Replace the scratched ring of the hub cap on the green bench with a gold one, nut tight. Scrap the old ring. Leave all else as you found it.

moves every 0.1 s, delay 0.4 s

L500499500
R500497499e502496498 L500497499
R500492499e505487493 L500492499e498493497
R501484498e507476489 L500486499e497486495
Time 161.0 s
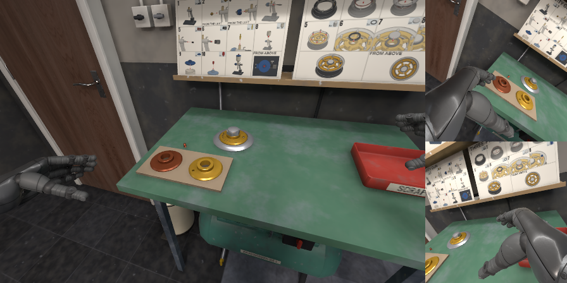C535 R589559324429551549542474587096t515488623i521606624m504606625r487607622l472604602e615600227 L428572322585542532536498407096t515512623i521394624m504394625r487393622l472396602e393622247 E526528

R500478498501500500500e505469487 L500480499501500500500e497479494
R500474498e504465489 L500475499e496475496
R500470499e503462491 L500470499e493471499
R501472500e502464493 L500471500e493471500
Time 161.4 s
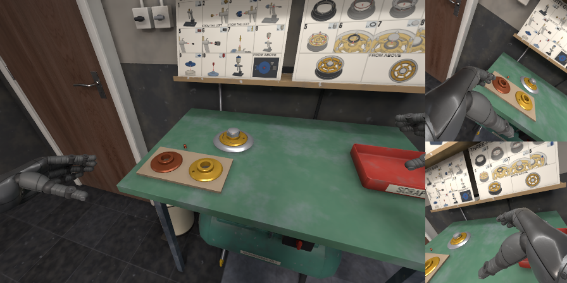C534 R590559325429551549541474587096t515488623i521606624m504606625r487607622l472604602e616600226 L428571322585542532536498407096t515512623i521394624m504394625r487393622l472396602e393622248 E526528

R500475501e500468494 L501475500e496474499
R501478501e499471494 L501477500e498476498
R501478500e499472495 L501477500e498476498
R501477500e500472495 L501476500e497476498
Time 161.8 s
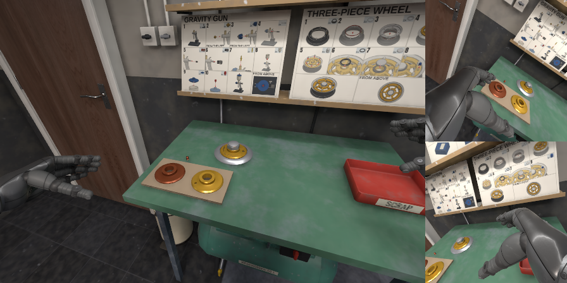C532 R592558329429550549541473587096t515488623i521606624m504606625r487607622l472604602e620597227 L430571327585541532535499406096t515512623i521394624m504394625r487393622l472396602e393623252 E526528

R501480500e500474496 L501479500e498477498
R501479501e500474496 L501478501e498478499
R501480501e499475496 L501479501e499478499
R501479501e499474497 L501479501e500478499
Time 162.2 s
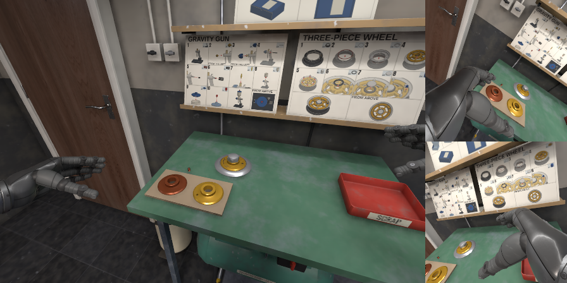C530 R594559333429550549542473587096t515488623i521606624m504606625r487607622l472604602e622595229 L433573332585541532535499406096t515512623i521394624m504394625r487393622l472396602e394623256 E526528

R501479501e500474497 L500478500e499477499
R501480500e500474497 L501478500e499478499
R501480500e500475497 L501479501499500500500e499478499
R501479500499500500500e500474497 L501479501e500477499
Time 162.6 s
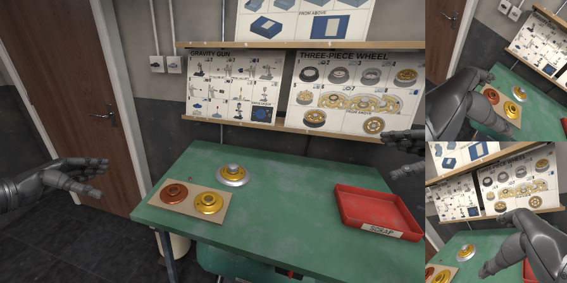C529 R596560336429550549542473587096t515488623i521606624m504606625r487607622l472604602e624594230 L434573335585541531535499406096t515512623i521394624m504394625r487393622l472396602e394623258 E526528

R501479501e501473497 L500478501e500477498
R501482501e501474495 L501481500e502480496
R501488501e501481495 L501487500e503485496
R501494500e501489496 L501493500e502492497
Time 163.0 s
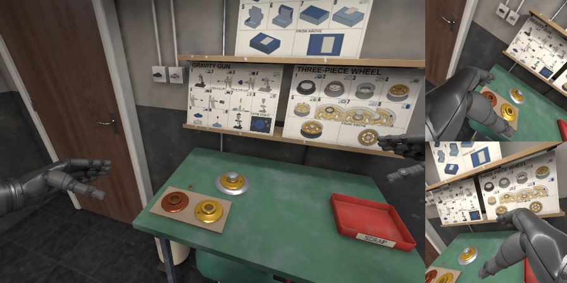C528 R597562338429550549542474587096t515488623i521606624m504606625r487607622l472604602e625593231 L435574337586541531535498406096t515512623i521394624m504394625r487393622l472396602e395624260 E526528

Re501496498
hold
hold
hold
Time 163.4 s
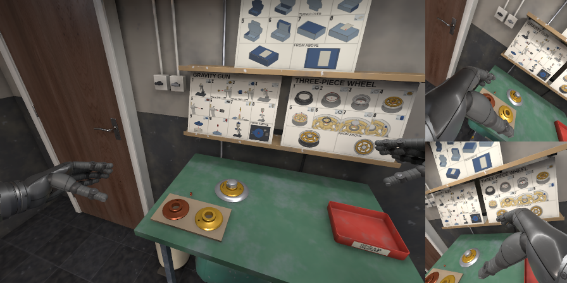C528 R597564340429551549542474587096t515488623i521606624m504606625r487607622l472604602e625592230 L436576338585542531535498406096t515512623i521394624m504394625r487393622l472396602e396624259 E526528

hold
E495503
E475512
E443528
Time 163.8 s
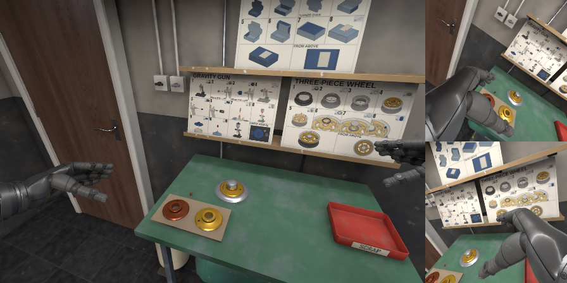C528 R597564340429551549542474587096t515488623i521606624m504606625r487607622l472604602e626591230 L436576338585542531535498406096t515512623i521394624m504394625r487393622l472396602e396624259 E526528

E408545
E380559
E368565
E371564
E391553
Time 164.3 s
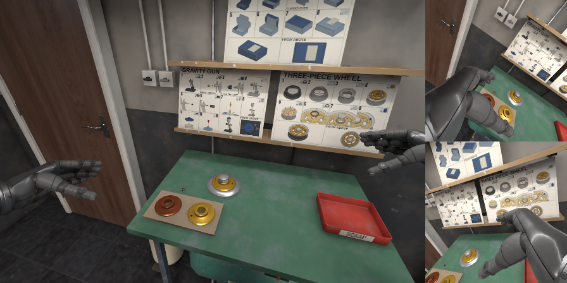C530 R588563347425551543534474590096t515488623i521606624m504606625r487607622l472604602e625590240 L427575332583542538543498410096t515512623i521394624m504394625r487393622l472396602e394623251 E521530

E424537
hold
hold
hold
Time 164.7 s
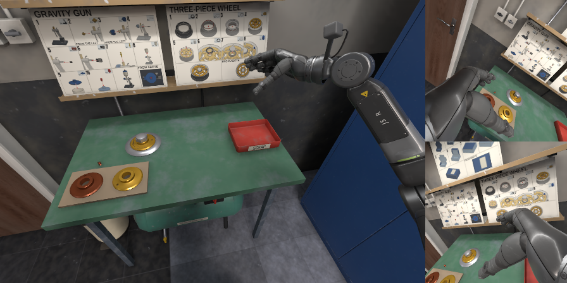C545 R517557377414551500485474596096t515488623i521606624m504606625r487607622l472604602e602584302 L384570284553542574582498442096t515512623i521394624m504394625r487393622l472396602e396617197 E491545

hold
hold
hold
hold
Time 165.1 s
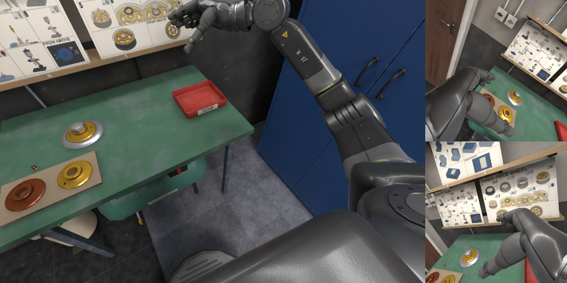C552 R478554377417551478461474589096t515488623i521606624m504606625r487607622l472604602e579581327 L373567254532542585594498465096t515512623i521394624m504394625r487393622l472396602e407614173 E476552

hold
R500500500499500501500
R499500499496501502500
R498500498494501502500
R497500497491501503500
R497501497489501504500e502498500
R496502496486501505500
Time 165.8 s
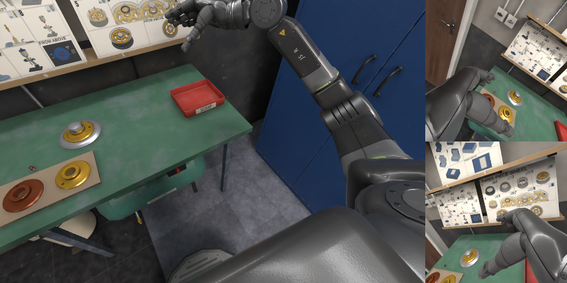C552 R477554377416550477461475589096t515488623i521606624m504606625r487607622l472604602e579581327 L373567253532542585594498466096t515512623i521394624m504394625r487393622l472396602e407614172 E476552

R496502496484502506500
R495503495480502506500e502500499
R495503495478502507500e504498499
R495503495476503507500e504498499
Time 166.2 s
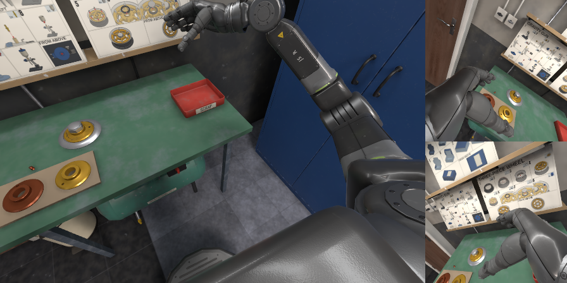C552 R476555376414543473464485592096t515488623i521606624m504606625r487607622l472604602e579582327 L373567253532542585594498466096t515512623i521394624m504394625r487393622l472396602e407614172 E476552

R494504494474503508500e503501498
R494505494471504508500e502500499
R494506495469504508500e503500499
R495508496467504508500e504501498
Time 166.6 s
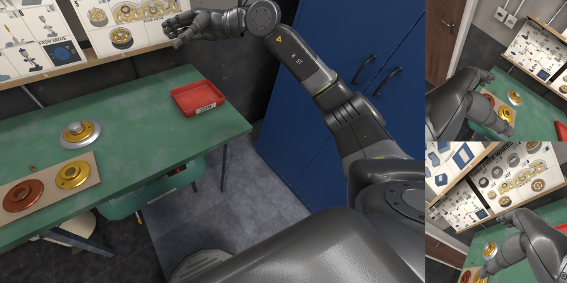C552 R473555373410526466466508594096t515488623i521606624m504606625r487607622l472604602e580582327 L373567253532542585594498466096t515512623i521394624m504394625r487393622l472396602e407614172 E476552

R495509497465505508500e503501498
R495510497463505508500e503500498
R495512497460506508500e504500498
R496514497459506507500e504501498
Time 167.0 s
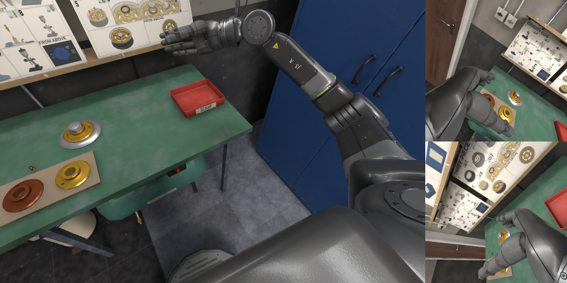C552 R471557371406502465469541586096t515488623i521606624m504606625r487607622l472604602e581582326 L373567253532542585594498466096t515512623i521394624m504394625r487393622l472396602e407614172 E476552

R496516497458506507500e504501498
R497518497456507506500
R497520497455508506500
R498522497454508505500e504499498
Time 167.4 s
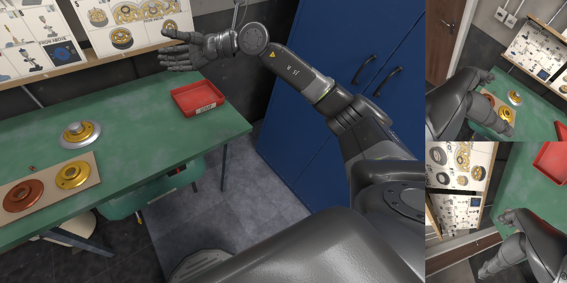C552 R468560370405476478468576557096t515488623i521606624m504606625r487607622l472604602e582582325 L373567253532542585594498466096t515512623i521394624m504394625r487393622l472396602e407614172 E476552

R498524496453508505500
R499525495453508504500
R500527493453508503500
R501528492453509502500
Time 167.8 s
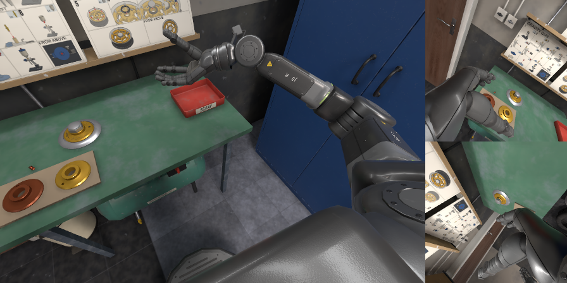C552 R467567370407463507463593508096t515488623i521606624m504606625r487607622l472604602e584583325 L373567253532542585594498466096t515512623i521394624m504394625r487393622l472396602e407614172 E476552

R501529491452509502500
R501529489452509502500
R502528487453509501500
R502527485454510500500
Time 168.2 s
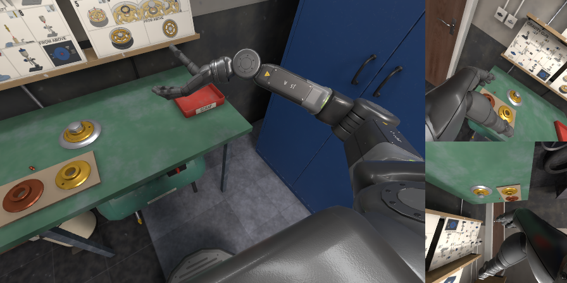C552 R467578369412474539456578455096t515488623i521606624m504606625r487607622l472604602e586583324 L373567253532542585594498466096t515512623i521394624m504394625r487393622l472396602e407614172 E476552

R502526485455510500500
R503525484456509500500
R503523483457509500500
R503521483459509499500
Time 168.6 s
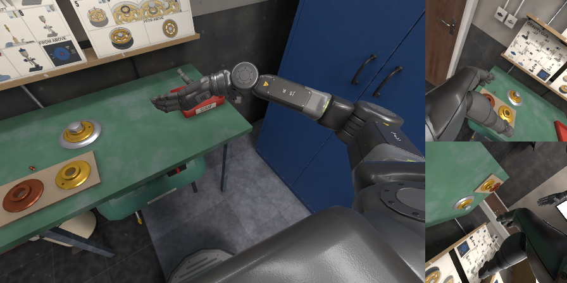C552 R468591365419505558447536423096t515488623i521606624m504606625r487607622l472604602e587583322 L373567253532541585594498466096t515512623i521394624m504394625r487393622l472396602e407614172 E476552

R503519483461509499500
R503517483463508499500e503502497
R503516484464508499500e503503497
R503514485467508498500e502502498
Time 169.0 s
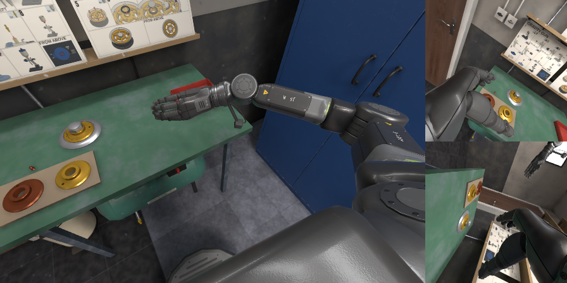C552 R469602358427541554437488424096t515488623i521606624m504606625r487607622l472604602e589583322 L373567253532541585594498466096t515512623i521394624m504394625r487393622l472396602e407614172 E476552

R503512486469508498500
R503509487472507499500
R502508488474506499500
R502507490477505499500
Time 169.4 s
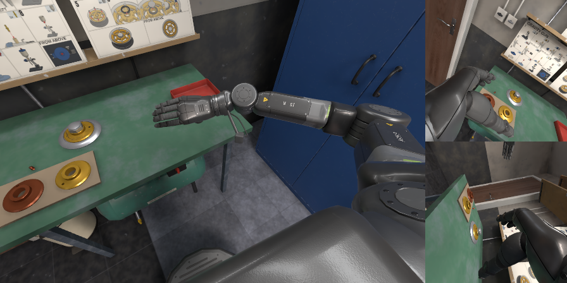C552 R470610350433565535428455447096t515488623i521606624m504606625r487607622l472604602e590583321 L373567253532542585594498466096t515512623i521394624m504394625r487393622l472396602e407614172 E476552

R501506491480505499500e502501498
R502505493483505499500e501502498
R501504494486504499500e502501498
R501502496490502499500e501501499
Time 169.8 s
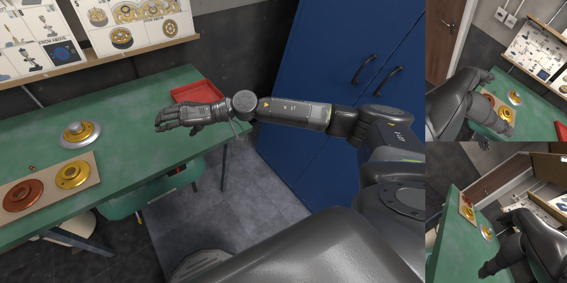C552 R471614344437576514424441474096t515488623i521606624m504606625r487607622l472604602e592583320 L373567253532541585594498466096t515512623i521394624m504394625r487393622l472396602e407614172 E476552

R501501497493501499500
R501501499496501500500
R500500500498501500500
R500500501
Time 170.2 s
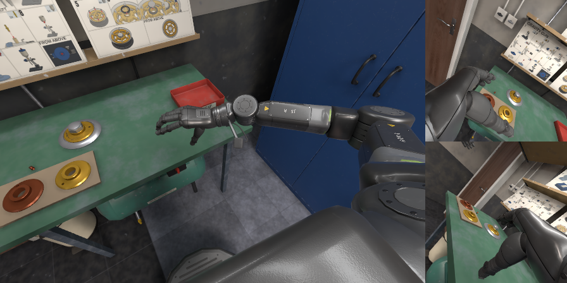C552 R472616341438579501422438492096t515488623i521606624m504606625r487607622l472604602e592583320 L373567253532541585594498466096t515512623i521394624m504394625r487393622l472396602e407614172 E476552

hold
hold
hold
B502501501
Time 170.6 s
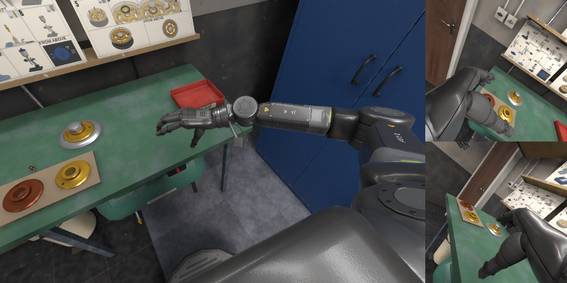C552 R472617340438579497421438496096t515488623i521606624m504606625r487607622l472604602e592583319 L373567253532541585594498466096t515512623i521394624m504394625r487393622l472396602e407614172 E476552

B510504505
B521509512
B533514518
B544518524
B553522528
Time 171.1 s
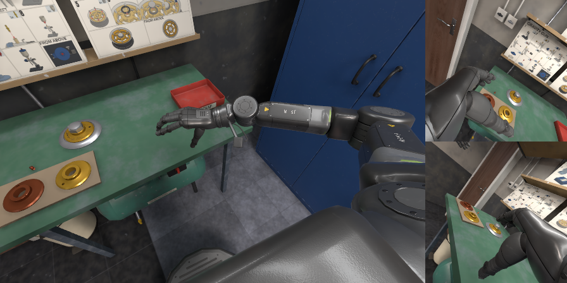C552 R472616340438579497421438496096t515488623i521606624m504606625r487607622l472604602e592583319 L373567253532541585594498466096t515512623i521394624m504394625r487393622l472396602e407614173 E476552

B558525532
B561526534
B561526534
B558525532
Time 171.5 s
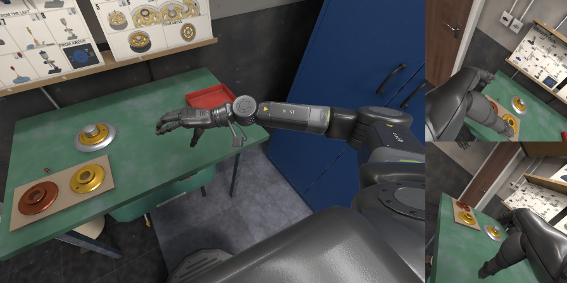C552 R471617341438579497421438496096t515488623i521606624m504606625r487607622l472604602e594583317 L373567254532542585594498466096t515512623i521394624m504394625r487393622l472396602e407614172 E476552

B553523529
R501499499 B546520525
B537516520
B526511515
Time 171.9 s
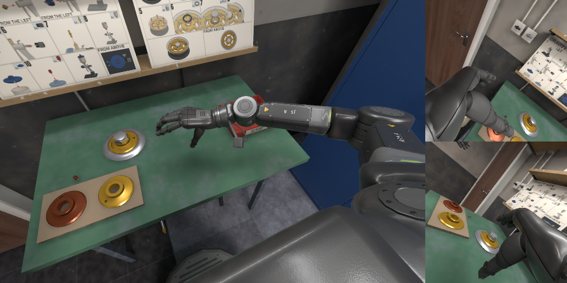C552 R472617340438579497421438496096t515488623i521606624m504606625r487607622l472604602e596583315 L373567253532542585594498466096t515512623i521394624m504394625r487393622l472396602e409614171 E476552

B514505508
hold
hold
hold
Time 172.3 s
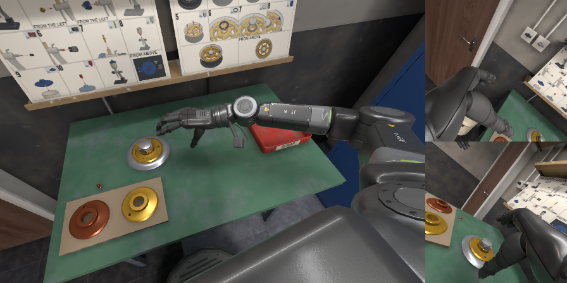C552 R472617339439579497421439496096t515488623i521606624m504606625r487607622l472604602e595583317 L374567253532542585594497466096t515512623i521394624m504394625r487393622l472396602e409614170 E476552

hold
hold
hold
hold
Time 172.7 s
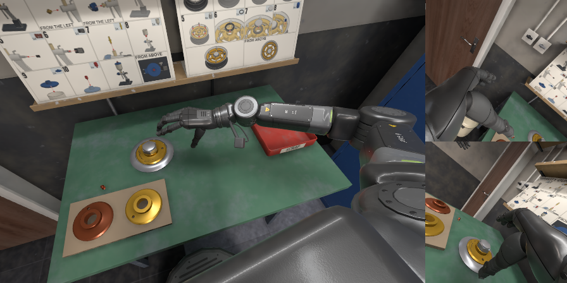C552 R472616340438579497421438496096t515488623i521606624m504606625r487607622l472604602e592583319 L374566253532541585594498466096t515512623i521394624m504394625r487393622l472396602e407614172 E476552

hold
hold
Lm500502500
Li498500500m500519499r500511501l500502501
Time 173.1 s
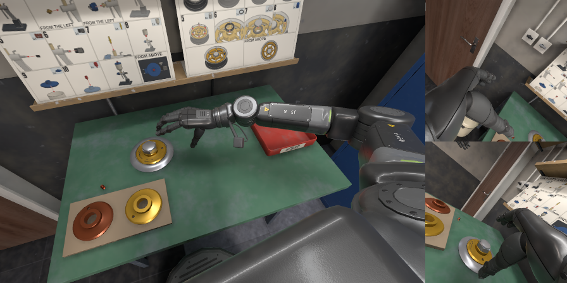C552 R472617340439579497421438496096t515488623i521606624m504606625r487607622l472604602e593583319 L373567253532542585594498466096t515512623i521394624m504394625r487393622l472396602e408614172 E476552

Li496500500m500544485r500542494l502524507
Li495500500m501554462r502563467l506554496
Lm502540457r503550448l507560468
Li498500500m502516470l505537455
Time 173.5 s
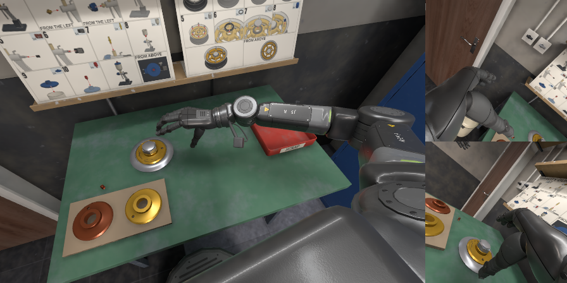C552 R472617340438579497421438496096t515488623i521606624m504606625r487607622l472604602e592583319 L373567253532541585594498466096t515512623i521394624m504396625r487394622l472396602e407614172 E476552

Lm501504488l501510466
Lm500501494l500500486
Lm500500495r500499495l500499494
Rt507504501i500503499m500501500
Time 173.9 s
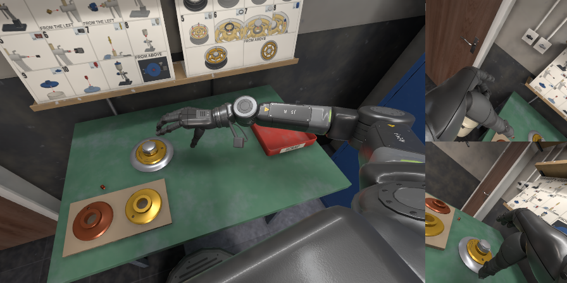C552 R472617340438579497421438496096t515488623i521606624m504606625r487607622l472604602e592583319 L373567253532541585594498466072t515512623i516396624m505455585r490460580l478459585e407614172 E476552

Rt537526501i501509496m500509499r500504499 Lm500500499r500500498
Rt557557487i503525486m500522495r499513495l497504497 Lr500500499
Rt549581467i505530479m500538483r496528485l494509493
Rt509586453i504527478m500535479r496530480l490516486
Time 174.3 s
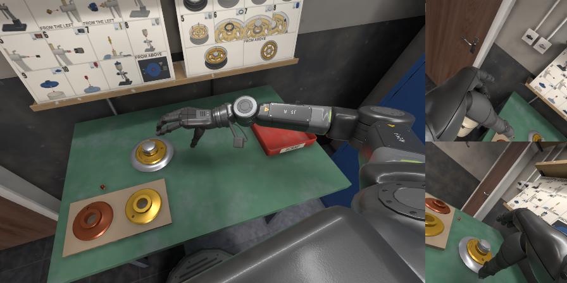C552 R472617340438579497421438496096t515488623i521606624m504606625r487607622l472604602e592583319 L373567253532541585594498466072t515512623i515394624m506456575r490460568l478461561e407614172 E476552

Rt485560465r497520484l491516485
Ri501505495r498509492l495507493
Rt490508496i499500500m501500500l498502497
Rt495494506i493477517m500474518r500489509l499499501
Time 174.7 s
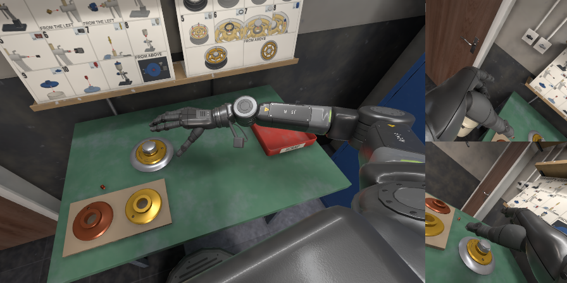C552 R472617340438579497421438496063t580557602i525632609m504639615r485629612l468609600e592583319 L373567253532541585594498466072t515512623i515394624m506456575r490460566l479461560e407614172 E476552

Rt492479512i490443526m500427519r503446521l502477512
Rt483465510i494423518m501401483r506408497l510438506
Rt471457500i498440505m502425453r507417457l515426476
Rt473466493i500469497m502468455r505456448l511451456
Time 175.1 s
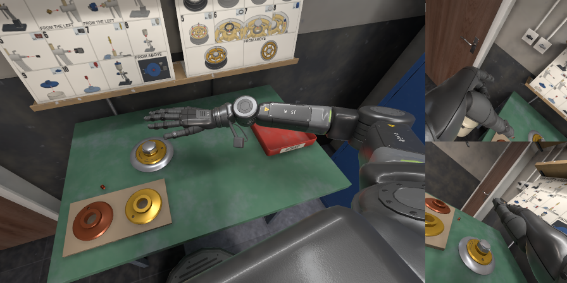C552 R472617340438579497421438496028t560600577i525637605m504650605r482643600l462618592e592583319 L373567253532541585594498466072t515512623i515394624m506456575r490460566l479461560e407614172 E476552

Rt481478494i500491498
Rt493492496m500499494l503499486
Rt496496498i501496499m500500498r500500497l501500496
R500501502t498497499i501495499 L499504510499502503500t500494502i500505502
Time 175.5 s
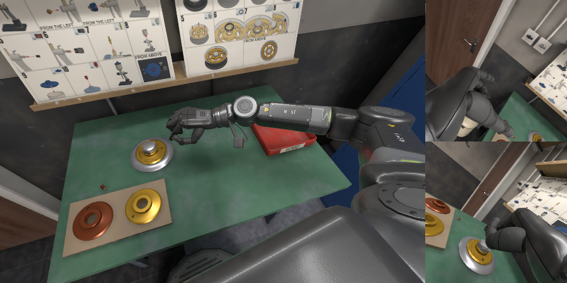C552 R472617340438579497421438496000t536560586i516557627m505545586r490542585l472543585e592583319 L373567253532541585594498466072t515512623i515394624m506456575r490460566l479461560e407614172 E476552

R500503503i501495499 L498510525498505507500t500489502i500511502
R499504504t499499500 L497517542496507512500t500489501i500511501
R499505505 L497523555495510516500t500489500i500512500
R499506506 L502527562494511518500t500492499i500503499
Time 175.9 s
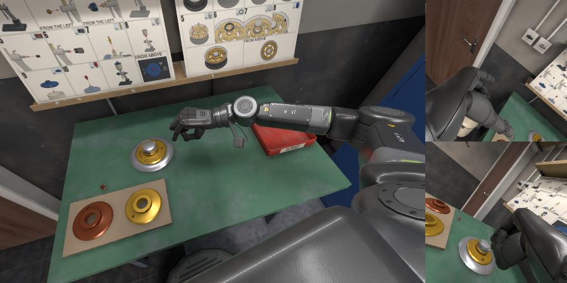C552 R472617340438579497421438496000t522546581i517551626m506543574r490540567l478539560e592583319 L373567254532542585594498466071t515512623i515395624m506456575r490460566l479461560e407614172 E476552

R499508507 L509528563494511519500t500497500i500504500
R499508507 L520525561494510518500t500499500
R500509507 L531523558495509517500t500495500i500508500m500500499r500500499l500500499
R500509507 L538521556496509515500t500498500i500501500m500500499r500499500l501500500
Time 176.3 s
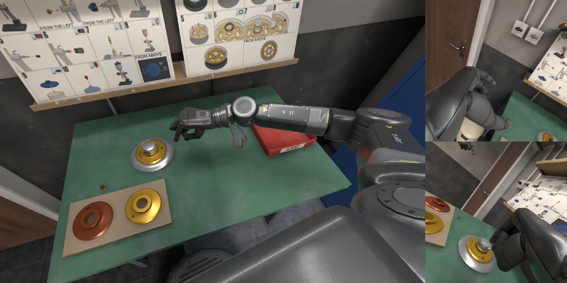C552 R472618341439579497421438496000t521544580i518548624m506543574r490540566l478539560e591584319 L372575270534552579588511455049t515498625i515410625m506456575r490460566l479461560e403613175 E476552

R499508507 L542521554496509515500t500496500i500504500
R499508507 L545521550495509515500t500501500i500498500m500500501e492508545
R499508507 L549522545495510516500m500500501
R499508506 L554523538495510516500
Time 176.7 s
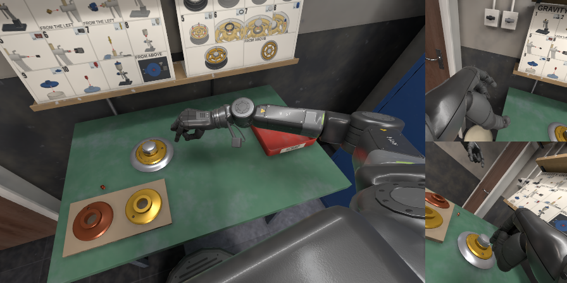C552 R471622344439579497421438496000t521544580i518548624m506543574r490540566l478539560e590587319 L381586293530565569577527442042t515493625i515415625m506456574r490460566l478461559e395610183 E476552

R500507505 L558524531495510516500
R500506504 L561525527495511517500
R500505504 L561525527495511518500
R499505504 L557526531495512518500
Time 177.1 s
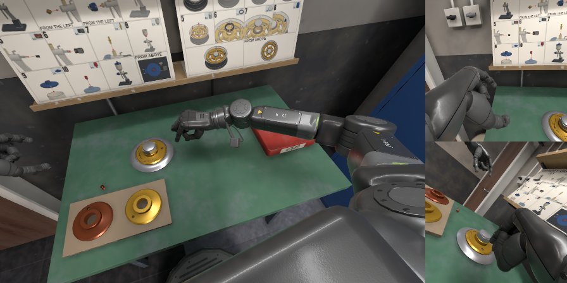C552 R471626346438579497421438496000t521544580i518548624m506543574r490540566l478539560e588590318 L398595312524576561561536430043t515493625i515414625m506456575r490459566l479461560e391612199 E476552

R499505504 L553528537494512518500
R499504503 L545528538494512518500
R499503502 L539525536495510516500
R499502502 L530520530496508513500
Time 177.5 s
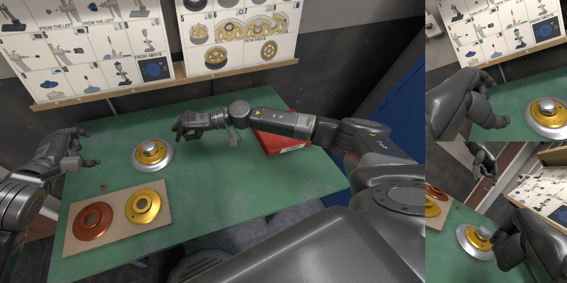C552 R470628348438579497421438496000t521544580i518548624m506543574r490540566l478539560e586592318 L421606323513584552541543420043t515493625i515413625m506456575r490459566l479461560e397619216 E476552

R499502501 L523515523497507510500
L513508513498504506500
L505503505
hold
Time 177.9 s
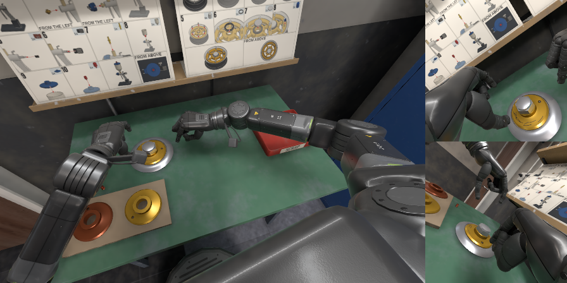C552 R470630350438579497421438496000t521544580i518548624m506543574r490540566l478539560e584593318 L438617338500590544518543412043t515493625i515413625m506456575r490459566l479461560e405621233 E476552

hold
L500499498
hold
hold
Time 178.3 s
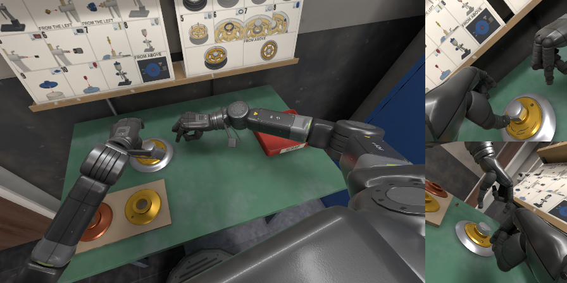C552 R470631350438579497421438496000t521544580i518548624m506543574r490540566l478539560e584594318 L443621343495591542510542410043t515493625i515413625m506456575r490459566l479461560e409621240 E476552

R500498499
hold
R499498498
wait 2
R499500499 L499500500499502500500i500501500
R494504498 L498506504490508501500t500499500i500503500
R488510498 L497512510481515502500t500494500i500507500m500500498r500500498l500500499
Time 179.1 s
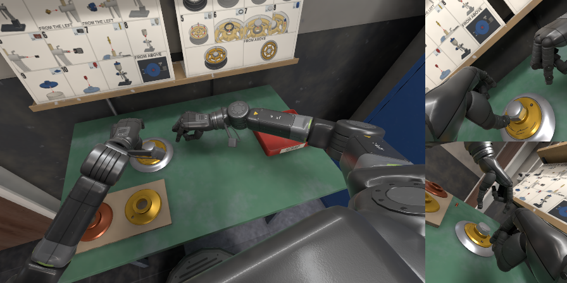C552 R470631350438579497421438496000t521544580i518548624m506543574r490540566l478539560e584593318 L443621343495591542510542410043t515493625i515413625m506456575r490459566l479461560e409621240 E476552

R483515498 L497517514474521502500t500499500i500501500m500500499r500501500l499500500
R480518498 L497520515472523501500i500498500
R483518498500501500500 L498522511479521501500t500502500m500500501r500500501
R487517497 L499523505488516500500l501500500
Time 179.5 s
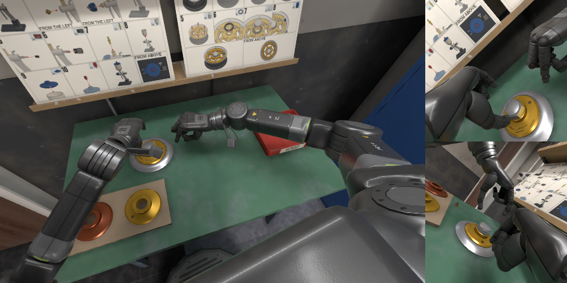C552 R468632350438579497421438496000t521544580i518548624m506543574r490540566l478539560e583594318 L443623344497594534504534406042t515493625i515415625m506456575r490459566l479461560e408619242 E476552

R493514497 L500523500495511500500
R496511497 L500519498499508500500
R499506499 L500511498
R499502499
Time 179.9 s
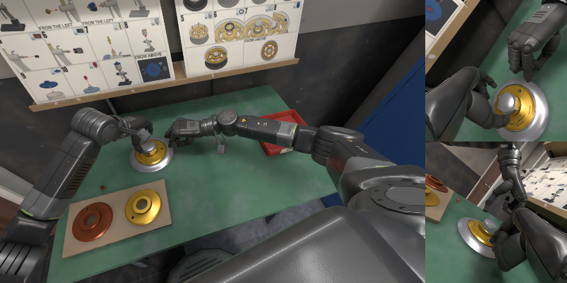C552 R462639349438579497421438497000t521544580i518548624m506543574r490540566l478539560e577599318 L443632348500600503475503403041t515492625i515415625m506456574r490460566l478461560e404608255 E476552

L499499500500500500500
hold
L500499499
hold
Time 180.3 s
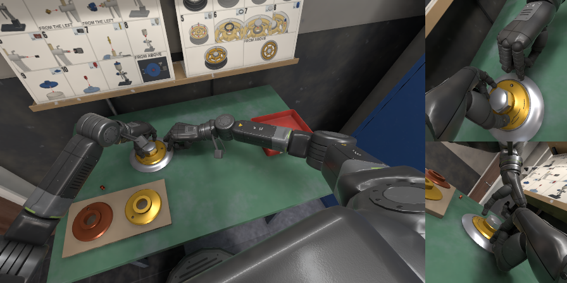C552 R460643349438579497421438497000t521544580i518548624m506543574r490540566l478539560e574602317 L443638348500600501466501406041t515492625i515415625m506456574r490460566l479461560e404608255 E476552

hold
L500498498
hold
L500498498
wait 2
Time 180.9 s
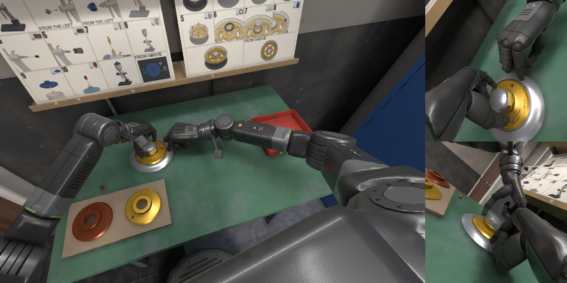C552 R460644349438579498421438497000t521544580i518548624m506543574r490540566l478539560e574602317 L442639348500600500466500406041t515492625i515415625m506456574r490460566l479461560e404608255 E476552

hold
R500501499
R500504499
R499506498
R499507499
R500509498
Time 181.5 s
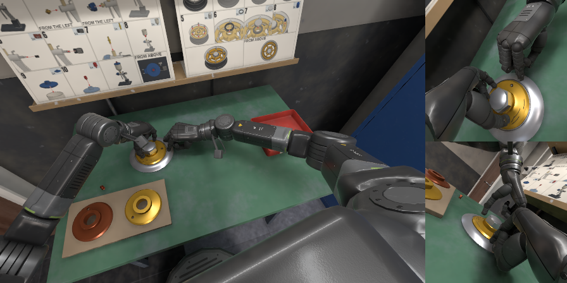C552 R460644349438579498421438497000t521544580i518548624m506543574r490540566l478539560e574602317 L443638348500600500466500406041t515492625i515415625m506456574r490460566l479461560e404608255 E476552

R499509498
Ri500498499
R498509499
Ri500497499
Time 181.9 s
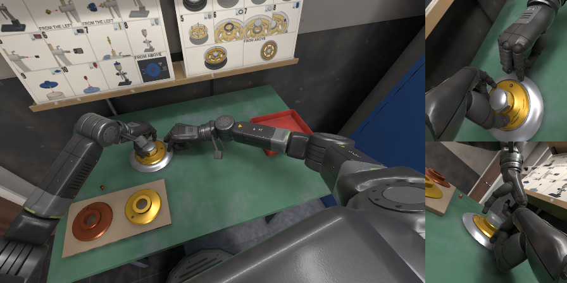C552 R460645350438578497422438497000t521544580i518549625m506543574r490540566l478539560e573603317 L442638348500600500466500406041t515492625i515415625m506456574r490460566l479461560e404608256 E476552

R498509499i500494498
hold
Ri500496499 Lt500498500i500503500
R498510499i500496499 L498501501500499500500t500496500i500505500
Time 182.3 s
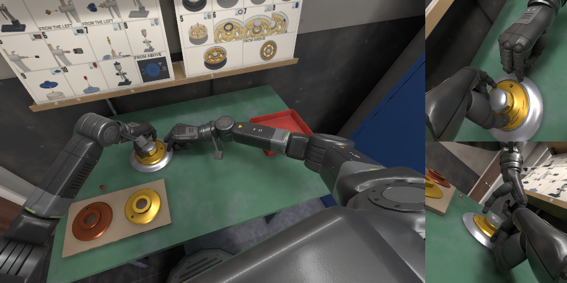C552 R460645350437578497422437497000t521544580i517550625m506543574r490540566l478539560e572603317 L442638348500600500466500406041t515492625i515415625m506456574r490460566l479461560e404608256 E476552

Ri500496498 L498502501500498500500i500505500
R498511499i500495498 L498502501499497500500t500496500i500505500
R498511499 L498501501499497500500t500497500i500505500
Ri501494498 L499500501500497500500t500497500i500505500
Lt500496500i500505500
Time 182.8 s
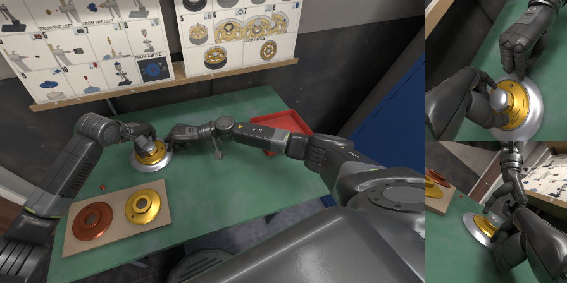C552 R460645350437578497422437497000t521544580i517549625m506543574r490540566l478539560e572604317 L442638348500600500467500406037t515490625i515419625m506456574r490460566l479461560e404608256 E476552

Ri500496499 L499500500500498500500t500496500i500501500
Ri501494498 L498500500500497500500t500496500i500499500
L498500500500497499500t500495500
Ri501493497 L499499500500496499500t500495499i500506499
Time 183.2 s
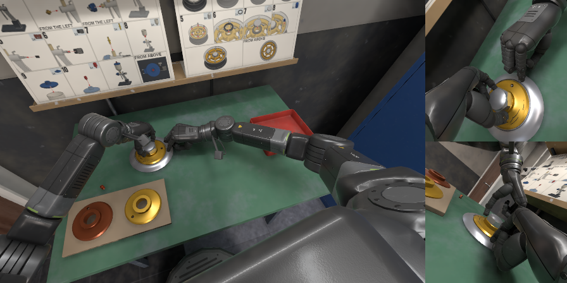C552 R460645350437578497422437497000t521544580i517550625m506543574r490540566l478539560e572604317 L442639349500600500471500404030t515486625i515424625m506456574r490460566l479461560e404608256 E476552

Ri501492497 L499499501500491500500t501484497i501518497m500500497r500500497l500500498
L499500501500483500500t502474493i503528493
L499500500500470500500t503470492i503529491m500500497r500500497l501500497
Ri501492497 L499500500500459500500t504469491i504530491m500500497r500500497
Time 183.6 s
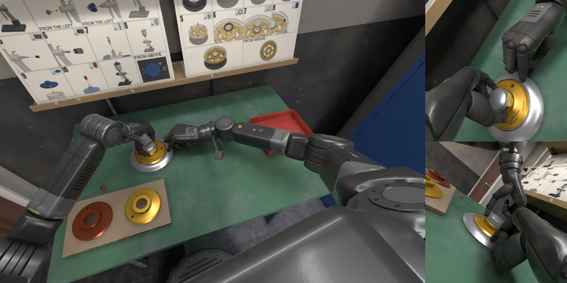C552 R460645350437578497422437497000t521544580i517550625m506543574r490540566l478539560e572604317 L442639349500600500474500403027t515482625i515423626m506456574r490460566l479461560e404609256 E476552

L499500500500454500500m500500497l501500497e530509511
L499500500500453500500m500500497r500500497
Ri501491497 L499500501500452501500m500500497r500500497l500500498
L499500501499453501500m500500497l500500498e538498522
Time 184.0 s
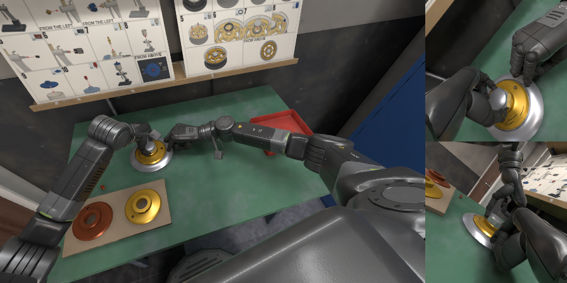C552 R460645350437578497422437497000t521544580i517549625m506543574r490540566l478539560e572604317 L442639349500600500504500400024t514481624i515426625m506456571r490460563l479461557e408611256 E476552

L500500501499460500500t506470491m500500497r499499497l500500498e526490523
Ri501493497 L499500501500468500500e513485521
L499499501500482501500t507469491m500499498l500499499
L499499501499493500500
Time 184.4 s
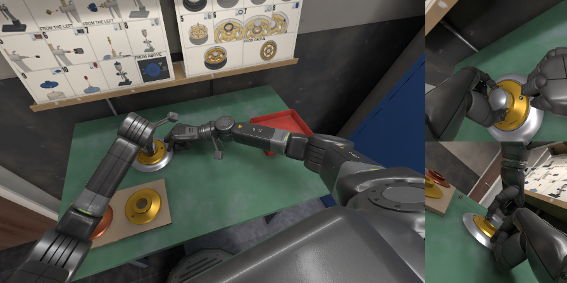C552 R460645350437578497422437497000t521544580i517549625m506543574r490540566l478539560e572604317 L442639349500600500563500422024t513481624i517427626m506456567r491460560l479461554e421614261 E476552

L499500501499499500500t507469491m500499498r500499499l500499499
hold
hold
L499499501t503484497i500515497e497497502
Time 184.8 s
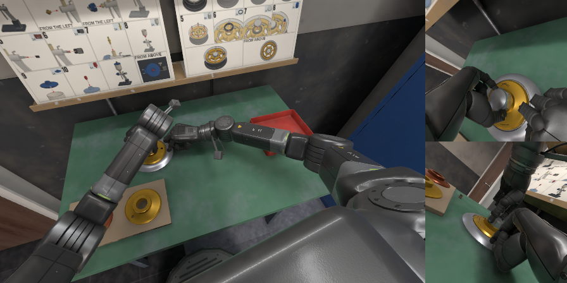C552 R460645350437578497422437497000t521544580i517547624m506543574r490540566l478539560e572604317 L442639348500600501587501451025t513481624i517427626m506456564r490459557l479460552e428610268 E476552

L499498501t499500500i500501500m500500501e494495503
Ri501495498 Lt500501500i501499500e493494504
L499496501t500501500i501499500
L498489500501504500500t500501500i500498500
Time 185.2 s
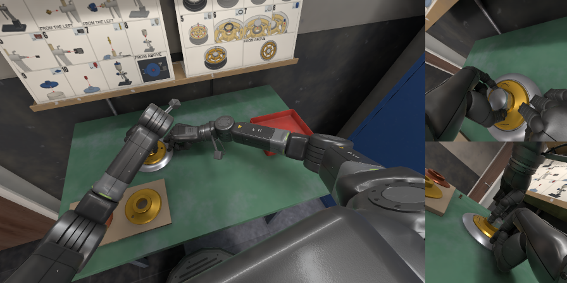C552 R460645350437578498422437497000t521544580i517547624m506543574r490540566l478539560e572604317 L442639348500600500587500451025t514481624i517427626m506455562r490459557l478459551e428610268 E476552

L496482500502509501500t500502500i500498500e485496499
L493485500505520502500t501508500i499492500m500501504r500500503l500501502e472499489
L491494499507530503500t501507500i498493500m500500506r500501504l500501505
Ri500495498 L489501498508536504500t501504500m500500506
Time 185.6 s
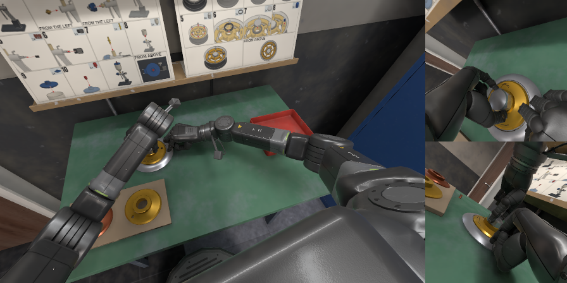C552 R460645350437578497422437497000t521544580i517547624m506543574r490540566l478539560e572604317 L442637348500600500587500451029t514484625i518424626m506455563r490459557l478459551e426608269 E476552

L488501499509537504500m500500506r500501505e461507466
L489501499509537504500m500501505r500500504l500500502
Ri500496499 L488500500509537503500r500500504
L488500500509536503500t500499500l501500502
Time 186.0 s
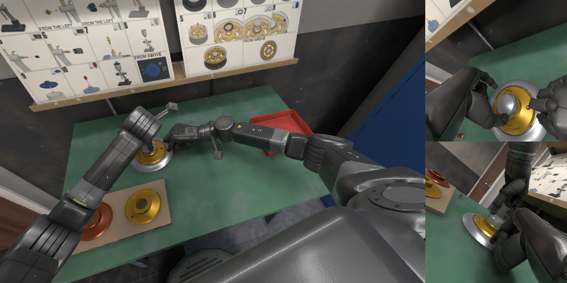C552 R459645350437578497423437497000t521544580i517547624m506543574r490540566l478539560e572604317 L440633349497600508568508427039t514490625i516417626m506456568r490459560l478461555e417608265 E476552

L488500500509534503500m500500501r500500502
R499512499i501493498 L490500500508529503500l501500502
L491500500506523502500
L494500501503513501500
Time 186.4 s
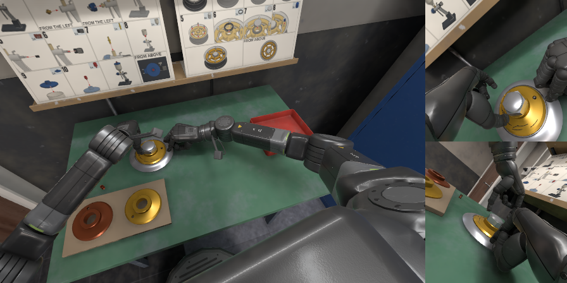C552 R460645350437578497422437497000t521544580i517548625m506543574r490540566l478539560e572604317 L436633349499598521524521405039t515490625i515417626m506456574r490460565l478461557e401609252 E476552

Ri501494498 L496500501
L499500501501501499500
hold
hold
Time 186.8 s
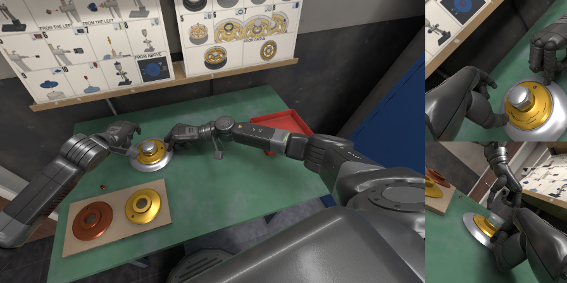C552 R460645350437578497422437497000t521544580i517549625m506543574r490540566l478539560e572604317 L433633349504595530487530405038t515490625i515417626m506456574r490460566l479461559e390604244 E476552

hold
hold
hold
L499501502499500500500
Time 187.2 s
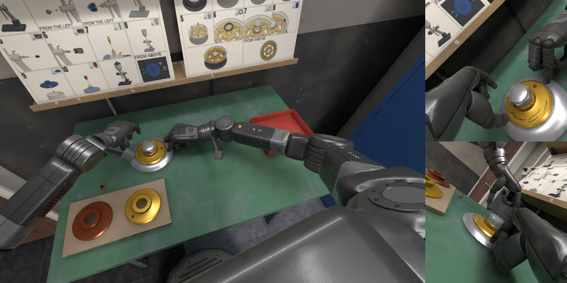C552 R460645350437578497423437497000t521544580i517549625m506543574r490540566l478539560e572604317 L432633349505595531485531406038t515490625i515417626m506456574r490460566l479461560e388603243 E476552

L498502503
hold
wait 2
Lt501500500
Lt519490501i500488498m500500508r500500502
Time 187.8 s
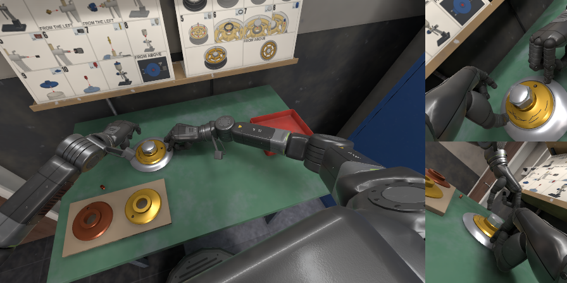C552 R460645350437578497423437497000t521544580i517549625m506543574r490540566l478539560e572604317 L432633350505595530485530406038t515490625i515417626m506456574r490460566l479461560e388602244 E476552

Ri501494497 Lt545468492i503471493m498486535r499499520l501503506
Lt553445475i507455483m497441550r495469550l496492531
Lt532431459i508459479m498398521r493416542l486456543
Ri501495498 Lt496430454i508471480m500412493r493400507l477422521
L500500501t481458472r497435485l484429494
Lt493487490i502496495m501490492l491465485
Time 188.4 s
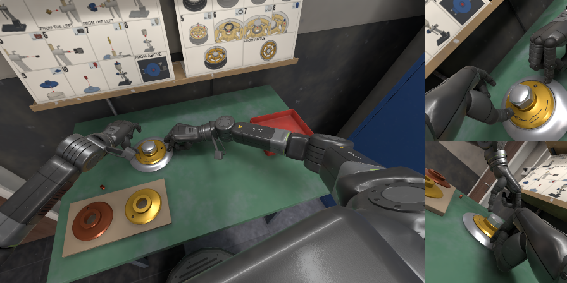C552 R460645350437578497422437497000t521544580i517549625m506543574r490540566l478539560e572604317 L432633350505595530485531406034t537479625i516403624m506456588r490461572l479462561e389602244 E476552

Ri500496498 Lt497502503i497512511m500509506r501500500l498492493
Ri500497498 Lt497517511i491542526m500549519r502529515l501509506
Ri500497499 Lt486529513i492574526m501590497r504573509l509541514
Ri500498499 Lt475540506i496576512m502586465r506590471l518571493
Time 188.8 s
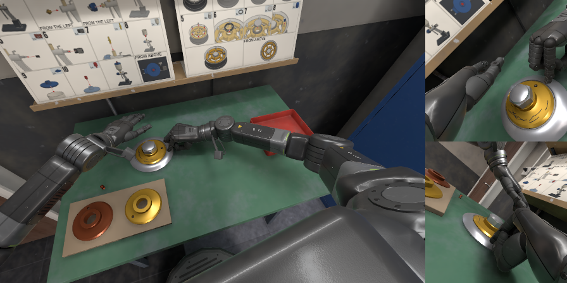C552 R460645350437578497423437497000t521544580i517548624m506543574r490540566l478539560e572604317 L432633350505595530485530406029t563401576i526359600m504354609r482364606l459391597e389602244 E476552

Ri500498499 Lt468540494i499547500m502549451r505562447l517563466
Ri500498499 Lt478527493i501523496r503523460l505535461
Ri500499499 Ll505507475
Lt495503497i500505499m500500496r500500494l503500491
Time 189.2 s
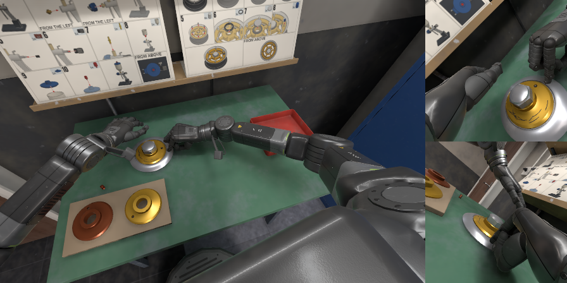C552 R460645350437578497422437497000t521544580i517548624m506543574r490540566l478539560e572604317 L432633350505595530485530406000t554414587i518400626m504408625r485398620l460398600e389602244 E476552

Ri500500499 L499502500t497502498i500502499l501500496
L499508499l501500498
Ri499500500 L499514498t499501500e501503496
Ri499501500 L501515499501500500500e502504496
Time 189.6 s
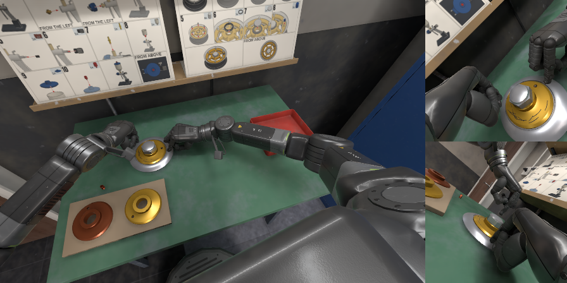C552 R460645350437578497422437497000t521544580i517548625m506543574r490540566l478539560e572604317 L432633350505595530485531406000t524453582i517450625m506457577r490461571l477462564e389602244 E476552

L502512498t499500500
L506508492
L508503486
L511500483i499498501
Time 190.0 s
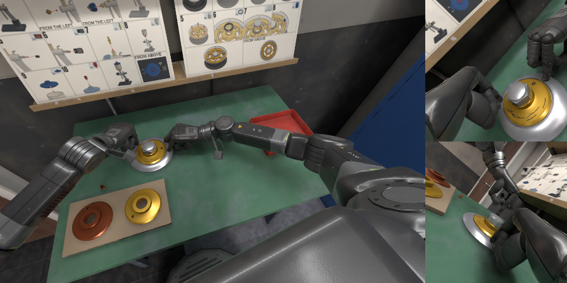C552 R460645350437578497422437497000t521544580i517549625m506543574r490540566l478539560e572604317 L432636349505595530485530406000t522456580i518454624m506456575r490460566l478461560e389603243 E476552

Ri499501500 L515500485
L519500490
L523499496i499497501
Ri499502500 L524499502i499496501
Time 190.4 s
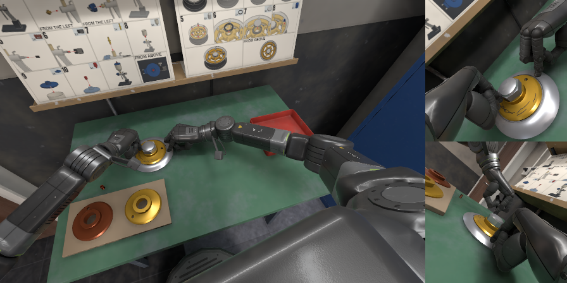C552 R460645350437578497422437497000t521544580i517550625m506543574r490540566l478539560e572604317 L434639346505595531485531406000t521456580i518454624m506456575r490460566l478461560e389606240 E476552

L521499508
L517500513i499494502
L512500517i499493503
L505500520
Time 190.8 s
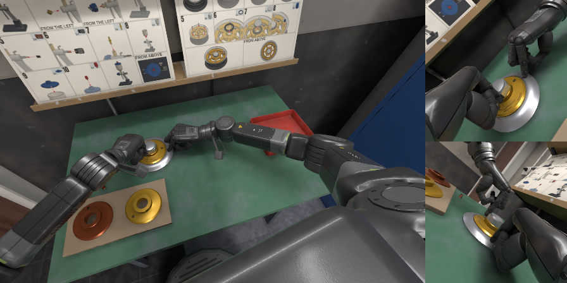C552 R460645351437578498422437497000t521544580i517550625m506543574r490540566l478539560e572604317 L441639342505595531485531406000t521456580i518456623m506456575r490460566l478461560e392609239 E476552

L498499521i499494502
R498511499 L490499520
L485500517
L479500513i499497501
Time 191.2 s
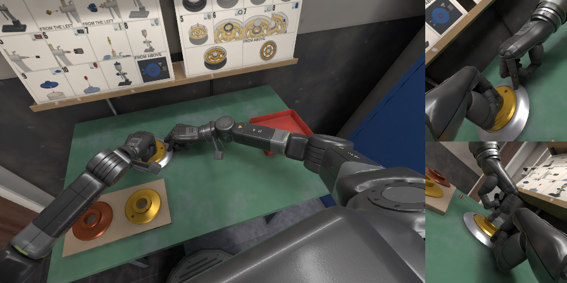C552 R460645350437578498422437497000t521544580i517551625m506543574r490540566l478539560e572604317 L448639345505595531485531406000t521456580i518454624m506456575r490460566l478461560e397611244 E476552

L476500508
L474500502i499500500
L476500497e485491493
L479500491
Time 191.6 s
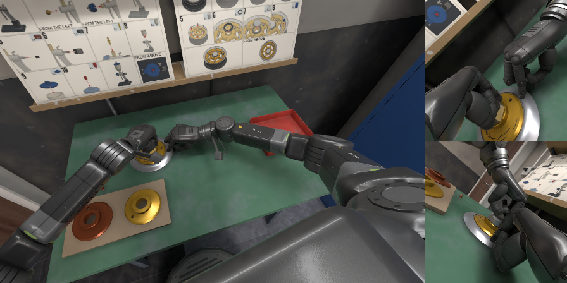C552 R460645350437578497422437497000t521544580i517551625m506543574r490540566l478539560e572604317 L447639352505595531485531406000t521456580i517450625m506456575r490460566l478461560e398609248 E476552

L484500486i500503499
L490500483
L496500481i501507498
L504500481i501509497
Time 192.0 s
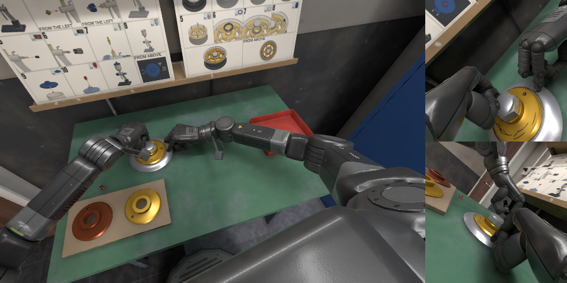C552 R460645350437578497422437497000t521544580i517551625m506543574r490540566l478539560e572604317 L438639354505595531485531406000t521456580i516446626m506456575r490460566l478461560e394606247 E476552

L511500483
L517501487i501504499
L521500492i501504499
L524500498
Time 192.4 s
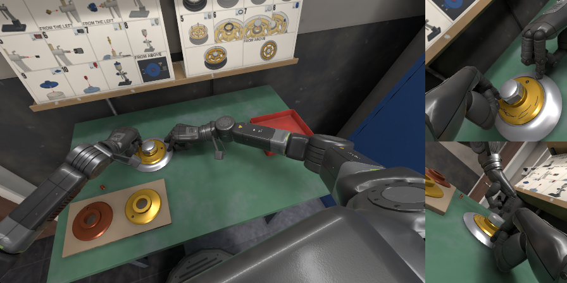C552 R460645350437578497422437497000t521544580i517551625m506543574r490540566l478539560e572604317 L434638348505595531485531406000t521456580i516446626m506456575r490460566l478461560e390605241 E476552

L523499504i499498501
L520499510i499497501
L515499514
L509500518i499498501
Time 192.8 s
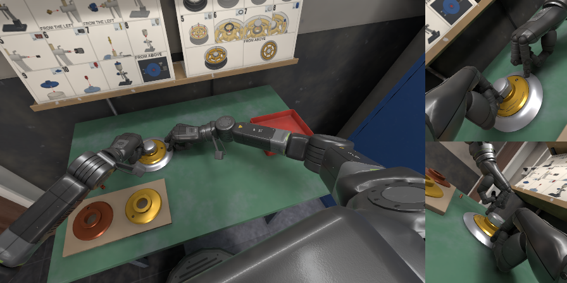C552 R460645351437578498422437497000t521544580i517551625m506543574r490540566l478539560e572604317 L439639342505595531486531406000t521456580i518457623m506456575r490460566l478461560e391608238 E476552

L503500519
Ri500499499 L495499520
L489500519i499495502
L482500516
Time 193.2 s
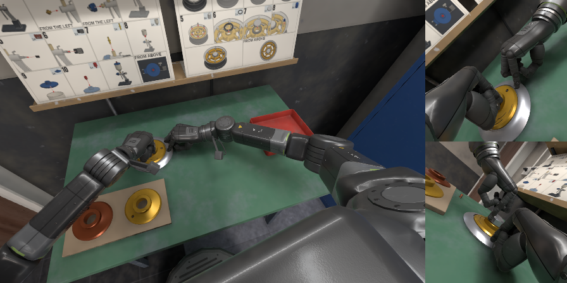C552 R460645350437578498422437497000t521544580i517551625m506543574r490540566l478539560e572604317 L447638344505595531485531406000t521456580i518456623m506456575r490460566l478461560e396611243 E476552

L477500512i499495502
L474500505
L474500499
L477500493i499500500
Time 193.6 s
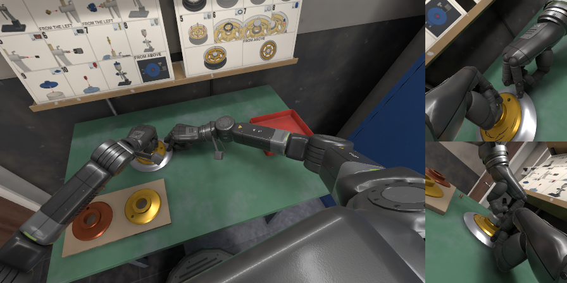C552 R460645350437578498422437497000t521544580i517552626m506543574r490540566l478539560e572604317 L448638351505595531485531406000t521456580i518455624m506456575r490460566l478461560e398609248 E476552

R498512498i500499499 L481500489i500504499e485494487
L486500484i501506498
R498511498 L493500482i501507498
L500500481i500502499
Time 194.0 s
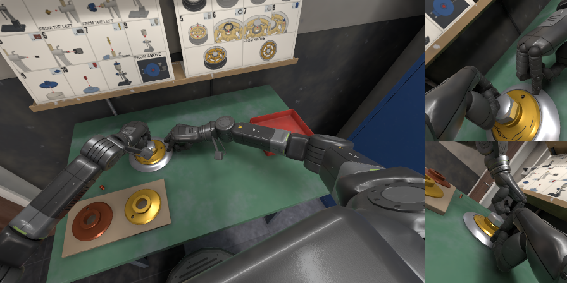C552 R460645350437578497422437497000t521544580i517551625m506543574r490540566l478539560e572604317 L439638354505595531485531406000t521456580i516447626m506456575r490460566l478461560e395607248 E476552

L506500482i500502499
L513500484
L519500488i501504499
L523500494i500502500
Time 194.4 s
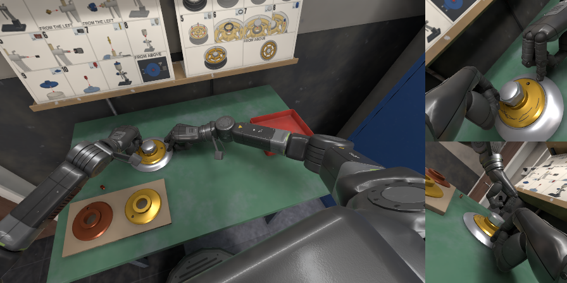C552 R460645350437578498423437497000t521544580i517551625m506543574r490540566l478539560e572604317 L434638349505595531485531406000t521456580i517450625m506456575r490460566l478461560e390605242 E476552

L524499500i500501500
L522499507i499497501
L519499512
L513500516
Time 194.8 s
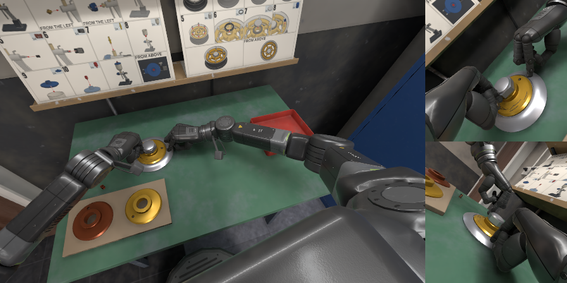C552 R460645350437578498422437497000t521544580i517550625m506543574r490540566l478539560e573604317 L438638342505595531486531406000t521456580i518455623m506456575r490460566l478461560e390607238 E476552

L507499519
L500499521
L494499520i499496501
L486500517
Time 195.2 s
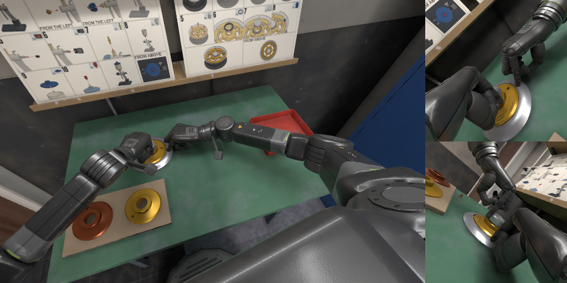C552 R460645350437578498422437497000t521544580i517551625m506543574r490540566l478539560e572604317 L447638343505595531485531406000t521456580i518457623m506456575r490460566l478461560e395610242 E476552

L482500514i499496501
L485500509i499495501
R498511499 L490500503i499495501
Li499495501
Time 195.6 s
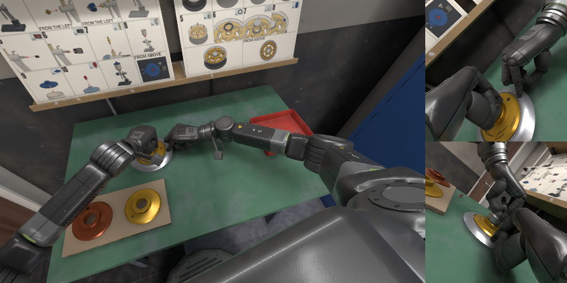C552 R460645350437578498422437497000t521544580i517551625m506543574r490540566l478539560e572604317 L448638350505595531485531406000t521456580i518456623m506456575r490460566l478461560e398610248 E476552

hold
hold
L492501500
Ri500498499 L484502501499499500500i500498501
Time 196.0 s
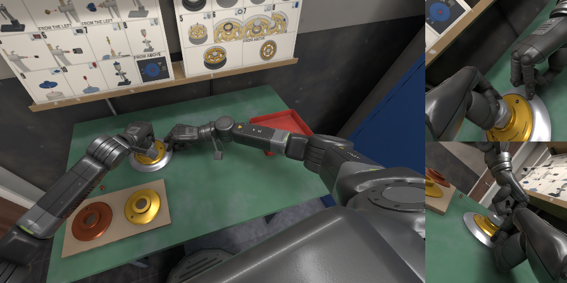C552 R460645350437578497423437497000t521544580i517551625m506543574r490540566l478539560e572604316 L444638354505595531485531406000t521456580i517452625m506456575r490460566l478461560e397608249 E476552

L478502499i500499500
L478501496i500502499e487492493
L480501492i500505499
L484500489i501506499
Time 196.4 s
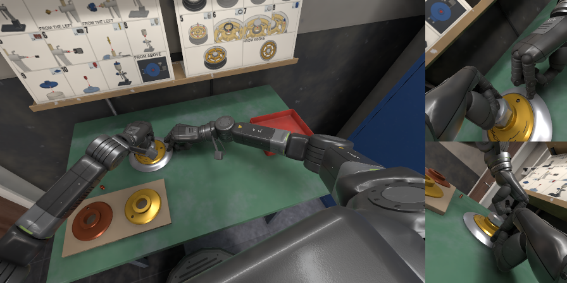C552 R460645350437578497423437497000t521544580i517551625m506543574r490540566l478539560e572604317 L444638354505595531485531406000t521456580i517450625m506456575r490460566l478461560e397608249 E476552

L489501485
L494500484i500502499
L499500484i500501500
L504499485i500499500
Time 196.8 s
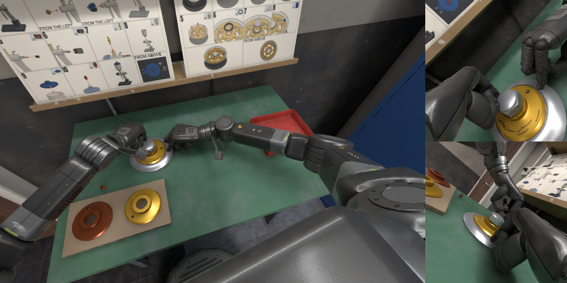C552 R460645350437578497423437497000t521544580i517550625m506543574r490540566l478539560e572604317 L436638353504595530486531406000t521456580i516447626m506456575r490460566l478461560e393605246 E476552

L504497486
L500492489i500501500
Ri500500499 L498487495
L499483501i500502500
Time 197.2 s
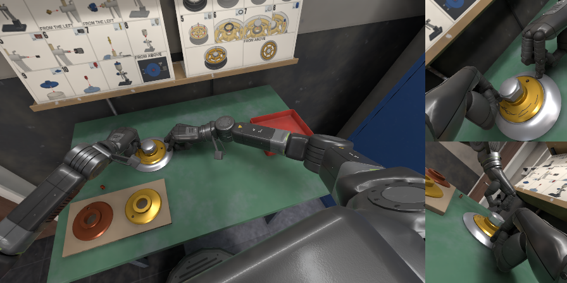C552 R460645350437578498422437497000t521544580i517550625m506543574r490540566l478539560e572604317 L434638347504595530486531406000t521456580i517452624m506456575r490460566l478461560e390605241 E476552

L509483510i500501500
L521486519
L522493519i500499500
L513497512
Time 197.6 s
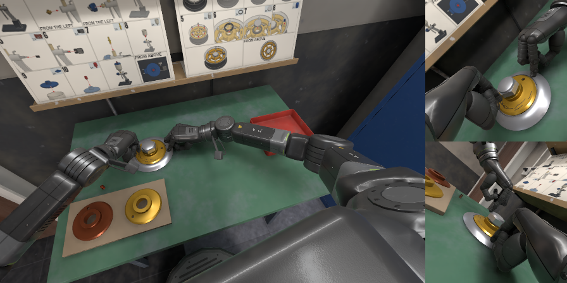C552 R460645350437578498422437497000t521544580i517551625m506543574r490540566l478539560e572604317 L434635342505595530486531406000t521456580i517452625m506456575r490460566l478461560e388605238 E476552

hold
L498500500500500500500
hold
Li499499501
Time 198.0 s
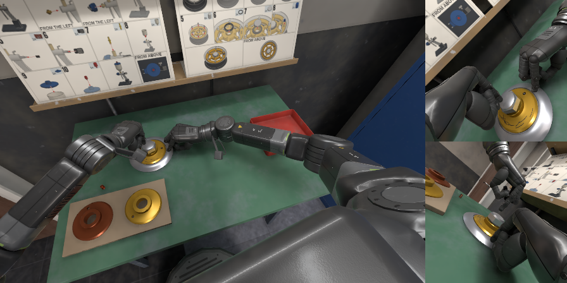C552 R460645350437578498422437497000t521544580i517551625m506543574r490540566l478539560e572604317 L441630348505595530486531406000t521456580i517453624m506456575r490460566l478461560e392605245 E476552

Lt500500509i499490503
Lt498509530i497471505
Lt496533542i498454501
Lt495550532i499457497l501500500
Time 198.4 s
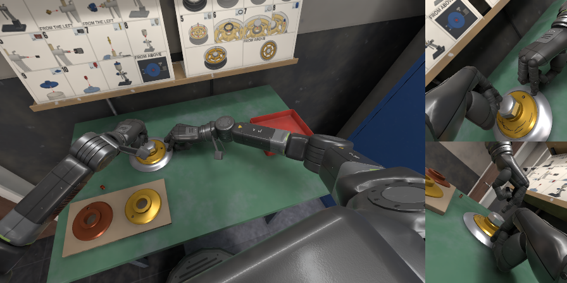C552 R460645350437578498422437497000t521544580i517551625m506543574r490540566l478539560e572604317 L442630348504595530486530406000t521456580i517452624m506456575r490460566l478461560e393605246 E476552

Lt497544513i501472495
Lt499526500i501487496
Lt499511498
hold
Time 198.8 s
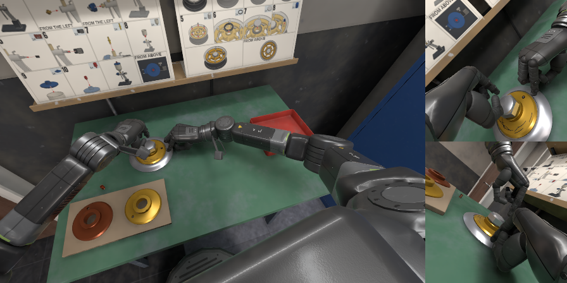C552 R460645350437578498422437497000t521544580i517551625m506543574r490540566l478539560e572604317 L442630348504595530486530406010t519465611i515424629m506456575r490460566l478461560e392605246 E476552

hold
Lt500501500
Ri500498499
hold
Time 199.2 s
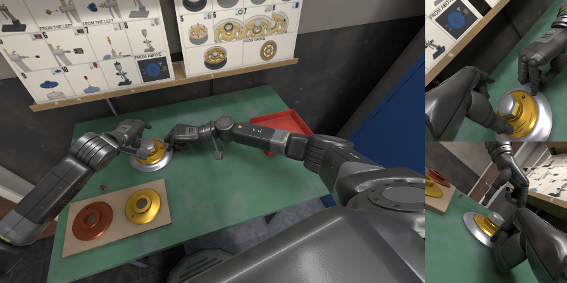C552 R460645350437578498422437497000t521544580i517551625m506543574r490540566l478539560e572604317 L442630348504595530486530406068t515511623i516399625m506456575r490460566l478461560e392605246 E476552

hold
L499501501497512502500t500494501i499504500
L499501502495525505500t500489501i499510500
L497500503494532506500t500486501
L498501503493534506500t500490500i500505499
L498501502493534506500t500492499i500507499
L499500503494535506500t500496500i500504500
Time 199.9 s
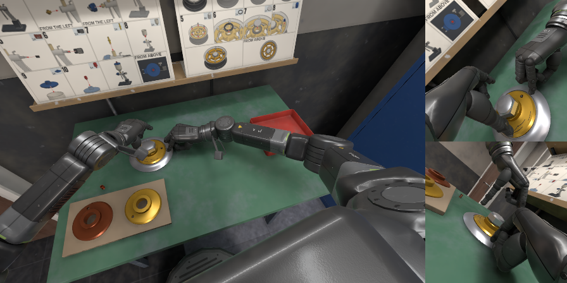C552 R460645350437578498423437497000t521544580i517551625m506543574r490540566l478539560e572604317 L442630348505596527476528407065t515509624i515403626m506456575r490460566l478461560e391604247 E476552

L500500503494534505500t500496500i500504500
Ri500499499 L500500503493534505500t500496500i500502500
L500500502493535506500t500494500i501507500m500500499l501499499
L501501501494534506500t500499500i500501500l501500500
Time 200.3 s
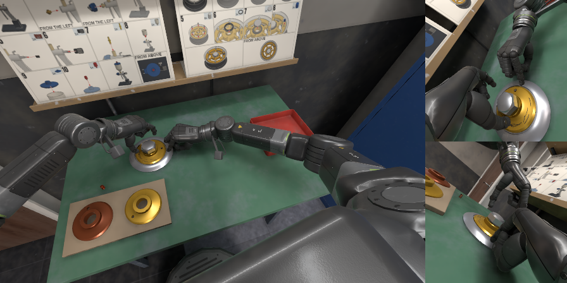C552 R460645350437578498422437497000t521544580i517551625m506543574r490540566l478539560e572604317 L442631348506599516435516426045t515495624i515414625m506456575r490460566l478461560e387591254 E476552

L501506501495527504500t500496500i500504500
L500511501496518503500t500501500i500498500
L498515500498509502500t500501500m500500501
L498515500t500501500
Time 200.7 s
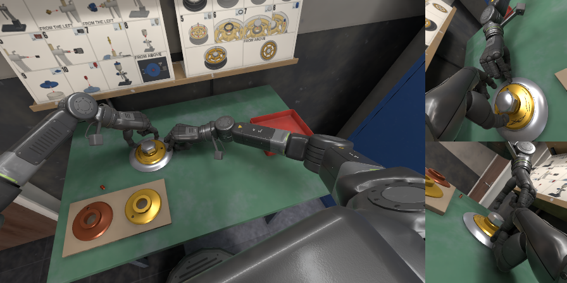C552 R460645350437578498422437497000t521544580i517551625m506543574r490540566l478539560e572604317 L442631349503600504407505463037t515490625i515419626m506456574r490460566l479461559e393585266 E476552

L498510500
L499504500
hold
hold
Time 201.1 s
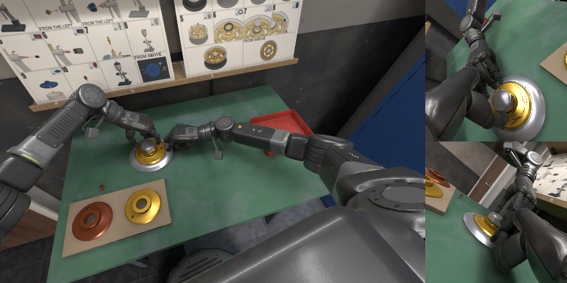C552 R460645350437577497423437497000t521544580i517551625m506543574r490540566l478539560e572604316 L442636349500600500401500484038t515490625i515417626m506456574r490460566l479461560e402583274 E476552

hold
hold
hold
L498499500
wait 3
L499500500500499500500t500497500i500502500
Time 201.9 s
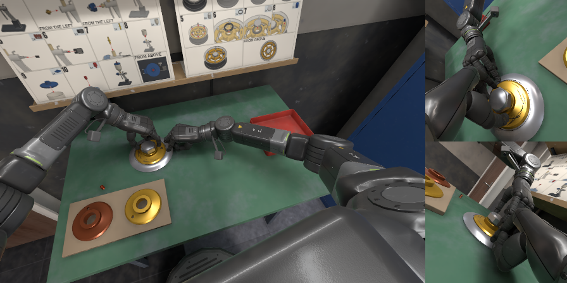C552 R460645350437578497423437497000t521544580i517551625m506543574r490540566l478539560e572604317 L442637349500600500401500484038t515490625i515417626m506456575r490460566l479461560e403584274 E476552

L499500500500498500500t500495500i500505500
L499500500500498499500
L499500500500498499500t500496500i500505500
L499500500500497500500t500497500i500505500
L499500500500496500500t500496500i500505500
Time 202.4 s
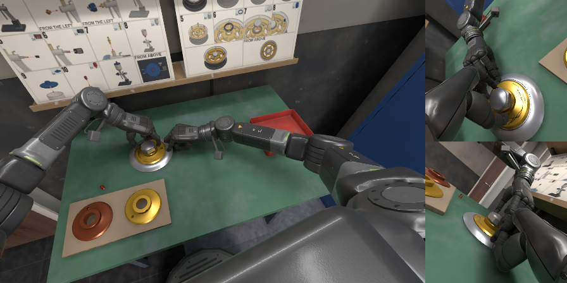C552 R460645350437578497423437497000t521544580i517551625m506543574r490540566l478539560e572604317 L442637349500600500401500483036t515488625i515418626m506456575r490460566l479461560e402584274 E476552

L499500500500491500500t500496500i500501500
L499500500500483500500t500499500i500502500
L498500500500469500500t501494499i500508499m500500498r500500499l500500499e477503480
L498500499500458500500t502489498i501513498m500500497r500500497l500500497
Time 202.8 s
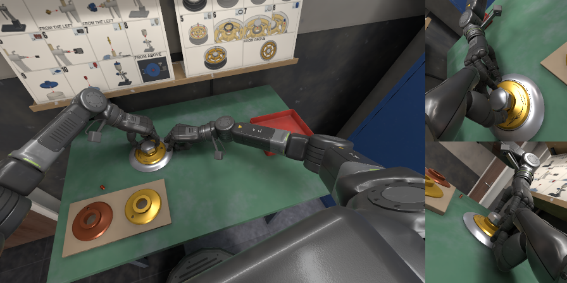C552 R460645350437578497423437497000t521544580i517551625m506543574r490540566l478539560e572604317 L442637349500600500402500479028t515484625i515424626m506456575r490460566l479461560e402585273 E476552

L498500499500454500500t502485498i501516497m500500497l501500497e478504476
L499500499500454499500m500500497r500500497
L499500500500455499500t503486498i502517497m500500497r500500497l501499497
L499500500500454500500m500500497
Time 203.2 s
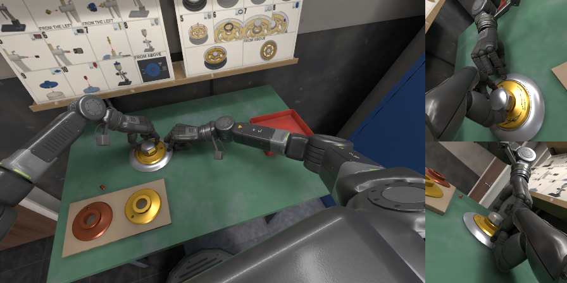C552 R460645350437577497423437497000t521544580i517551625m506543574r490540566l478539560e572604316 L442637349500600500413499451027t514482624i515425626m506456573r490460565l479461559e397586268 E476552

L500500500500453501500m500500497r500500497l500500498
L500500500500450501500t502486497m500500497r500499497l500500498
L500500500500447500500
L500500501500446500500m500500497r500499498l500499498
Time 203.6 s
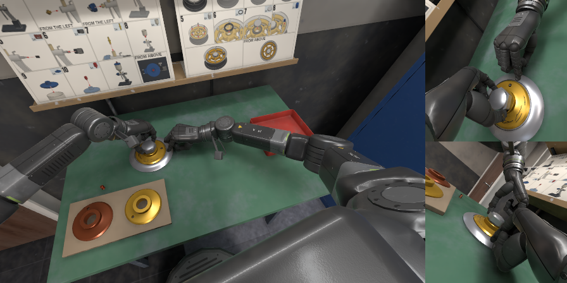C552 R460645350437578497423437497000t521544580i517551625m506543574r490540566l478539560e572604317 L442637349501600499458500409026t514481624i515425626m506456569r490460561l479461555e390587261 E476552

L500499501500446501500
L500499501499445501500
L500499501499445501500m500499498r500499499l500499499
L500499501499445501500e550500527
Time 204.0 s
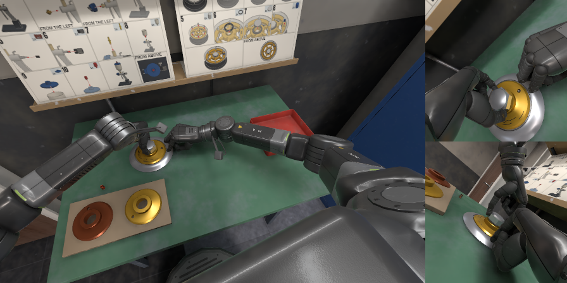C552 R460645350437578498422437497000t521544580i517551625m506543574r490540566l478539560e572604317 L442637349501600500525500403026t514482624i515425626m506456566r490459558l479460553e396593263 E476552

L501500500499448501500t504484498i501515497r500499499l500499499e545491527
L501499500499457500500e534483524
L500499500499468500500e523481519
L499498500499482500500r499499499
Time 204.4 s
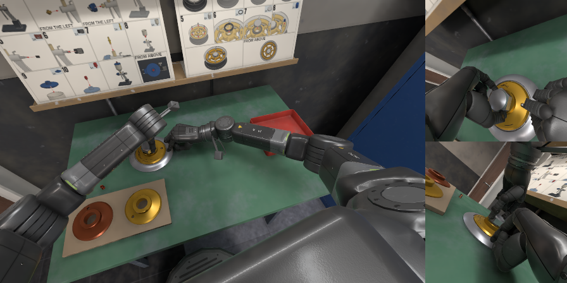C552 R460645350437578498423437497000t521544580i517551625m506543574r490540566l478539560e572604317 L442637349501600500584500445027t513483624i515426626m506455563r490459557l478459551e412598271 E476552

L499497501e504490507
L500496501e499491505
L499496501e498491504
Le499495502
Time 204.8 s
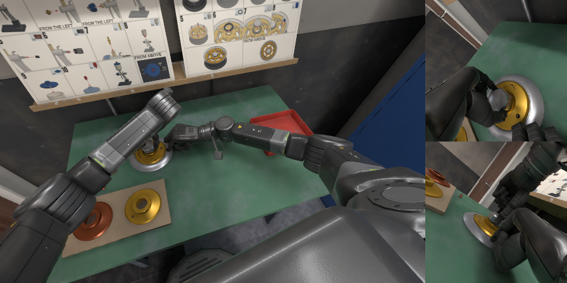C552 R460645350437578498423437497000t521544580i517551625m506543574r490540566l478539560e572604317 L442637349500600500600500496026t514482624i514426626m506455563r490458556l478458551e425593280 E476552

L500498500
L500499500500500500500
hold
R499511498
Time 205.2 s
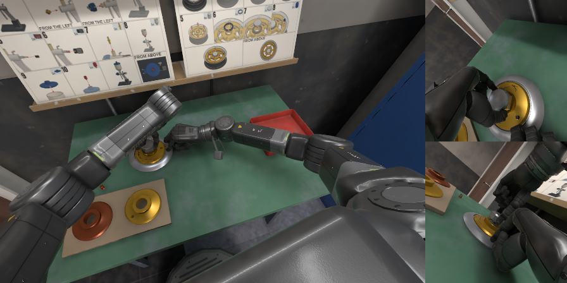C552 R460645350437578498423437497000t521544580i517551625m506543574r490540566l478539560e572604317 L442636349500600500600500499026t515482625i514426626m506455563r489457556l478458551e425590282 E476552

R502505498 L499494500
R508496499 L499487500e495488505
R506488499494506497500 L493480502502505502500e482478505
R498481499486516497500 L483478502504514505500t500485497e467473500
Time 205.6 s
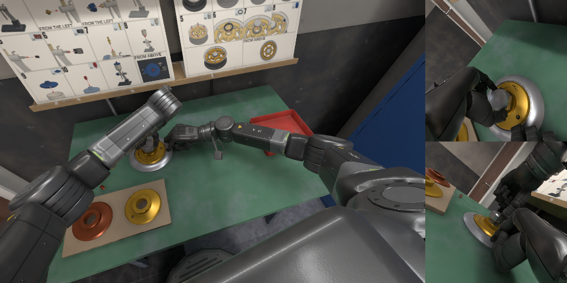C552 R460645350437578498423437497000t521544580i517551625m506543574r490540566l478539560e572604317 L442636349500600500600500499026t515482625i514426626m506455563r489457556l478458551e425590282 E476552

R488481496481524497500i500502501 L472482501507523508500e454478490
R483485495479526497500i500502501 L464490501509530510500e448485480
R481489496478526497500 L459497503511534511500e445490472
R480491499477528497500e474451531 L456499504511537512500e444495462
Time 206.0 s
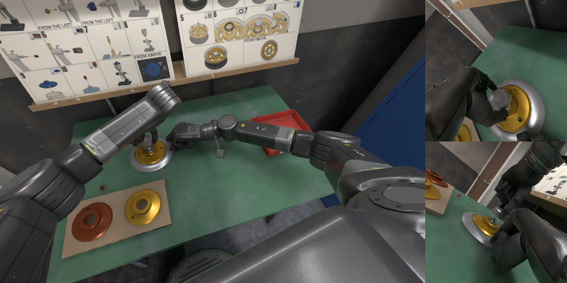C552 R462643349439579497421439505000t521544580i517547624m506543574r490540566l478539560e575601316 L440631349498600502600502494026t516482625i514426626m506455563r489457556l478458551e422585282 E476552

R481493499476530496500e468459525 L454499505512539513500t499485497e444495455
R482494498475530495500i500499500e465469519 L454499505513539514500e447493449
R482492498475530496500e463474515 L453498505514540514500e452489447
R481492498476529496500 L453498504513539513500e460490447
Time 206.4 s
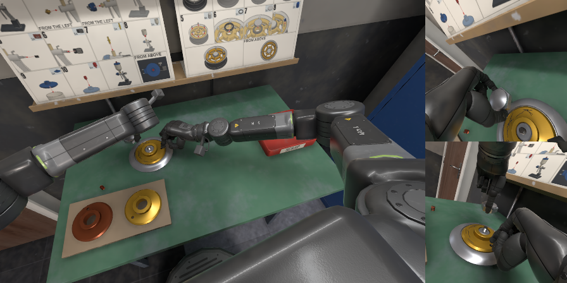C552 R455637349440580494428450548000t521544580i517548625m506543574r490540566l478539560e574586326 L426627351488598517588519456026t516482624i514426626m506455563r489457556l478458551e403579275 E476552

R482492497478526496500 L457498504512536512500e470492453
R485494498482522496500 L464499503510530510500
R490496498487516497500 L475500502507522507500
R496497499493508499500 L487499501504511504500
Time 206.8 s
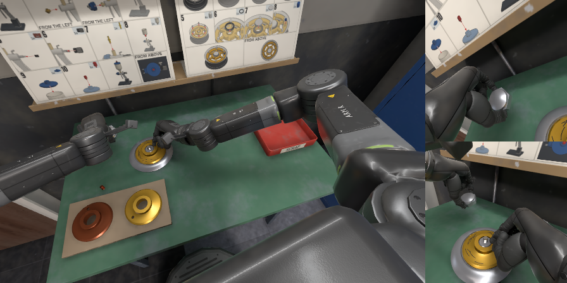C552 R449635348441580491455477586000t521544580i518547624m506543574r490540566l478539560e562572334 L408627355486590541548543423027t514482624i514426626m506455563r489457556l478458551e382575257 E476552

hold
R502499500
R501499499500500500500
hold
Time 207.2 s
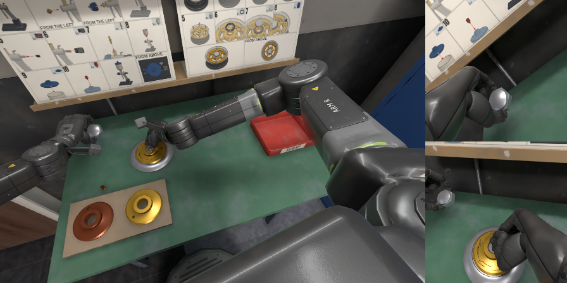C552 R443633348442580489480500598000t521544580i517547624m506543574r490540566l478539560e551568337 L396627356493583555511555418027t514482624i514426626m506455563r489457556l478458551e374574242 E476552

hold
hold
hold
R502499500
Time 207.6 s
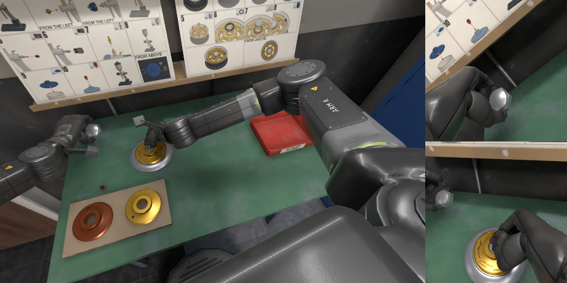C552 R443633348441580488481501598000t521544580i517547624m506543574r490540566l478539560e550568337 L395627356493583556510556418027t514482624i514426626m506455563r489457556l478458551e373574241 E476552

R503499500 L503498499
L504498499
L503498499
hold
hold
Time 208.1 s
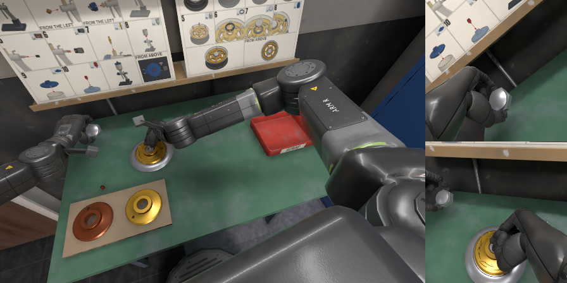C552 R443633348442580488481501598000t521544580i517547624m506543574r490540566l478539560e550568337 L395627357493583556511556418027t514482624i514426626m506455563r489457556l478458551e373574241 E476552

Rt500500501i499503501
Rt500500513i498516504
Rt497485535i497535504
Rt495458541i498544500l501500500
Rt495447527i500539496
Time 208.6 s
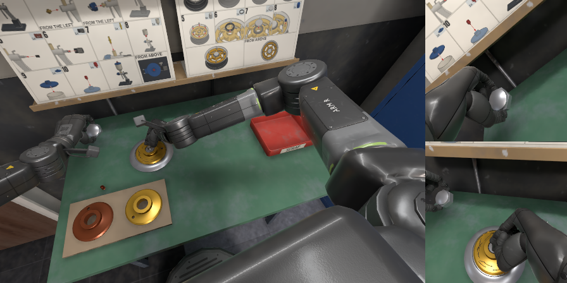C552 R443633348442580488481501598000t521544580i517548624m506543574r490540566l478539560e550568337 L396627356493583556511556418027t514482624i514426626m506455563r489457556l478458551e373574241 E476552

Rt498464509i501526495
Rt499482498
Rt500493498i500507498
hold
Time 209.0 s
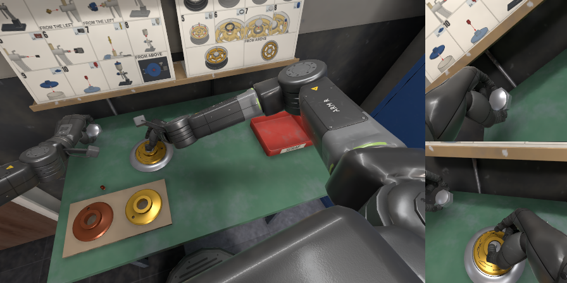C552 R443633348442580488481501598032t517518622i515586628m506543574r490540566l478539560e550568337 L396627356493583556511556418027t514482624i514426626m506455563r489457556l478458551e373574241 E476552

hold
R502505501500500501500t500506501i500498500
R502512501500501502500t500512501i500493501
R502517501500501502500t500515501i500488501
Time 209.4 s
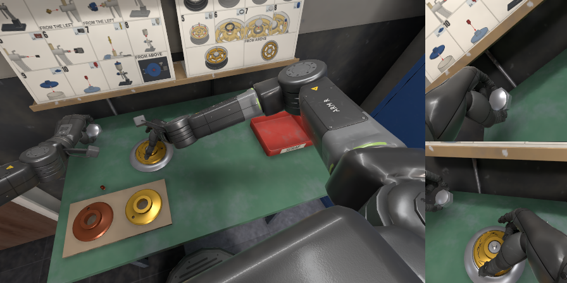C552 R443633348442580488481501598070t515489623i515605624m506543574r490540566l479539560e550568337 L396627356493583556511556418027t514482624i514426626m506455563r489457556l478458551e373574241 E476552

R501516500500500502500t500512500i500486501
R501514500t500504500i500493501
R501510500t500515500i500484500m500500498r500500498l500501498
R501505499t499502500i499496500m501500500r499500500l501500500
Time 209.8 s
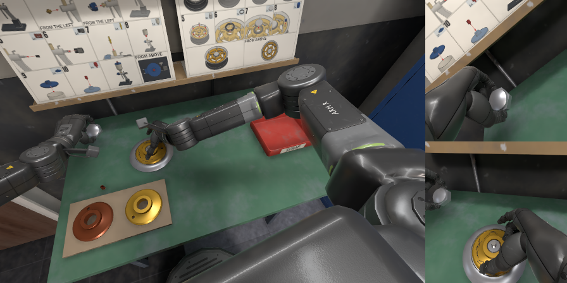C552 R444636348440579489482500598059t516497624i515600625m506543574r490540566l479539560e551570336 L396627356493583556511556418027t514482624i514426626m506455563r489457556l478458551e373574241 E476552

Rt500509500i500493500m500500499r500500499l500500499e498500500
Rt500495500i500504500m500500501r500500501l500500501
Ri500504500
hold
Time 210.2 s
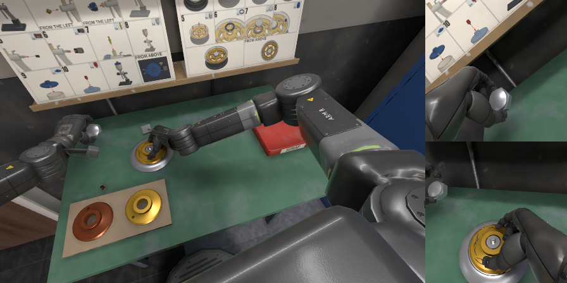C552 R443642349439579488481500598037t515511625i515583626m506544573r490540565l478539559e551575335 L396627356493583556511556418027t514482624i514426626m506455563r489457556l478458551e373574241 E476552

Rt500504500i500496500
Rt499504500i500496500
Rt500504500
Rt500503500i500496500
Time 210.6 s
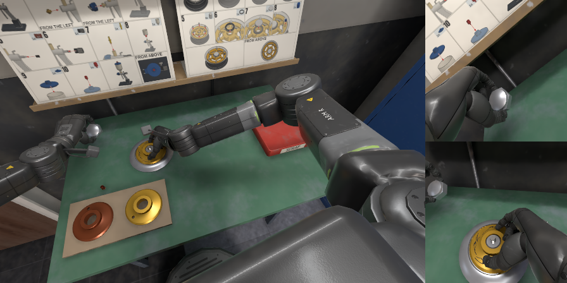C552 R444642349439579488481500598041t515508625i515586626m506543574r490540566l478539560e550575335 L396627356493583556511556418027t514482624i514426626m506455563r489457556l478458551e373574241 E476552

Rt500503500i500496500
Rt500503500i500495500
Rt500498500i500495500
Rt500500499i500498500
Rt500512498i501489498m500500499r500500499l501500499 Lt499485497i503516496
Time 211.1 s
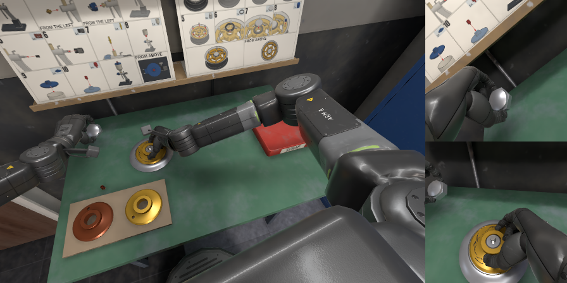C552 R444642349439579488481500598035t515512625i515582626m506543574r490540566l478539560e550575335 L396627356493583556511556418027t514482624i514426626m506455563r489457556l478458551e373574241 E476552

Rt501524496i502480496m500500497r500500497l501500497
Rt502530494i503473493
Rm500500497r500500497l501500497
Rt502531493i503471492m500500497r500500497l501500498 Lt502484498i501514497
Rm500500497l500500498
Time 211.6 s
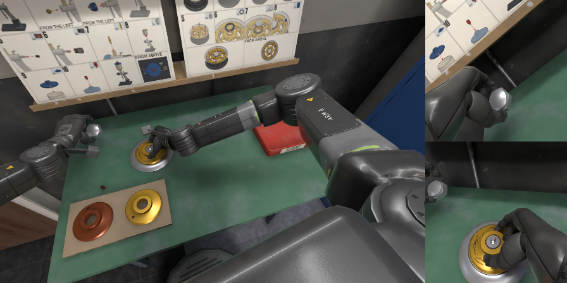C552 R444642349439579488481500598032t515513624i515577626m506544574r490540566l479539560e550575335 L396627356493583556511556418027t514482624i515426626m506455563r489457556l478458551e373574241 E476552

Rm500500497r500500497l500500498
R501495500
R501489500m500500497r500501497l500501498 Lt503484497
R501481499
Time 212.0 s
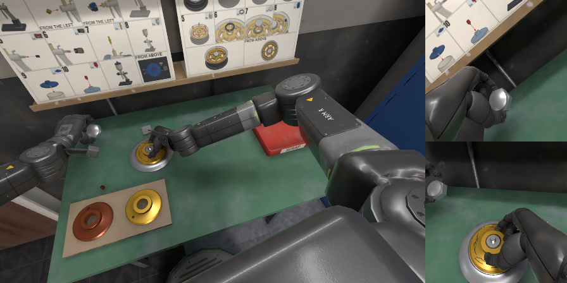C552 R444642349439579488481500598030t515515624i515576625m506544570r490540562l479539556e550575335 L396627356493583556511556418027t512483624i516427625m506455563r489457556l478458551e373574241 E476552

R501475499m500500497l500501498e502483504
R509471500500501500500e508480504
R521470503500503500500m500501498r500501499l500501499e519479503
R538477506500506500500e534486499
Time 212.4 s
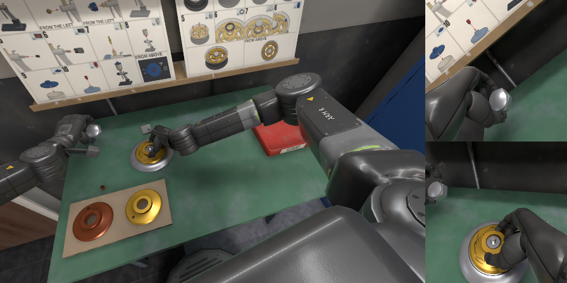C552 R444641349439579488481500598030t515515624i514576625m506544567r490540559l479540554e551574335 L396627356493583556511556418027t513483624i515427625m506455563r489457556l478458551e374574241 E476552

R553489509500508500500e545491495
R563498511500510500500i505471492r499501499l500501499e552496490
R566501511500510500500e555498485
R566501511500510500500e554497481
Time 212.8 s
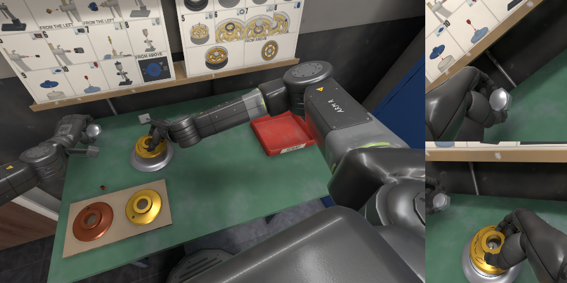C552 R447630349439579490483500599030t515515624i514576625m506544563r490541557l478541552e555567337 L396627356493583556511556418027t514483624i515427625m506455563r489457556l478458551e374574241 E476552

R566502511500510500500e554496477
R564502511500510500500e549495475
R564501511500511500500e549495471
R564501511500511500500e545493469
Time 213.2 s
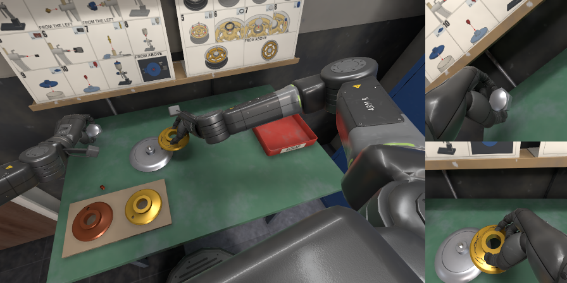C552 R469628354438579498496500600030t515515624i515576625m506545563r490542556l478542551e574565333 L396627356493583556511556418027t514483624i515427625m506455563r489457556l478458551e373574241 E476552

R565501510500510500500e541493466
R565500511500510500500e539491464
R564501510500510500500e535492463
R564501511500511500500e531492463
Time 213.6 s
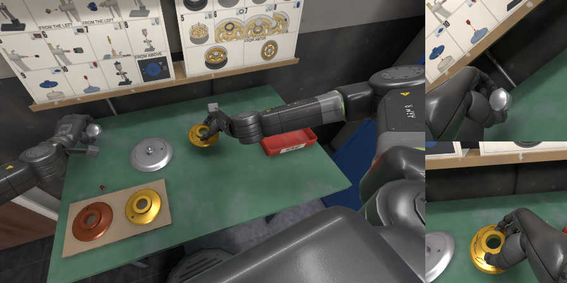C552 R495629359439579507510500599030t515515624i515576625m506545563r490542556l478542551e595563323 L396627357493583556511556418027t514483624i515427625m506455563r489457556l478458551e373574241 E476552

R565501511500511500500e527492463
R564500511500511500500
R564501511500510500500
R559501510500510500500 Lt502484497
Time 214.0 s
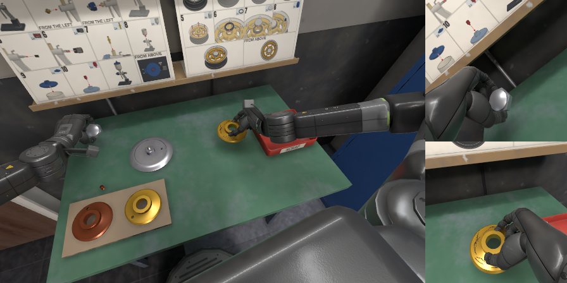C552 R521630364440579515524500597030t515515624i515576625m506545563r490542556l478542551e611560309 L395627357493583556511556418027t514483624i515427625m506455563r489457556l478458551e373574241 E476552

R553500509501509500500
R543499507501507499500
R533499505500505499500
R520499503500504500500
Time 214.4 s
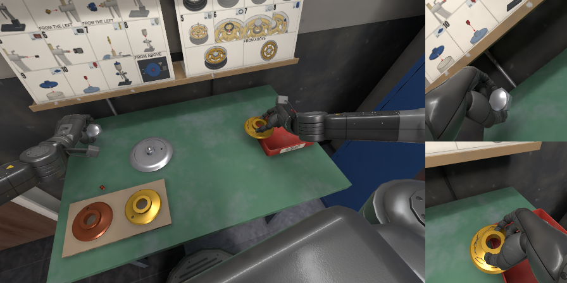C552 R546631369443579523538500592030t515515624i515576625m506545563r490542556l478542551e620557294 L395627357493583556511556418027t514483624i515427625m506455563r489457556l478458551e373574241 E476552

R509499501
hold
R499498499
hold
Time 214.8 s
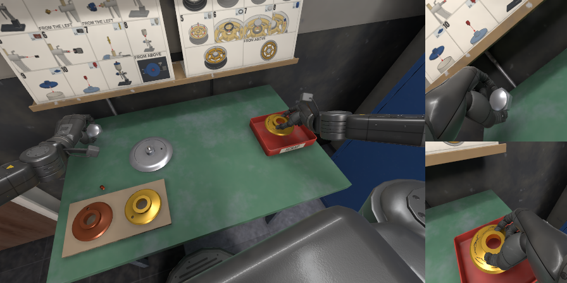C552 R565631373446579529547500588030t515515624i515576625m506545563r490542556l478542551e624554287 L395627357493583556511556418027t515483624i515427625m506455563r489457556l478458551e373574241 E476552

hold
hold
R498498498
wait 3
R498509498t504530493r500501500
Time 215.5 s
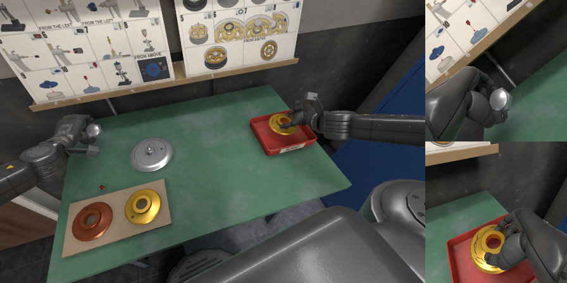C552 R567631373446578531549500587030t515515624i515576625m506545563r490542556l478542551e624554286 L395627357493583556511556418027t515483624i515427625m506455563r489457556l478458551e373574241 E476552

R498520497
R499526496
R500524496
R499518497
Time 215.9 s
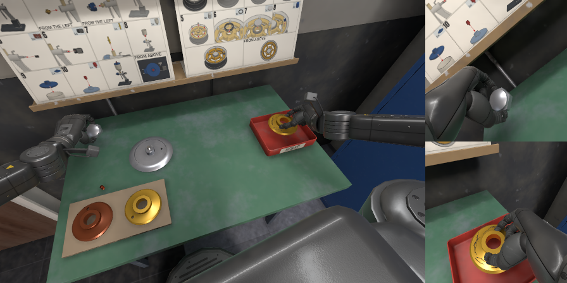C552 R567632373446578531549500587030t515515624i515576625m506545563r490542556l478542551e624554286 L395627357493583556511556418027t515483624i515427625m506455563r489457556l478458551e373574241 E476552

R499512498
hold
hold
hold
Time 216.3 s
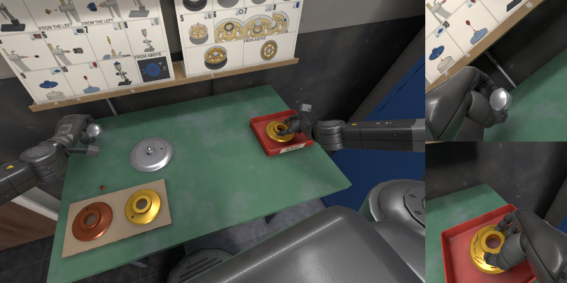C552 R567642372446578531549500587030t516515624i515576625m506545563r490543556l478542551e622556290 L395627357493583556511556418027t515483624i515427625m506455563r489457556l478458551e373574241 E476552

hold
Rt500516498i501485498
Rt499500500i500499500
R500498499t500499500i500501500
Rt500499500i500501500
R499497499t500498500i500501500
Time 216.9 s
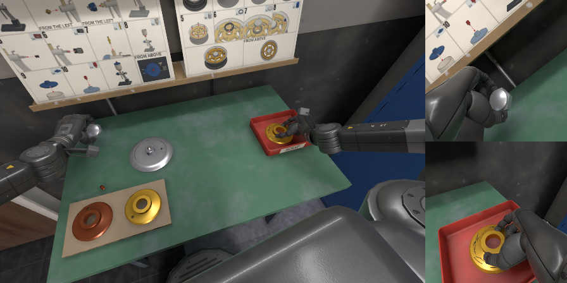C552 R567644372446578531549500587032t516514624i515577626m506545563r490543556l478542551e621557293 L395627357493583556511556418027t515483624i515427625m506455563r489457556l478458551e373574241 E476552

Rt500498500i500502500
Rt500493500i500508500m500499504r500499504l501498503
Rt499493500i500510500m500498507l500499503
Ri500507500m500498507r500498507l501497504
Rt499498500m500500506l501499505
Rm500501504r500501503l500500503
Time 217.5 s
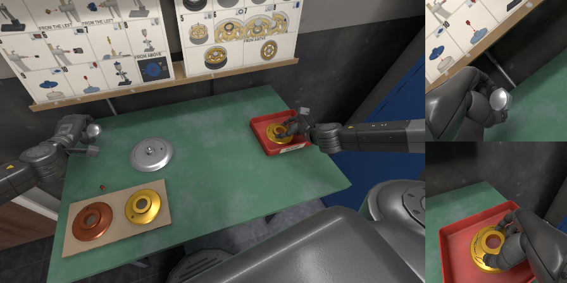C552 R566643372446579531549500587036t516511625i515580626m506545563r490543556l478542551e622557292 L395627357493583556511556418027t515483624i515427625m506455563r489457556l478458551e373574241 E476552

R500491499m500501503r500500502l500500503
R500477499t500501500r500500502
R491467495500499499500m500500501
R476467486499498499500r500499501l501500501
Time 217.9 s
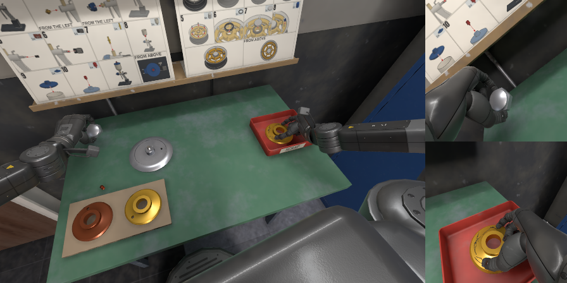C552 R566643372446578531549500587046t515505625i515589626m506543572r490541563l479539557e622557292 L395627357493583556511556418027t515483624i515427625m506455563r489457556l478458551e373574241 E476552

R460476478499497498500
R449487472499496497500l500500501
R442495469498495497500
R439498469498495497500
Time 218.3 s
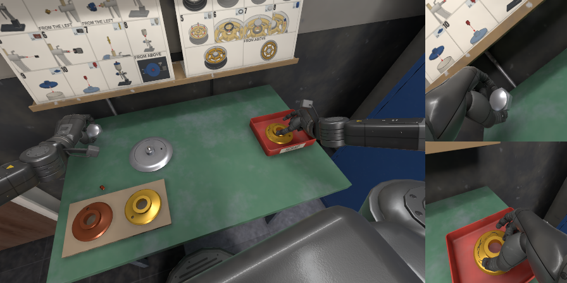C552 R565635371447579530549500587046t515505625i515589626m506543574r490541565l478539559e623555288 L395627357493583556511556418027t515483624i515427625m506455563r489457556l478458551e373574241 E476552

R437498473498495497500e475512543
R436498478499495497500e465511551
R436496480499495496500
R437498475498495496500
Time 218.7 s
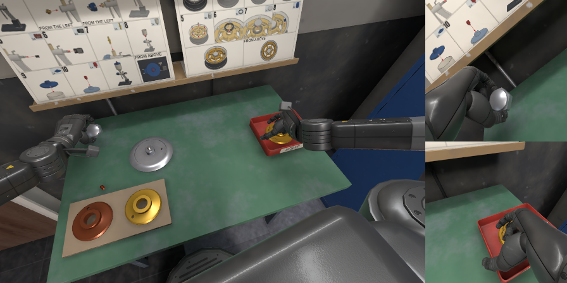C552 R545630360448581526544500590046t515505625i515589626m506543574r490540566l478539560e622556292 L395627357493583556511556418027t515483624i515427625m506455563r489457556l478458551e373574241 E476552

R442498468498496496500
R446498459498496496500e443517541
R449497455498497494500e432516539
R448497455497497492500e421515536
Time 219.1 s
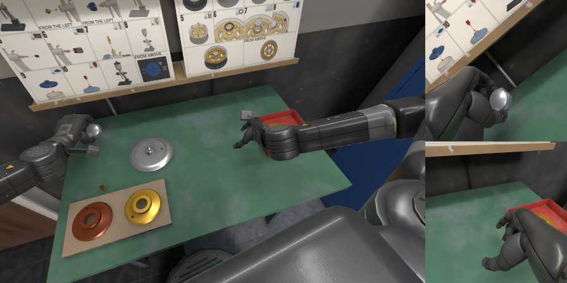C552 R520629351451584521538499593046t515505625i515589626m506543574r490540566l478539560e609560311 L395627357493583556511556418027t515483624i515427625m506455563r489457556l478458551e373574241 E476552

R446497458496498489500e411516529
R445498460495499487500e403515518
R443497460495499485500e402514507
R442497460495499485500e404511496
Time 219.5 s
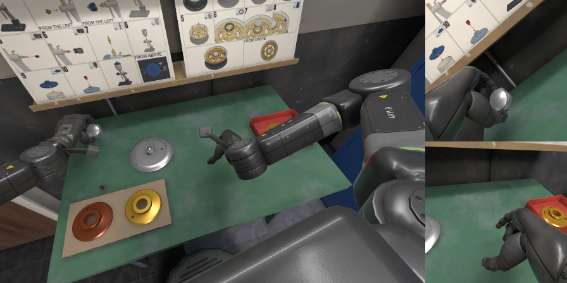C552 R498629335456588516533500594046t515505625i515589626m506543574r490540566l478539560e586567328 L396627357493583556511556418027t515483624i515427625m506455563r489457556l478458551e373574241 E476552

R443497460495499485500e406496488
R444498461495499485500e409481481
R447497464495500486500e419478475
R453498467496500488500e437492472
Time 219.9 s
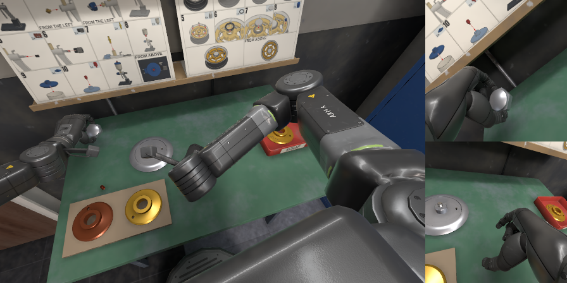C552 R477629319472596509532500595046t515505625i515589626m506543574r490540566l478539560e550573335 L396627357493583556511556418027t515483624i515427625m506455563r489457556l478458551e373574241 E476552

R465500474496499491500e456502474
R477504483497499494500
R488505491
R496503496500500499500
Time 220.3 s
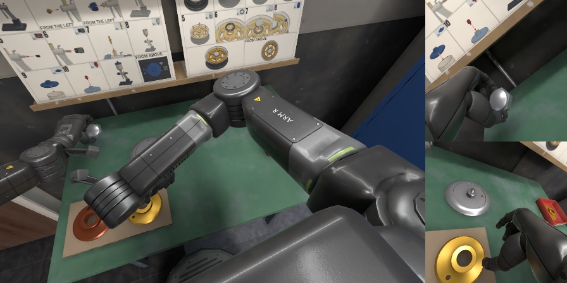C552 R456629304492600503532500595046t515505625i515589626m506543574r490540566l478539560e514569329 L396627357493583556511556418027t515483624i515427625m506455563r489457556l478458551e374574241 E476552

R500500499
hold
hold
hold
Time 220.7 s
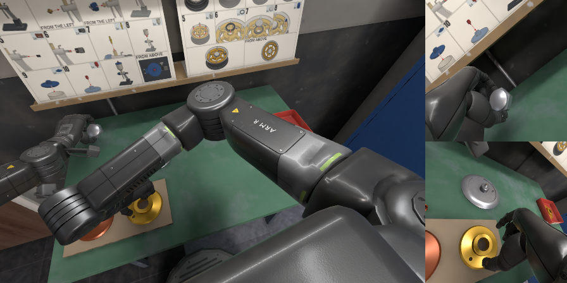C552 R448630298500600500531500595046t515505625i515589626m506543574r490540566l478539560e501570321 L396627357493583556511556418027t515483624i515427625m506455563r489457556l478458551e374574241 E476552

hold
R503500500
hold
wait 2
R501509500t500501500i500499500e502512498
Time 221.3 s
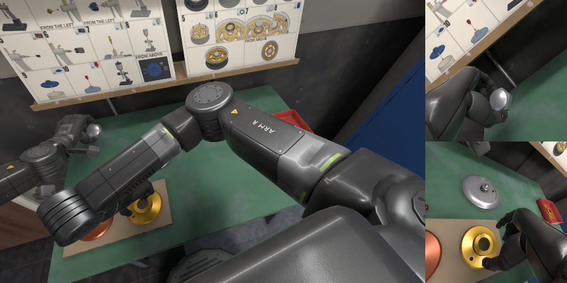C552 R448630298500600500531500595046t515505625i515589626m506543574r490540566l478539560e501571320 L396627357493583556511556418027t515483624i515427625m506455563r489457556l478458551e374574241 E476552

R501519501t500502500i500498500e504520497
R501524501t501510500i501490500m500500498r500501498l501500498e505526495
R501520500500500501500t500501500i500499500m500500501r500501500l501500500e505523495
R501515499t500508500i500492500m500500499r500500499l500500499e505520495
R501511499t500496500i500504500m500500501r500500501l500500501e504515496
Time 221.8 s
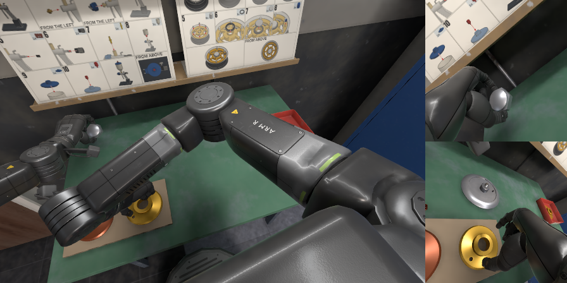C552 R448632298500600500531500595045t515505625i515588626m506543574r490540566l478539560e501572320 L396627357493583556511556418027t515483624i515427625m506455563r489457556l478458551e374574241 E476552

hold
R502501500t500495500r500500501
hold
hold
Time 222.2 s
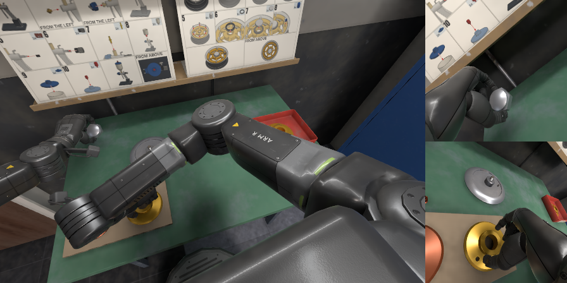C552 R448640298500600500531500595037t515511625i515583626m506543574r490541565l479539559e503581318 L396627357493583556511556418027t515483624i515427625m506455563r489457556l478458551e374574241 E476552

hold
R501499499t500504500i500496500
hold
Rt500504500i500496500
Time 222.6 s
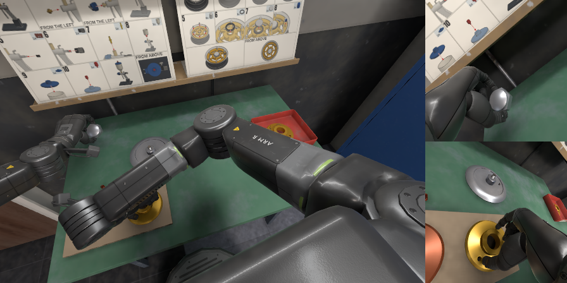C552 R448642299500600500531500595042t515508625i515586626m506543574r490540566l479539560e504583318 L396627357493583556511556418027t515483624i515427625m506455563r489457556l478458551e374574241 E476552

Rt500503500i500496500
Rt500503500i500496500
Rt500503500i500495500
Rt500503500i500495500
Rt500500499i500499500
Rt501511498i501489498m500500499r500500499l500500499
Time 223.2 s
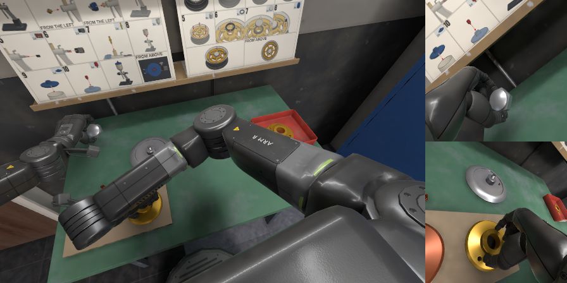C552 R448642298500600500531500595035t515512625i515581626m506543574r490540566l479539560e504583318 L396627357493583556511556418027t515483624i515427625m506455563r489457556l478458551e374574241 E476552

Rt501522496i502478495m500500497r500500497l500500497
Rt502529494i503472493l501500497
Rm500500497r500500497
Rt502530493i503471492m500500497r500500497l501501498
Rm500500497l500500498
Rm500500497r500500497l500500498
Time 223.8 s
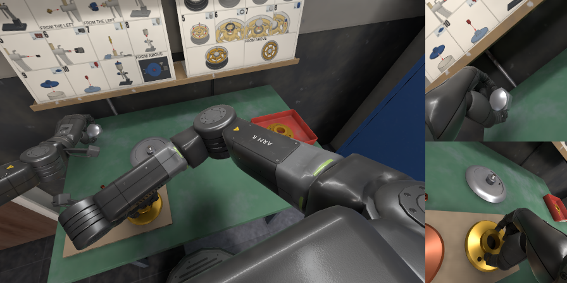C552 R448642298500600500531500595030t515515624i515577625m506543572r490540564l479539558e504583318 L396627357493583556511556418027t515483624i515427625m506455563r489457556l478458551e374574241 E476552

Rm500500497l500500498
Rm500500497r500501497l500501498
R501497500
R501487500m500501497r500501498l500501498e496485504
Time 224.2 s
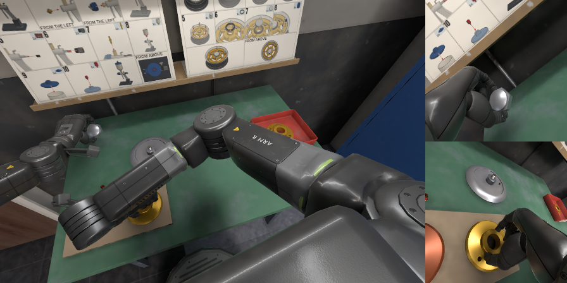C552 R448642298500600500531500595030t515515624i514576625m506543568r490540561l479540555e504583318 L396627357493583556511556418027t515483624i515427625m506455563r489457556l478458551e374574241 E476552

R501475501500498500500e495473508
R501466505500491500500e501470512
R501466512500483500500m500501499r499501499l500501499e512479515
R500477521500472500500
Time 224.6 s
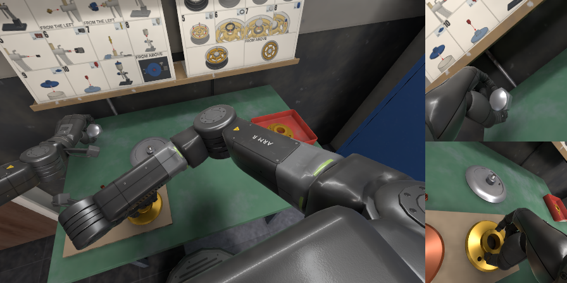C552 R448642298500600500531500595030t515515624i514576625m506544565r490541558l479541553e504583318 L396627357493583556511556418027t515483624i515427625m506455563r489457556l478458551e374574241 E476552

R499489527500463500500
R499496530500459500500
R499497529500458500500
R499498528500458501500e545479520
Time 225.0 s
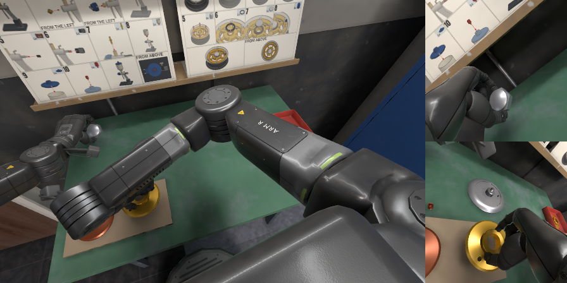C552 R448630302500600500516500599030t515515624i514576625m506545563r490542556l478542551e505574322 L396627357493583556511556418027t515483624i515427625m506455563r489457556l478458551e374574241 E476552

R498498528500457501500e544480516
R499498527500457501500e544481513
R499498526500458501500e539484509
R499498525499458501500e532484506
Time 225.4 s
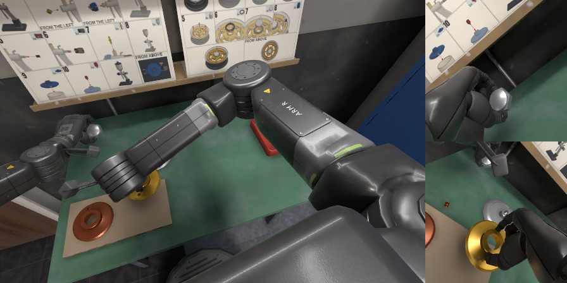C552 R446629313501600500461501592031t515515624i514576625m506545562r490542556l478542551e519565331 L396627357493583556511556418027t515483624i515427625m506455563r489457556l478458551e374574241 E476552

R499499524499459500500e520483503
R499498521500464501500e511481502
R499498518500470501500t501530493r500501499e503485500 Le500500500
R499498515500474501500
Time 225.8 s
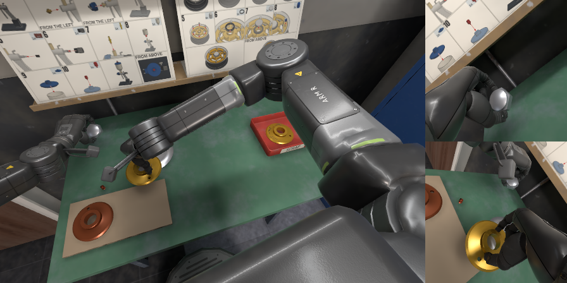C552 R445628324501600500417501555031t515515624i514576625m506545562r490542556l478542551e535558337 L396627357493583556511556418027t515483624i515427625m506455563r489457556l478458551e373574241 E476552

R499497514500475501500
R499498513500475501500e504527500
R500499513500474500500e501541499
R500501517500471500500e493543496
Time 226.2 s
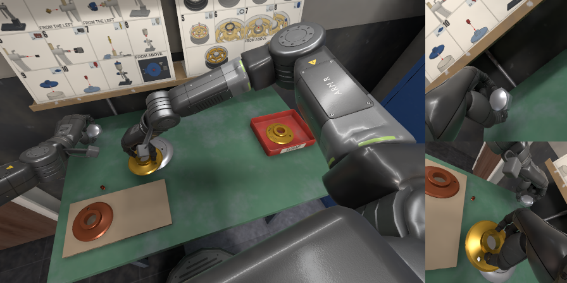C552 R445628332501600500401501511031t515515624i514576625m506545562r490542556l478542551e541551337 L396627356493583556511556418027t515483624i515427625m506455563r489457556l478458551e374574241 E476552

R500504523500467500500
R499505525500471501500
R498508523500483501500
R499507516500494501500
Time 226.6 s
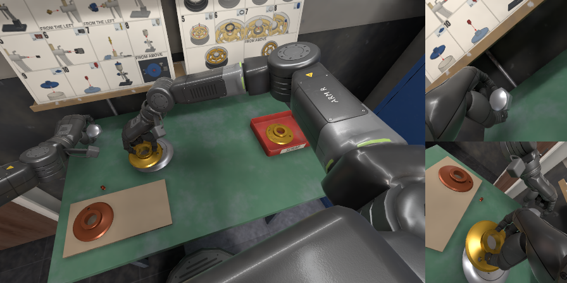C552 R444628337501600500403501477030t514515624i514576625m506545562r490543556l478542551e542559337 L396627356493583556511556418027t515483624i515427625m506455563r489457556l478458551e374574241 E476552

R501503508
hold
R502498500501500500500
hold
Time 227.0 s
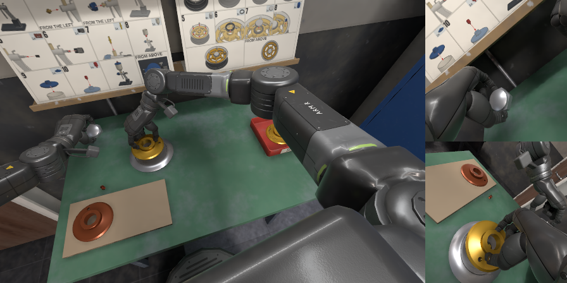C552 R443631347500600499415500448030t514515624i514576625m506545562r490543556l478542551e534570335 L396627356493583556511556418027t515483624i515427625m506455563r489457556l478458551e374574240 E476552

R501499499
R500501499500500499500
R500503499
R500504499500500499500
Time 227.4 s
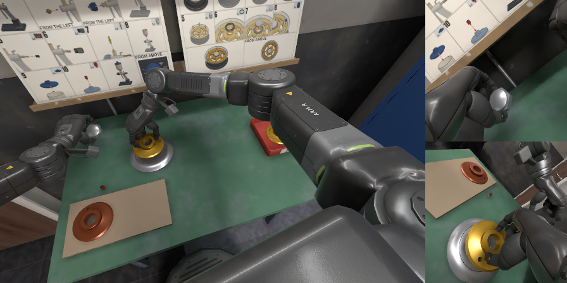C552 R443632348500600500415500447030t514515624i514576625m506545562r490543556l478542551e532571334 L396627356493583556511556418027t515483624i515427625m506455563r489457556l478458551e373574240 E476552

R501504499500501499500
R501504499
R502505499
R502505499
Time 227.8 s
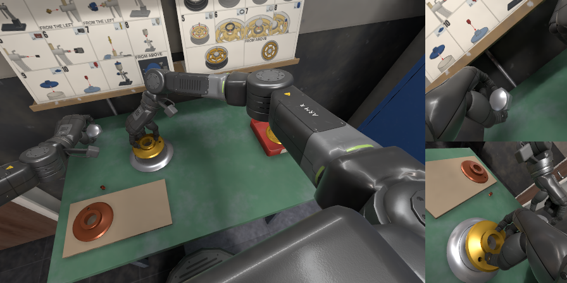C552 R443633348501600500415501447030t514515624i514576625m506545562r490543556l478542551e531571334 L396627356493583556511556418027t515483624i515427625m506455563r489457556l478458551e374574240 E476552

R502504499
R501504499
R501505499
R501505500
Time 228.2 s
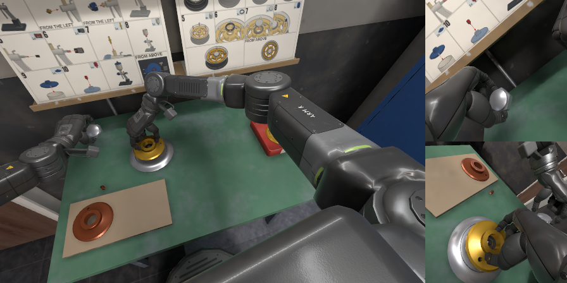C552 R443636348502600500415501448030t514515624i514576625m506545562r490543556l478542551e530572333 L396627356493583556511556418027t515483624i515427625m506455563r489457556l478458551e374574240 E476552

R501504500
R501504500
R502505499500500500500
R502505499
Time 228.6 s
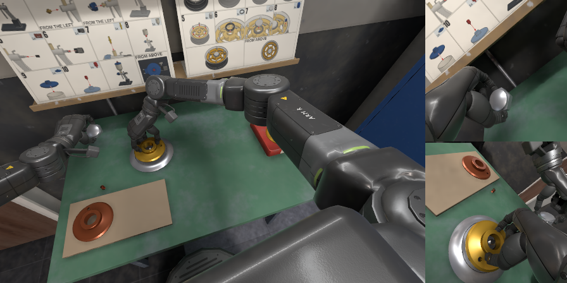C552 R443638348502600499415501448030t514515624i514576625m506545562r490543556l478542551e530574333 L396627356493583556511556418027t515483624i515427625m506455563r489457556l478458551e374574241 E476552

R501504500
R501503500
R501503500
hold
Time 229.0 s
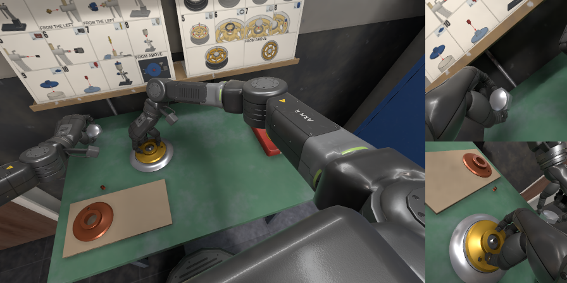C552 R443641348502600499415501448030t514515624i514576625m506545562r490543556l478542551e529575333 L396627356493583556511556418027t515483624i515427625m506455563r489457556l478458551e374574241 E476552

R501498500
hold
hold
Lt502483497
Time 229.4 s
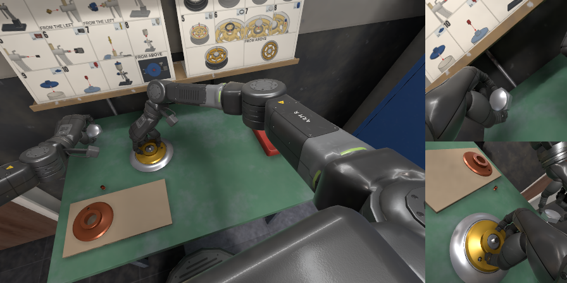C552 R442642348502600499415501448030t514515624i514576625m506545562r490543556l478542551e529576332 L396627357493583556511556418027t515483624i515427625m506455563r489457556l478458551e373574241 E476552

R502499499
hold
Rt501524495i503476495
Rt500509499i501491499
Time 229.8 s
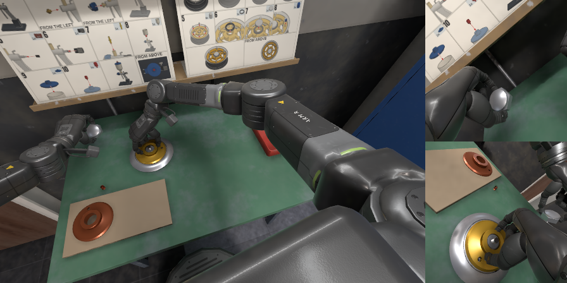C552 R442641348502600499415501448031t514515624i514576625m506545562r490543556l478542551e529576332 L396627357493583556511556418027t515483624i515427625m506455563r489457556l478458551e374574241 E476552

R501498500t500499500i500501500
Rt500499500i500501500
R501497500t500498500i500501500
R501497499t500498500i500501500
R502497499t500495500i500504500m500500501r500500501l500500501
R502498499t500492500i500510500m500499505r500499504l500498504
Rt501494500i501508500m500498507r500497505l500499503
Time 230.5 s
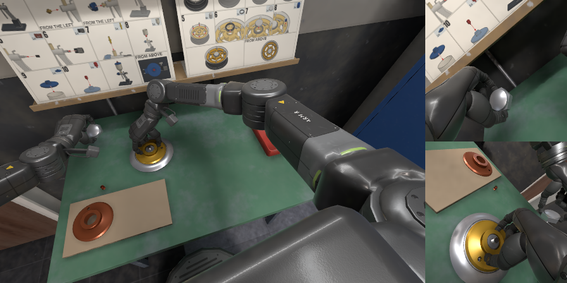C552 R443641348502600499415501448034t514513624i514579625m506545562r490543556l478542551e529576332 L396627356493583556511556418027t515483624i515427625m506455563r489457556l478458551e374574241 E476552

Rm500498508r500498506l500499504
Rm500500506r500500504l500500503
Rm500500504r500500504l500500503
R501493499r500500502l501500502 L509498499498496498500
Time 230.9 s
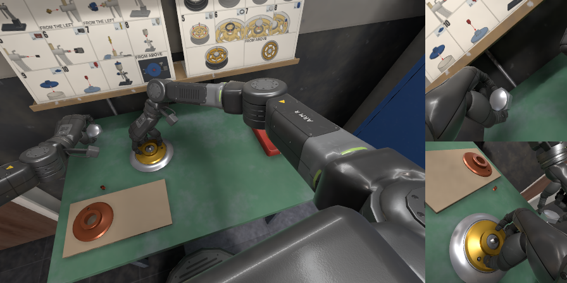C552 R443641348502600499415501448041t514508624i514584625m506545564r490542557l478541552e529576332 L396627356493583556511556418027t515483624i515427625m506455563r489457556l478458551e374574241 E476552

R501481499m500500501r500500502 L525497498493487495500
R508473500499502504500r500500502l501500501 L544496496486478491500
R522473502497508512500 L559497493480470489500e528491553
R538483503494515520500l500499501 L568499491477466487500e541495563
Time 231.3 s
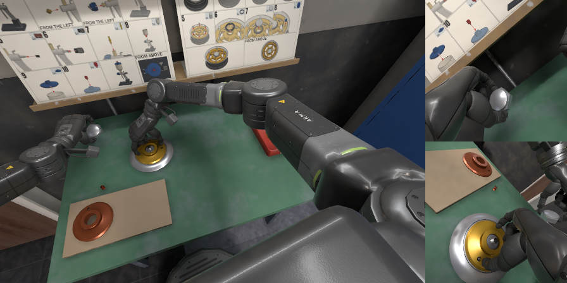C552 R443641348502600499415501448046t515505624i515588625m506543573r490541563l478540557e529576332 L396627356493583556511556418027t515483624i515427625m506455563r489457556l478458551e374574241 E476552

R548493503491520527500 L573500491477465487500e553501565
R552502502490522530500 L569502490478468488500e558506557
R550505502491522530500l501499501 L561503490481472490500e557507546
R544505501493520526500 L546508491485478492500
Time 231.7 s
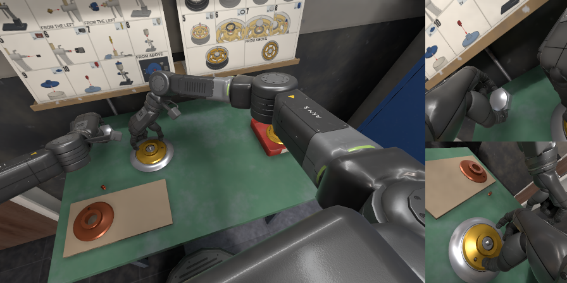C552 R446633349496600498413495451046t515505624i515588625m506543574r490540566l479540558e538573335 L410627355490591540538540417027t516483624i515427625m506455563r489457556l478458551e380572253 E476552

R534505500494516521500 L527515494491486495500t500484497
R521503500496511514500 L510515497496494498500
R509502500498506507500 L502509498
L500502499
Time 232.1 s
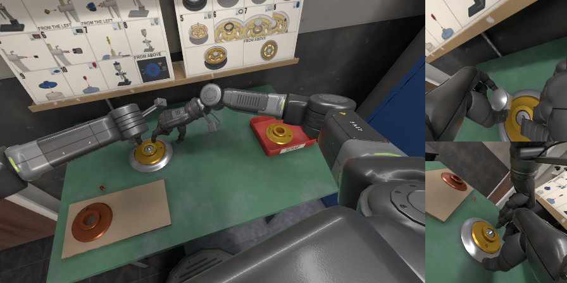C552 R462631349458590493412457479046t515505624i515588625m506543574r490540566l478539559e571586327 L435628350496600509575509435027t516483624i515427625m506455563r489457556l478458551e398573274 E476552

L500499499500500500500
hold
hold
hold
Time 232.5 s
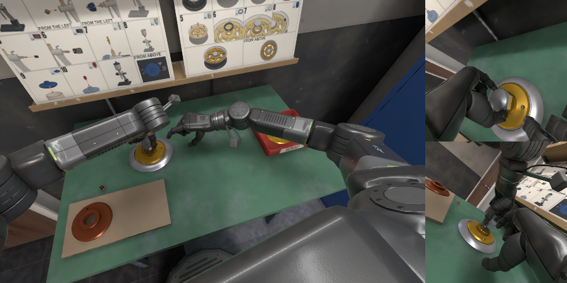C552 R471632350439579497421439497046t515505624i515588625m506543574r490540566l479539560e584595316 L442633348500600500583500444027t515483624i515427625m506455563r489457556l478458551e407577279 E476552

R499499498 L498498498
R498499497
hold
L499499499
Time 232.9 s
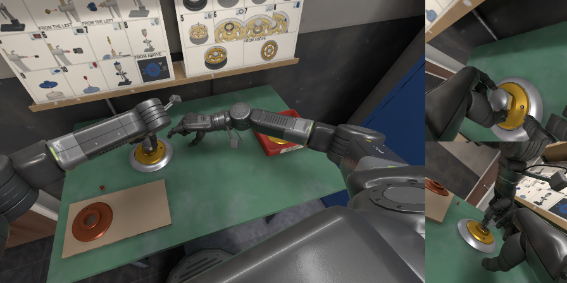C552 R471632350439579497421439497046t515505624i515588625m506543574r490540566l479539560e585595316 L443634348500600500583500444027t515483624i515427625m506455563r489457556l478458551e408577279 E476552

hold
hold
hold
Rt511507501i500508499m500500505
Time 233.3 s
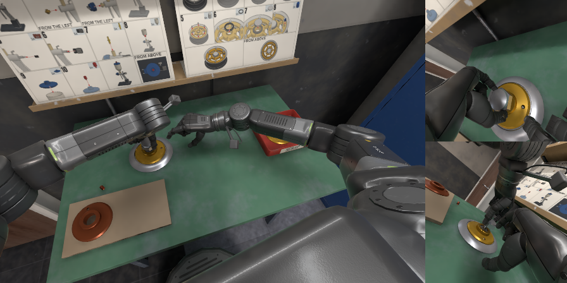C552 R471632350439579497421439497046t515505624i515588625m506543574r490540566l479539560e585595316 L443633348500600500583500444027t515483624i515427625m506455563r489457556l478458551e407577279 E476552

Rt541529496i503523495m499508528r500500515l499501503
Rt555554480i507541484m497548550r497520544l497506526
Rt540571462i508538480m498592533r493569549l489537544
Rt499573453i508529478m499593501r493600515l477570527
Rt483548467i505515486m500557480r496577489l484575497
Rt487520486i503507493m501519486l495542486
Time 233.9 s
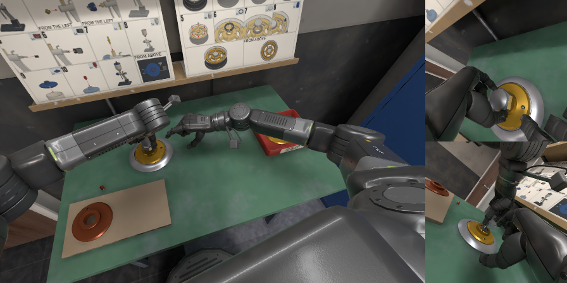C552 R471632350439579497421439497042t532514625i516598624m505543584r490539570l479539560e584595316 L442634348500600500583500444027t515483624i515427625m506455563r489457556l478458551e407577279 E476552

Rt496501501i498494507m500498501r500505495l501513491
Rt498486510i491464525m499463517r501482511l501499501
Rt490473514i491432529m500416505r504436514l506466514
Rt478461508i495422516m502409468r506409482l514429499
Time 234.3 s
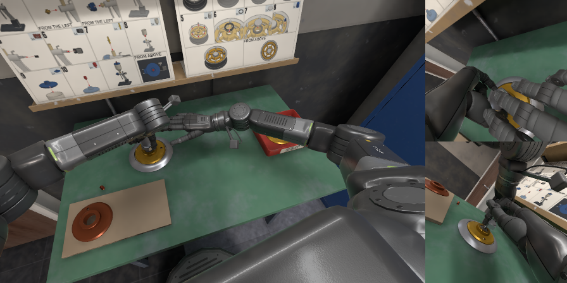C552 R471632350439579497421439497029t564598577i526641600m504644611r483633609l459605599e584595316 L442634348500600500583500444027t515483624i515427625m506455563r489457556l478458551e407577279 E476552

Rt468457495i500440501m502441451r506428450l516430469
Rt476469494m502481467r503468456l506460459
Rt487484496i500492498l505491474
Rt494495498i500498500m500500495r500499493l503499493
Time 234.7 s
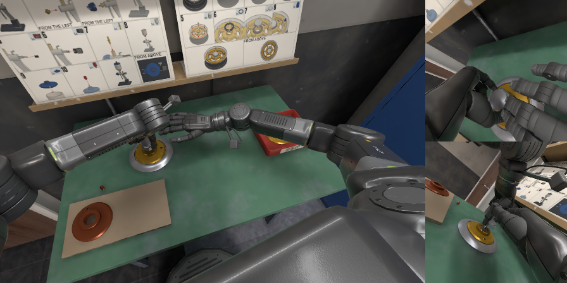C552 R471632350439579497421439497000t555589586i518606623m504602625r484612618l461608597e584595316 L442634348500600500583500444027t515483624i515427625m506455563r489457556l478458551e407577279 E476552

R498499499t498498498i500498499r500501495l501500495
R490504498t498498499
R480511498t499499499e483508504
R474516497500500501500t499500499e476512504
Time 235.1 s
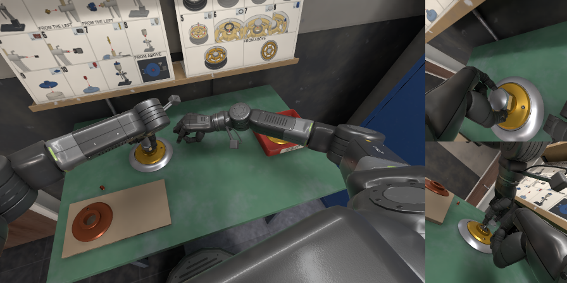C552 R471632350439579497421439497000t525546583i517550625m506544579r490540571l476539564e584596316 L442634348500600500583500444027t515483624i515427625m506455563r489457556l478458551e407577279 E476552

R474518497t499501499
R480518497i500502501
R489517498i500502501
R496511499
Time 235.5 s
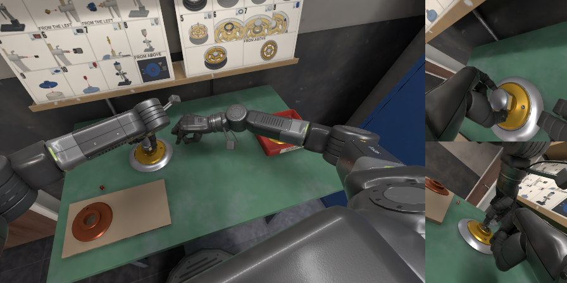C552 R467635350439579497421439497000t522543581i518546624m506544575r490541566l477539559e581597317 L442634348499600500583500444027t515483624i515427625m506455563r489457556l478458551e407577279 E476552

hold
hold
hold
hold
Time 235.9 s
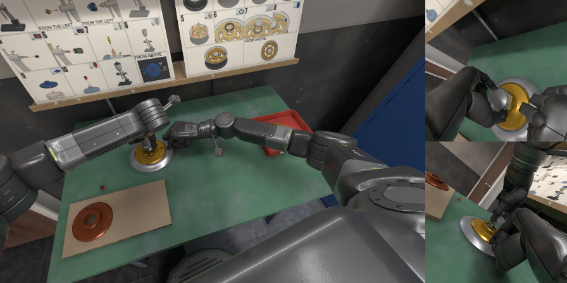C552 R460642349438578497422438497000t522544580i518547624m506544575r490541566l477539559e573602316 L443634348500600500583500444027t515483624i515427625m506455563r489457556l478458551e407577279 E476552

R499502498
R500505498
R500507498
R500507499
R499508499i499500500
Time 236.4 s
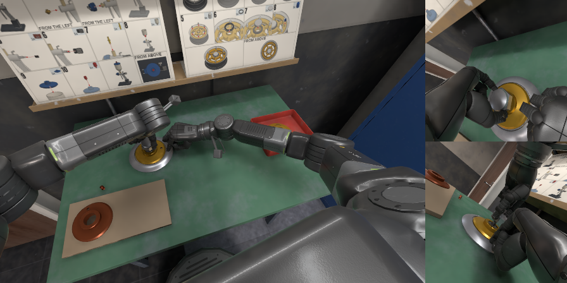C552 R460644349438578497422438497000t521544580i518547624m506544575r490541566l477539559e573603316 L443634348500600500583500444027t515483624i515427625m506455563r489457556l478458551e407577279 E476552

R499509499
Ri500498499
hold
hold
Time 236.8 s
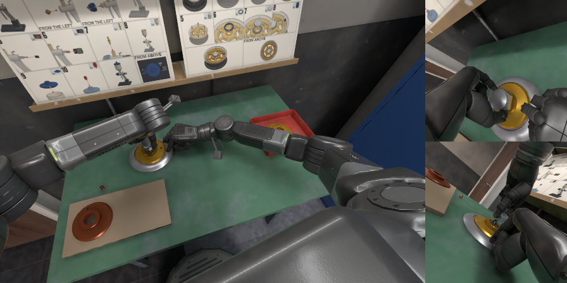C552 R459645350437578497422437497000t521544580i517549625m506544575r490541566l477539559e572605316 L442634349499600500583500444027t515483624i515427625m506455563r489457556l478458551e407577279 E476552

R498510499i501494498 L498500500
L496501499
Ri501494498 L494502498
Ri500496499 L495503499
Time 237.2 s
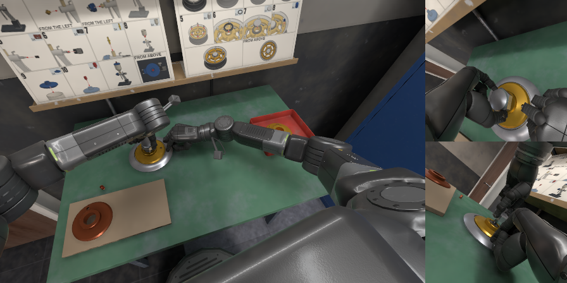C552 R459645350437578497422437497000t521544580i517550625m506544575r490541566l477539559e571605316 L442634349499600500583500444027t515483624i515427625m506455563r489457556l478458551e407577279 E476552

L497504500
Ri501495498 L499505500
R499510499 L499505500t499484497
Ri500497499 L499504500
L499504500
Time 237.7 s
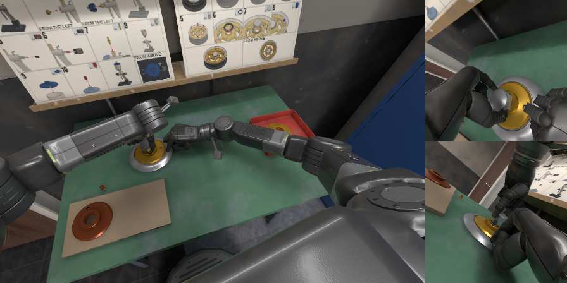C552 R459645350437577497423437497000t521544580i517549625m506544575r490541566l477539559e571605316 L441634348499600500583501444027t515483624i515427625m506455563r489457556l478458551e406577279 E476552

L499504499
R499511499 L499504499
L499499500
L498499500
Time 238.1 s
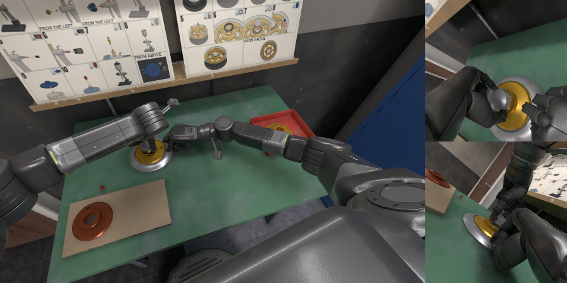C552 R459645350437577497423437497000t521544580i517548625m506544575r490541566l477539559e571605316 L441636348500600500583500444027t514483624i515427625m506455563r489457556l478458551e406579278 E476552

Ri500496499 Lt501484497
hold
Ri501495498
Ri501493498
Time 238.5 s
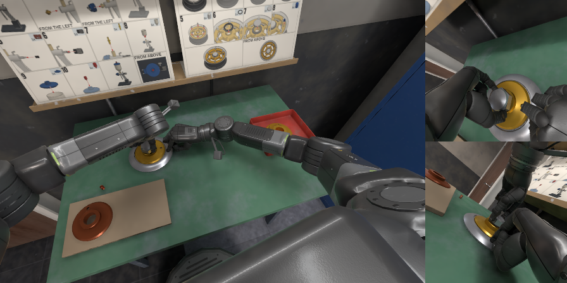C552 R459645350437577497423437497000t521544580i517549625m506544575r490541566l477539559e571605316 L441637349500600500583500444027t514482624i515426625m506455563r489457556l478458551e406579278 E476552

hold
L499500499500505500500
Ri501492497 L499500499500513499500
L499500500500529499500
L499500500500544499500e467491480
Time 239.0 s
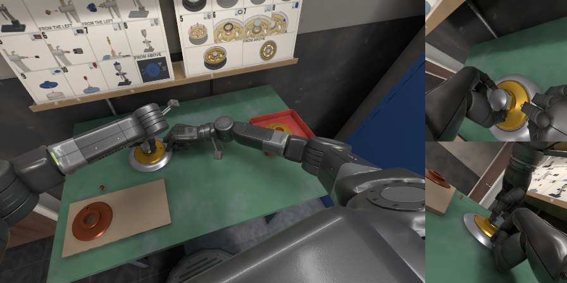C552 R459645350437577497423437497000t521544580i517550625m506544575r490541566l477539559e571605316 L441637349500600500583500444027t514482624i515426625m506455563r489457556l478458551e406579278 E476552

Ri501491497 L499500499500555500500
R499511499 L499501499500558500500e465483476
L499501499500555499500
Ri502491497 L500501499500549499500e481479488
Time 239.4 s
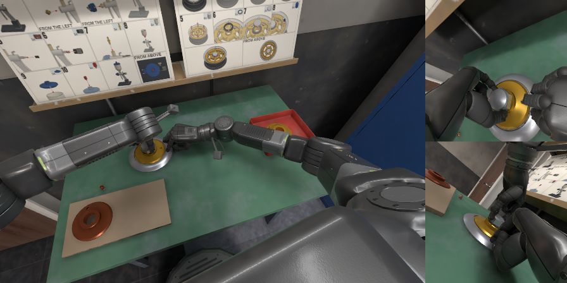C552 R459645350437577497423437497000t521544580i517550625m506544575r490541566l477539559e571605315 L441637348500600500566500425026t515482624i515426625m506455563r489457556l478458551e402578276 E476552

L500501499500545499500
L499500499500539499500
Ri501492497 L499500499500535499500
Ri501491497 L498500499500534499500
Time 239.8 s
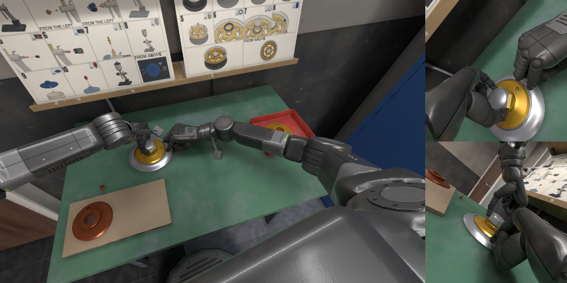C552 R459645350437577497423437497000t521544580i517549625m506544575r490541566l477539559e571605316 L441637349500600499497499400026t515481624i515425625m506455563r489457556l478458551e389572268 E476552

L499500499500533499500
Ri500492497 L499500499500531499500
Ri501491496 L499500499500523500500t500487498
Ri501491496 L499500499500513500500
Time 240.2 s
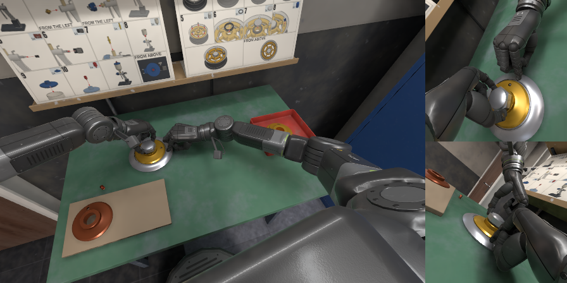C552 R459645350437577497423437497000t521544580i518548625m506544575r490541566l477539559e571605315 L441637348500600500448500415026t515480624i515424625m506455563r489457556l478458551e387567266 E476552

hold
Ri501490496
Ri502488495
Ri502487495 Lt500490498i502513498
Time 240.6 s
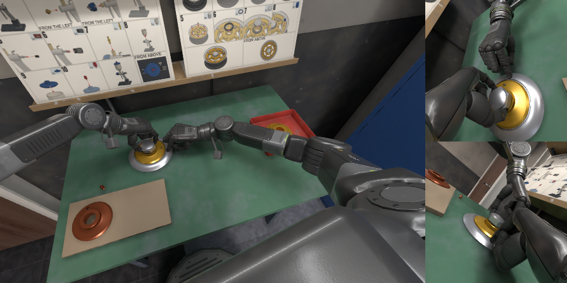C552 R459645350437577497423437497000t521544580i517549625m506544575r490541566l477539559e571605316 L441637349500600500421500439026t515480624i515424625m506455563r489457556l478458551e389571267 E476552

Ri502489496 Lt500497500i501504500
L499499498t500501500i500499500
L499498498t500501500i500499500
Ri501491496 L499497499500499499500t500502500i500499500
L497489500502495498500t500503500i500499500e493491495
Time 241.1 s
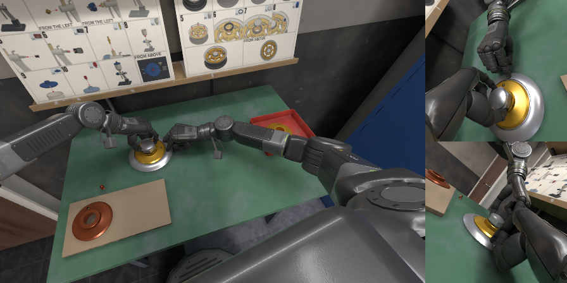C552 R459645350437577497423437497000t521544580i517549625m506544575r490541566l477539559e571605316 L441637349500600500419500441026t515480624i515424625m506455563r489457556l478458551e389572268 E476552

Ri501492497 L494482500504489497500t500507500i500496500m500501502r500501501l500501501
L490485499506481497500t500507500i500495500m500501506r501503503
L488495498508475495500i500497500m500502507r500502506l501502505
L487499498509473494500m500501507r500501504l501501504
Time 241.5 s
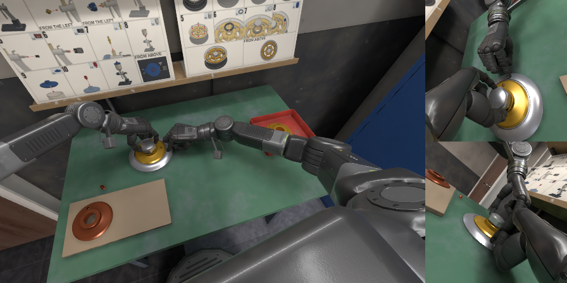C552 R459645350437577497423437497000t521544580i517548624m506544575r490541566l477539559e571605316 L441636348501600500420501440029t515482624i515420626m506455563r489457556l478458551e389572267 E476552

L488500498509474494500m500500505r500500503
Ri501493497 L490500498509475494500m500499504r500499504l501501503e489522477
L491500499509475494500r500500504e494543473
L489500499509475494500r500499503l501501503e499547474
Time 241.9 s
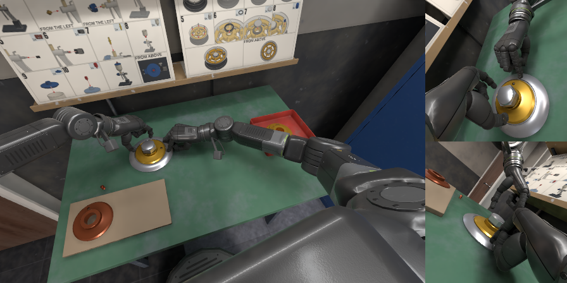C552 R459645350437577497423437497000t521544580i517548624m506544575r490541566l477539559e571606316 L437633348504599510439511421037t514489624i515416626m506457569r490460560l478460554e383567262 E476552

L489499500508478495500r500500502
L493499501505487498500
Ll500499501
L500500501500499500500
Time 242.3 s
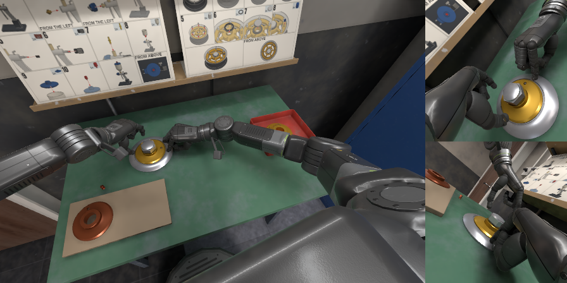C552 R459645350437577497423437497000t521544580i517547624m506544575r490541566l477539559e571605316 L434632348506597524470525408038t515489624i515416626m506456574r490460565l479461558e379574253 E476552

Ri501494498
L500500500500500500500
hold
Lt509496501i501495499m500500503
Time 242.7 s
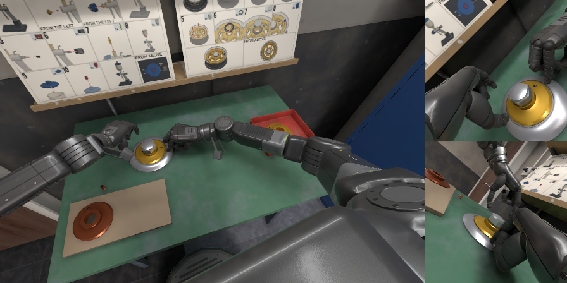C552 R459645350437577497423437497000t521544580i517547624m506544575r490541566l477539559e571606316 L432632349505595530486531406038t515490624i515416626m506456574r490460566l479461559e379584248 E476552

Ri501493497 Lt536477497i502481497m499497521r500503508l500501502
Ri501493497 Lt553454483i506455484m497462549r498485541l498498521
Ri501493497 Lt544435465i508454479m498409536r492438552l491472542
Ri501494497 Lt508430455i509469481m499401505r493403525l483426529
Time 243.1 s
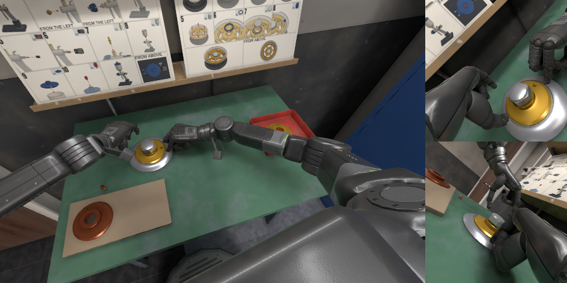C552 R459645350437577497423437497000t521544580i517548625m506544575r490541566l477539559e571605316 L432632348505595530486531406038t515489624i515416626m506456574r490460566l479461560e379584248 E476552

Lt486449465i506487489r495418493l483424504
Ri501495498 Lt489480485i503493494
Ri500496498 Lt494497499i499502503m501499499r500490492l499487492
Lt498510509i493528520m500526514r501512508l500500501
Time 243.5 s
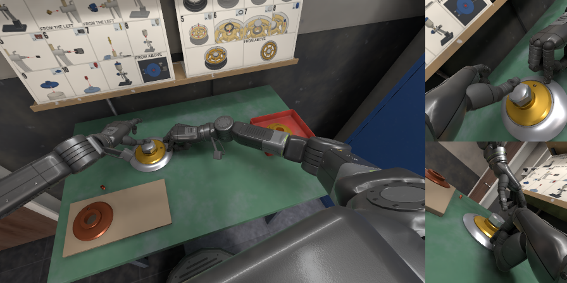C552 R459645350437577497423437497000t521544580i517547624m506544575r490541566l477539559e571606316 L432632348505595530486531406039t575434600i522368608m503392627r485423620l476446596e379584248 E476552

Ri500497498 Lt490523513i491561528m500578510r503557516l503525513
Ri500497498 Lt480536510i494578517m501593477r506590488l511565503
Ri500498499 Lt468543498i498562503m502568452r506577455l515573474
Lt472534492i501532496m502526463r504537453l510547460
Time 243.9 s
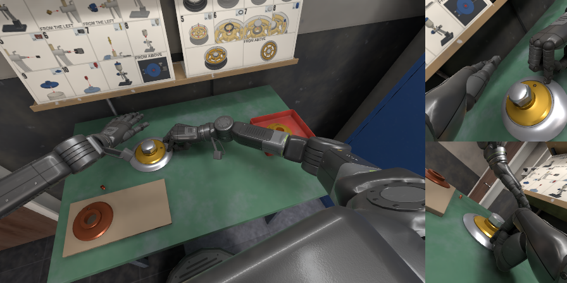C552 R459645350437577497423437497000t521544580i517548624m506544575r490541566l477539559e571606316 L432632348505595530486531406026t561400577i525363604m504354610r483362604l461382591e379584248 E476552

Ri500499499 Lt482520495i500510498l507513467
Ri500500499 Lt492505496i500503499m500501494r501501493
Lt497501497r500500494l501500495
Ri499500499 L500505502t499501498m500500496
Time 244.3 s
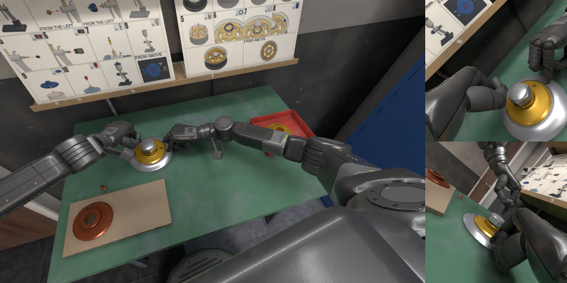C552 R459645350437577497423437497000t521544580i517548624m506544575r490541566l477539559e571605316 L432632348505595530486531406000t534442586i517445627m505454585r489458583l473458583e379584248 E476552

Ri499500499 L500512504t499502499i500502500
Ri499501500 L501516504500500501500t499501499i500501500
L502515502
R499511499 L507510505
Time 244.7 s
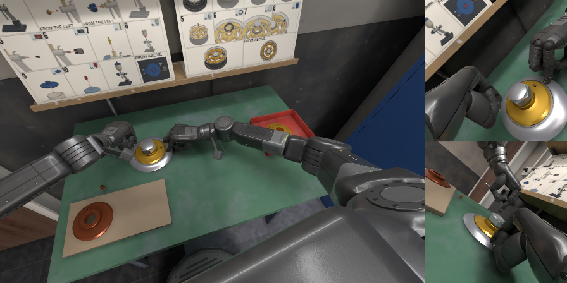C552 R459645350437577497423437497000t521544580i517549625m506544575r490541566l477539559e571605316 L432632348505595530486531406000t522454581i517451625m506456575r490460567l478461560e379584248 E476552

Ri499501500 L511504511
L515500514
Ri499502500 L517500513
R499511499i499502500 L521500507
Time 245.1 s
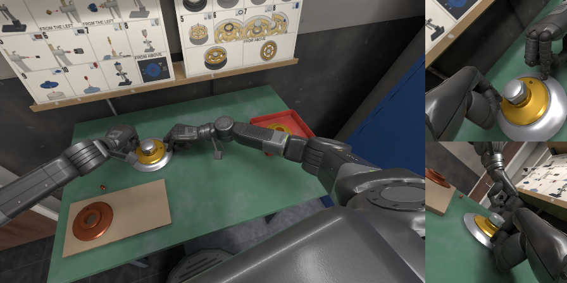C552 R459645350437578497423437497000t521544580i517549625m506544575r490541566l477539559e571605316 L432638349504595530486530406000t521456580i517453624m506456574r490460566l478461560e381587248 E476552

L523500501
Ri499502500 L523500494e507506505
Ri499502500 L520501490e504506501
Ri499502500 L515501485e501506497
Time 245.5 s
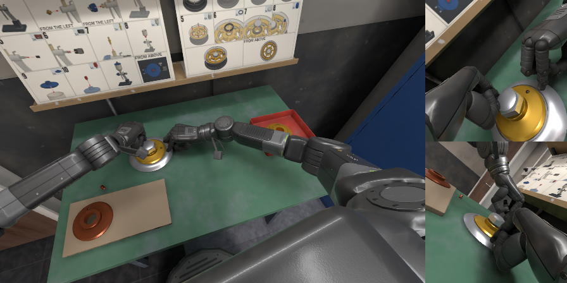C552 R459645350437577497423437497000t521544580i517549625m506544575r490541566l477539559e571606316 L438638354504595530486530406000t521456580i517451625m506456574r490460566l478461560e385589253 E476552

L509501482i501505499e498506492
L501500481e494503488
L495500481i501506498
L488500483i500504499
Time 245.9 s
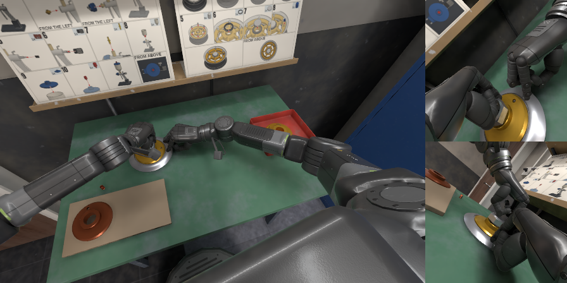C552 R459645350437577497423437497000t521544580i517551625m506544575r490541566l477539559e571605315 L447638352504595530486531406000t521456580i517448626m506456574r490460566l478461560e388591256 E476552

L483500486
R498511499 L479500492
L476500498
L476500505i499497501
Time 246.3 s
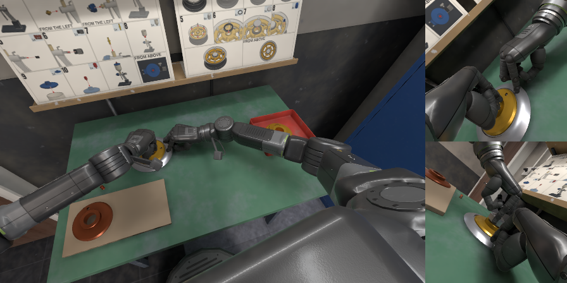C552 R459646350437577497423437497000t521544580i517551625m506544575r490541566l477539559e571606316 L447638345504595531486531406000t521456580i518454624m506456574r490460566l478461560e386593252 E476552

R498511499500500498500 L477500510i499496502
L481500515i499494502
L486500519
L493499522i499497501
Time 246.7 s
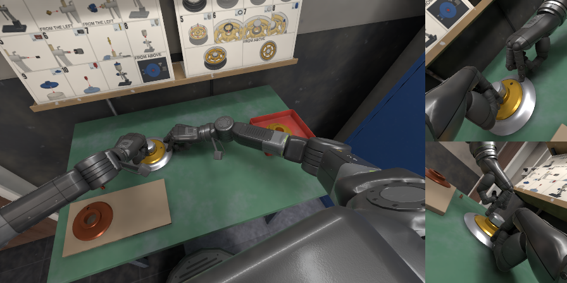C552 R459646350437577497423437497000t521544580i517551625m506544575r490541566l477539559e571606316 L440639342504595530486531406000t521456580i518457623m506456574r490460566l478461560e382592247 E476552

L500499522i499496501e507496516
Ri499501500 L508499519e509498517
L514500516i499495502e511501517
L520500511i499495502
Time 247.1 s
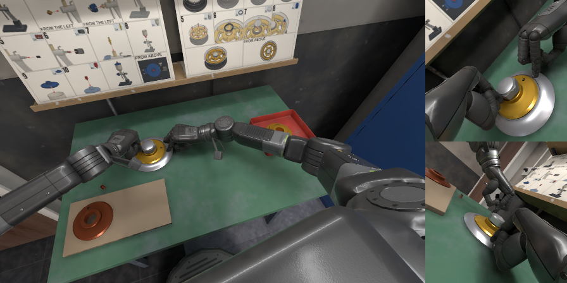C552 R460645350437578498423437496000t521544580i517551625m506544575r490541566l477539559e571606316 L434639347504595530486530406000t521456580i518456623m506456574r490460566l478461560e381589247 E476552

L524500506i499495502
L524500500
L523501494
Ri499501500 L519501488i500502500
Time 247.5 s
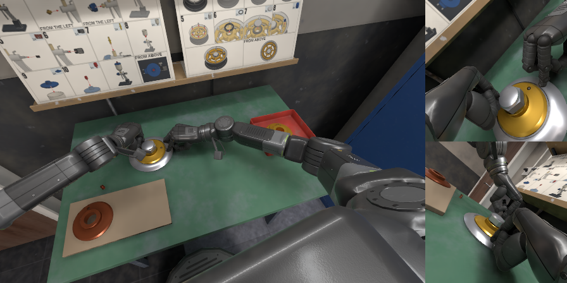C552 R460645350437577497423437497000t521544580i517550625m506544575r490541566l477539559e571606316 L436639354504595530486531406000t521456580i517452625m506456574r490460566l478461560e384588253 E476552

L515501483i500503499
L507500481i500503499
L500500481
L493500482i501504499
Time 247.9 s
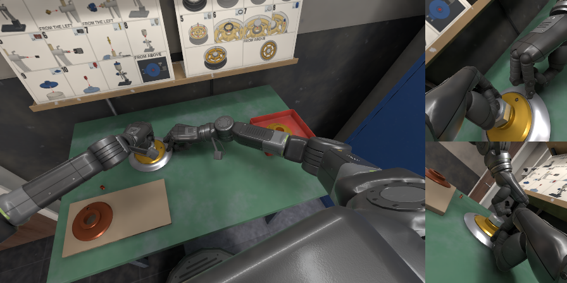C552 R459645350437577497423437497000t521544580i517551625m506544575r490541566l477539559e571606315 L445638353504595530486531406000t521456580i516447626m506456574r490460566l478461560e388591256 E476552

L487500484e488496485
R498511499 L481500489i501504499e487493486
L476500494i500505498e487491487
Ri500499499 L473501501i500503499e489492490
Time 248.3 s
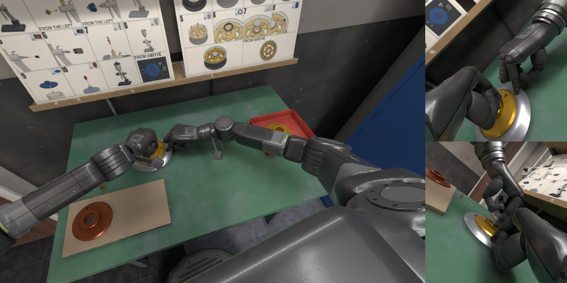C552 R459645350437577497423437496000t521544580i517552626m506544575r490541566l477539559e571606316 L448639346504595530486531406000t521456580i516447626m506456574r490460566l478461560e387593253 E476552

L474501506i500501500e491491494
R498512499 L479500512i499497501
L483500516i499497501
L489500520i499494502
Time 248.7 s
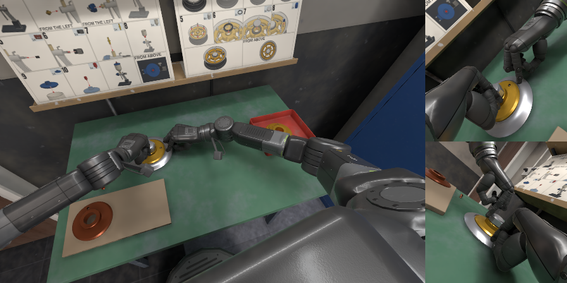C552 R459646350437577498423437496000t521544580i517552626m506544575r490541566l477539559e571606316 L442639342504595530486531406000t521456580i518457623m506456574r490460566l478461560e383592247 E476552

L495500521i498492503
L503500521i498492503
L511500519i498493503
L517500515
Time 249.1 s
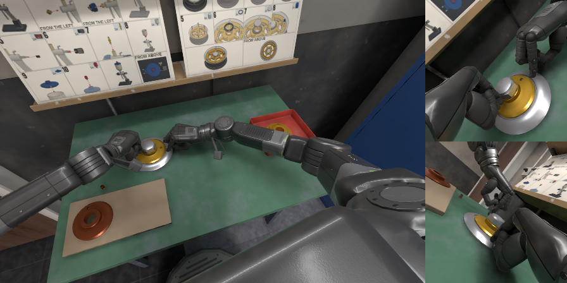C552 R459645351437577498423437496000t521544580i517551625m506544575r490541566l477539559e571606316 L434639346504595530486531406000t521456580i518459622m506456574r490460566l478461560e381589247 E476552

L521500510
R499512499 L523500503
L523501497i500502499
R499511499 L521501491e506506502
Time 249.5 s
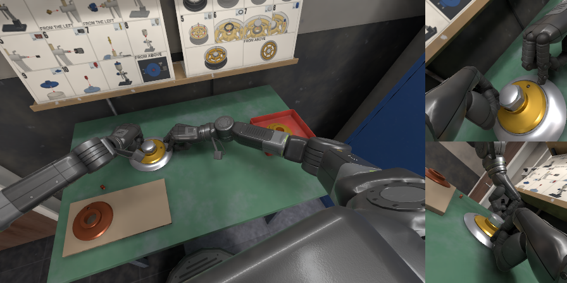C552 R459645350437577497423437496000t521544580i517550625m506544575r490541566l477539559e571606316 L436639353504595530486530406000t521456580i517450625m506456574r490460566l478461560e384588252 E476552

L518501487e503505499
L511501483
L505501480
L497500480
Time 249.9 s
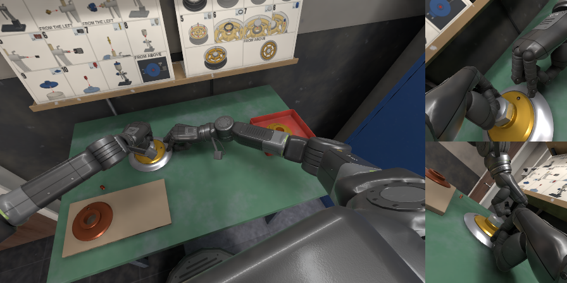C552 R459645350437577497423437496000t521544580i517551625m506544575r490541566l477539559e571606315 L444639354504595530486531406000t521456580i517449626m506456574r490460566l478461560e388591255 E476552

L492500482
L490500488
Li500499500
hold
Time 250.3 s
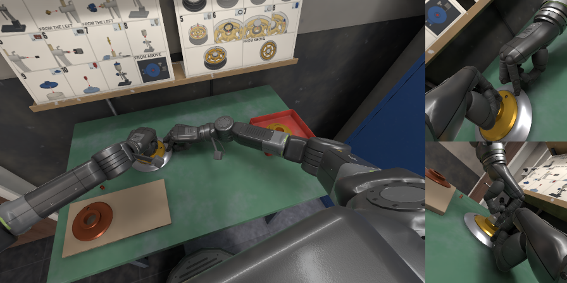C552 R459645350437577497423437496000t521544580i517551625m506544575r490541566l477539559e571606315 L448639347504595530486531406000t521456580i517452624m506456574r490460566l478461560e388593254 E476552

hold
L493500499i499498501
Ri500499499 L487500497500500499500i499498501
L481500497
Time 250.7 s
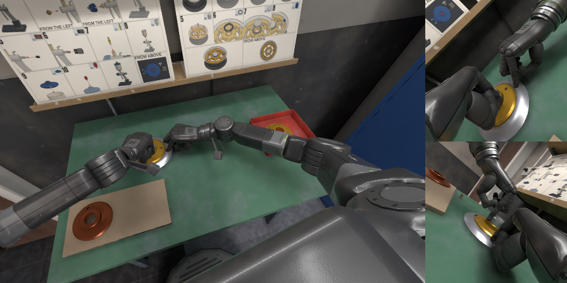C552 R459645350437577497423437496000t521544580i517551625m506544575r490541566l477539559e571606316 L446639343504595530486531406000t521456580i518454624m506456574r490460566l478461560e385593249 E476552

L480500498
R498512499 L486496496i499494502
Ri500499499 L493490494
Ri500499499 L498484497
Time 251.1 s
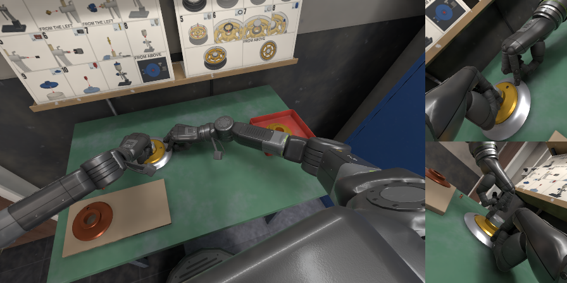C552 R459645350437577497423437496000t521544580i517551625m506544575r490541566l477539559e571606316 L444639342505595530486531406000t521456580i518456623m506456574r490460566l478461560e384593248 E476552

L500483505e497488507
L503485520i500501500
R499512499 L505489531
L505494525
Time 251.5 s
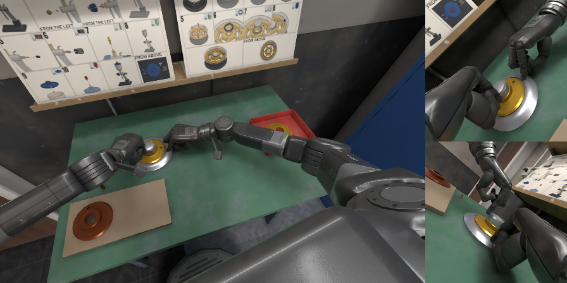C552 R459645350437577497423437496000t521544580i517551625m506544575r490541566l477539559e571606316 L439637340505595531486531406000t521456580i517451625m506456574r490460566l478461560e381591245 E476552

hold
L499500501
hold
hold
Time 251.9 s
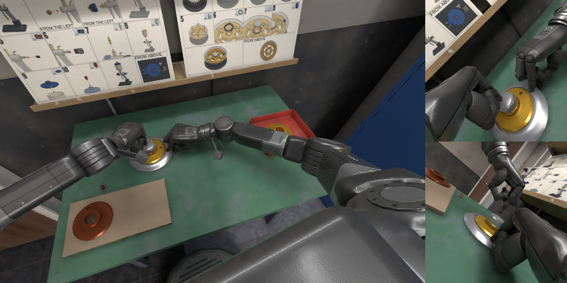C552 R459645350437577497423437496000t521544580i517551625m506544575r490541566l477539559e571606316 L441631348505595530486531406000t521456580i517452625m506456574r490460566l478461560e382587250 E476552

L499500501
hold
L498501502
L498502503
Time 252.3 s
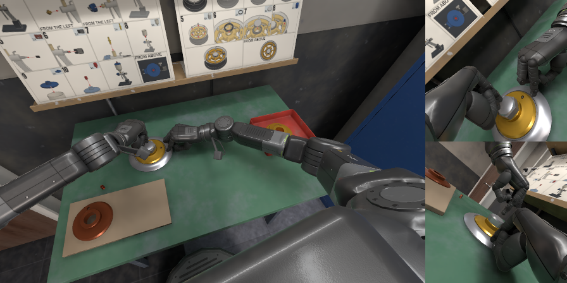C552 R459645350437577497423437496000t521544580i517551625m506544575r490541566l477539559e571606316 L441631349505595530486531406000t521456580i517452625m506456574r490460566l478461560e383587252 E476552

hold
hold
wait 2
Lt500500508i499491502
Lt498507527i497472504
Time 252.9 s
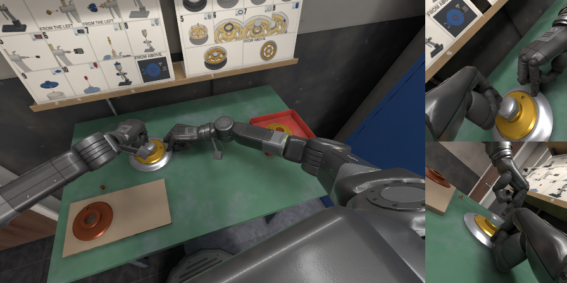C552 R459645350437577497423437496000t521544580i517551625m506544575r490541566l477539559e571606316 L441631350505595530486531406000t521456580i517452625m506456574r490460566l478461560e383587253 E476552

Lt496530542i497458503
Lt495553533i499451498
Lt496547515i500465495l501500500
Lt499526500
Lt499510498
Lt500504499
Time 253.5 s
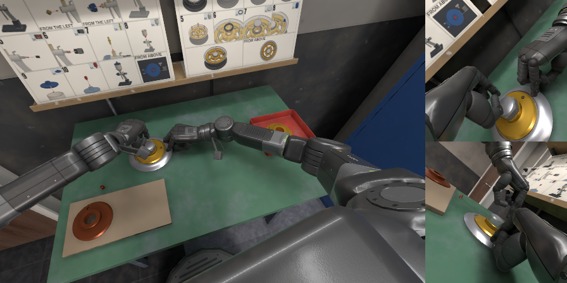C552 R459645350437577497423437496000t521544580i517551625m506544575r490541566l477539559e571606316 L441632350505595530486531406006t519464609i515429629m506456574r490460566l478461560e383587253 E476552

hold
L499500501499495499500t500491501i500505501
L499500501497484498500t500488501i500510501
L500501501495473497500t500489500i500512501
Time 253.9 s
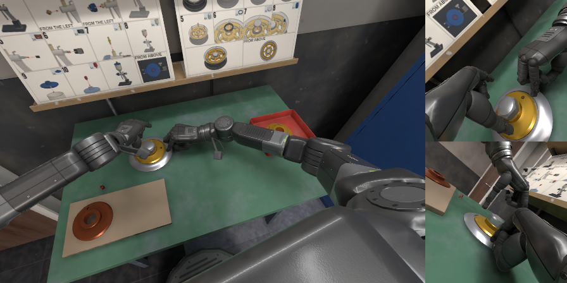C552 R459645350437577497423437496000t521544580i517551625m506544575r490541566l477539559e571606316 L441631350505595530486531406071t515512623i515395624m506456574r490460566l479461560e383587253 E476552

L501500501494468496500t500490500i500513500e523514519
L501501501493467496500t500495500i500504500
L499500501493467496500t500493501i500506501m500500499r500500499l500500499
L499501501493466496500t500498500i500503500m500500501r500500501
L499500501493466496500t500496500i500505500m500500501r500500501e533505525
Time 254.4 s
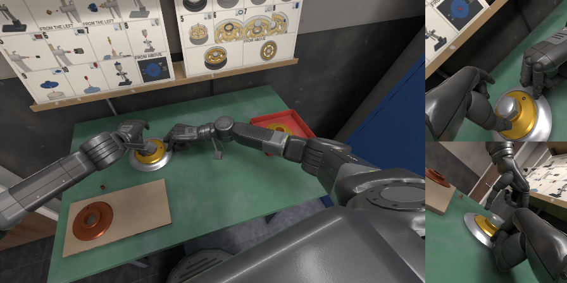C552 R459645350437577497423437496000t521544580i517551625m506544575r490541566l477539559e571606316 L441632350502596528505528404055t515500624i515405625m506456574r490460566l479461560e387591255 E476552

L499501501493466496500t500497500i500503500
L499500501493466496500t500497500i500504500m500500499r500500499
Ri500499499 L499501501493466496500t500492500i501509500m500500497r500500498l500499498
Ri500499499 L499501501493466496500t500501500i500501500m500500499r500499500l501500500
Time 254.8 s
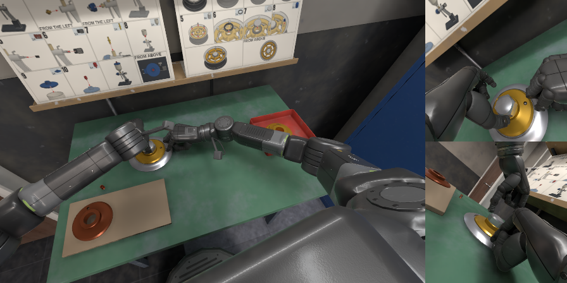C552 R459645350437577497423437496000t521544580i517551625m506544575r490541566l477539559e571606316 L441632350497598519548518414043t515493625i515413626m506456574r490460566l479461559e398595263 E476552

Ri500499499 L498504501493471497500t500501500i500497500m500500501r500500501l500500501e530495518
Ri500499499 L498509500495479498500
Ri500499499 L498513500497487498500
L499515500
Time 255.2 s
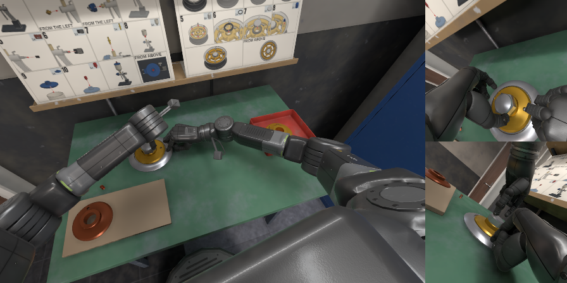C552 R459645350437577497423437496000t521544580i517551625m506544575r490541566l477539559e571606316 L441632349497600508583507444036t515489625i515419625m506456573r490460565l478461559e411596272 E476552

L498512500
L499507500
hold
L499500501
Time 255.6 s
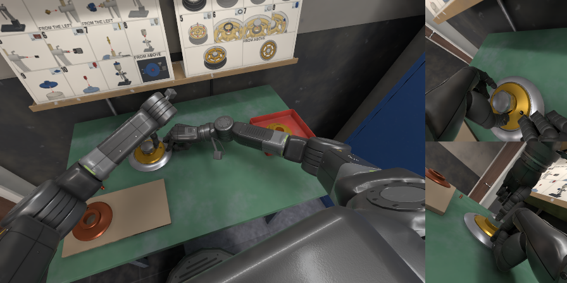C552 R459645350437577497423437497000t521544580i517551625m506544575r490541566l477539559e571606315 L441635349500600500596500472038t515490625i515417625m506456574r490460566l478461560e420595277 E476552

hold
Ri500498499 Lt500498500i500502500
Lt500495500i500505500
L499499501500501500500
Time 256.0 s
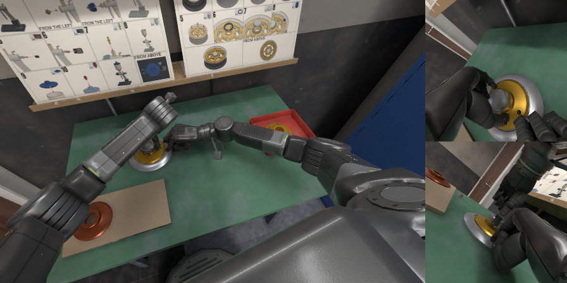C552 R459645350437577497423437497000t521544580i517551625m506544575r490541566l477539559e571606316 L441638349500600500596500474038t515490625i515417625m506456574r490460566l478461560e421597277 E476552

L499499501500502500500t500496500i500505500
L498500500500503500500t500497500i500505500
L498500500500503500500t500497500i500505500
Ri500498499 L499500500500503500500t500496500i500505500
Ri500498499 L499500500500502500500
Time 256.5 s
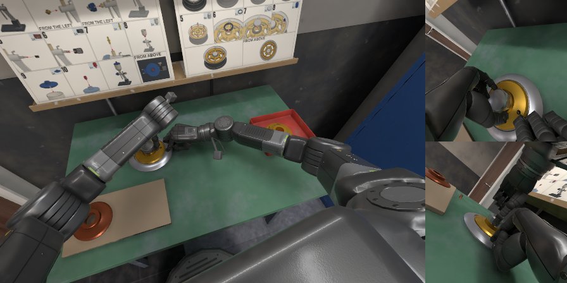C552 R459645350437577497423437497000t521544580i517551625m506544575r490541566l477539559e571606316 L441638349500600500596500473032t515485625i515421625m506456574r490460566l478461560e421597277 E476552

L499500500500503500500t501486497i502515497m500500498r500499498l501500498
L499500500500509500500t501475494i503526493m500500497r500500497
L499500500500516500500t502471492i504530491m500500497r500500497l501499497
Ri500498499 L498500501500527500500i504529491m500500497r500500497
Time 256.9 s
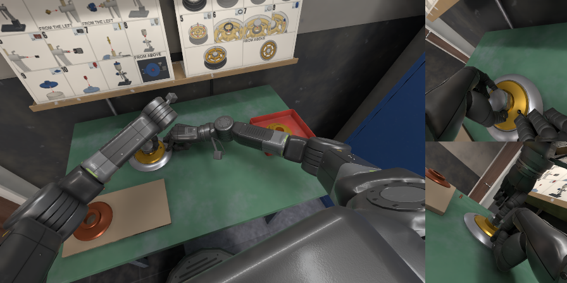C552 R459645350437577497423437497000t521544580i517551625m506544575r490541566l477539559e571606316 L441638349500600500595500469027t515483625i515425626m506456574r490460566l478461560e420597276 E476552

Ri500498499 L498500501500536500500t501470492i504531490m500500497r500500497l501500498e468497485
Ri500498499 L498500500500541500500t502470491m500500497r500500497l500500498
Ri500498499 L498500500500542499500m500500497r500500497l500500498
Ri500498499 L498500500499542499500
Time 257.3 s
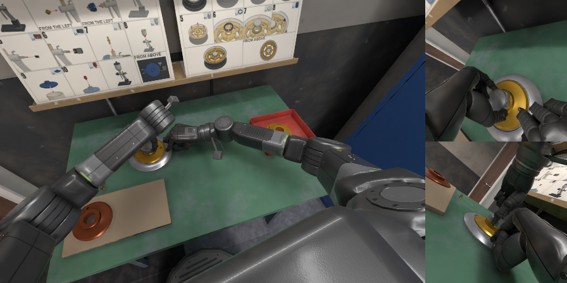C552 R459645350437577497423437497000t521544580i517551625m506544575r490541566l477539559e571606315 L441638349500600500589501455025t516481624i515426625m506456571r490460563l479460557e417597275 E476552

Ri500498499 L498500500500541500500t500470491m500500497r500499497l500499498e469489484
Ri500498499 L498500501500537500500
Ri500498499 L498500501500532499500m500500497l500499498
Ri500498499 L498500501500527499500t498470491m500499498r499499498
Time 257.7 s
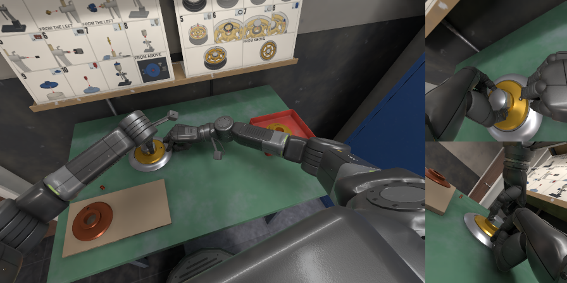C552 R459645350437577497423437496000t521544580i517551625m506544575r490541566l477539559e571606315 L441638349500600500552500415025t517481624i514427625m506456567r491460560l479460554e405596268 E476552

Ri500498499 L498500501500524499500
Ri500498499 L498500501500522499500
Ri500498499 L499500501500521499500
Ri500498499 L499500500500517500500t493470491r500498499l500499499
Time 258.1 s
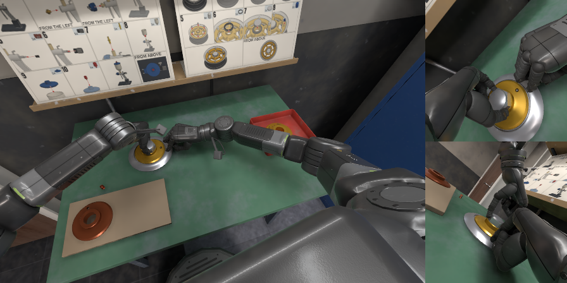C552 R459645350437577497423437497000t521544580i517551625m506544575r490541566l477539559e571606316 L441638349499600500507500400025t519481624i514427625m506456564r491459557l479459552e395592263 E476552

Ri500498499 L499500500500513500500
L500500500500510500500t489470491
L499500500500498500500
Lt487471491i506531490
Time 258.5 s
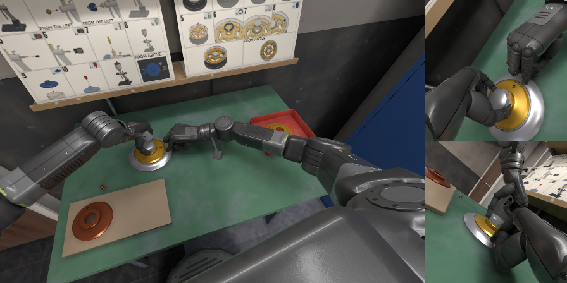C552 R459645350437577497423437497000t521544580i517551625m506544575r490541566l477539559e571606316 L441638349500600500478500402025t523481624i514427625m506455563r490458556l478459552e391589261 E476552

hold
hold
Lt487470491
L499500500500503500500
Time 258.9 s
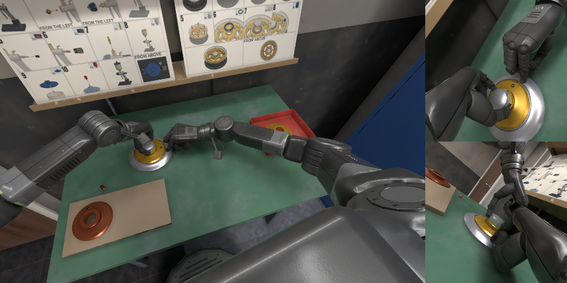C552 R459645350437577497423437497000t521544580i517551625m506544575r490541566l477539559e571606316 L441638349499600500475500403025t522481624i514427625m506455563r490457555l478458551e391588261 E476552

L499500500500506500500
L499500501500510500500
L499500500500512500500t486470490
L499500500499512500500
L499500500499512499500
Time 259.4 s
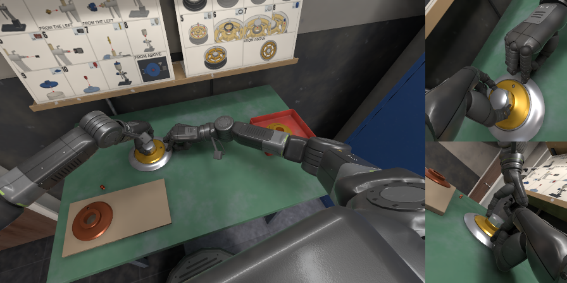C552 R459645350437577497423437497000t521544580i517551625m506544575r490541566l477539559e571606316 L441638349499600500476500403025t521481624i516426625m506455563r490457555l478458551e391589261 E476552

L499500500500512499500t485470490i504532489
L499500500500512500500
L499500500500512500500
L499500500500510500500
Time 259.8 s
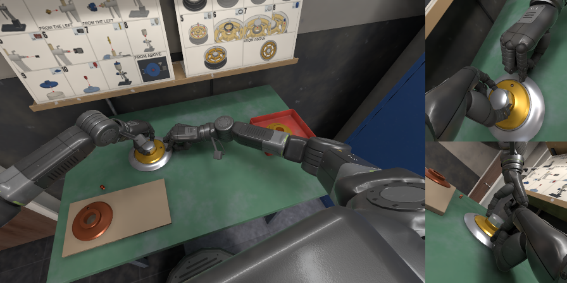C552 R459645350437577497423437497000t521544580i517551625m506544575r490541566l477539559e571606316 L441638349499600500465500406025t522481624i516426626m506455563r490457555l478458551e390588261 E476552

Ri500498499 L500500499500508499500
Ri500498499 L500500499500506500500
Ri500498499 L500500499500506500500
Ri500498499 L500500499500507500500
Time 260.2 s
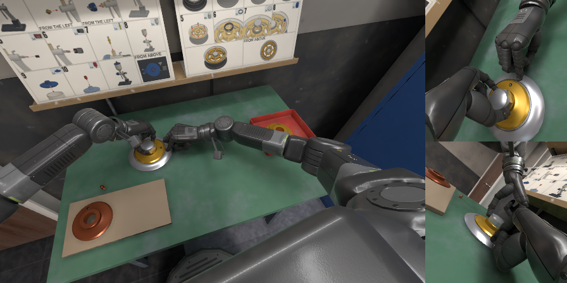C552 R459645350437577497423437497000t521544580i517551625m506544575r490541566l477539559e571606316 L441638350499600500453500412026t522481624i516426626m506455563r490457555l478458551e390587261 E476552

Ri500498499
hold
L499500499500504500500
hold
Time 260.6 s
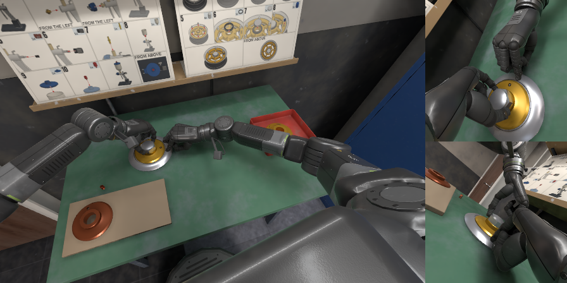C552 R459645350437577497423437497000t521544580i517551625m506544575r490541566l477539559e571606315 L441638350499600501449500414026t522481624i516425626m506455563r490457555l478458551e390587261 E476552

hold
Ri500497499 L499500499499507500500
L499500499499511500500
L499500499500513500500
L500500499500514499500
L500500498500514500500
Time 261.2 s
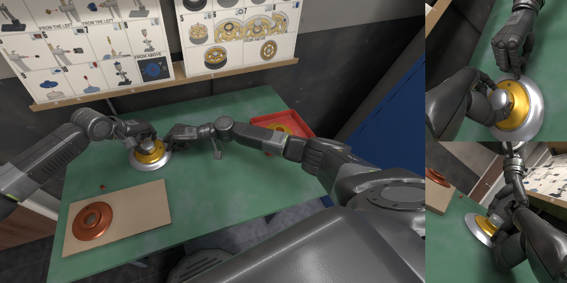C552 R459645350437577497423437497000t521544580i517551625m506544575r490541566l477539559e571606315 L441638350499600501446500416026t522481624i516425626m506455563r490457555l478458551e390587261 E476552

Ri501496498 L500500498500513500500
L500500498500510500500
hold
Ri501495498
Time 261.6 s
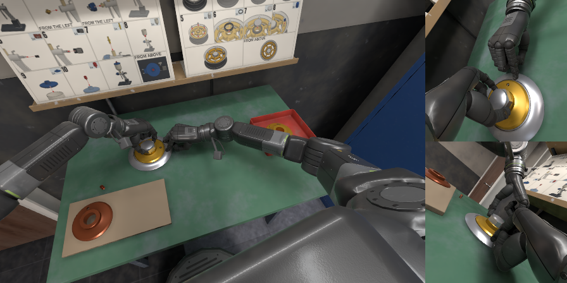C552 R459645350437577497423437497000t521544580i516552626m506544575r490541566l477539559e571606315 L441638350500600501437500422026t522481624i515424626m506455563r490457555l478458551e391586262 E476552

Lt492472491i500526491
Lt498474492
R501511498i501492497 L495499503500503500500
R501512498i501491497 L495499503500506501500t501474493e501495504
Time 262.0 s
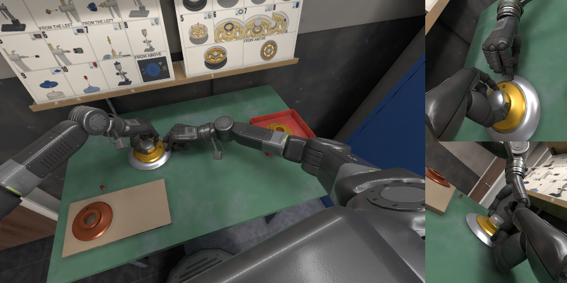C552 R459645350437577497423437497000t521544580i516553626m506544575r490541566l477539559e571606316 L442638349500600500430500429021t514479624i519430625m506455563r490457555l478458551e392587263 E476552

L495499503500509501500
Ri502490496 L495499503500511501500
L495499503500509500500t500473492
Ri502489496
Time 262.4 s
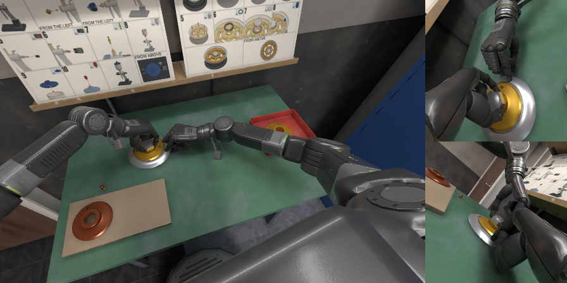C552 R459646350437577498423437497000t521544580i516554626m506544575r490541566l477539559e571606316 L442639349500600500428501431020t509478623i518431625m506455563r490457555l478458551e392587263 E476552

L496499502
Ri502488495
Lt499473492i502527490
Ri502487495 L496499503500501501500
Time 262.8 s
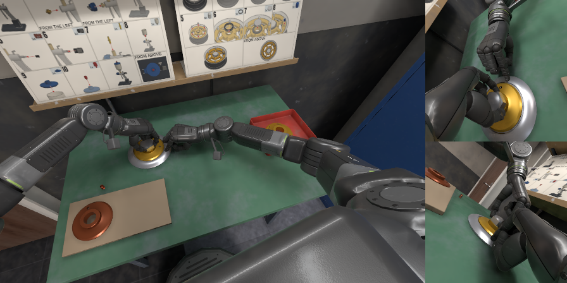C552 R459645350436577498423436497000t521544580i516554626m506544575r490541566l477539559e571606315 L442638349500600500420500440020t512478624i518431625m506455563r490457555l478458551e393586265 E476552

Ri502487495 L496499503500505501500
L496499502501509500500
Ri502486495 L496499502501511500500
L496499502500511500500
Ri503486494 L497499502500508501500
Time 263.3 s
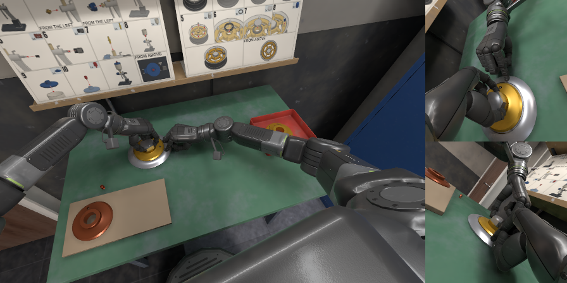C552 R459645350436577498423436497000t521544580i516553626m506544575r490541566l477539559e571606315 L442638349500600500419500442020t513478624i517431625m506455563r490457555l478458551e393586265 E476552

hold
Ri503485494
hold
hold
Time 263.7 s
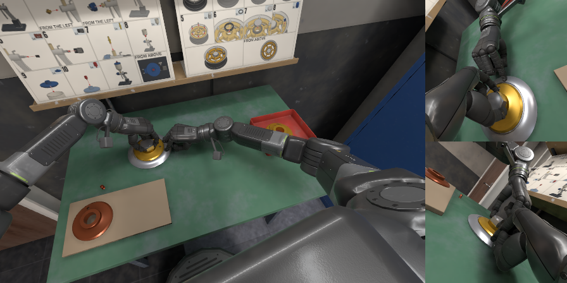C552 R459645350436577498423436497000t521544580i516553626m506544575r490541566l477539559e571606315 L442638349500600500412500453020t516478624i517431625m506455563r490457555l478458551e395586267 E476552

L499500500500500500500
Ri501483493
hold
Ri502482493 Lt497473492
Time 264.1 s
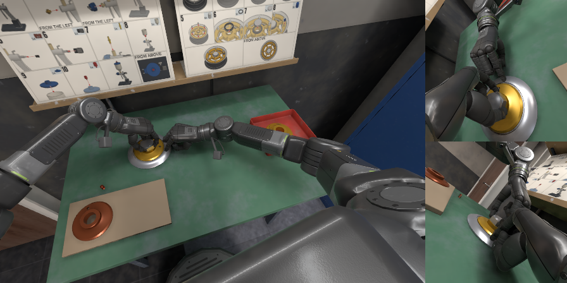C552 R459645351436577498423436497000t521544580i518555627m506544575r490541566l477539559e571606315 L442638349500600500411500455020t517478624i517431625m506455563r490457555l478458551e396585268 E476552

Ri503481493 L499500500500500500500
Ri504481492
Ri502480492
Ri500479491
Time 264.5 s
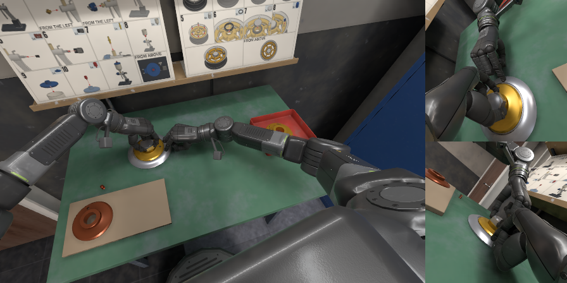C552 R459645350436577497423436497000t521544580i516554626m506544575r490541566l477539559e571606315 L442638349500600500411500454020t515478624i517431625m506455563r490457555l478458551e396586268 E476552

Ri505477490 L499500501
Lt498475492
Ri505476490 Lt498478493i502524492
Ri505478490 Lt499490498i501511498
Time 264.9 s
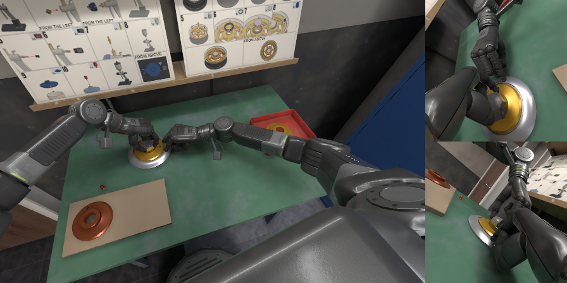C552 R459645350436577497423436496000t521544580i516553626m506544575r490541566l477539559e571606315 L442638348500600500411500454018t515477624i517431625m506455563r490457555l478458551e395586267 E476552

R502513500i505477490 Lt500501500i501500500
R503513500 Li501499500
Ri506477489 Lt499502500i500499500
Ri506477489 Lt499502500i500499500
R504513500i506477489 Lt499504500i500497500
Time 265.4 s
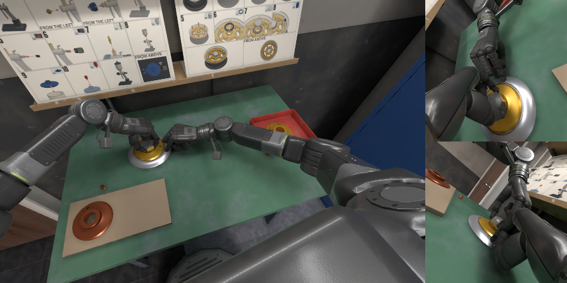C552 R459645350436577497423436496000t521544580i517551625m506544575r490541566l477539559e571606316 L442638348500600500411500454019t516477624i516431625m506455563r490457555l478458551e396586267 E476552

R504513500 Lt498511500i499489500m500501505r500502504l500502504
Ri506477488 Lt498513500i498484500m500502507l500501503
Ri506477488 Lt499509500i498490500m500501507r500502507l501502506
R502512499i505481490 Li499497500m500500506r500501504l500500503
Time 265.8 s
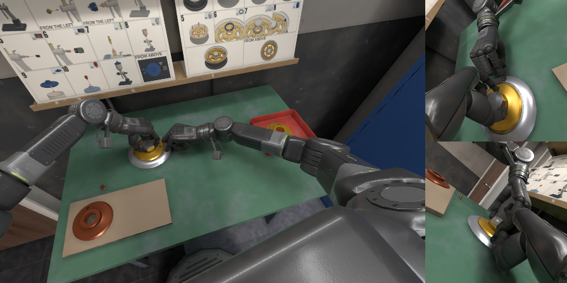C552 R458645350436577497423436496000t521544580i517550625m506544575r490541566l477539559e571606316 L442638349500600500411500454023t517479624i517428625m506455563r490457555l478458551e396586267 E476552

Lr500500504l500500503
Ri505483490 Li500501500r500500502l500500502
Ri504483491 Lm500500501r500500502
R503512498i504484492 Lr500500502
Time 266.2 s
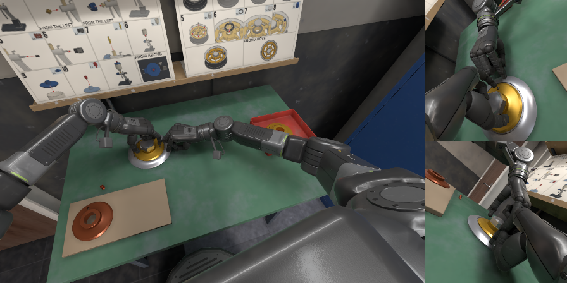C552 R459645350436577497423436497000t521544580i518544623m506544575r490541566l477539559e571606316 L442638349500600500411500454041t515491624i515414625m506457571r490459562l478460556e396586267 E476552

Ll501500501
Lr500501501
Ri503486493 Ll501501501
Ri503487493
Ri504485492
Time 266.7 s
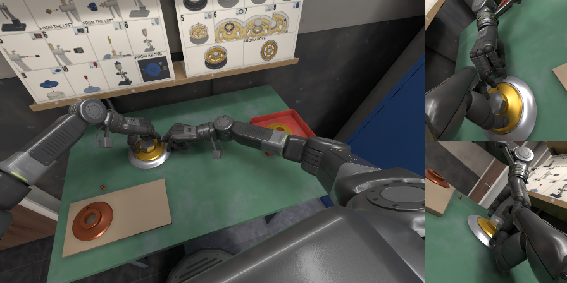C552 R459645350437577497423437497000t521544580i518544623m506544575r490541566l477539559e571605316 L442638348500600500411500454041t515492624i515415625m506457574r490459565l478460558e396586267 E476552

Ri503487493
hold
Ri503488494 L500499499
hold
L500499499500501500500
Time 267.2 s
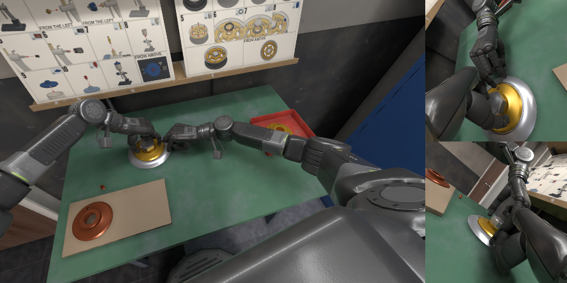C552 R459645350437577497423437497000t521544580i518545623m506544575r490541566l477539559e571605316 L442638348500600500411500454041t515492624i515415625m506457574r490460566l479461559e396586267 E476552

hold
Ri503488495
hold
L499499501500499500500t500499500
L496499504500498500500t500494500i500506500
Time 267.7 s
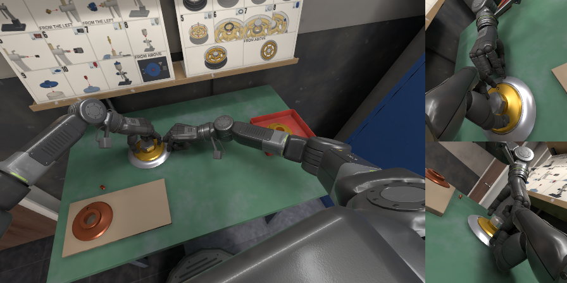C552 R459645350437577497423437497000t521544580i518545623m506544575r490541566l477539559e571605316 L442638348500600500411500455041t515492624i515415625m506457574r490460566l479461559e395586267 E476552

L494499506500497499500t500497500i500503500
Lt500493500i500506500l500500499
Ri502489495 L498500501500496500500t500501500i500499500l500500501
L500500500500489500500l500500501
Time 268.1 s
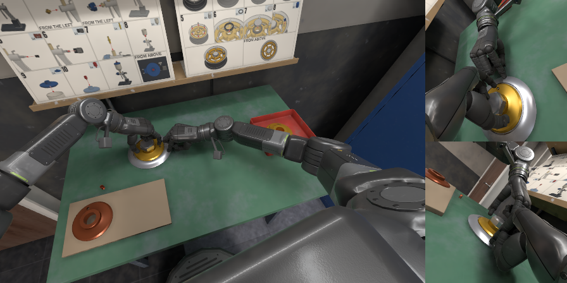C552 R459645350437577497423437497000t521544580i518545624m506544575r490541566l477539559e571605315 L442638348500600500411500454041t515492624i515415625m506457574r490460566l479461559e395586267 E476552

L499500500500480500500
Ri501492497 L499500499500469500500
Ri501489495 L499499499500461500500e487504484
L500499499501456500500
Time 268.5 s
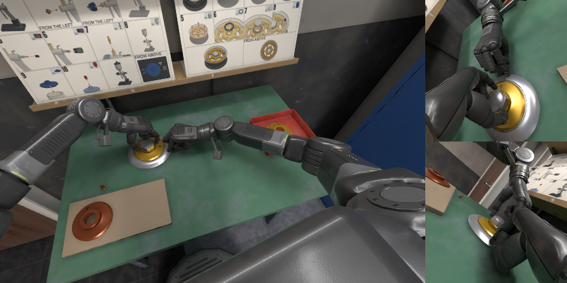C552 R459645350437578497423437497000t521544580i518545624m506544575r490541566l477539559e571605315 L441638350500600500414500450034t515487624i515419625m506457574r490460566l479461560e396585267 E476552

Ri501490496 L500499500501455500500
R500511498i501491496 L500500499500453500500
L500499500500451500500
Ri500491496 L500499500500448500500
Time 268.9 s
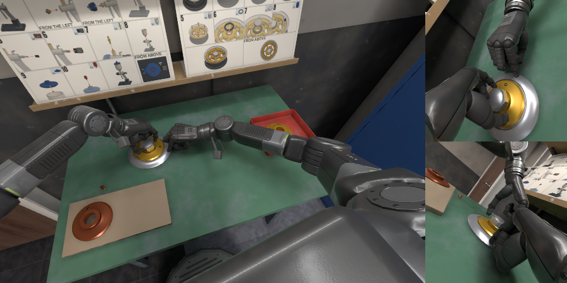C552 R459645350437577497423437497000t521544580i518546624m506544575r490541566l477539559e571605316 L441638350500600500443500418038t515489624i515417625m506457574r490460566l479461560e391586262 E476552

Ri501492496 L499500501500446500500
L498500500500450500500
L498501499499459501500i499505500
Ri501492497 L499500499499472501500
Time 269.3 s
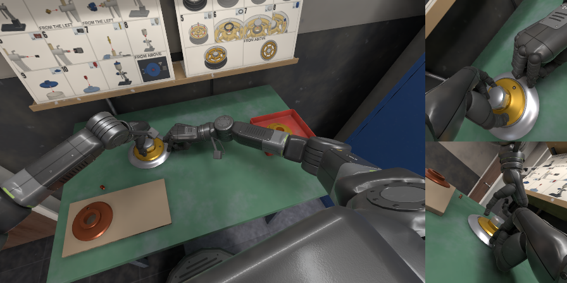C552 R459645350437577497423437497000t521544580i518546624m506544575r490541566l477539559e571605316 L441638350500600500504500400038t515489624i515416625m506457574r490460566l479461560e393591261 E476552

Ri500493497 L500500500499486501500
Ri501492497
Ri502490496
hold
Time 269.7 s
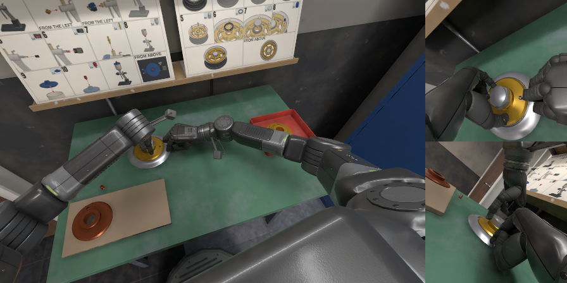C552 R459645350437577497423437497000t521544580i517547624m506544575r490541566l477539559e571606316 L441638350500600501562500421038t515489624i515417625m506457574r490460566l479461560e404597267 E476552

Ri501490496 L499500499
hold
L499499499
Ri501491496 L499498500
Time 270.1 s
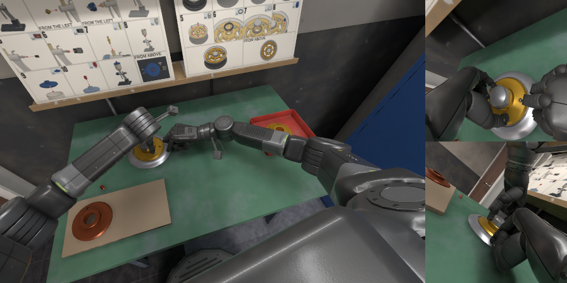C552 R459645350437577497423437497000t521544580i517548625m506544575r490541566l477539559e571605315 L441638350500600500567500426038t515490624i515417625m506457574r490460566l479461560e408597269 E476552

R500511498i501492497 L499497500
Ri501491496 L499492500e497494502
L499486500
L499481500
L499481499i500499500
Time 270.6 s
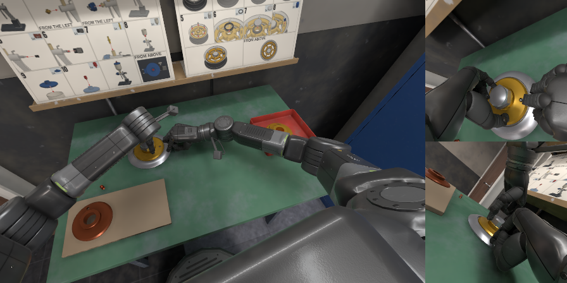C552 R459645350437577497423437497000t521544580i517547624m506544575r490541566l477539559e571606315 L441638350500600500567500426038t515490624i515417625m506457574r490460566l479461560e408597269 E476552

Ri502489495 L499486500
Ri501490496
Li500499500
hold
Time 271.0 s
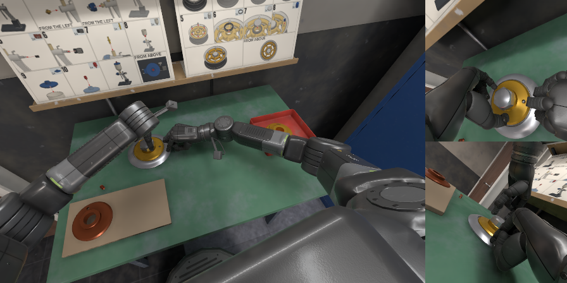C552 R459645350437577497423437497000t521544580i517548625m506544575r490541566l477539559e571606315 L441632350500600500567500426037t515490624i515419625m506457574r490460566l479461560e407595270 E476552

hold
Ri502489496
hold
L498500499
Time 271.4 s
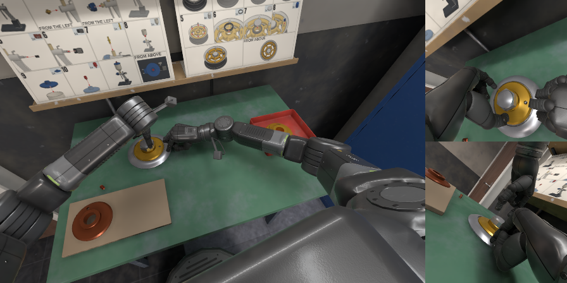C552 R459645350437577497423437497000t521544580i517549625m506544575r490541566l477539559e571606315 L441630350500600500567500426037t515489624i515417625m506457574r490460566l479461560e407593271 E476552

Ri501491496
hold
Ri501490496
Ri502489495
hold
L498503502
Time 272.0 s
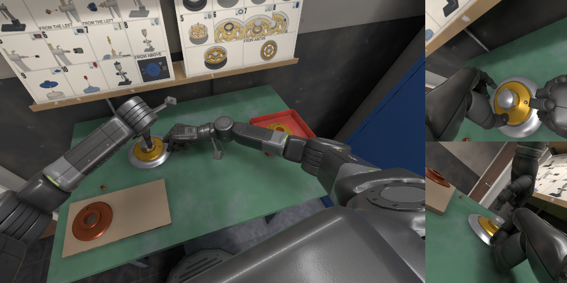C552 R459645350437577497423437497000t521544580i517548625m506544575r490541566l477539559e571606315 L440630350500600500567500426037t515489624i515417625m506457574r490460566l479461560e407594271 E476552

R500512498i502488495 L497509506500500499500
L497514507
L497515505
L498513501
L499512500
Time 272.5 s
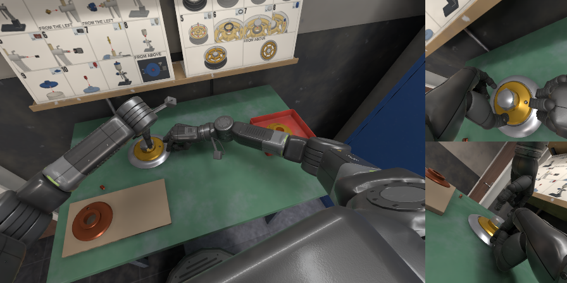C552 R459645350437577497423437497000t521544580i517548625m506544575r490541566l477539559e571606315 L440630350500600500567500426037t515489624i515417625m506457574r490460566l479461560e407594271 E476552

L499509500
L499505500
hold
hold
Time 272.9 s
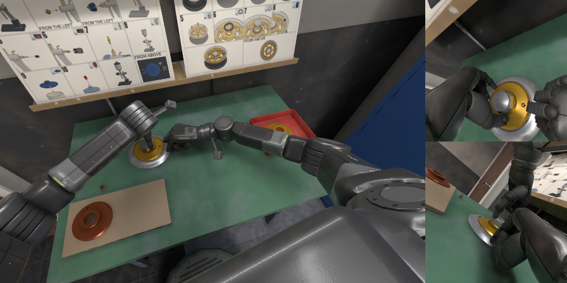C552 R459645350437577497423437497000t521544580i517549625m506544575r490541566l477539559e571606315 L440636352500600500567500426037t515489624i515417625m506457574r490460566l479461560e408595271 E476552

hold
Ri502487495 Lt500495500i500505500
hold
Lt500495500i500505500
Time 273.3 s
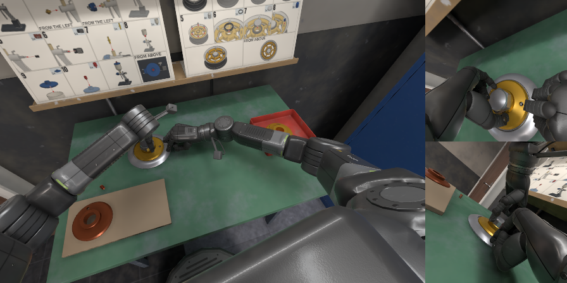C552 R459645350437577497423437497000t521544580i517549625m506544575r490541566l477539559e571606315 L440638352500600500567500426037t515489624i515417625m506457574r490460566l479461560e408596270 E476552

L499500500500501500500t500496500i500505500
Lt500497500i500505500
L499500500500501500500t500501500i500505500
L499500500500504500500t501500500i500501500
L499499500500507500500t501489499i502511498m500500499r500499499l500500498
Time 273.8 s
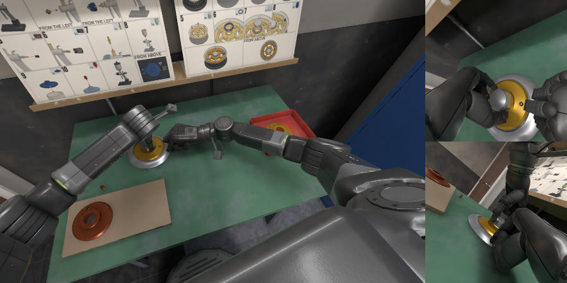C552 R459645350437577497423437497000t521544580i517548625m506544575r490541566l477539559e571606315 L440638352500600500567500426030t515484624i515422625m506457574r490460566l479461560e408596270 E476552

L499499500500510500500t501477495i503522494m500500497r500500497
L499499500500511499500t502470492i504530491l501500497
L499499500501511499500t501471492m500500497r500500497e489496495
L500499500501511500500t499470492i504530491m500500497r500500497l501499497
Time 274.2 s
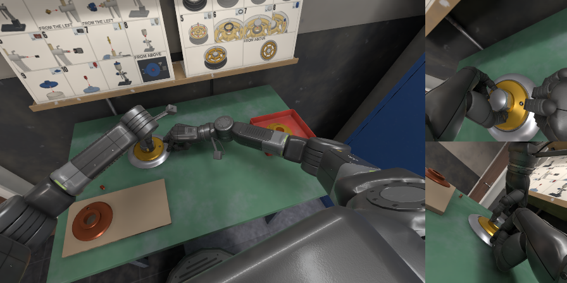C552 R459645350437577497423437497000t521544580i517548625m506544575r490541566l477539559e571606315 L440638352500600500564500423028t515484624i515425626m506457574r490460566l479461560e408596270 E476552

L500499500500512500500m500500497r500500497
L500499500500512500500i505530490m500500497r500500497l500500498
Lt495471492m500500497r500500497l500500498
hold
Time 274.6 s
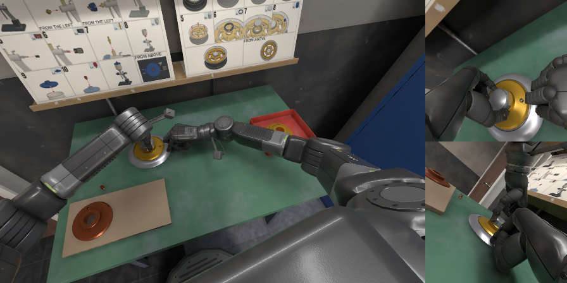C552 R459645350437577497423437497000t521544580i517548624m506544575r490541566l477539559e571606315 L440638352501600500553500415024t519481624i515427625m506457570r490460562l479461557e404596268 E476552

Lt492471491m500500497r500499498l500499498
Ri502489495
Lt491472492m500499498l500499498
L500500500500504500500t490472492r499499499
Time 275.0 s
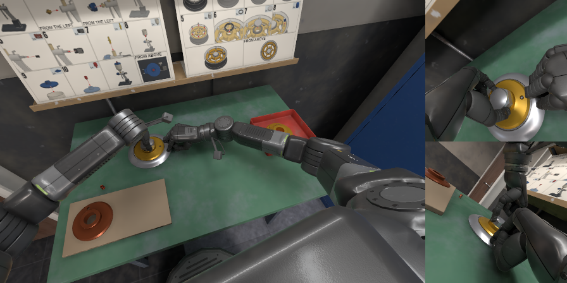C552 R459645350437577497423437497000t521544580i517547624m506544575r490541566l477539559e571606315 L440638352500600500543500410024t522481624i514427625m506457566r490460559l479460554e402595266 E476552

Ri502488495 L500500500500508500500
Ri503487494 L500500500500511500500
Ri502487495 L500500500500512499500t489472492i506531490m500499499r500498499l500499500
Ri502488495 L500500499500510499500
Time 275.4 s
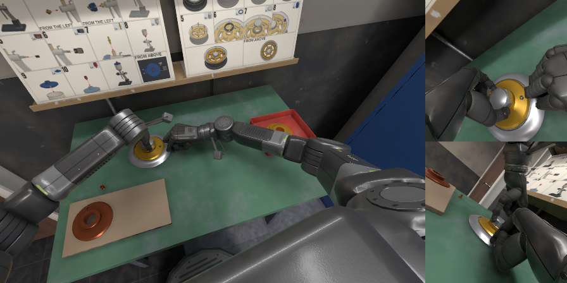C552 R459645350437577497423437497000t521544580i517548624m506544575r490541566l477539559e571606315 L440638352500600500543500410024t522480624i514426625m506456563r490459557l478459552e402595266 E476552

L500500499500507500500t487472491
hold
R501511499 L501500498t485472491
hold
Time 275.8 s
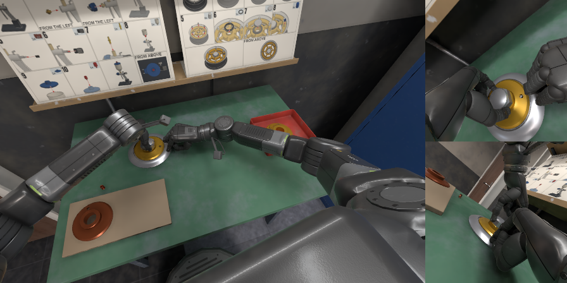C552 R459645351437577498423437497000t521544580i520548625m506544575r490541566l477539559e571606315 L440638352501600500532500405025t523480624i514426625m506455563r490458556l478458551e400594265 E476552

Lt484473491
L500500498499504500500
L500500498499508499500
L500500498500512499500t484474491i504534489
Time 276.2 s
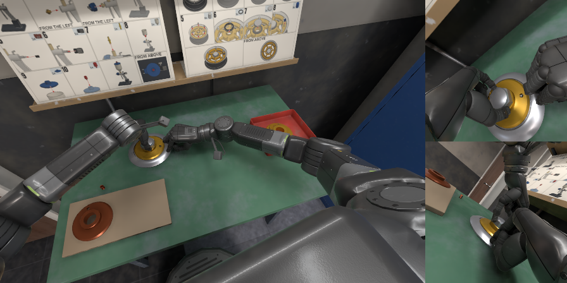C552 R459645350437577497423437497000t521544580i517548624m506544575r490541566l477539559e571606315 L440638352500600501530501405025t522480624i515425626m506455562r490457556l478458551e399594265 E476552

L500500497500514500500
L499500497500512500500
hold
hold
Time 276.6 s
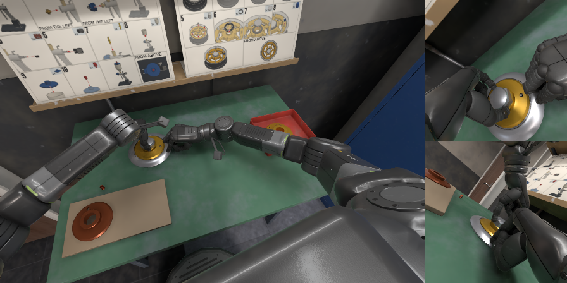C552 R459645350437577497423437497000t521544580i517548624m506544575r490541566l477539559e571606315 L440638352501600500526500403025t522480624i515424626m506455562r490457556l478458551e399594264 E476552

hold
Ri502489495 L500500497499507500500
L500500497499511500500
L499500497499514500500
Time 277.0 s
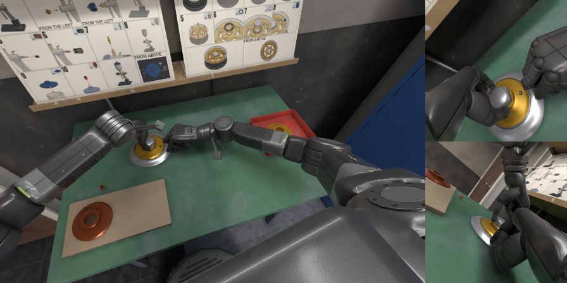C552 R459645350437577497423437497000t521544580i517548624m506544575r490541566l477539559e571606315 L440638352501600501516501401025t521479624i513423626m506455562r490457556l478458551e397593263 E476552

Ri502488495 L499500497499513500500
L500500497500510500500
L500500497
Ri501489495
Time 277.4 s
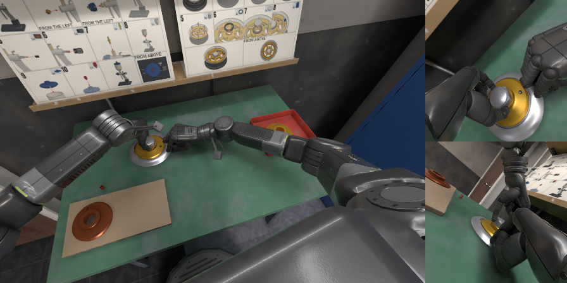C552 R459645350437577497423437497000t521544580i517547624m506544575r490541566l477539559e571606315 L440638353501600501509501400025t521479624i513422626m506455562r490457556l478458551e396593263 E476552

hold
Ri502490496
L499499499500500500500t484476492i507538488
hold
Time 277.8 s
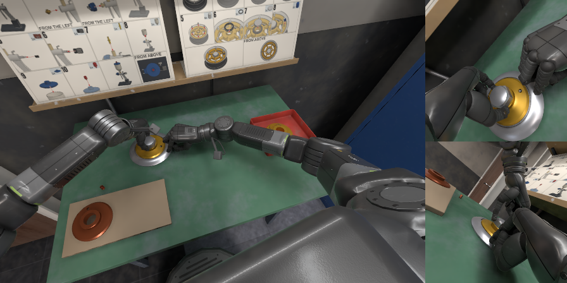C552 R459645350437577497423437497000t521544580i518547624m506544575r490541566l477539559e571606315 L440638353501600501501501400025t521478624i513421626m506455562r490457556l478458551e395592262 E476552

Ri501491496
hold
hold
Lt489483496i503527494
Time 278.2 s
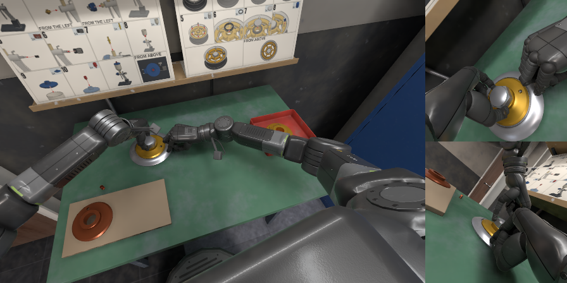C552 R459645350437577497423437497000t521544580i518547624m506544575r490541566l477539559e571606315 L440638353501600501503501400025t520479624i514422626m506455562r490457556l478458551e395592262 E476552

Lt496495499i501508499
Lt500501500i500499500
Lt500502500i501499500
Lt500503500i501500500
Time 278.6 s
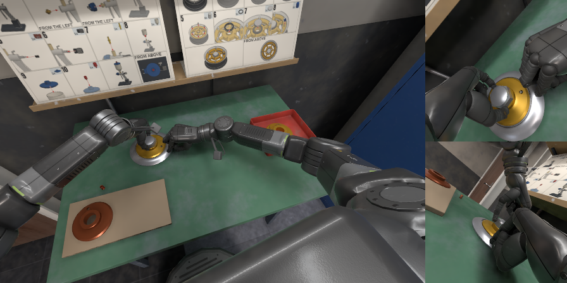C552 R459645350437577497423437497000t521544580i518546624m506544575r490541566l477539559e571606315 L440638353501600501503501400025t520479624i515421626m506455562r490457556l478458551e396593262 E476552

Lt500503500i501500500
Lt499508500i501497500m500501502r500501502l500501501
Ri501493497 Lt497510501i501494500m500502507r500503503l501502503
Lt496508500m500502507r500502506l501502506
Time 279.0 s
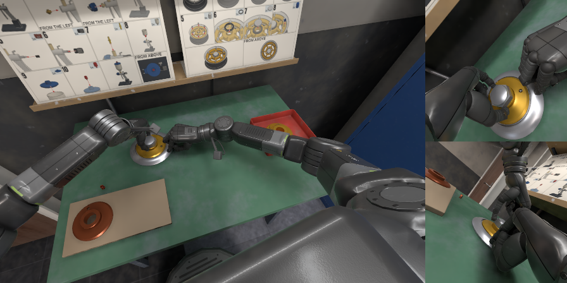C552 R459645350437577497423437497000t521544580i518546624m506544575r490541566l477539559e571606315 L440638353501600501502501400029t520480624i514417626m506455562r490457556l478458551e395592262 E476552

Ri501493497 Li500498499m500501507r500500504l500500504
R500511499i501493496 Lt498502500i500503500m500500505r500500503l500500502
Ri501492496 Lm500499504r500500502l500500502
Ri501493497 Lt499500500r500500502
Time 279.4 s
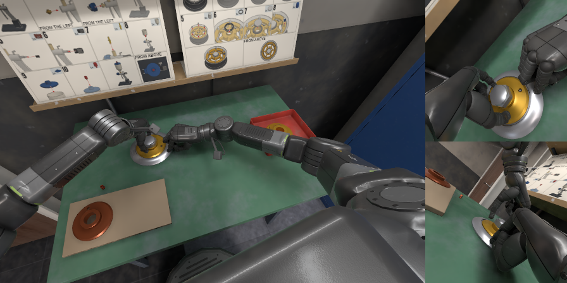C552 R459645350437577497423437497000t521544580i517547624m506544575r490541566l477539559e571606315 L440638353501600501501501400039t519489625i515412626m506457567r490459559l478460553e395592262 E476552

Ri501491497 Lt499500500r500500502
Ri500495498 Lr500500502l500500501
Ri501492497
Ri501491496 Lr500500501
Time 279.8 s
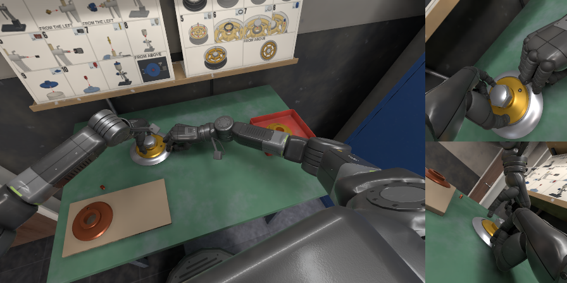C552 R459645350437577497423437497000t521544580i517548624m506544575r490541566l477539559e571606315 L440638353501600501501501400042t516492624i515414626m506456573r490459563l478460557e395592262 E476552

Ri502490496 Lt500502500i500499500l501501501
R499504499i502489496 L499491499499502500500
R501493499500501498500 L499478498499503500500
R511480502500504498500i501490496 L486471494505501500500
R526469506500510499500i500496498 L466475488514498500500
R538465507501514499500i499504501 L447485481522496501500
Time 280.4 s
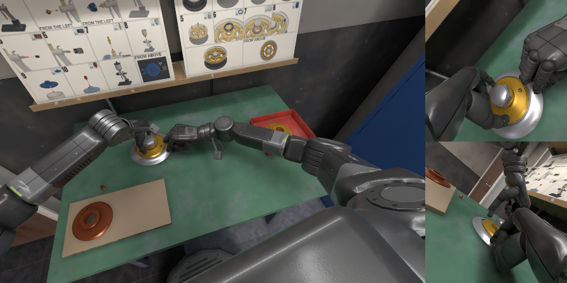C552 R459645350437577497423437497000t521544580i517548625m506544575r490541566l477539559e571606315 L440638353501600501501501400042t515492624i515414626m506456574r490459565l478460559e395592262 E476552

R541467506501516500500i499504501e547467495 L437492478527495501500
R538470507501515500500i499505502 L437498478527495501500
R533474508500513500500i500501501 L442500481524496501500
R527479508500510500500 L453502486520496501500e491509452
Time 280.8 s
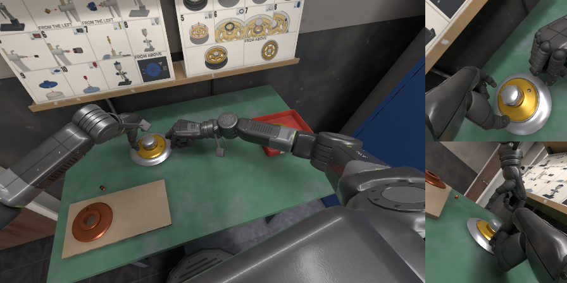C552 R464639351438579501421438502000t521544580i518541622m506544575r490541566l477539559e579601315 L434630350500600508500508400044t515493624i515413626m506456574r490459566l479461559e389590256 E476552

R520485506500507500500i500501501 L465501490515497501500e497508465
R513491503500505500500 L479501494510498501500e500507479
R506496501 L490500497e501505490
hold
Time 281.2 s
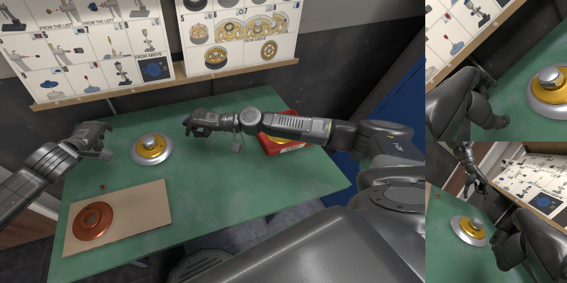C552 R480627355440579514423439517000t521544580i517546624m506544575r490541566l477539559e596587314 L410627345497591542506542409044t515493624i515413626m506456574r490459566l479461559e378594232 E476552

L500499499
hold
R500499499
hold
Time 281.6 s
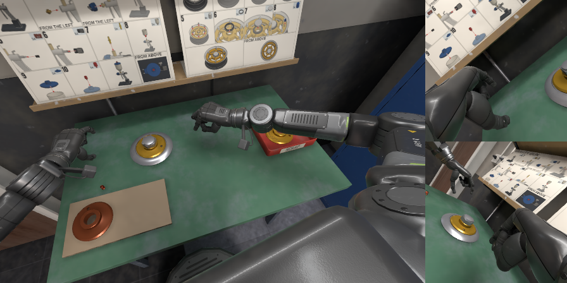C552 R486623357442579519425439523000t521544580i518546624m506544575r490541566l477539559e601582313 L400627342495584555508555417044t515493624i515413626m506456574r490459566l479461559e377597222 E476552

L501499499
L502499498
hold
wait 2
Ri499502501
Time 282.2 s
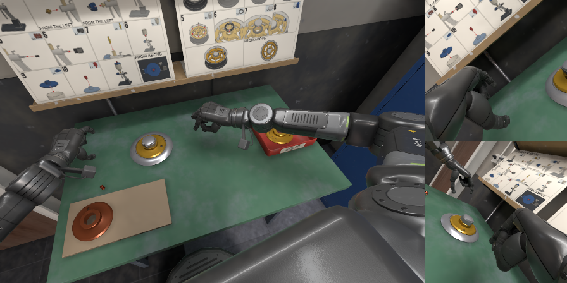C552 R485623357442579519425439523000t521544580i518546624m506544575r490541566l477539559e601582313 L400627342495584555508555417044t515493624i515413626m506456574r490459566l479461559e378597222 E476552

Rt499500510i499512503m500500505r500499501
Rt497491530i499530505m499505524r500498515l501498507
Rt495466542i500545502m498529544r499511540l500502530
Rt495450532i502543497m500553542r497550552l497529547
Rt497456513m502553524r498565537l493558536
Rt499474499i502514496m499534505r499552512l495557513
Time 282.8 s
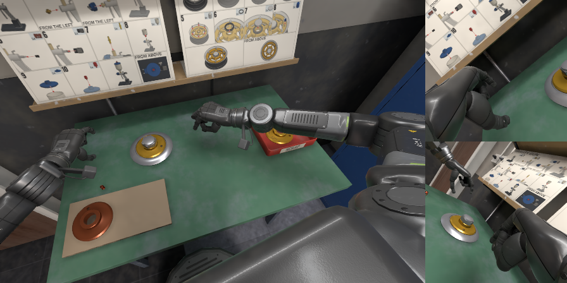C552 R485623357442579519424439523000t521545582i517550625m506544576r490540566l477539559e601582313 L401627342495584555508555417044t515493624i515413626m506456574r490459566l479461559e378597221 E476552

Ri503508498m499515500r500519499l498537494
Rr500508498l500515494
Rr500504499
Rt500499500l500503499
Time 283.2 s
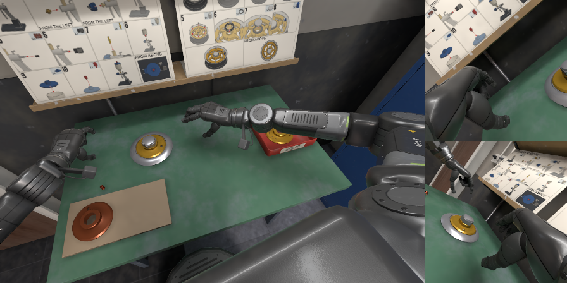C552 R485623357442579519424439523081t516498626i518597627m505591626r488583623l474566608e601582313 L401627342495584555508555417044t515493624i515413626m506456574r490459566l479461559e378597221 E476552

Ri500501500
hold
hold
hold
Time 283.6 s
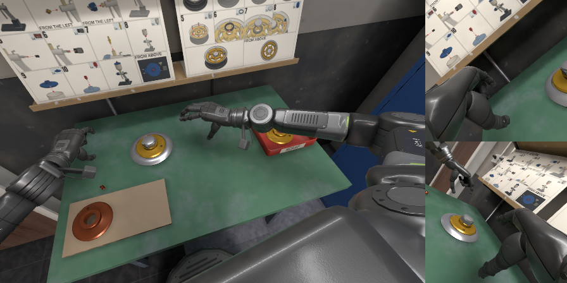C552 R485623357442579519425439523096t515488623i521605625m504606626r487606622l472604603e601582313 L401627342495584555508555417044t515493624i515413626m506456574r490459566l479461559e378597221 E476552

hold
hold
hold
hold
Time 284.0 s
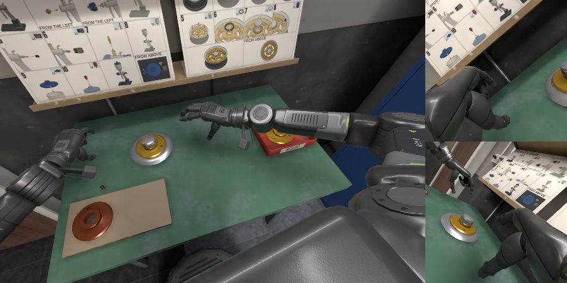C552 R485623357442579519424439523096t515488623i521604625m504606626r488607621l472603603e601582313 L401627342495584555508555417044t515493624i515413626m506456574r490459566l479461559e378597221 E476552

hold
hold
hold
hold
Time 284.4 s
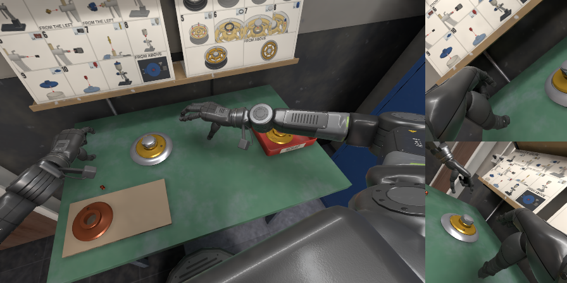C552 R485623357442579519424439523096t515488623i521604625m504606626r488607621l472603603e601582313 L401627342495584555508555417044t515493624i515413626m506456574r490459566l479461559e378597221 E476552

done
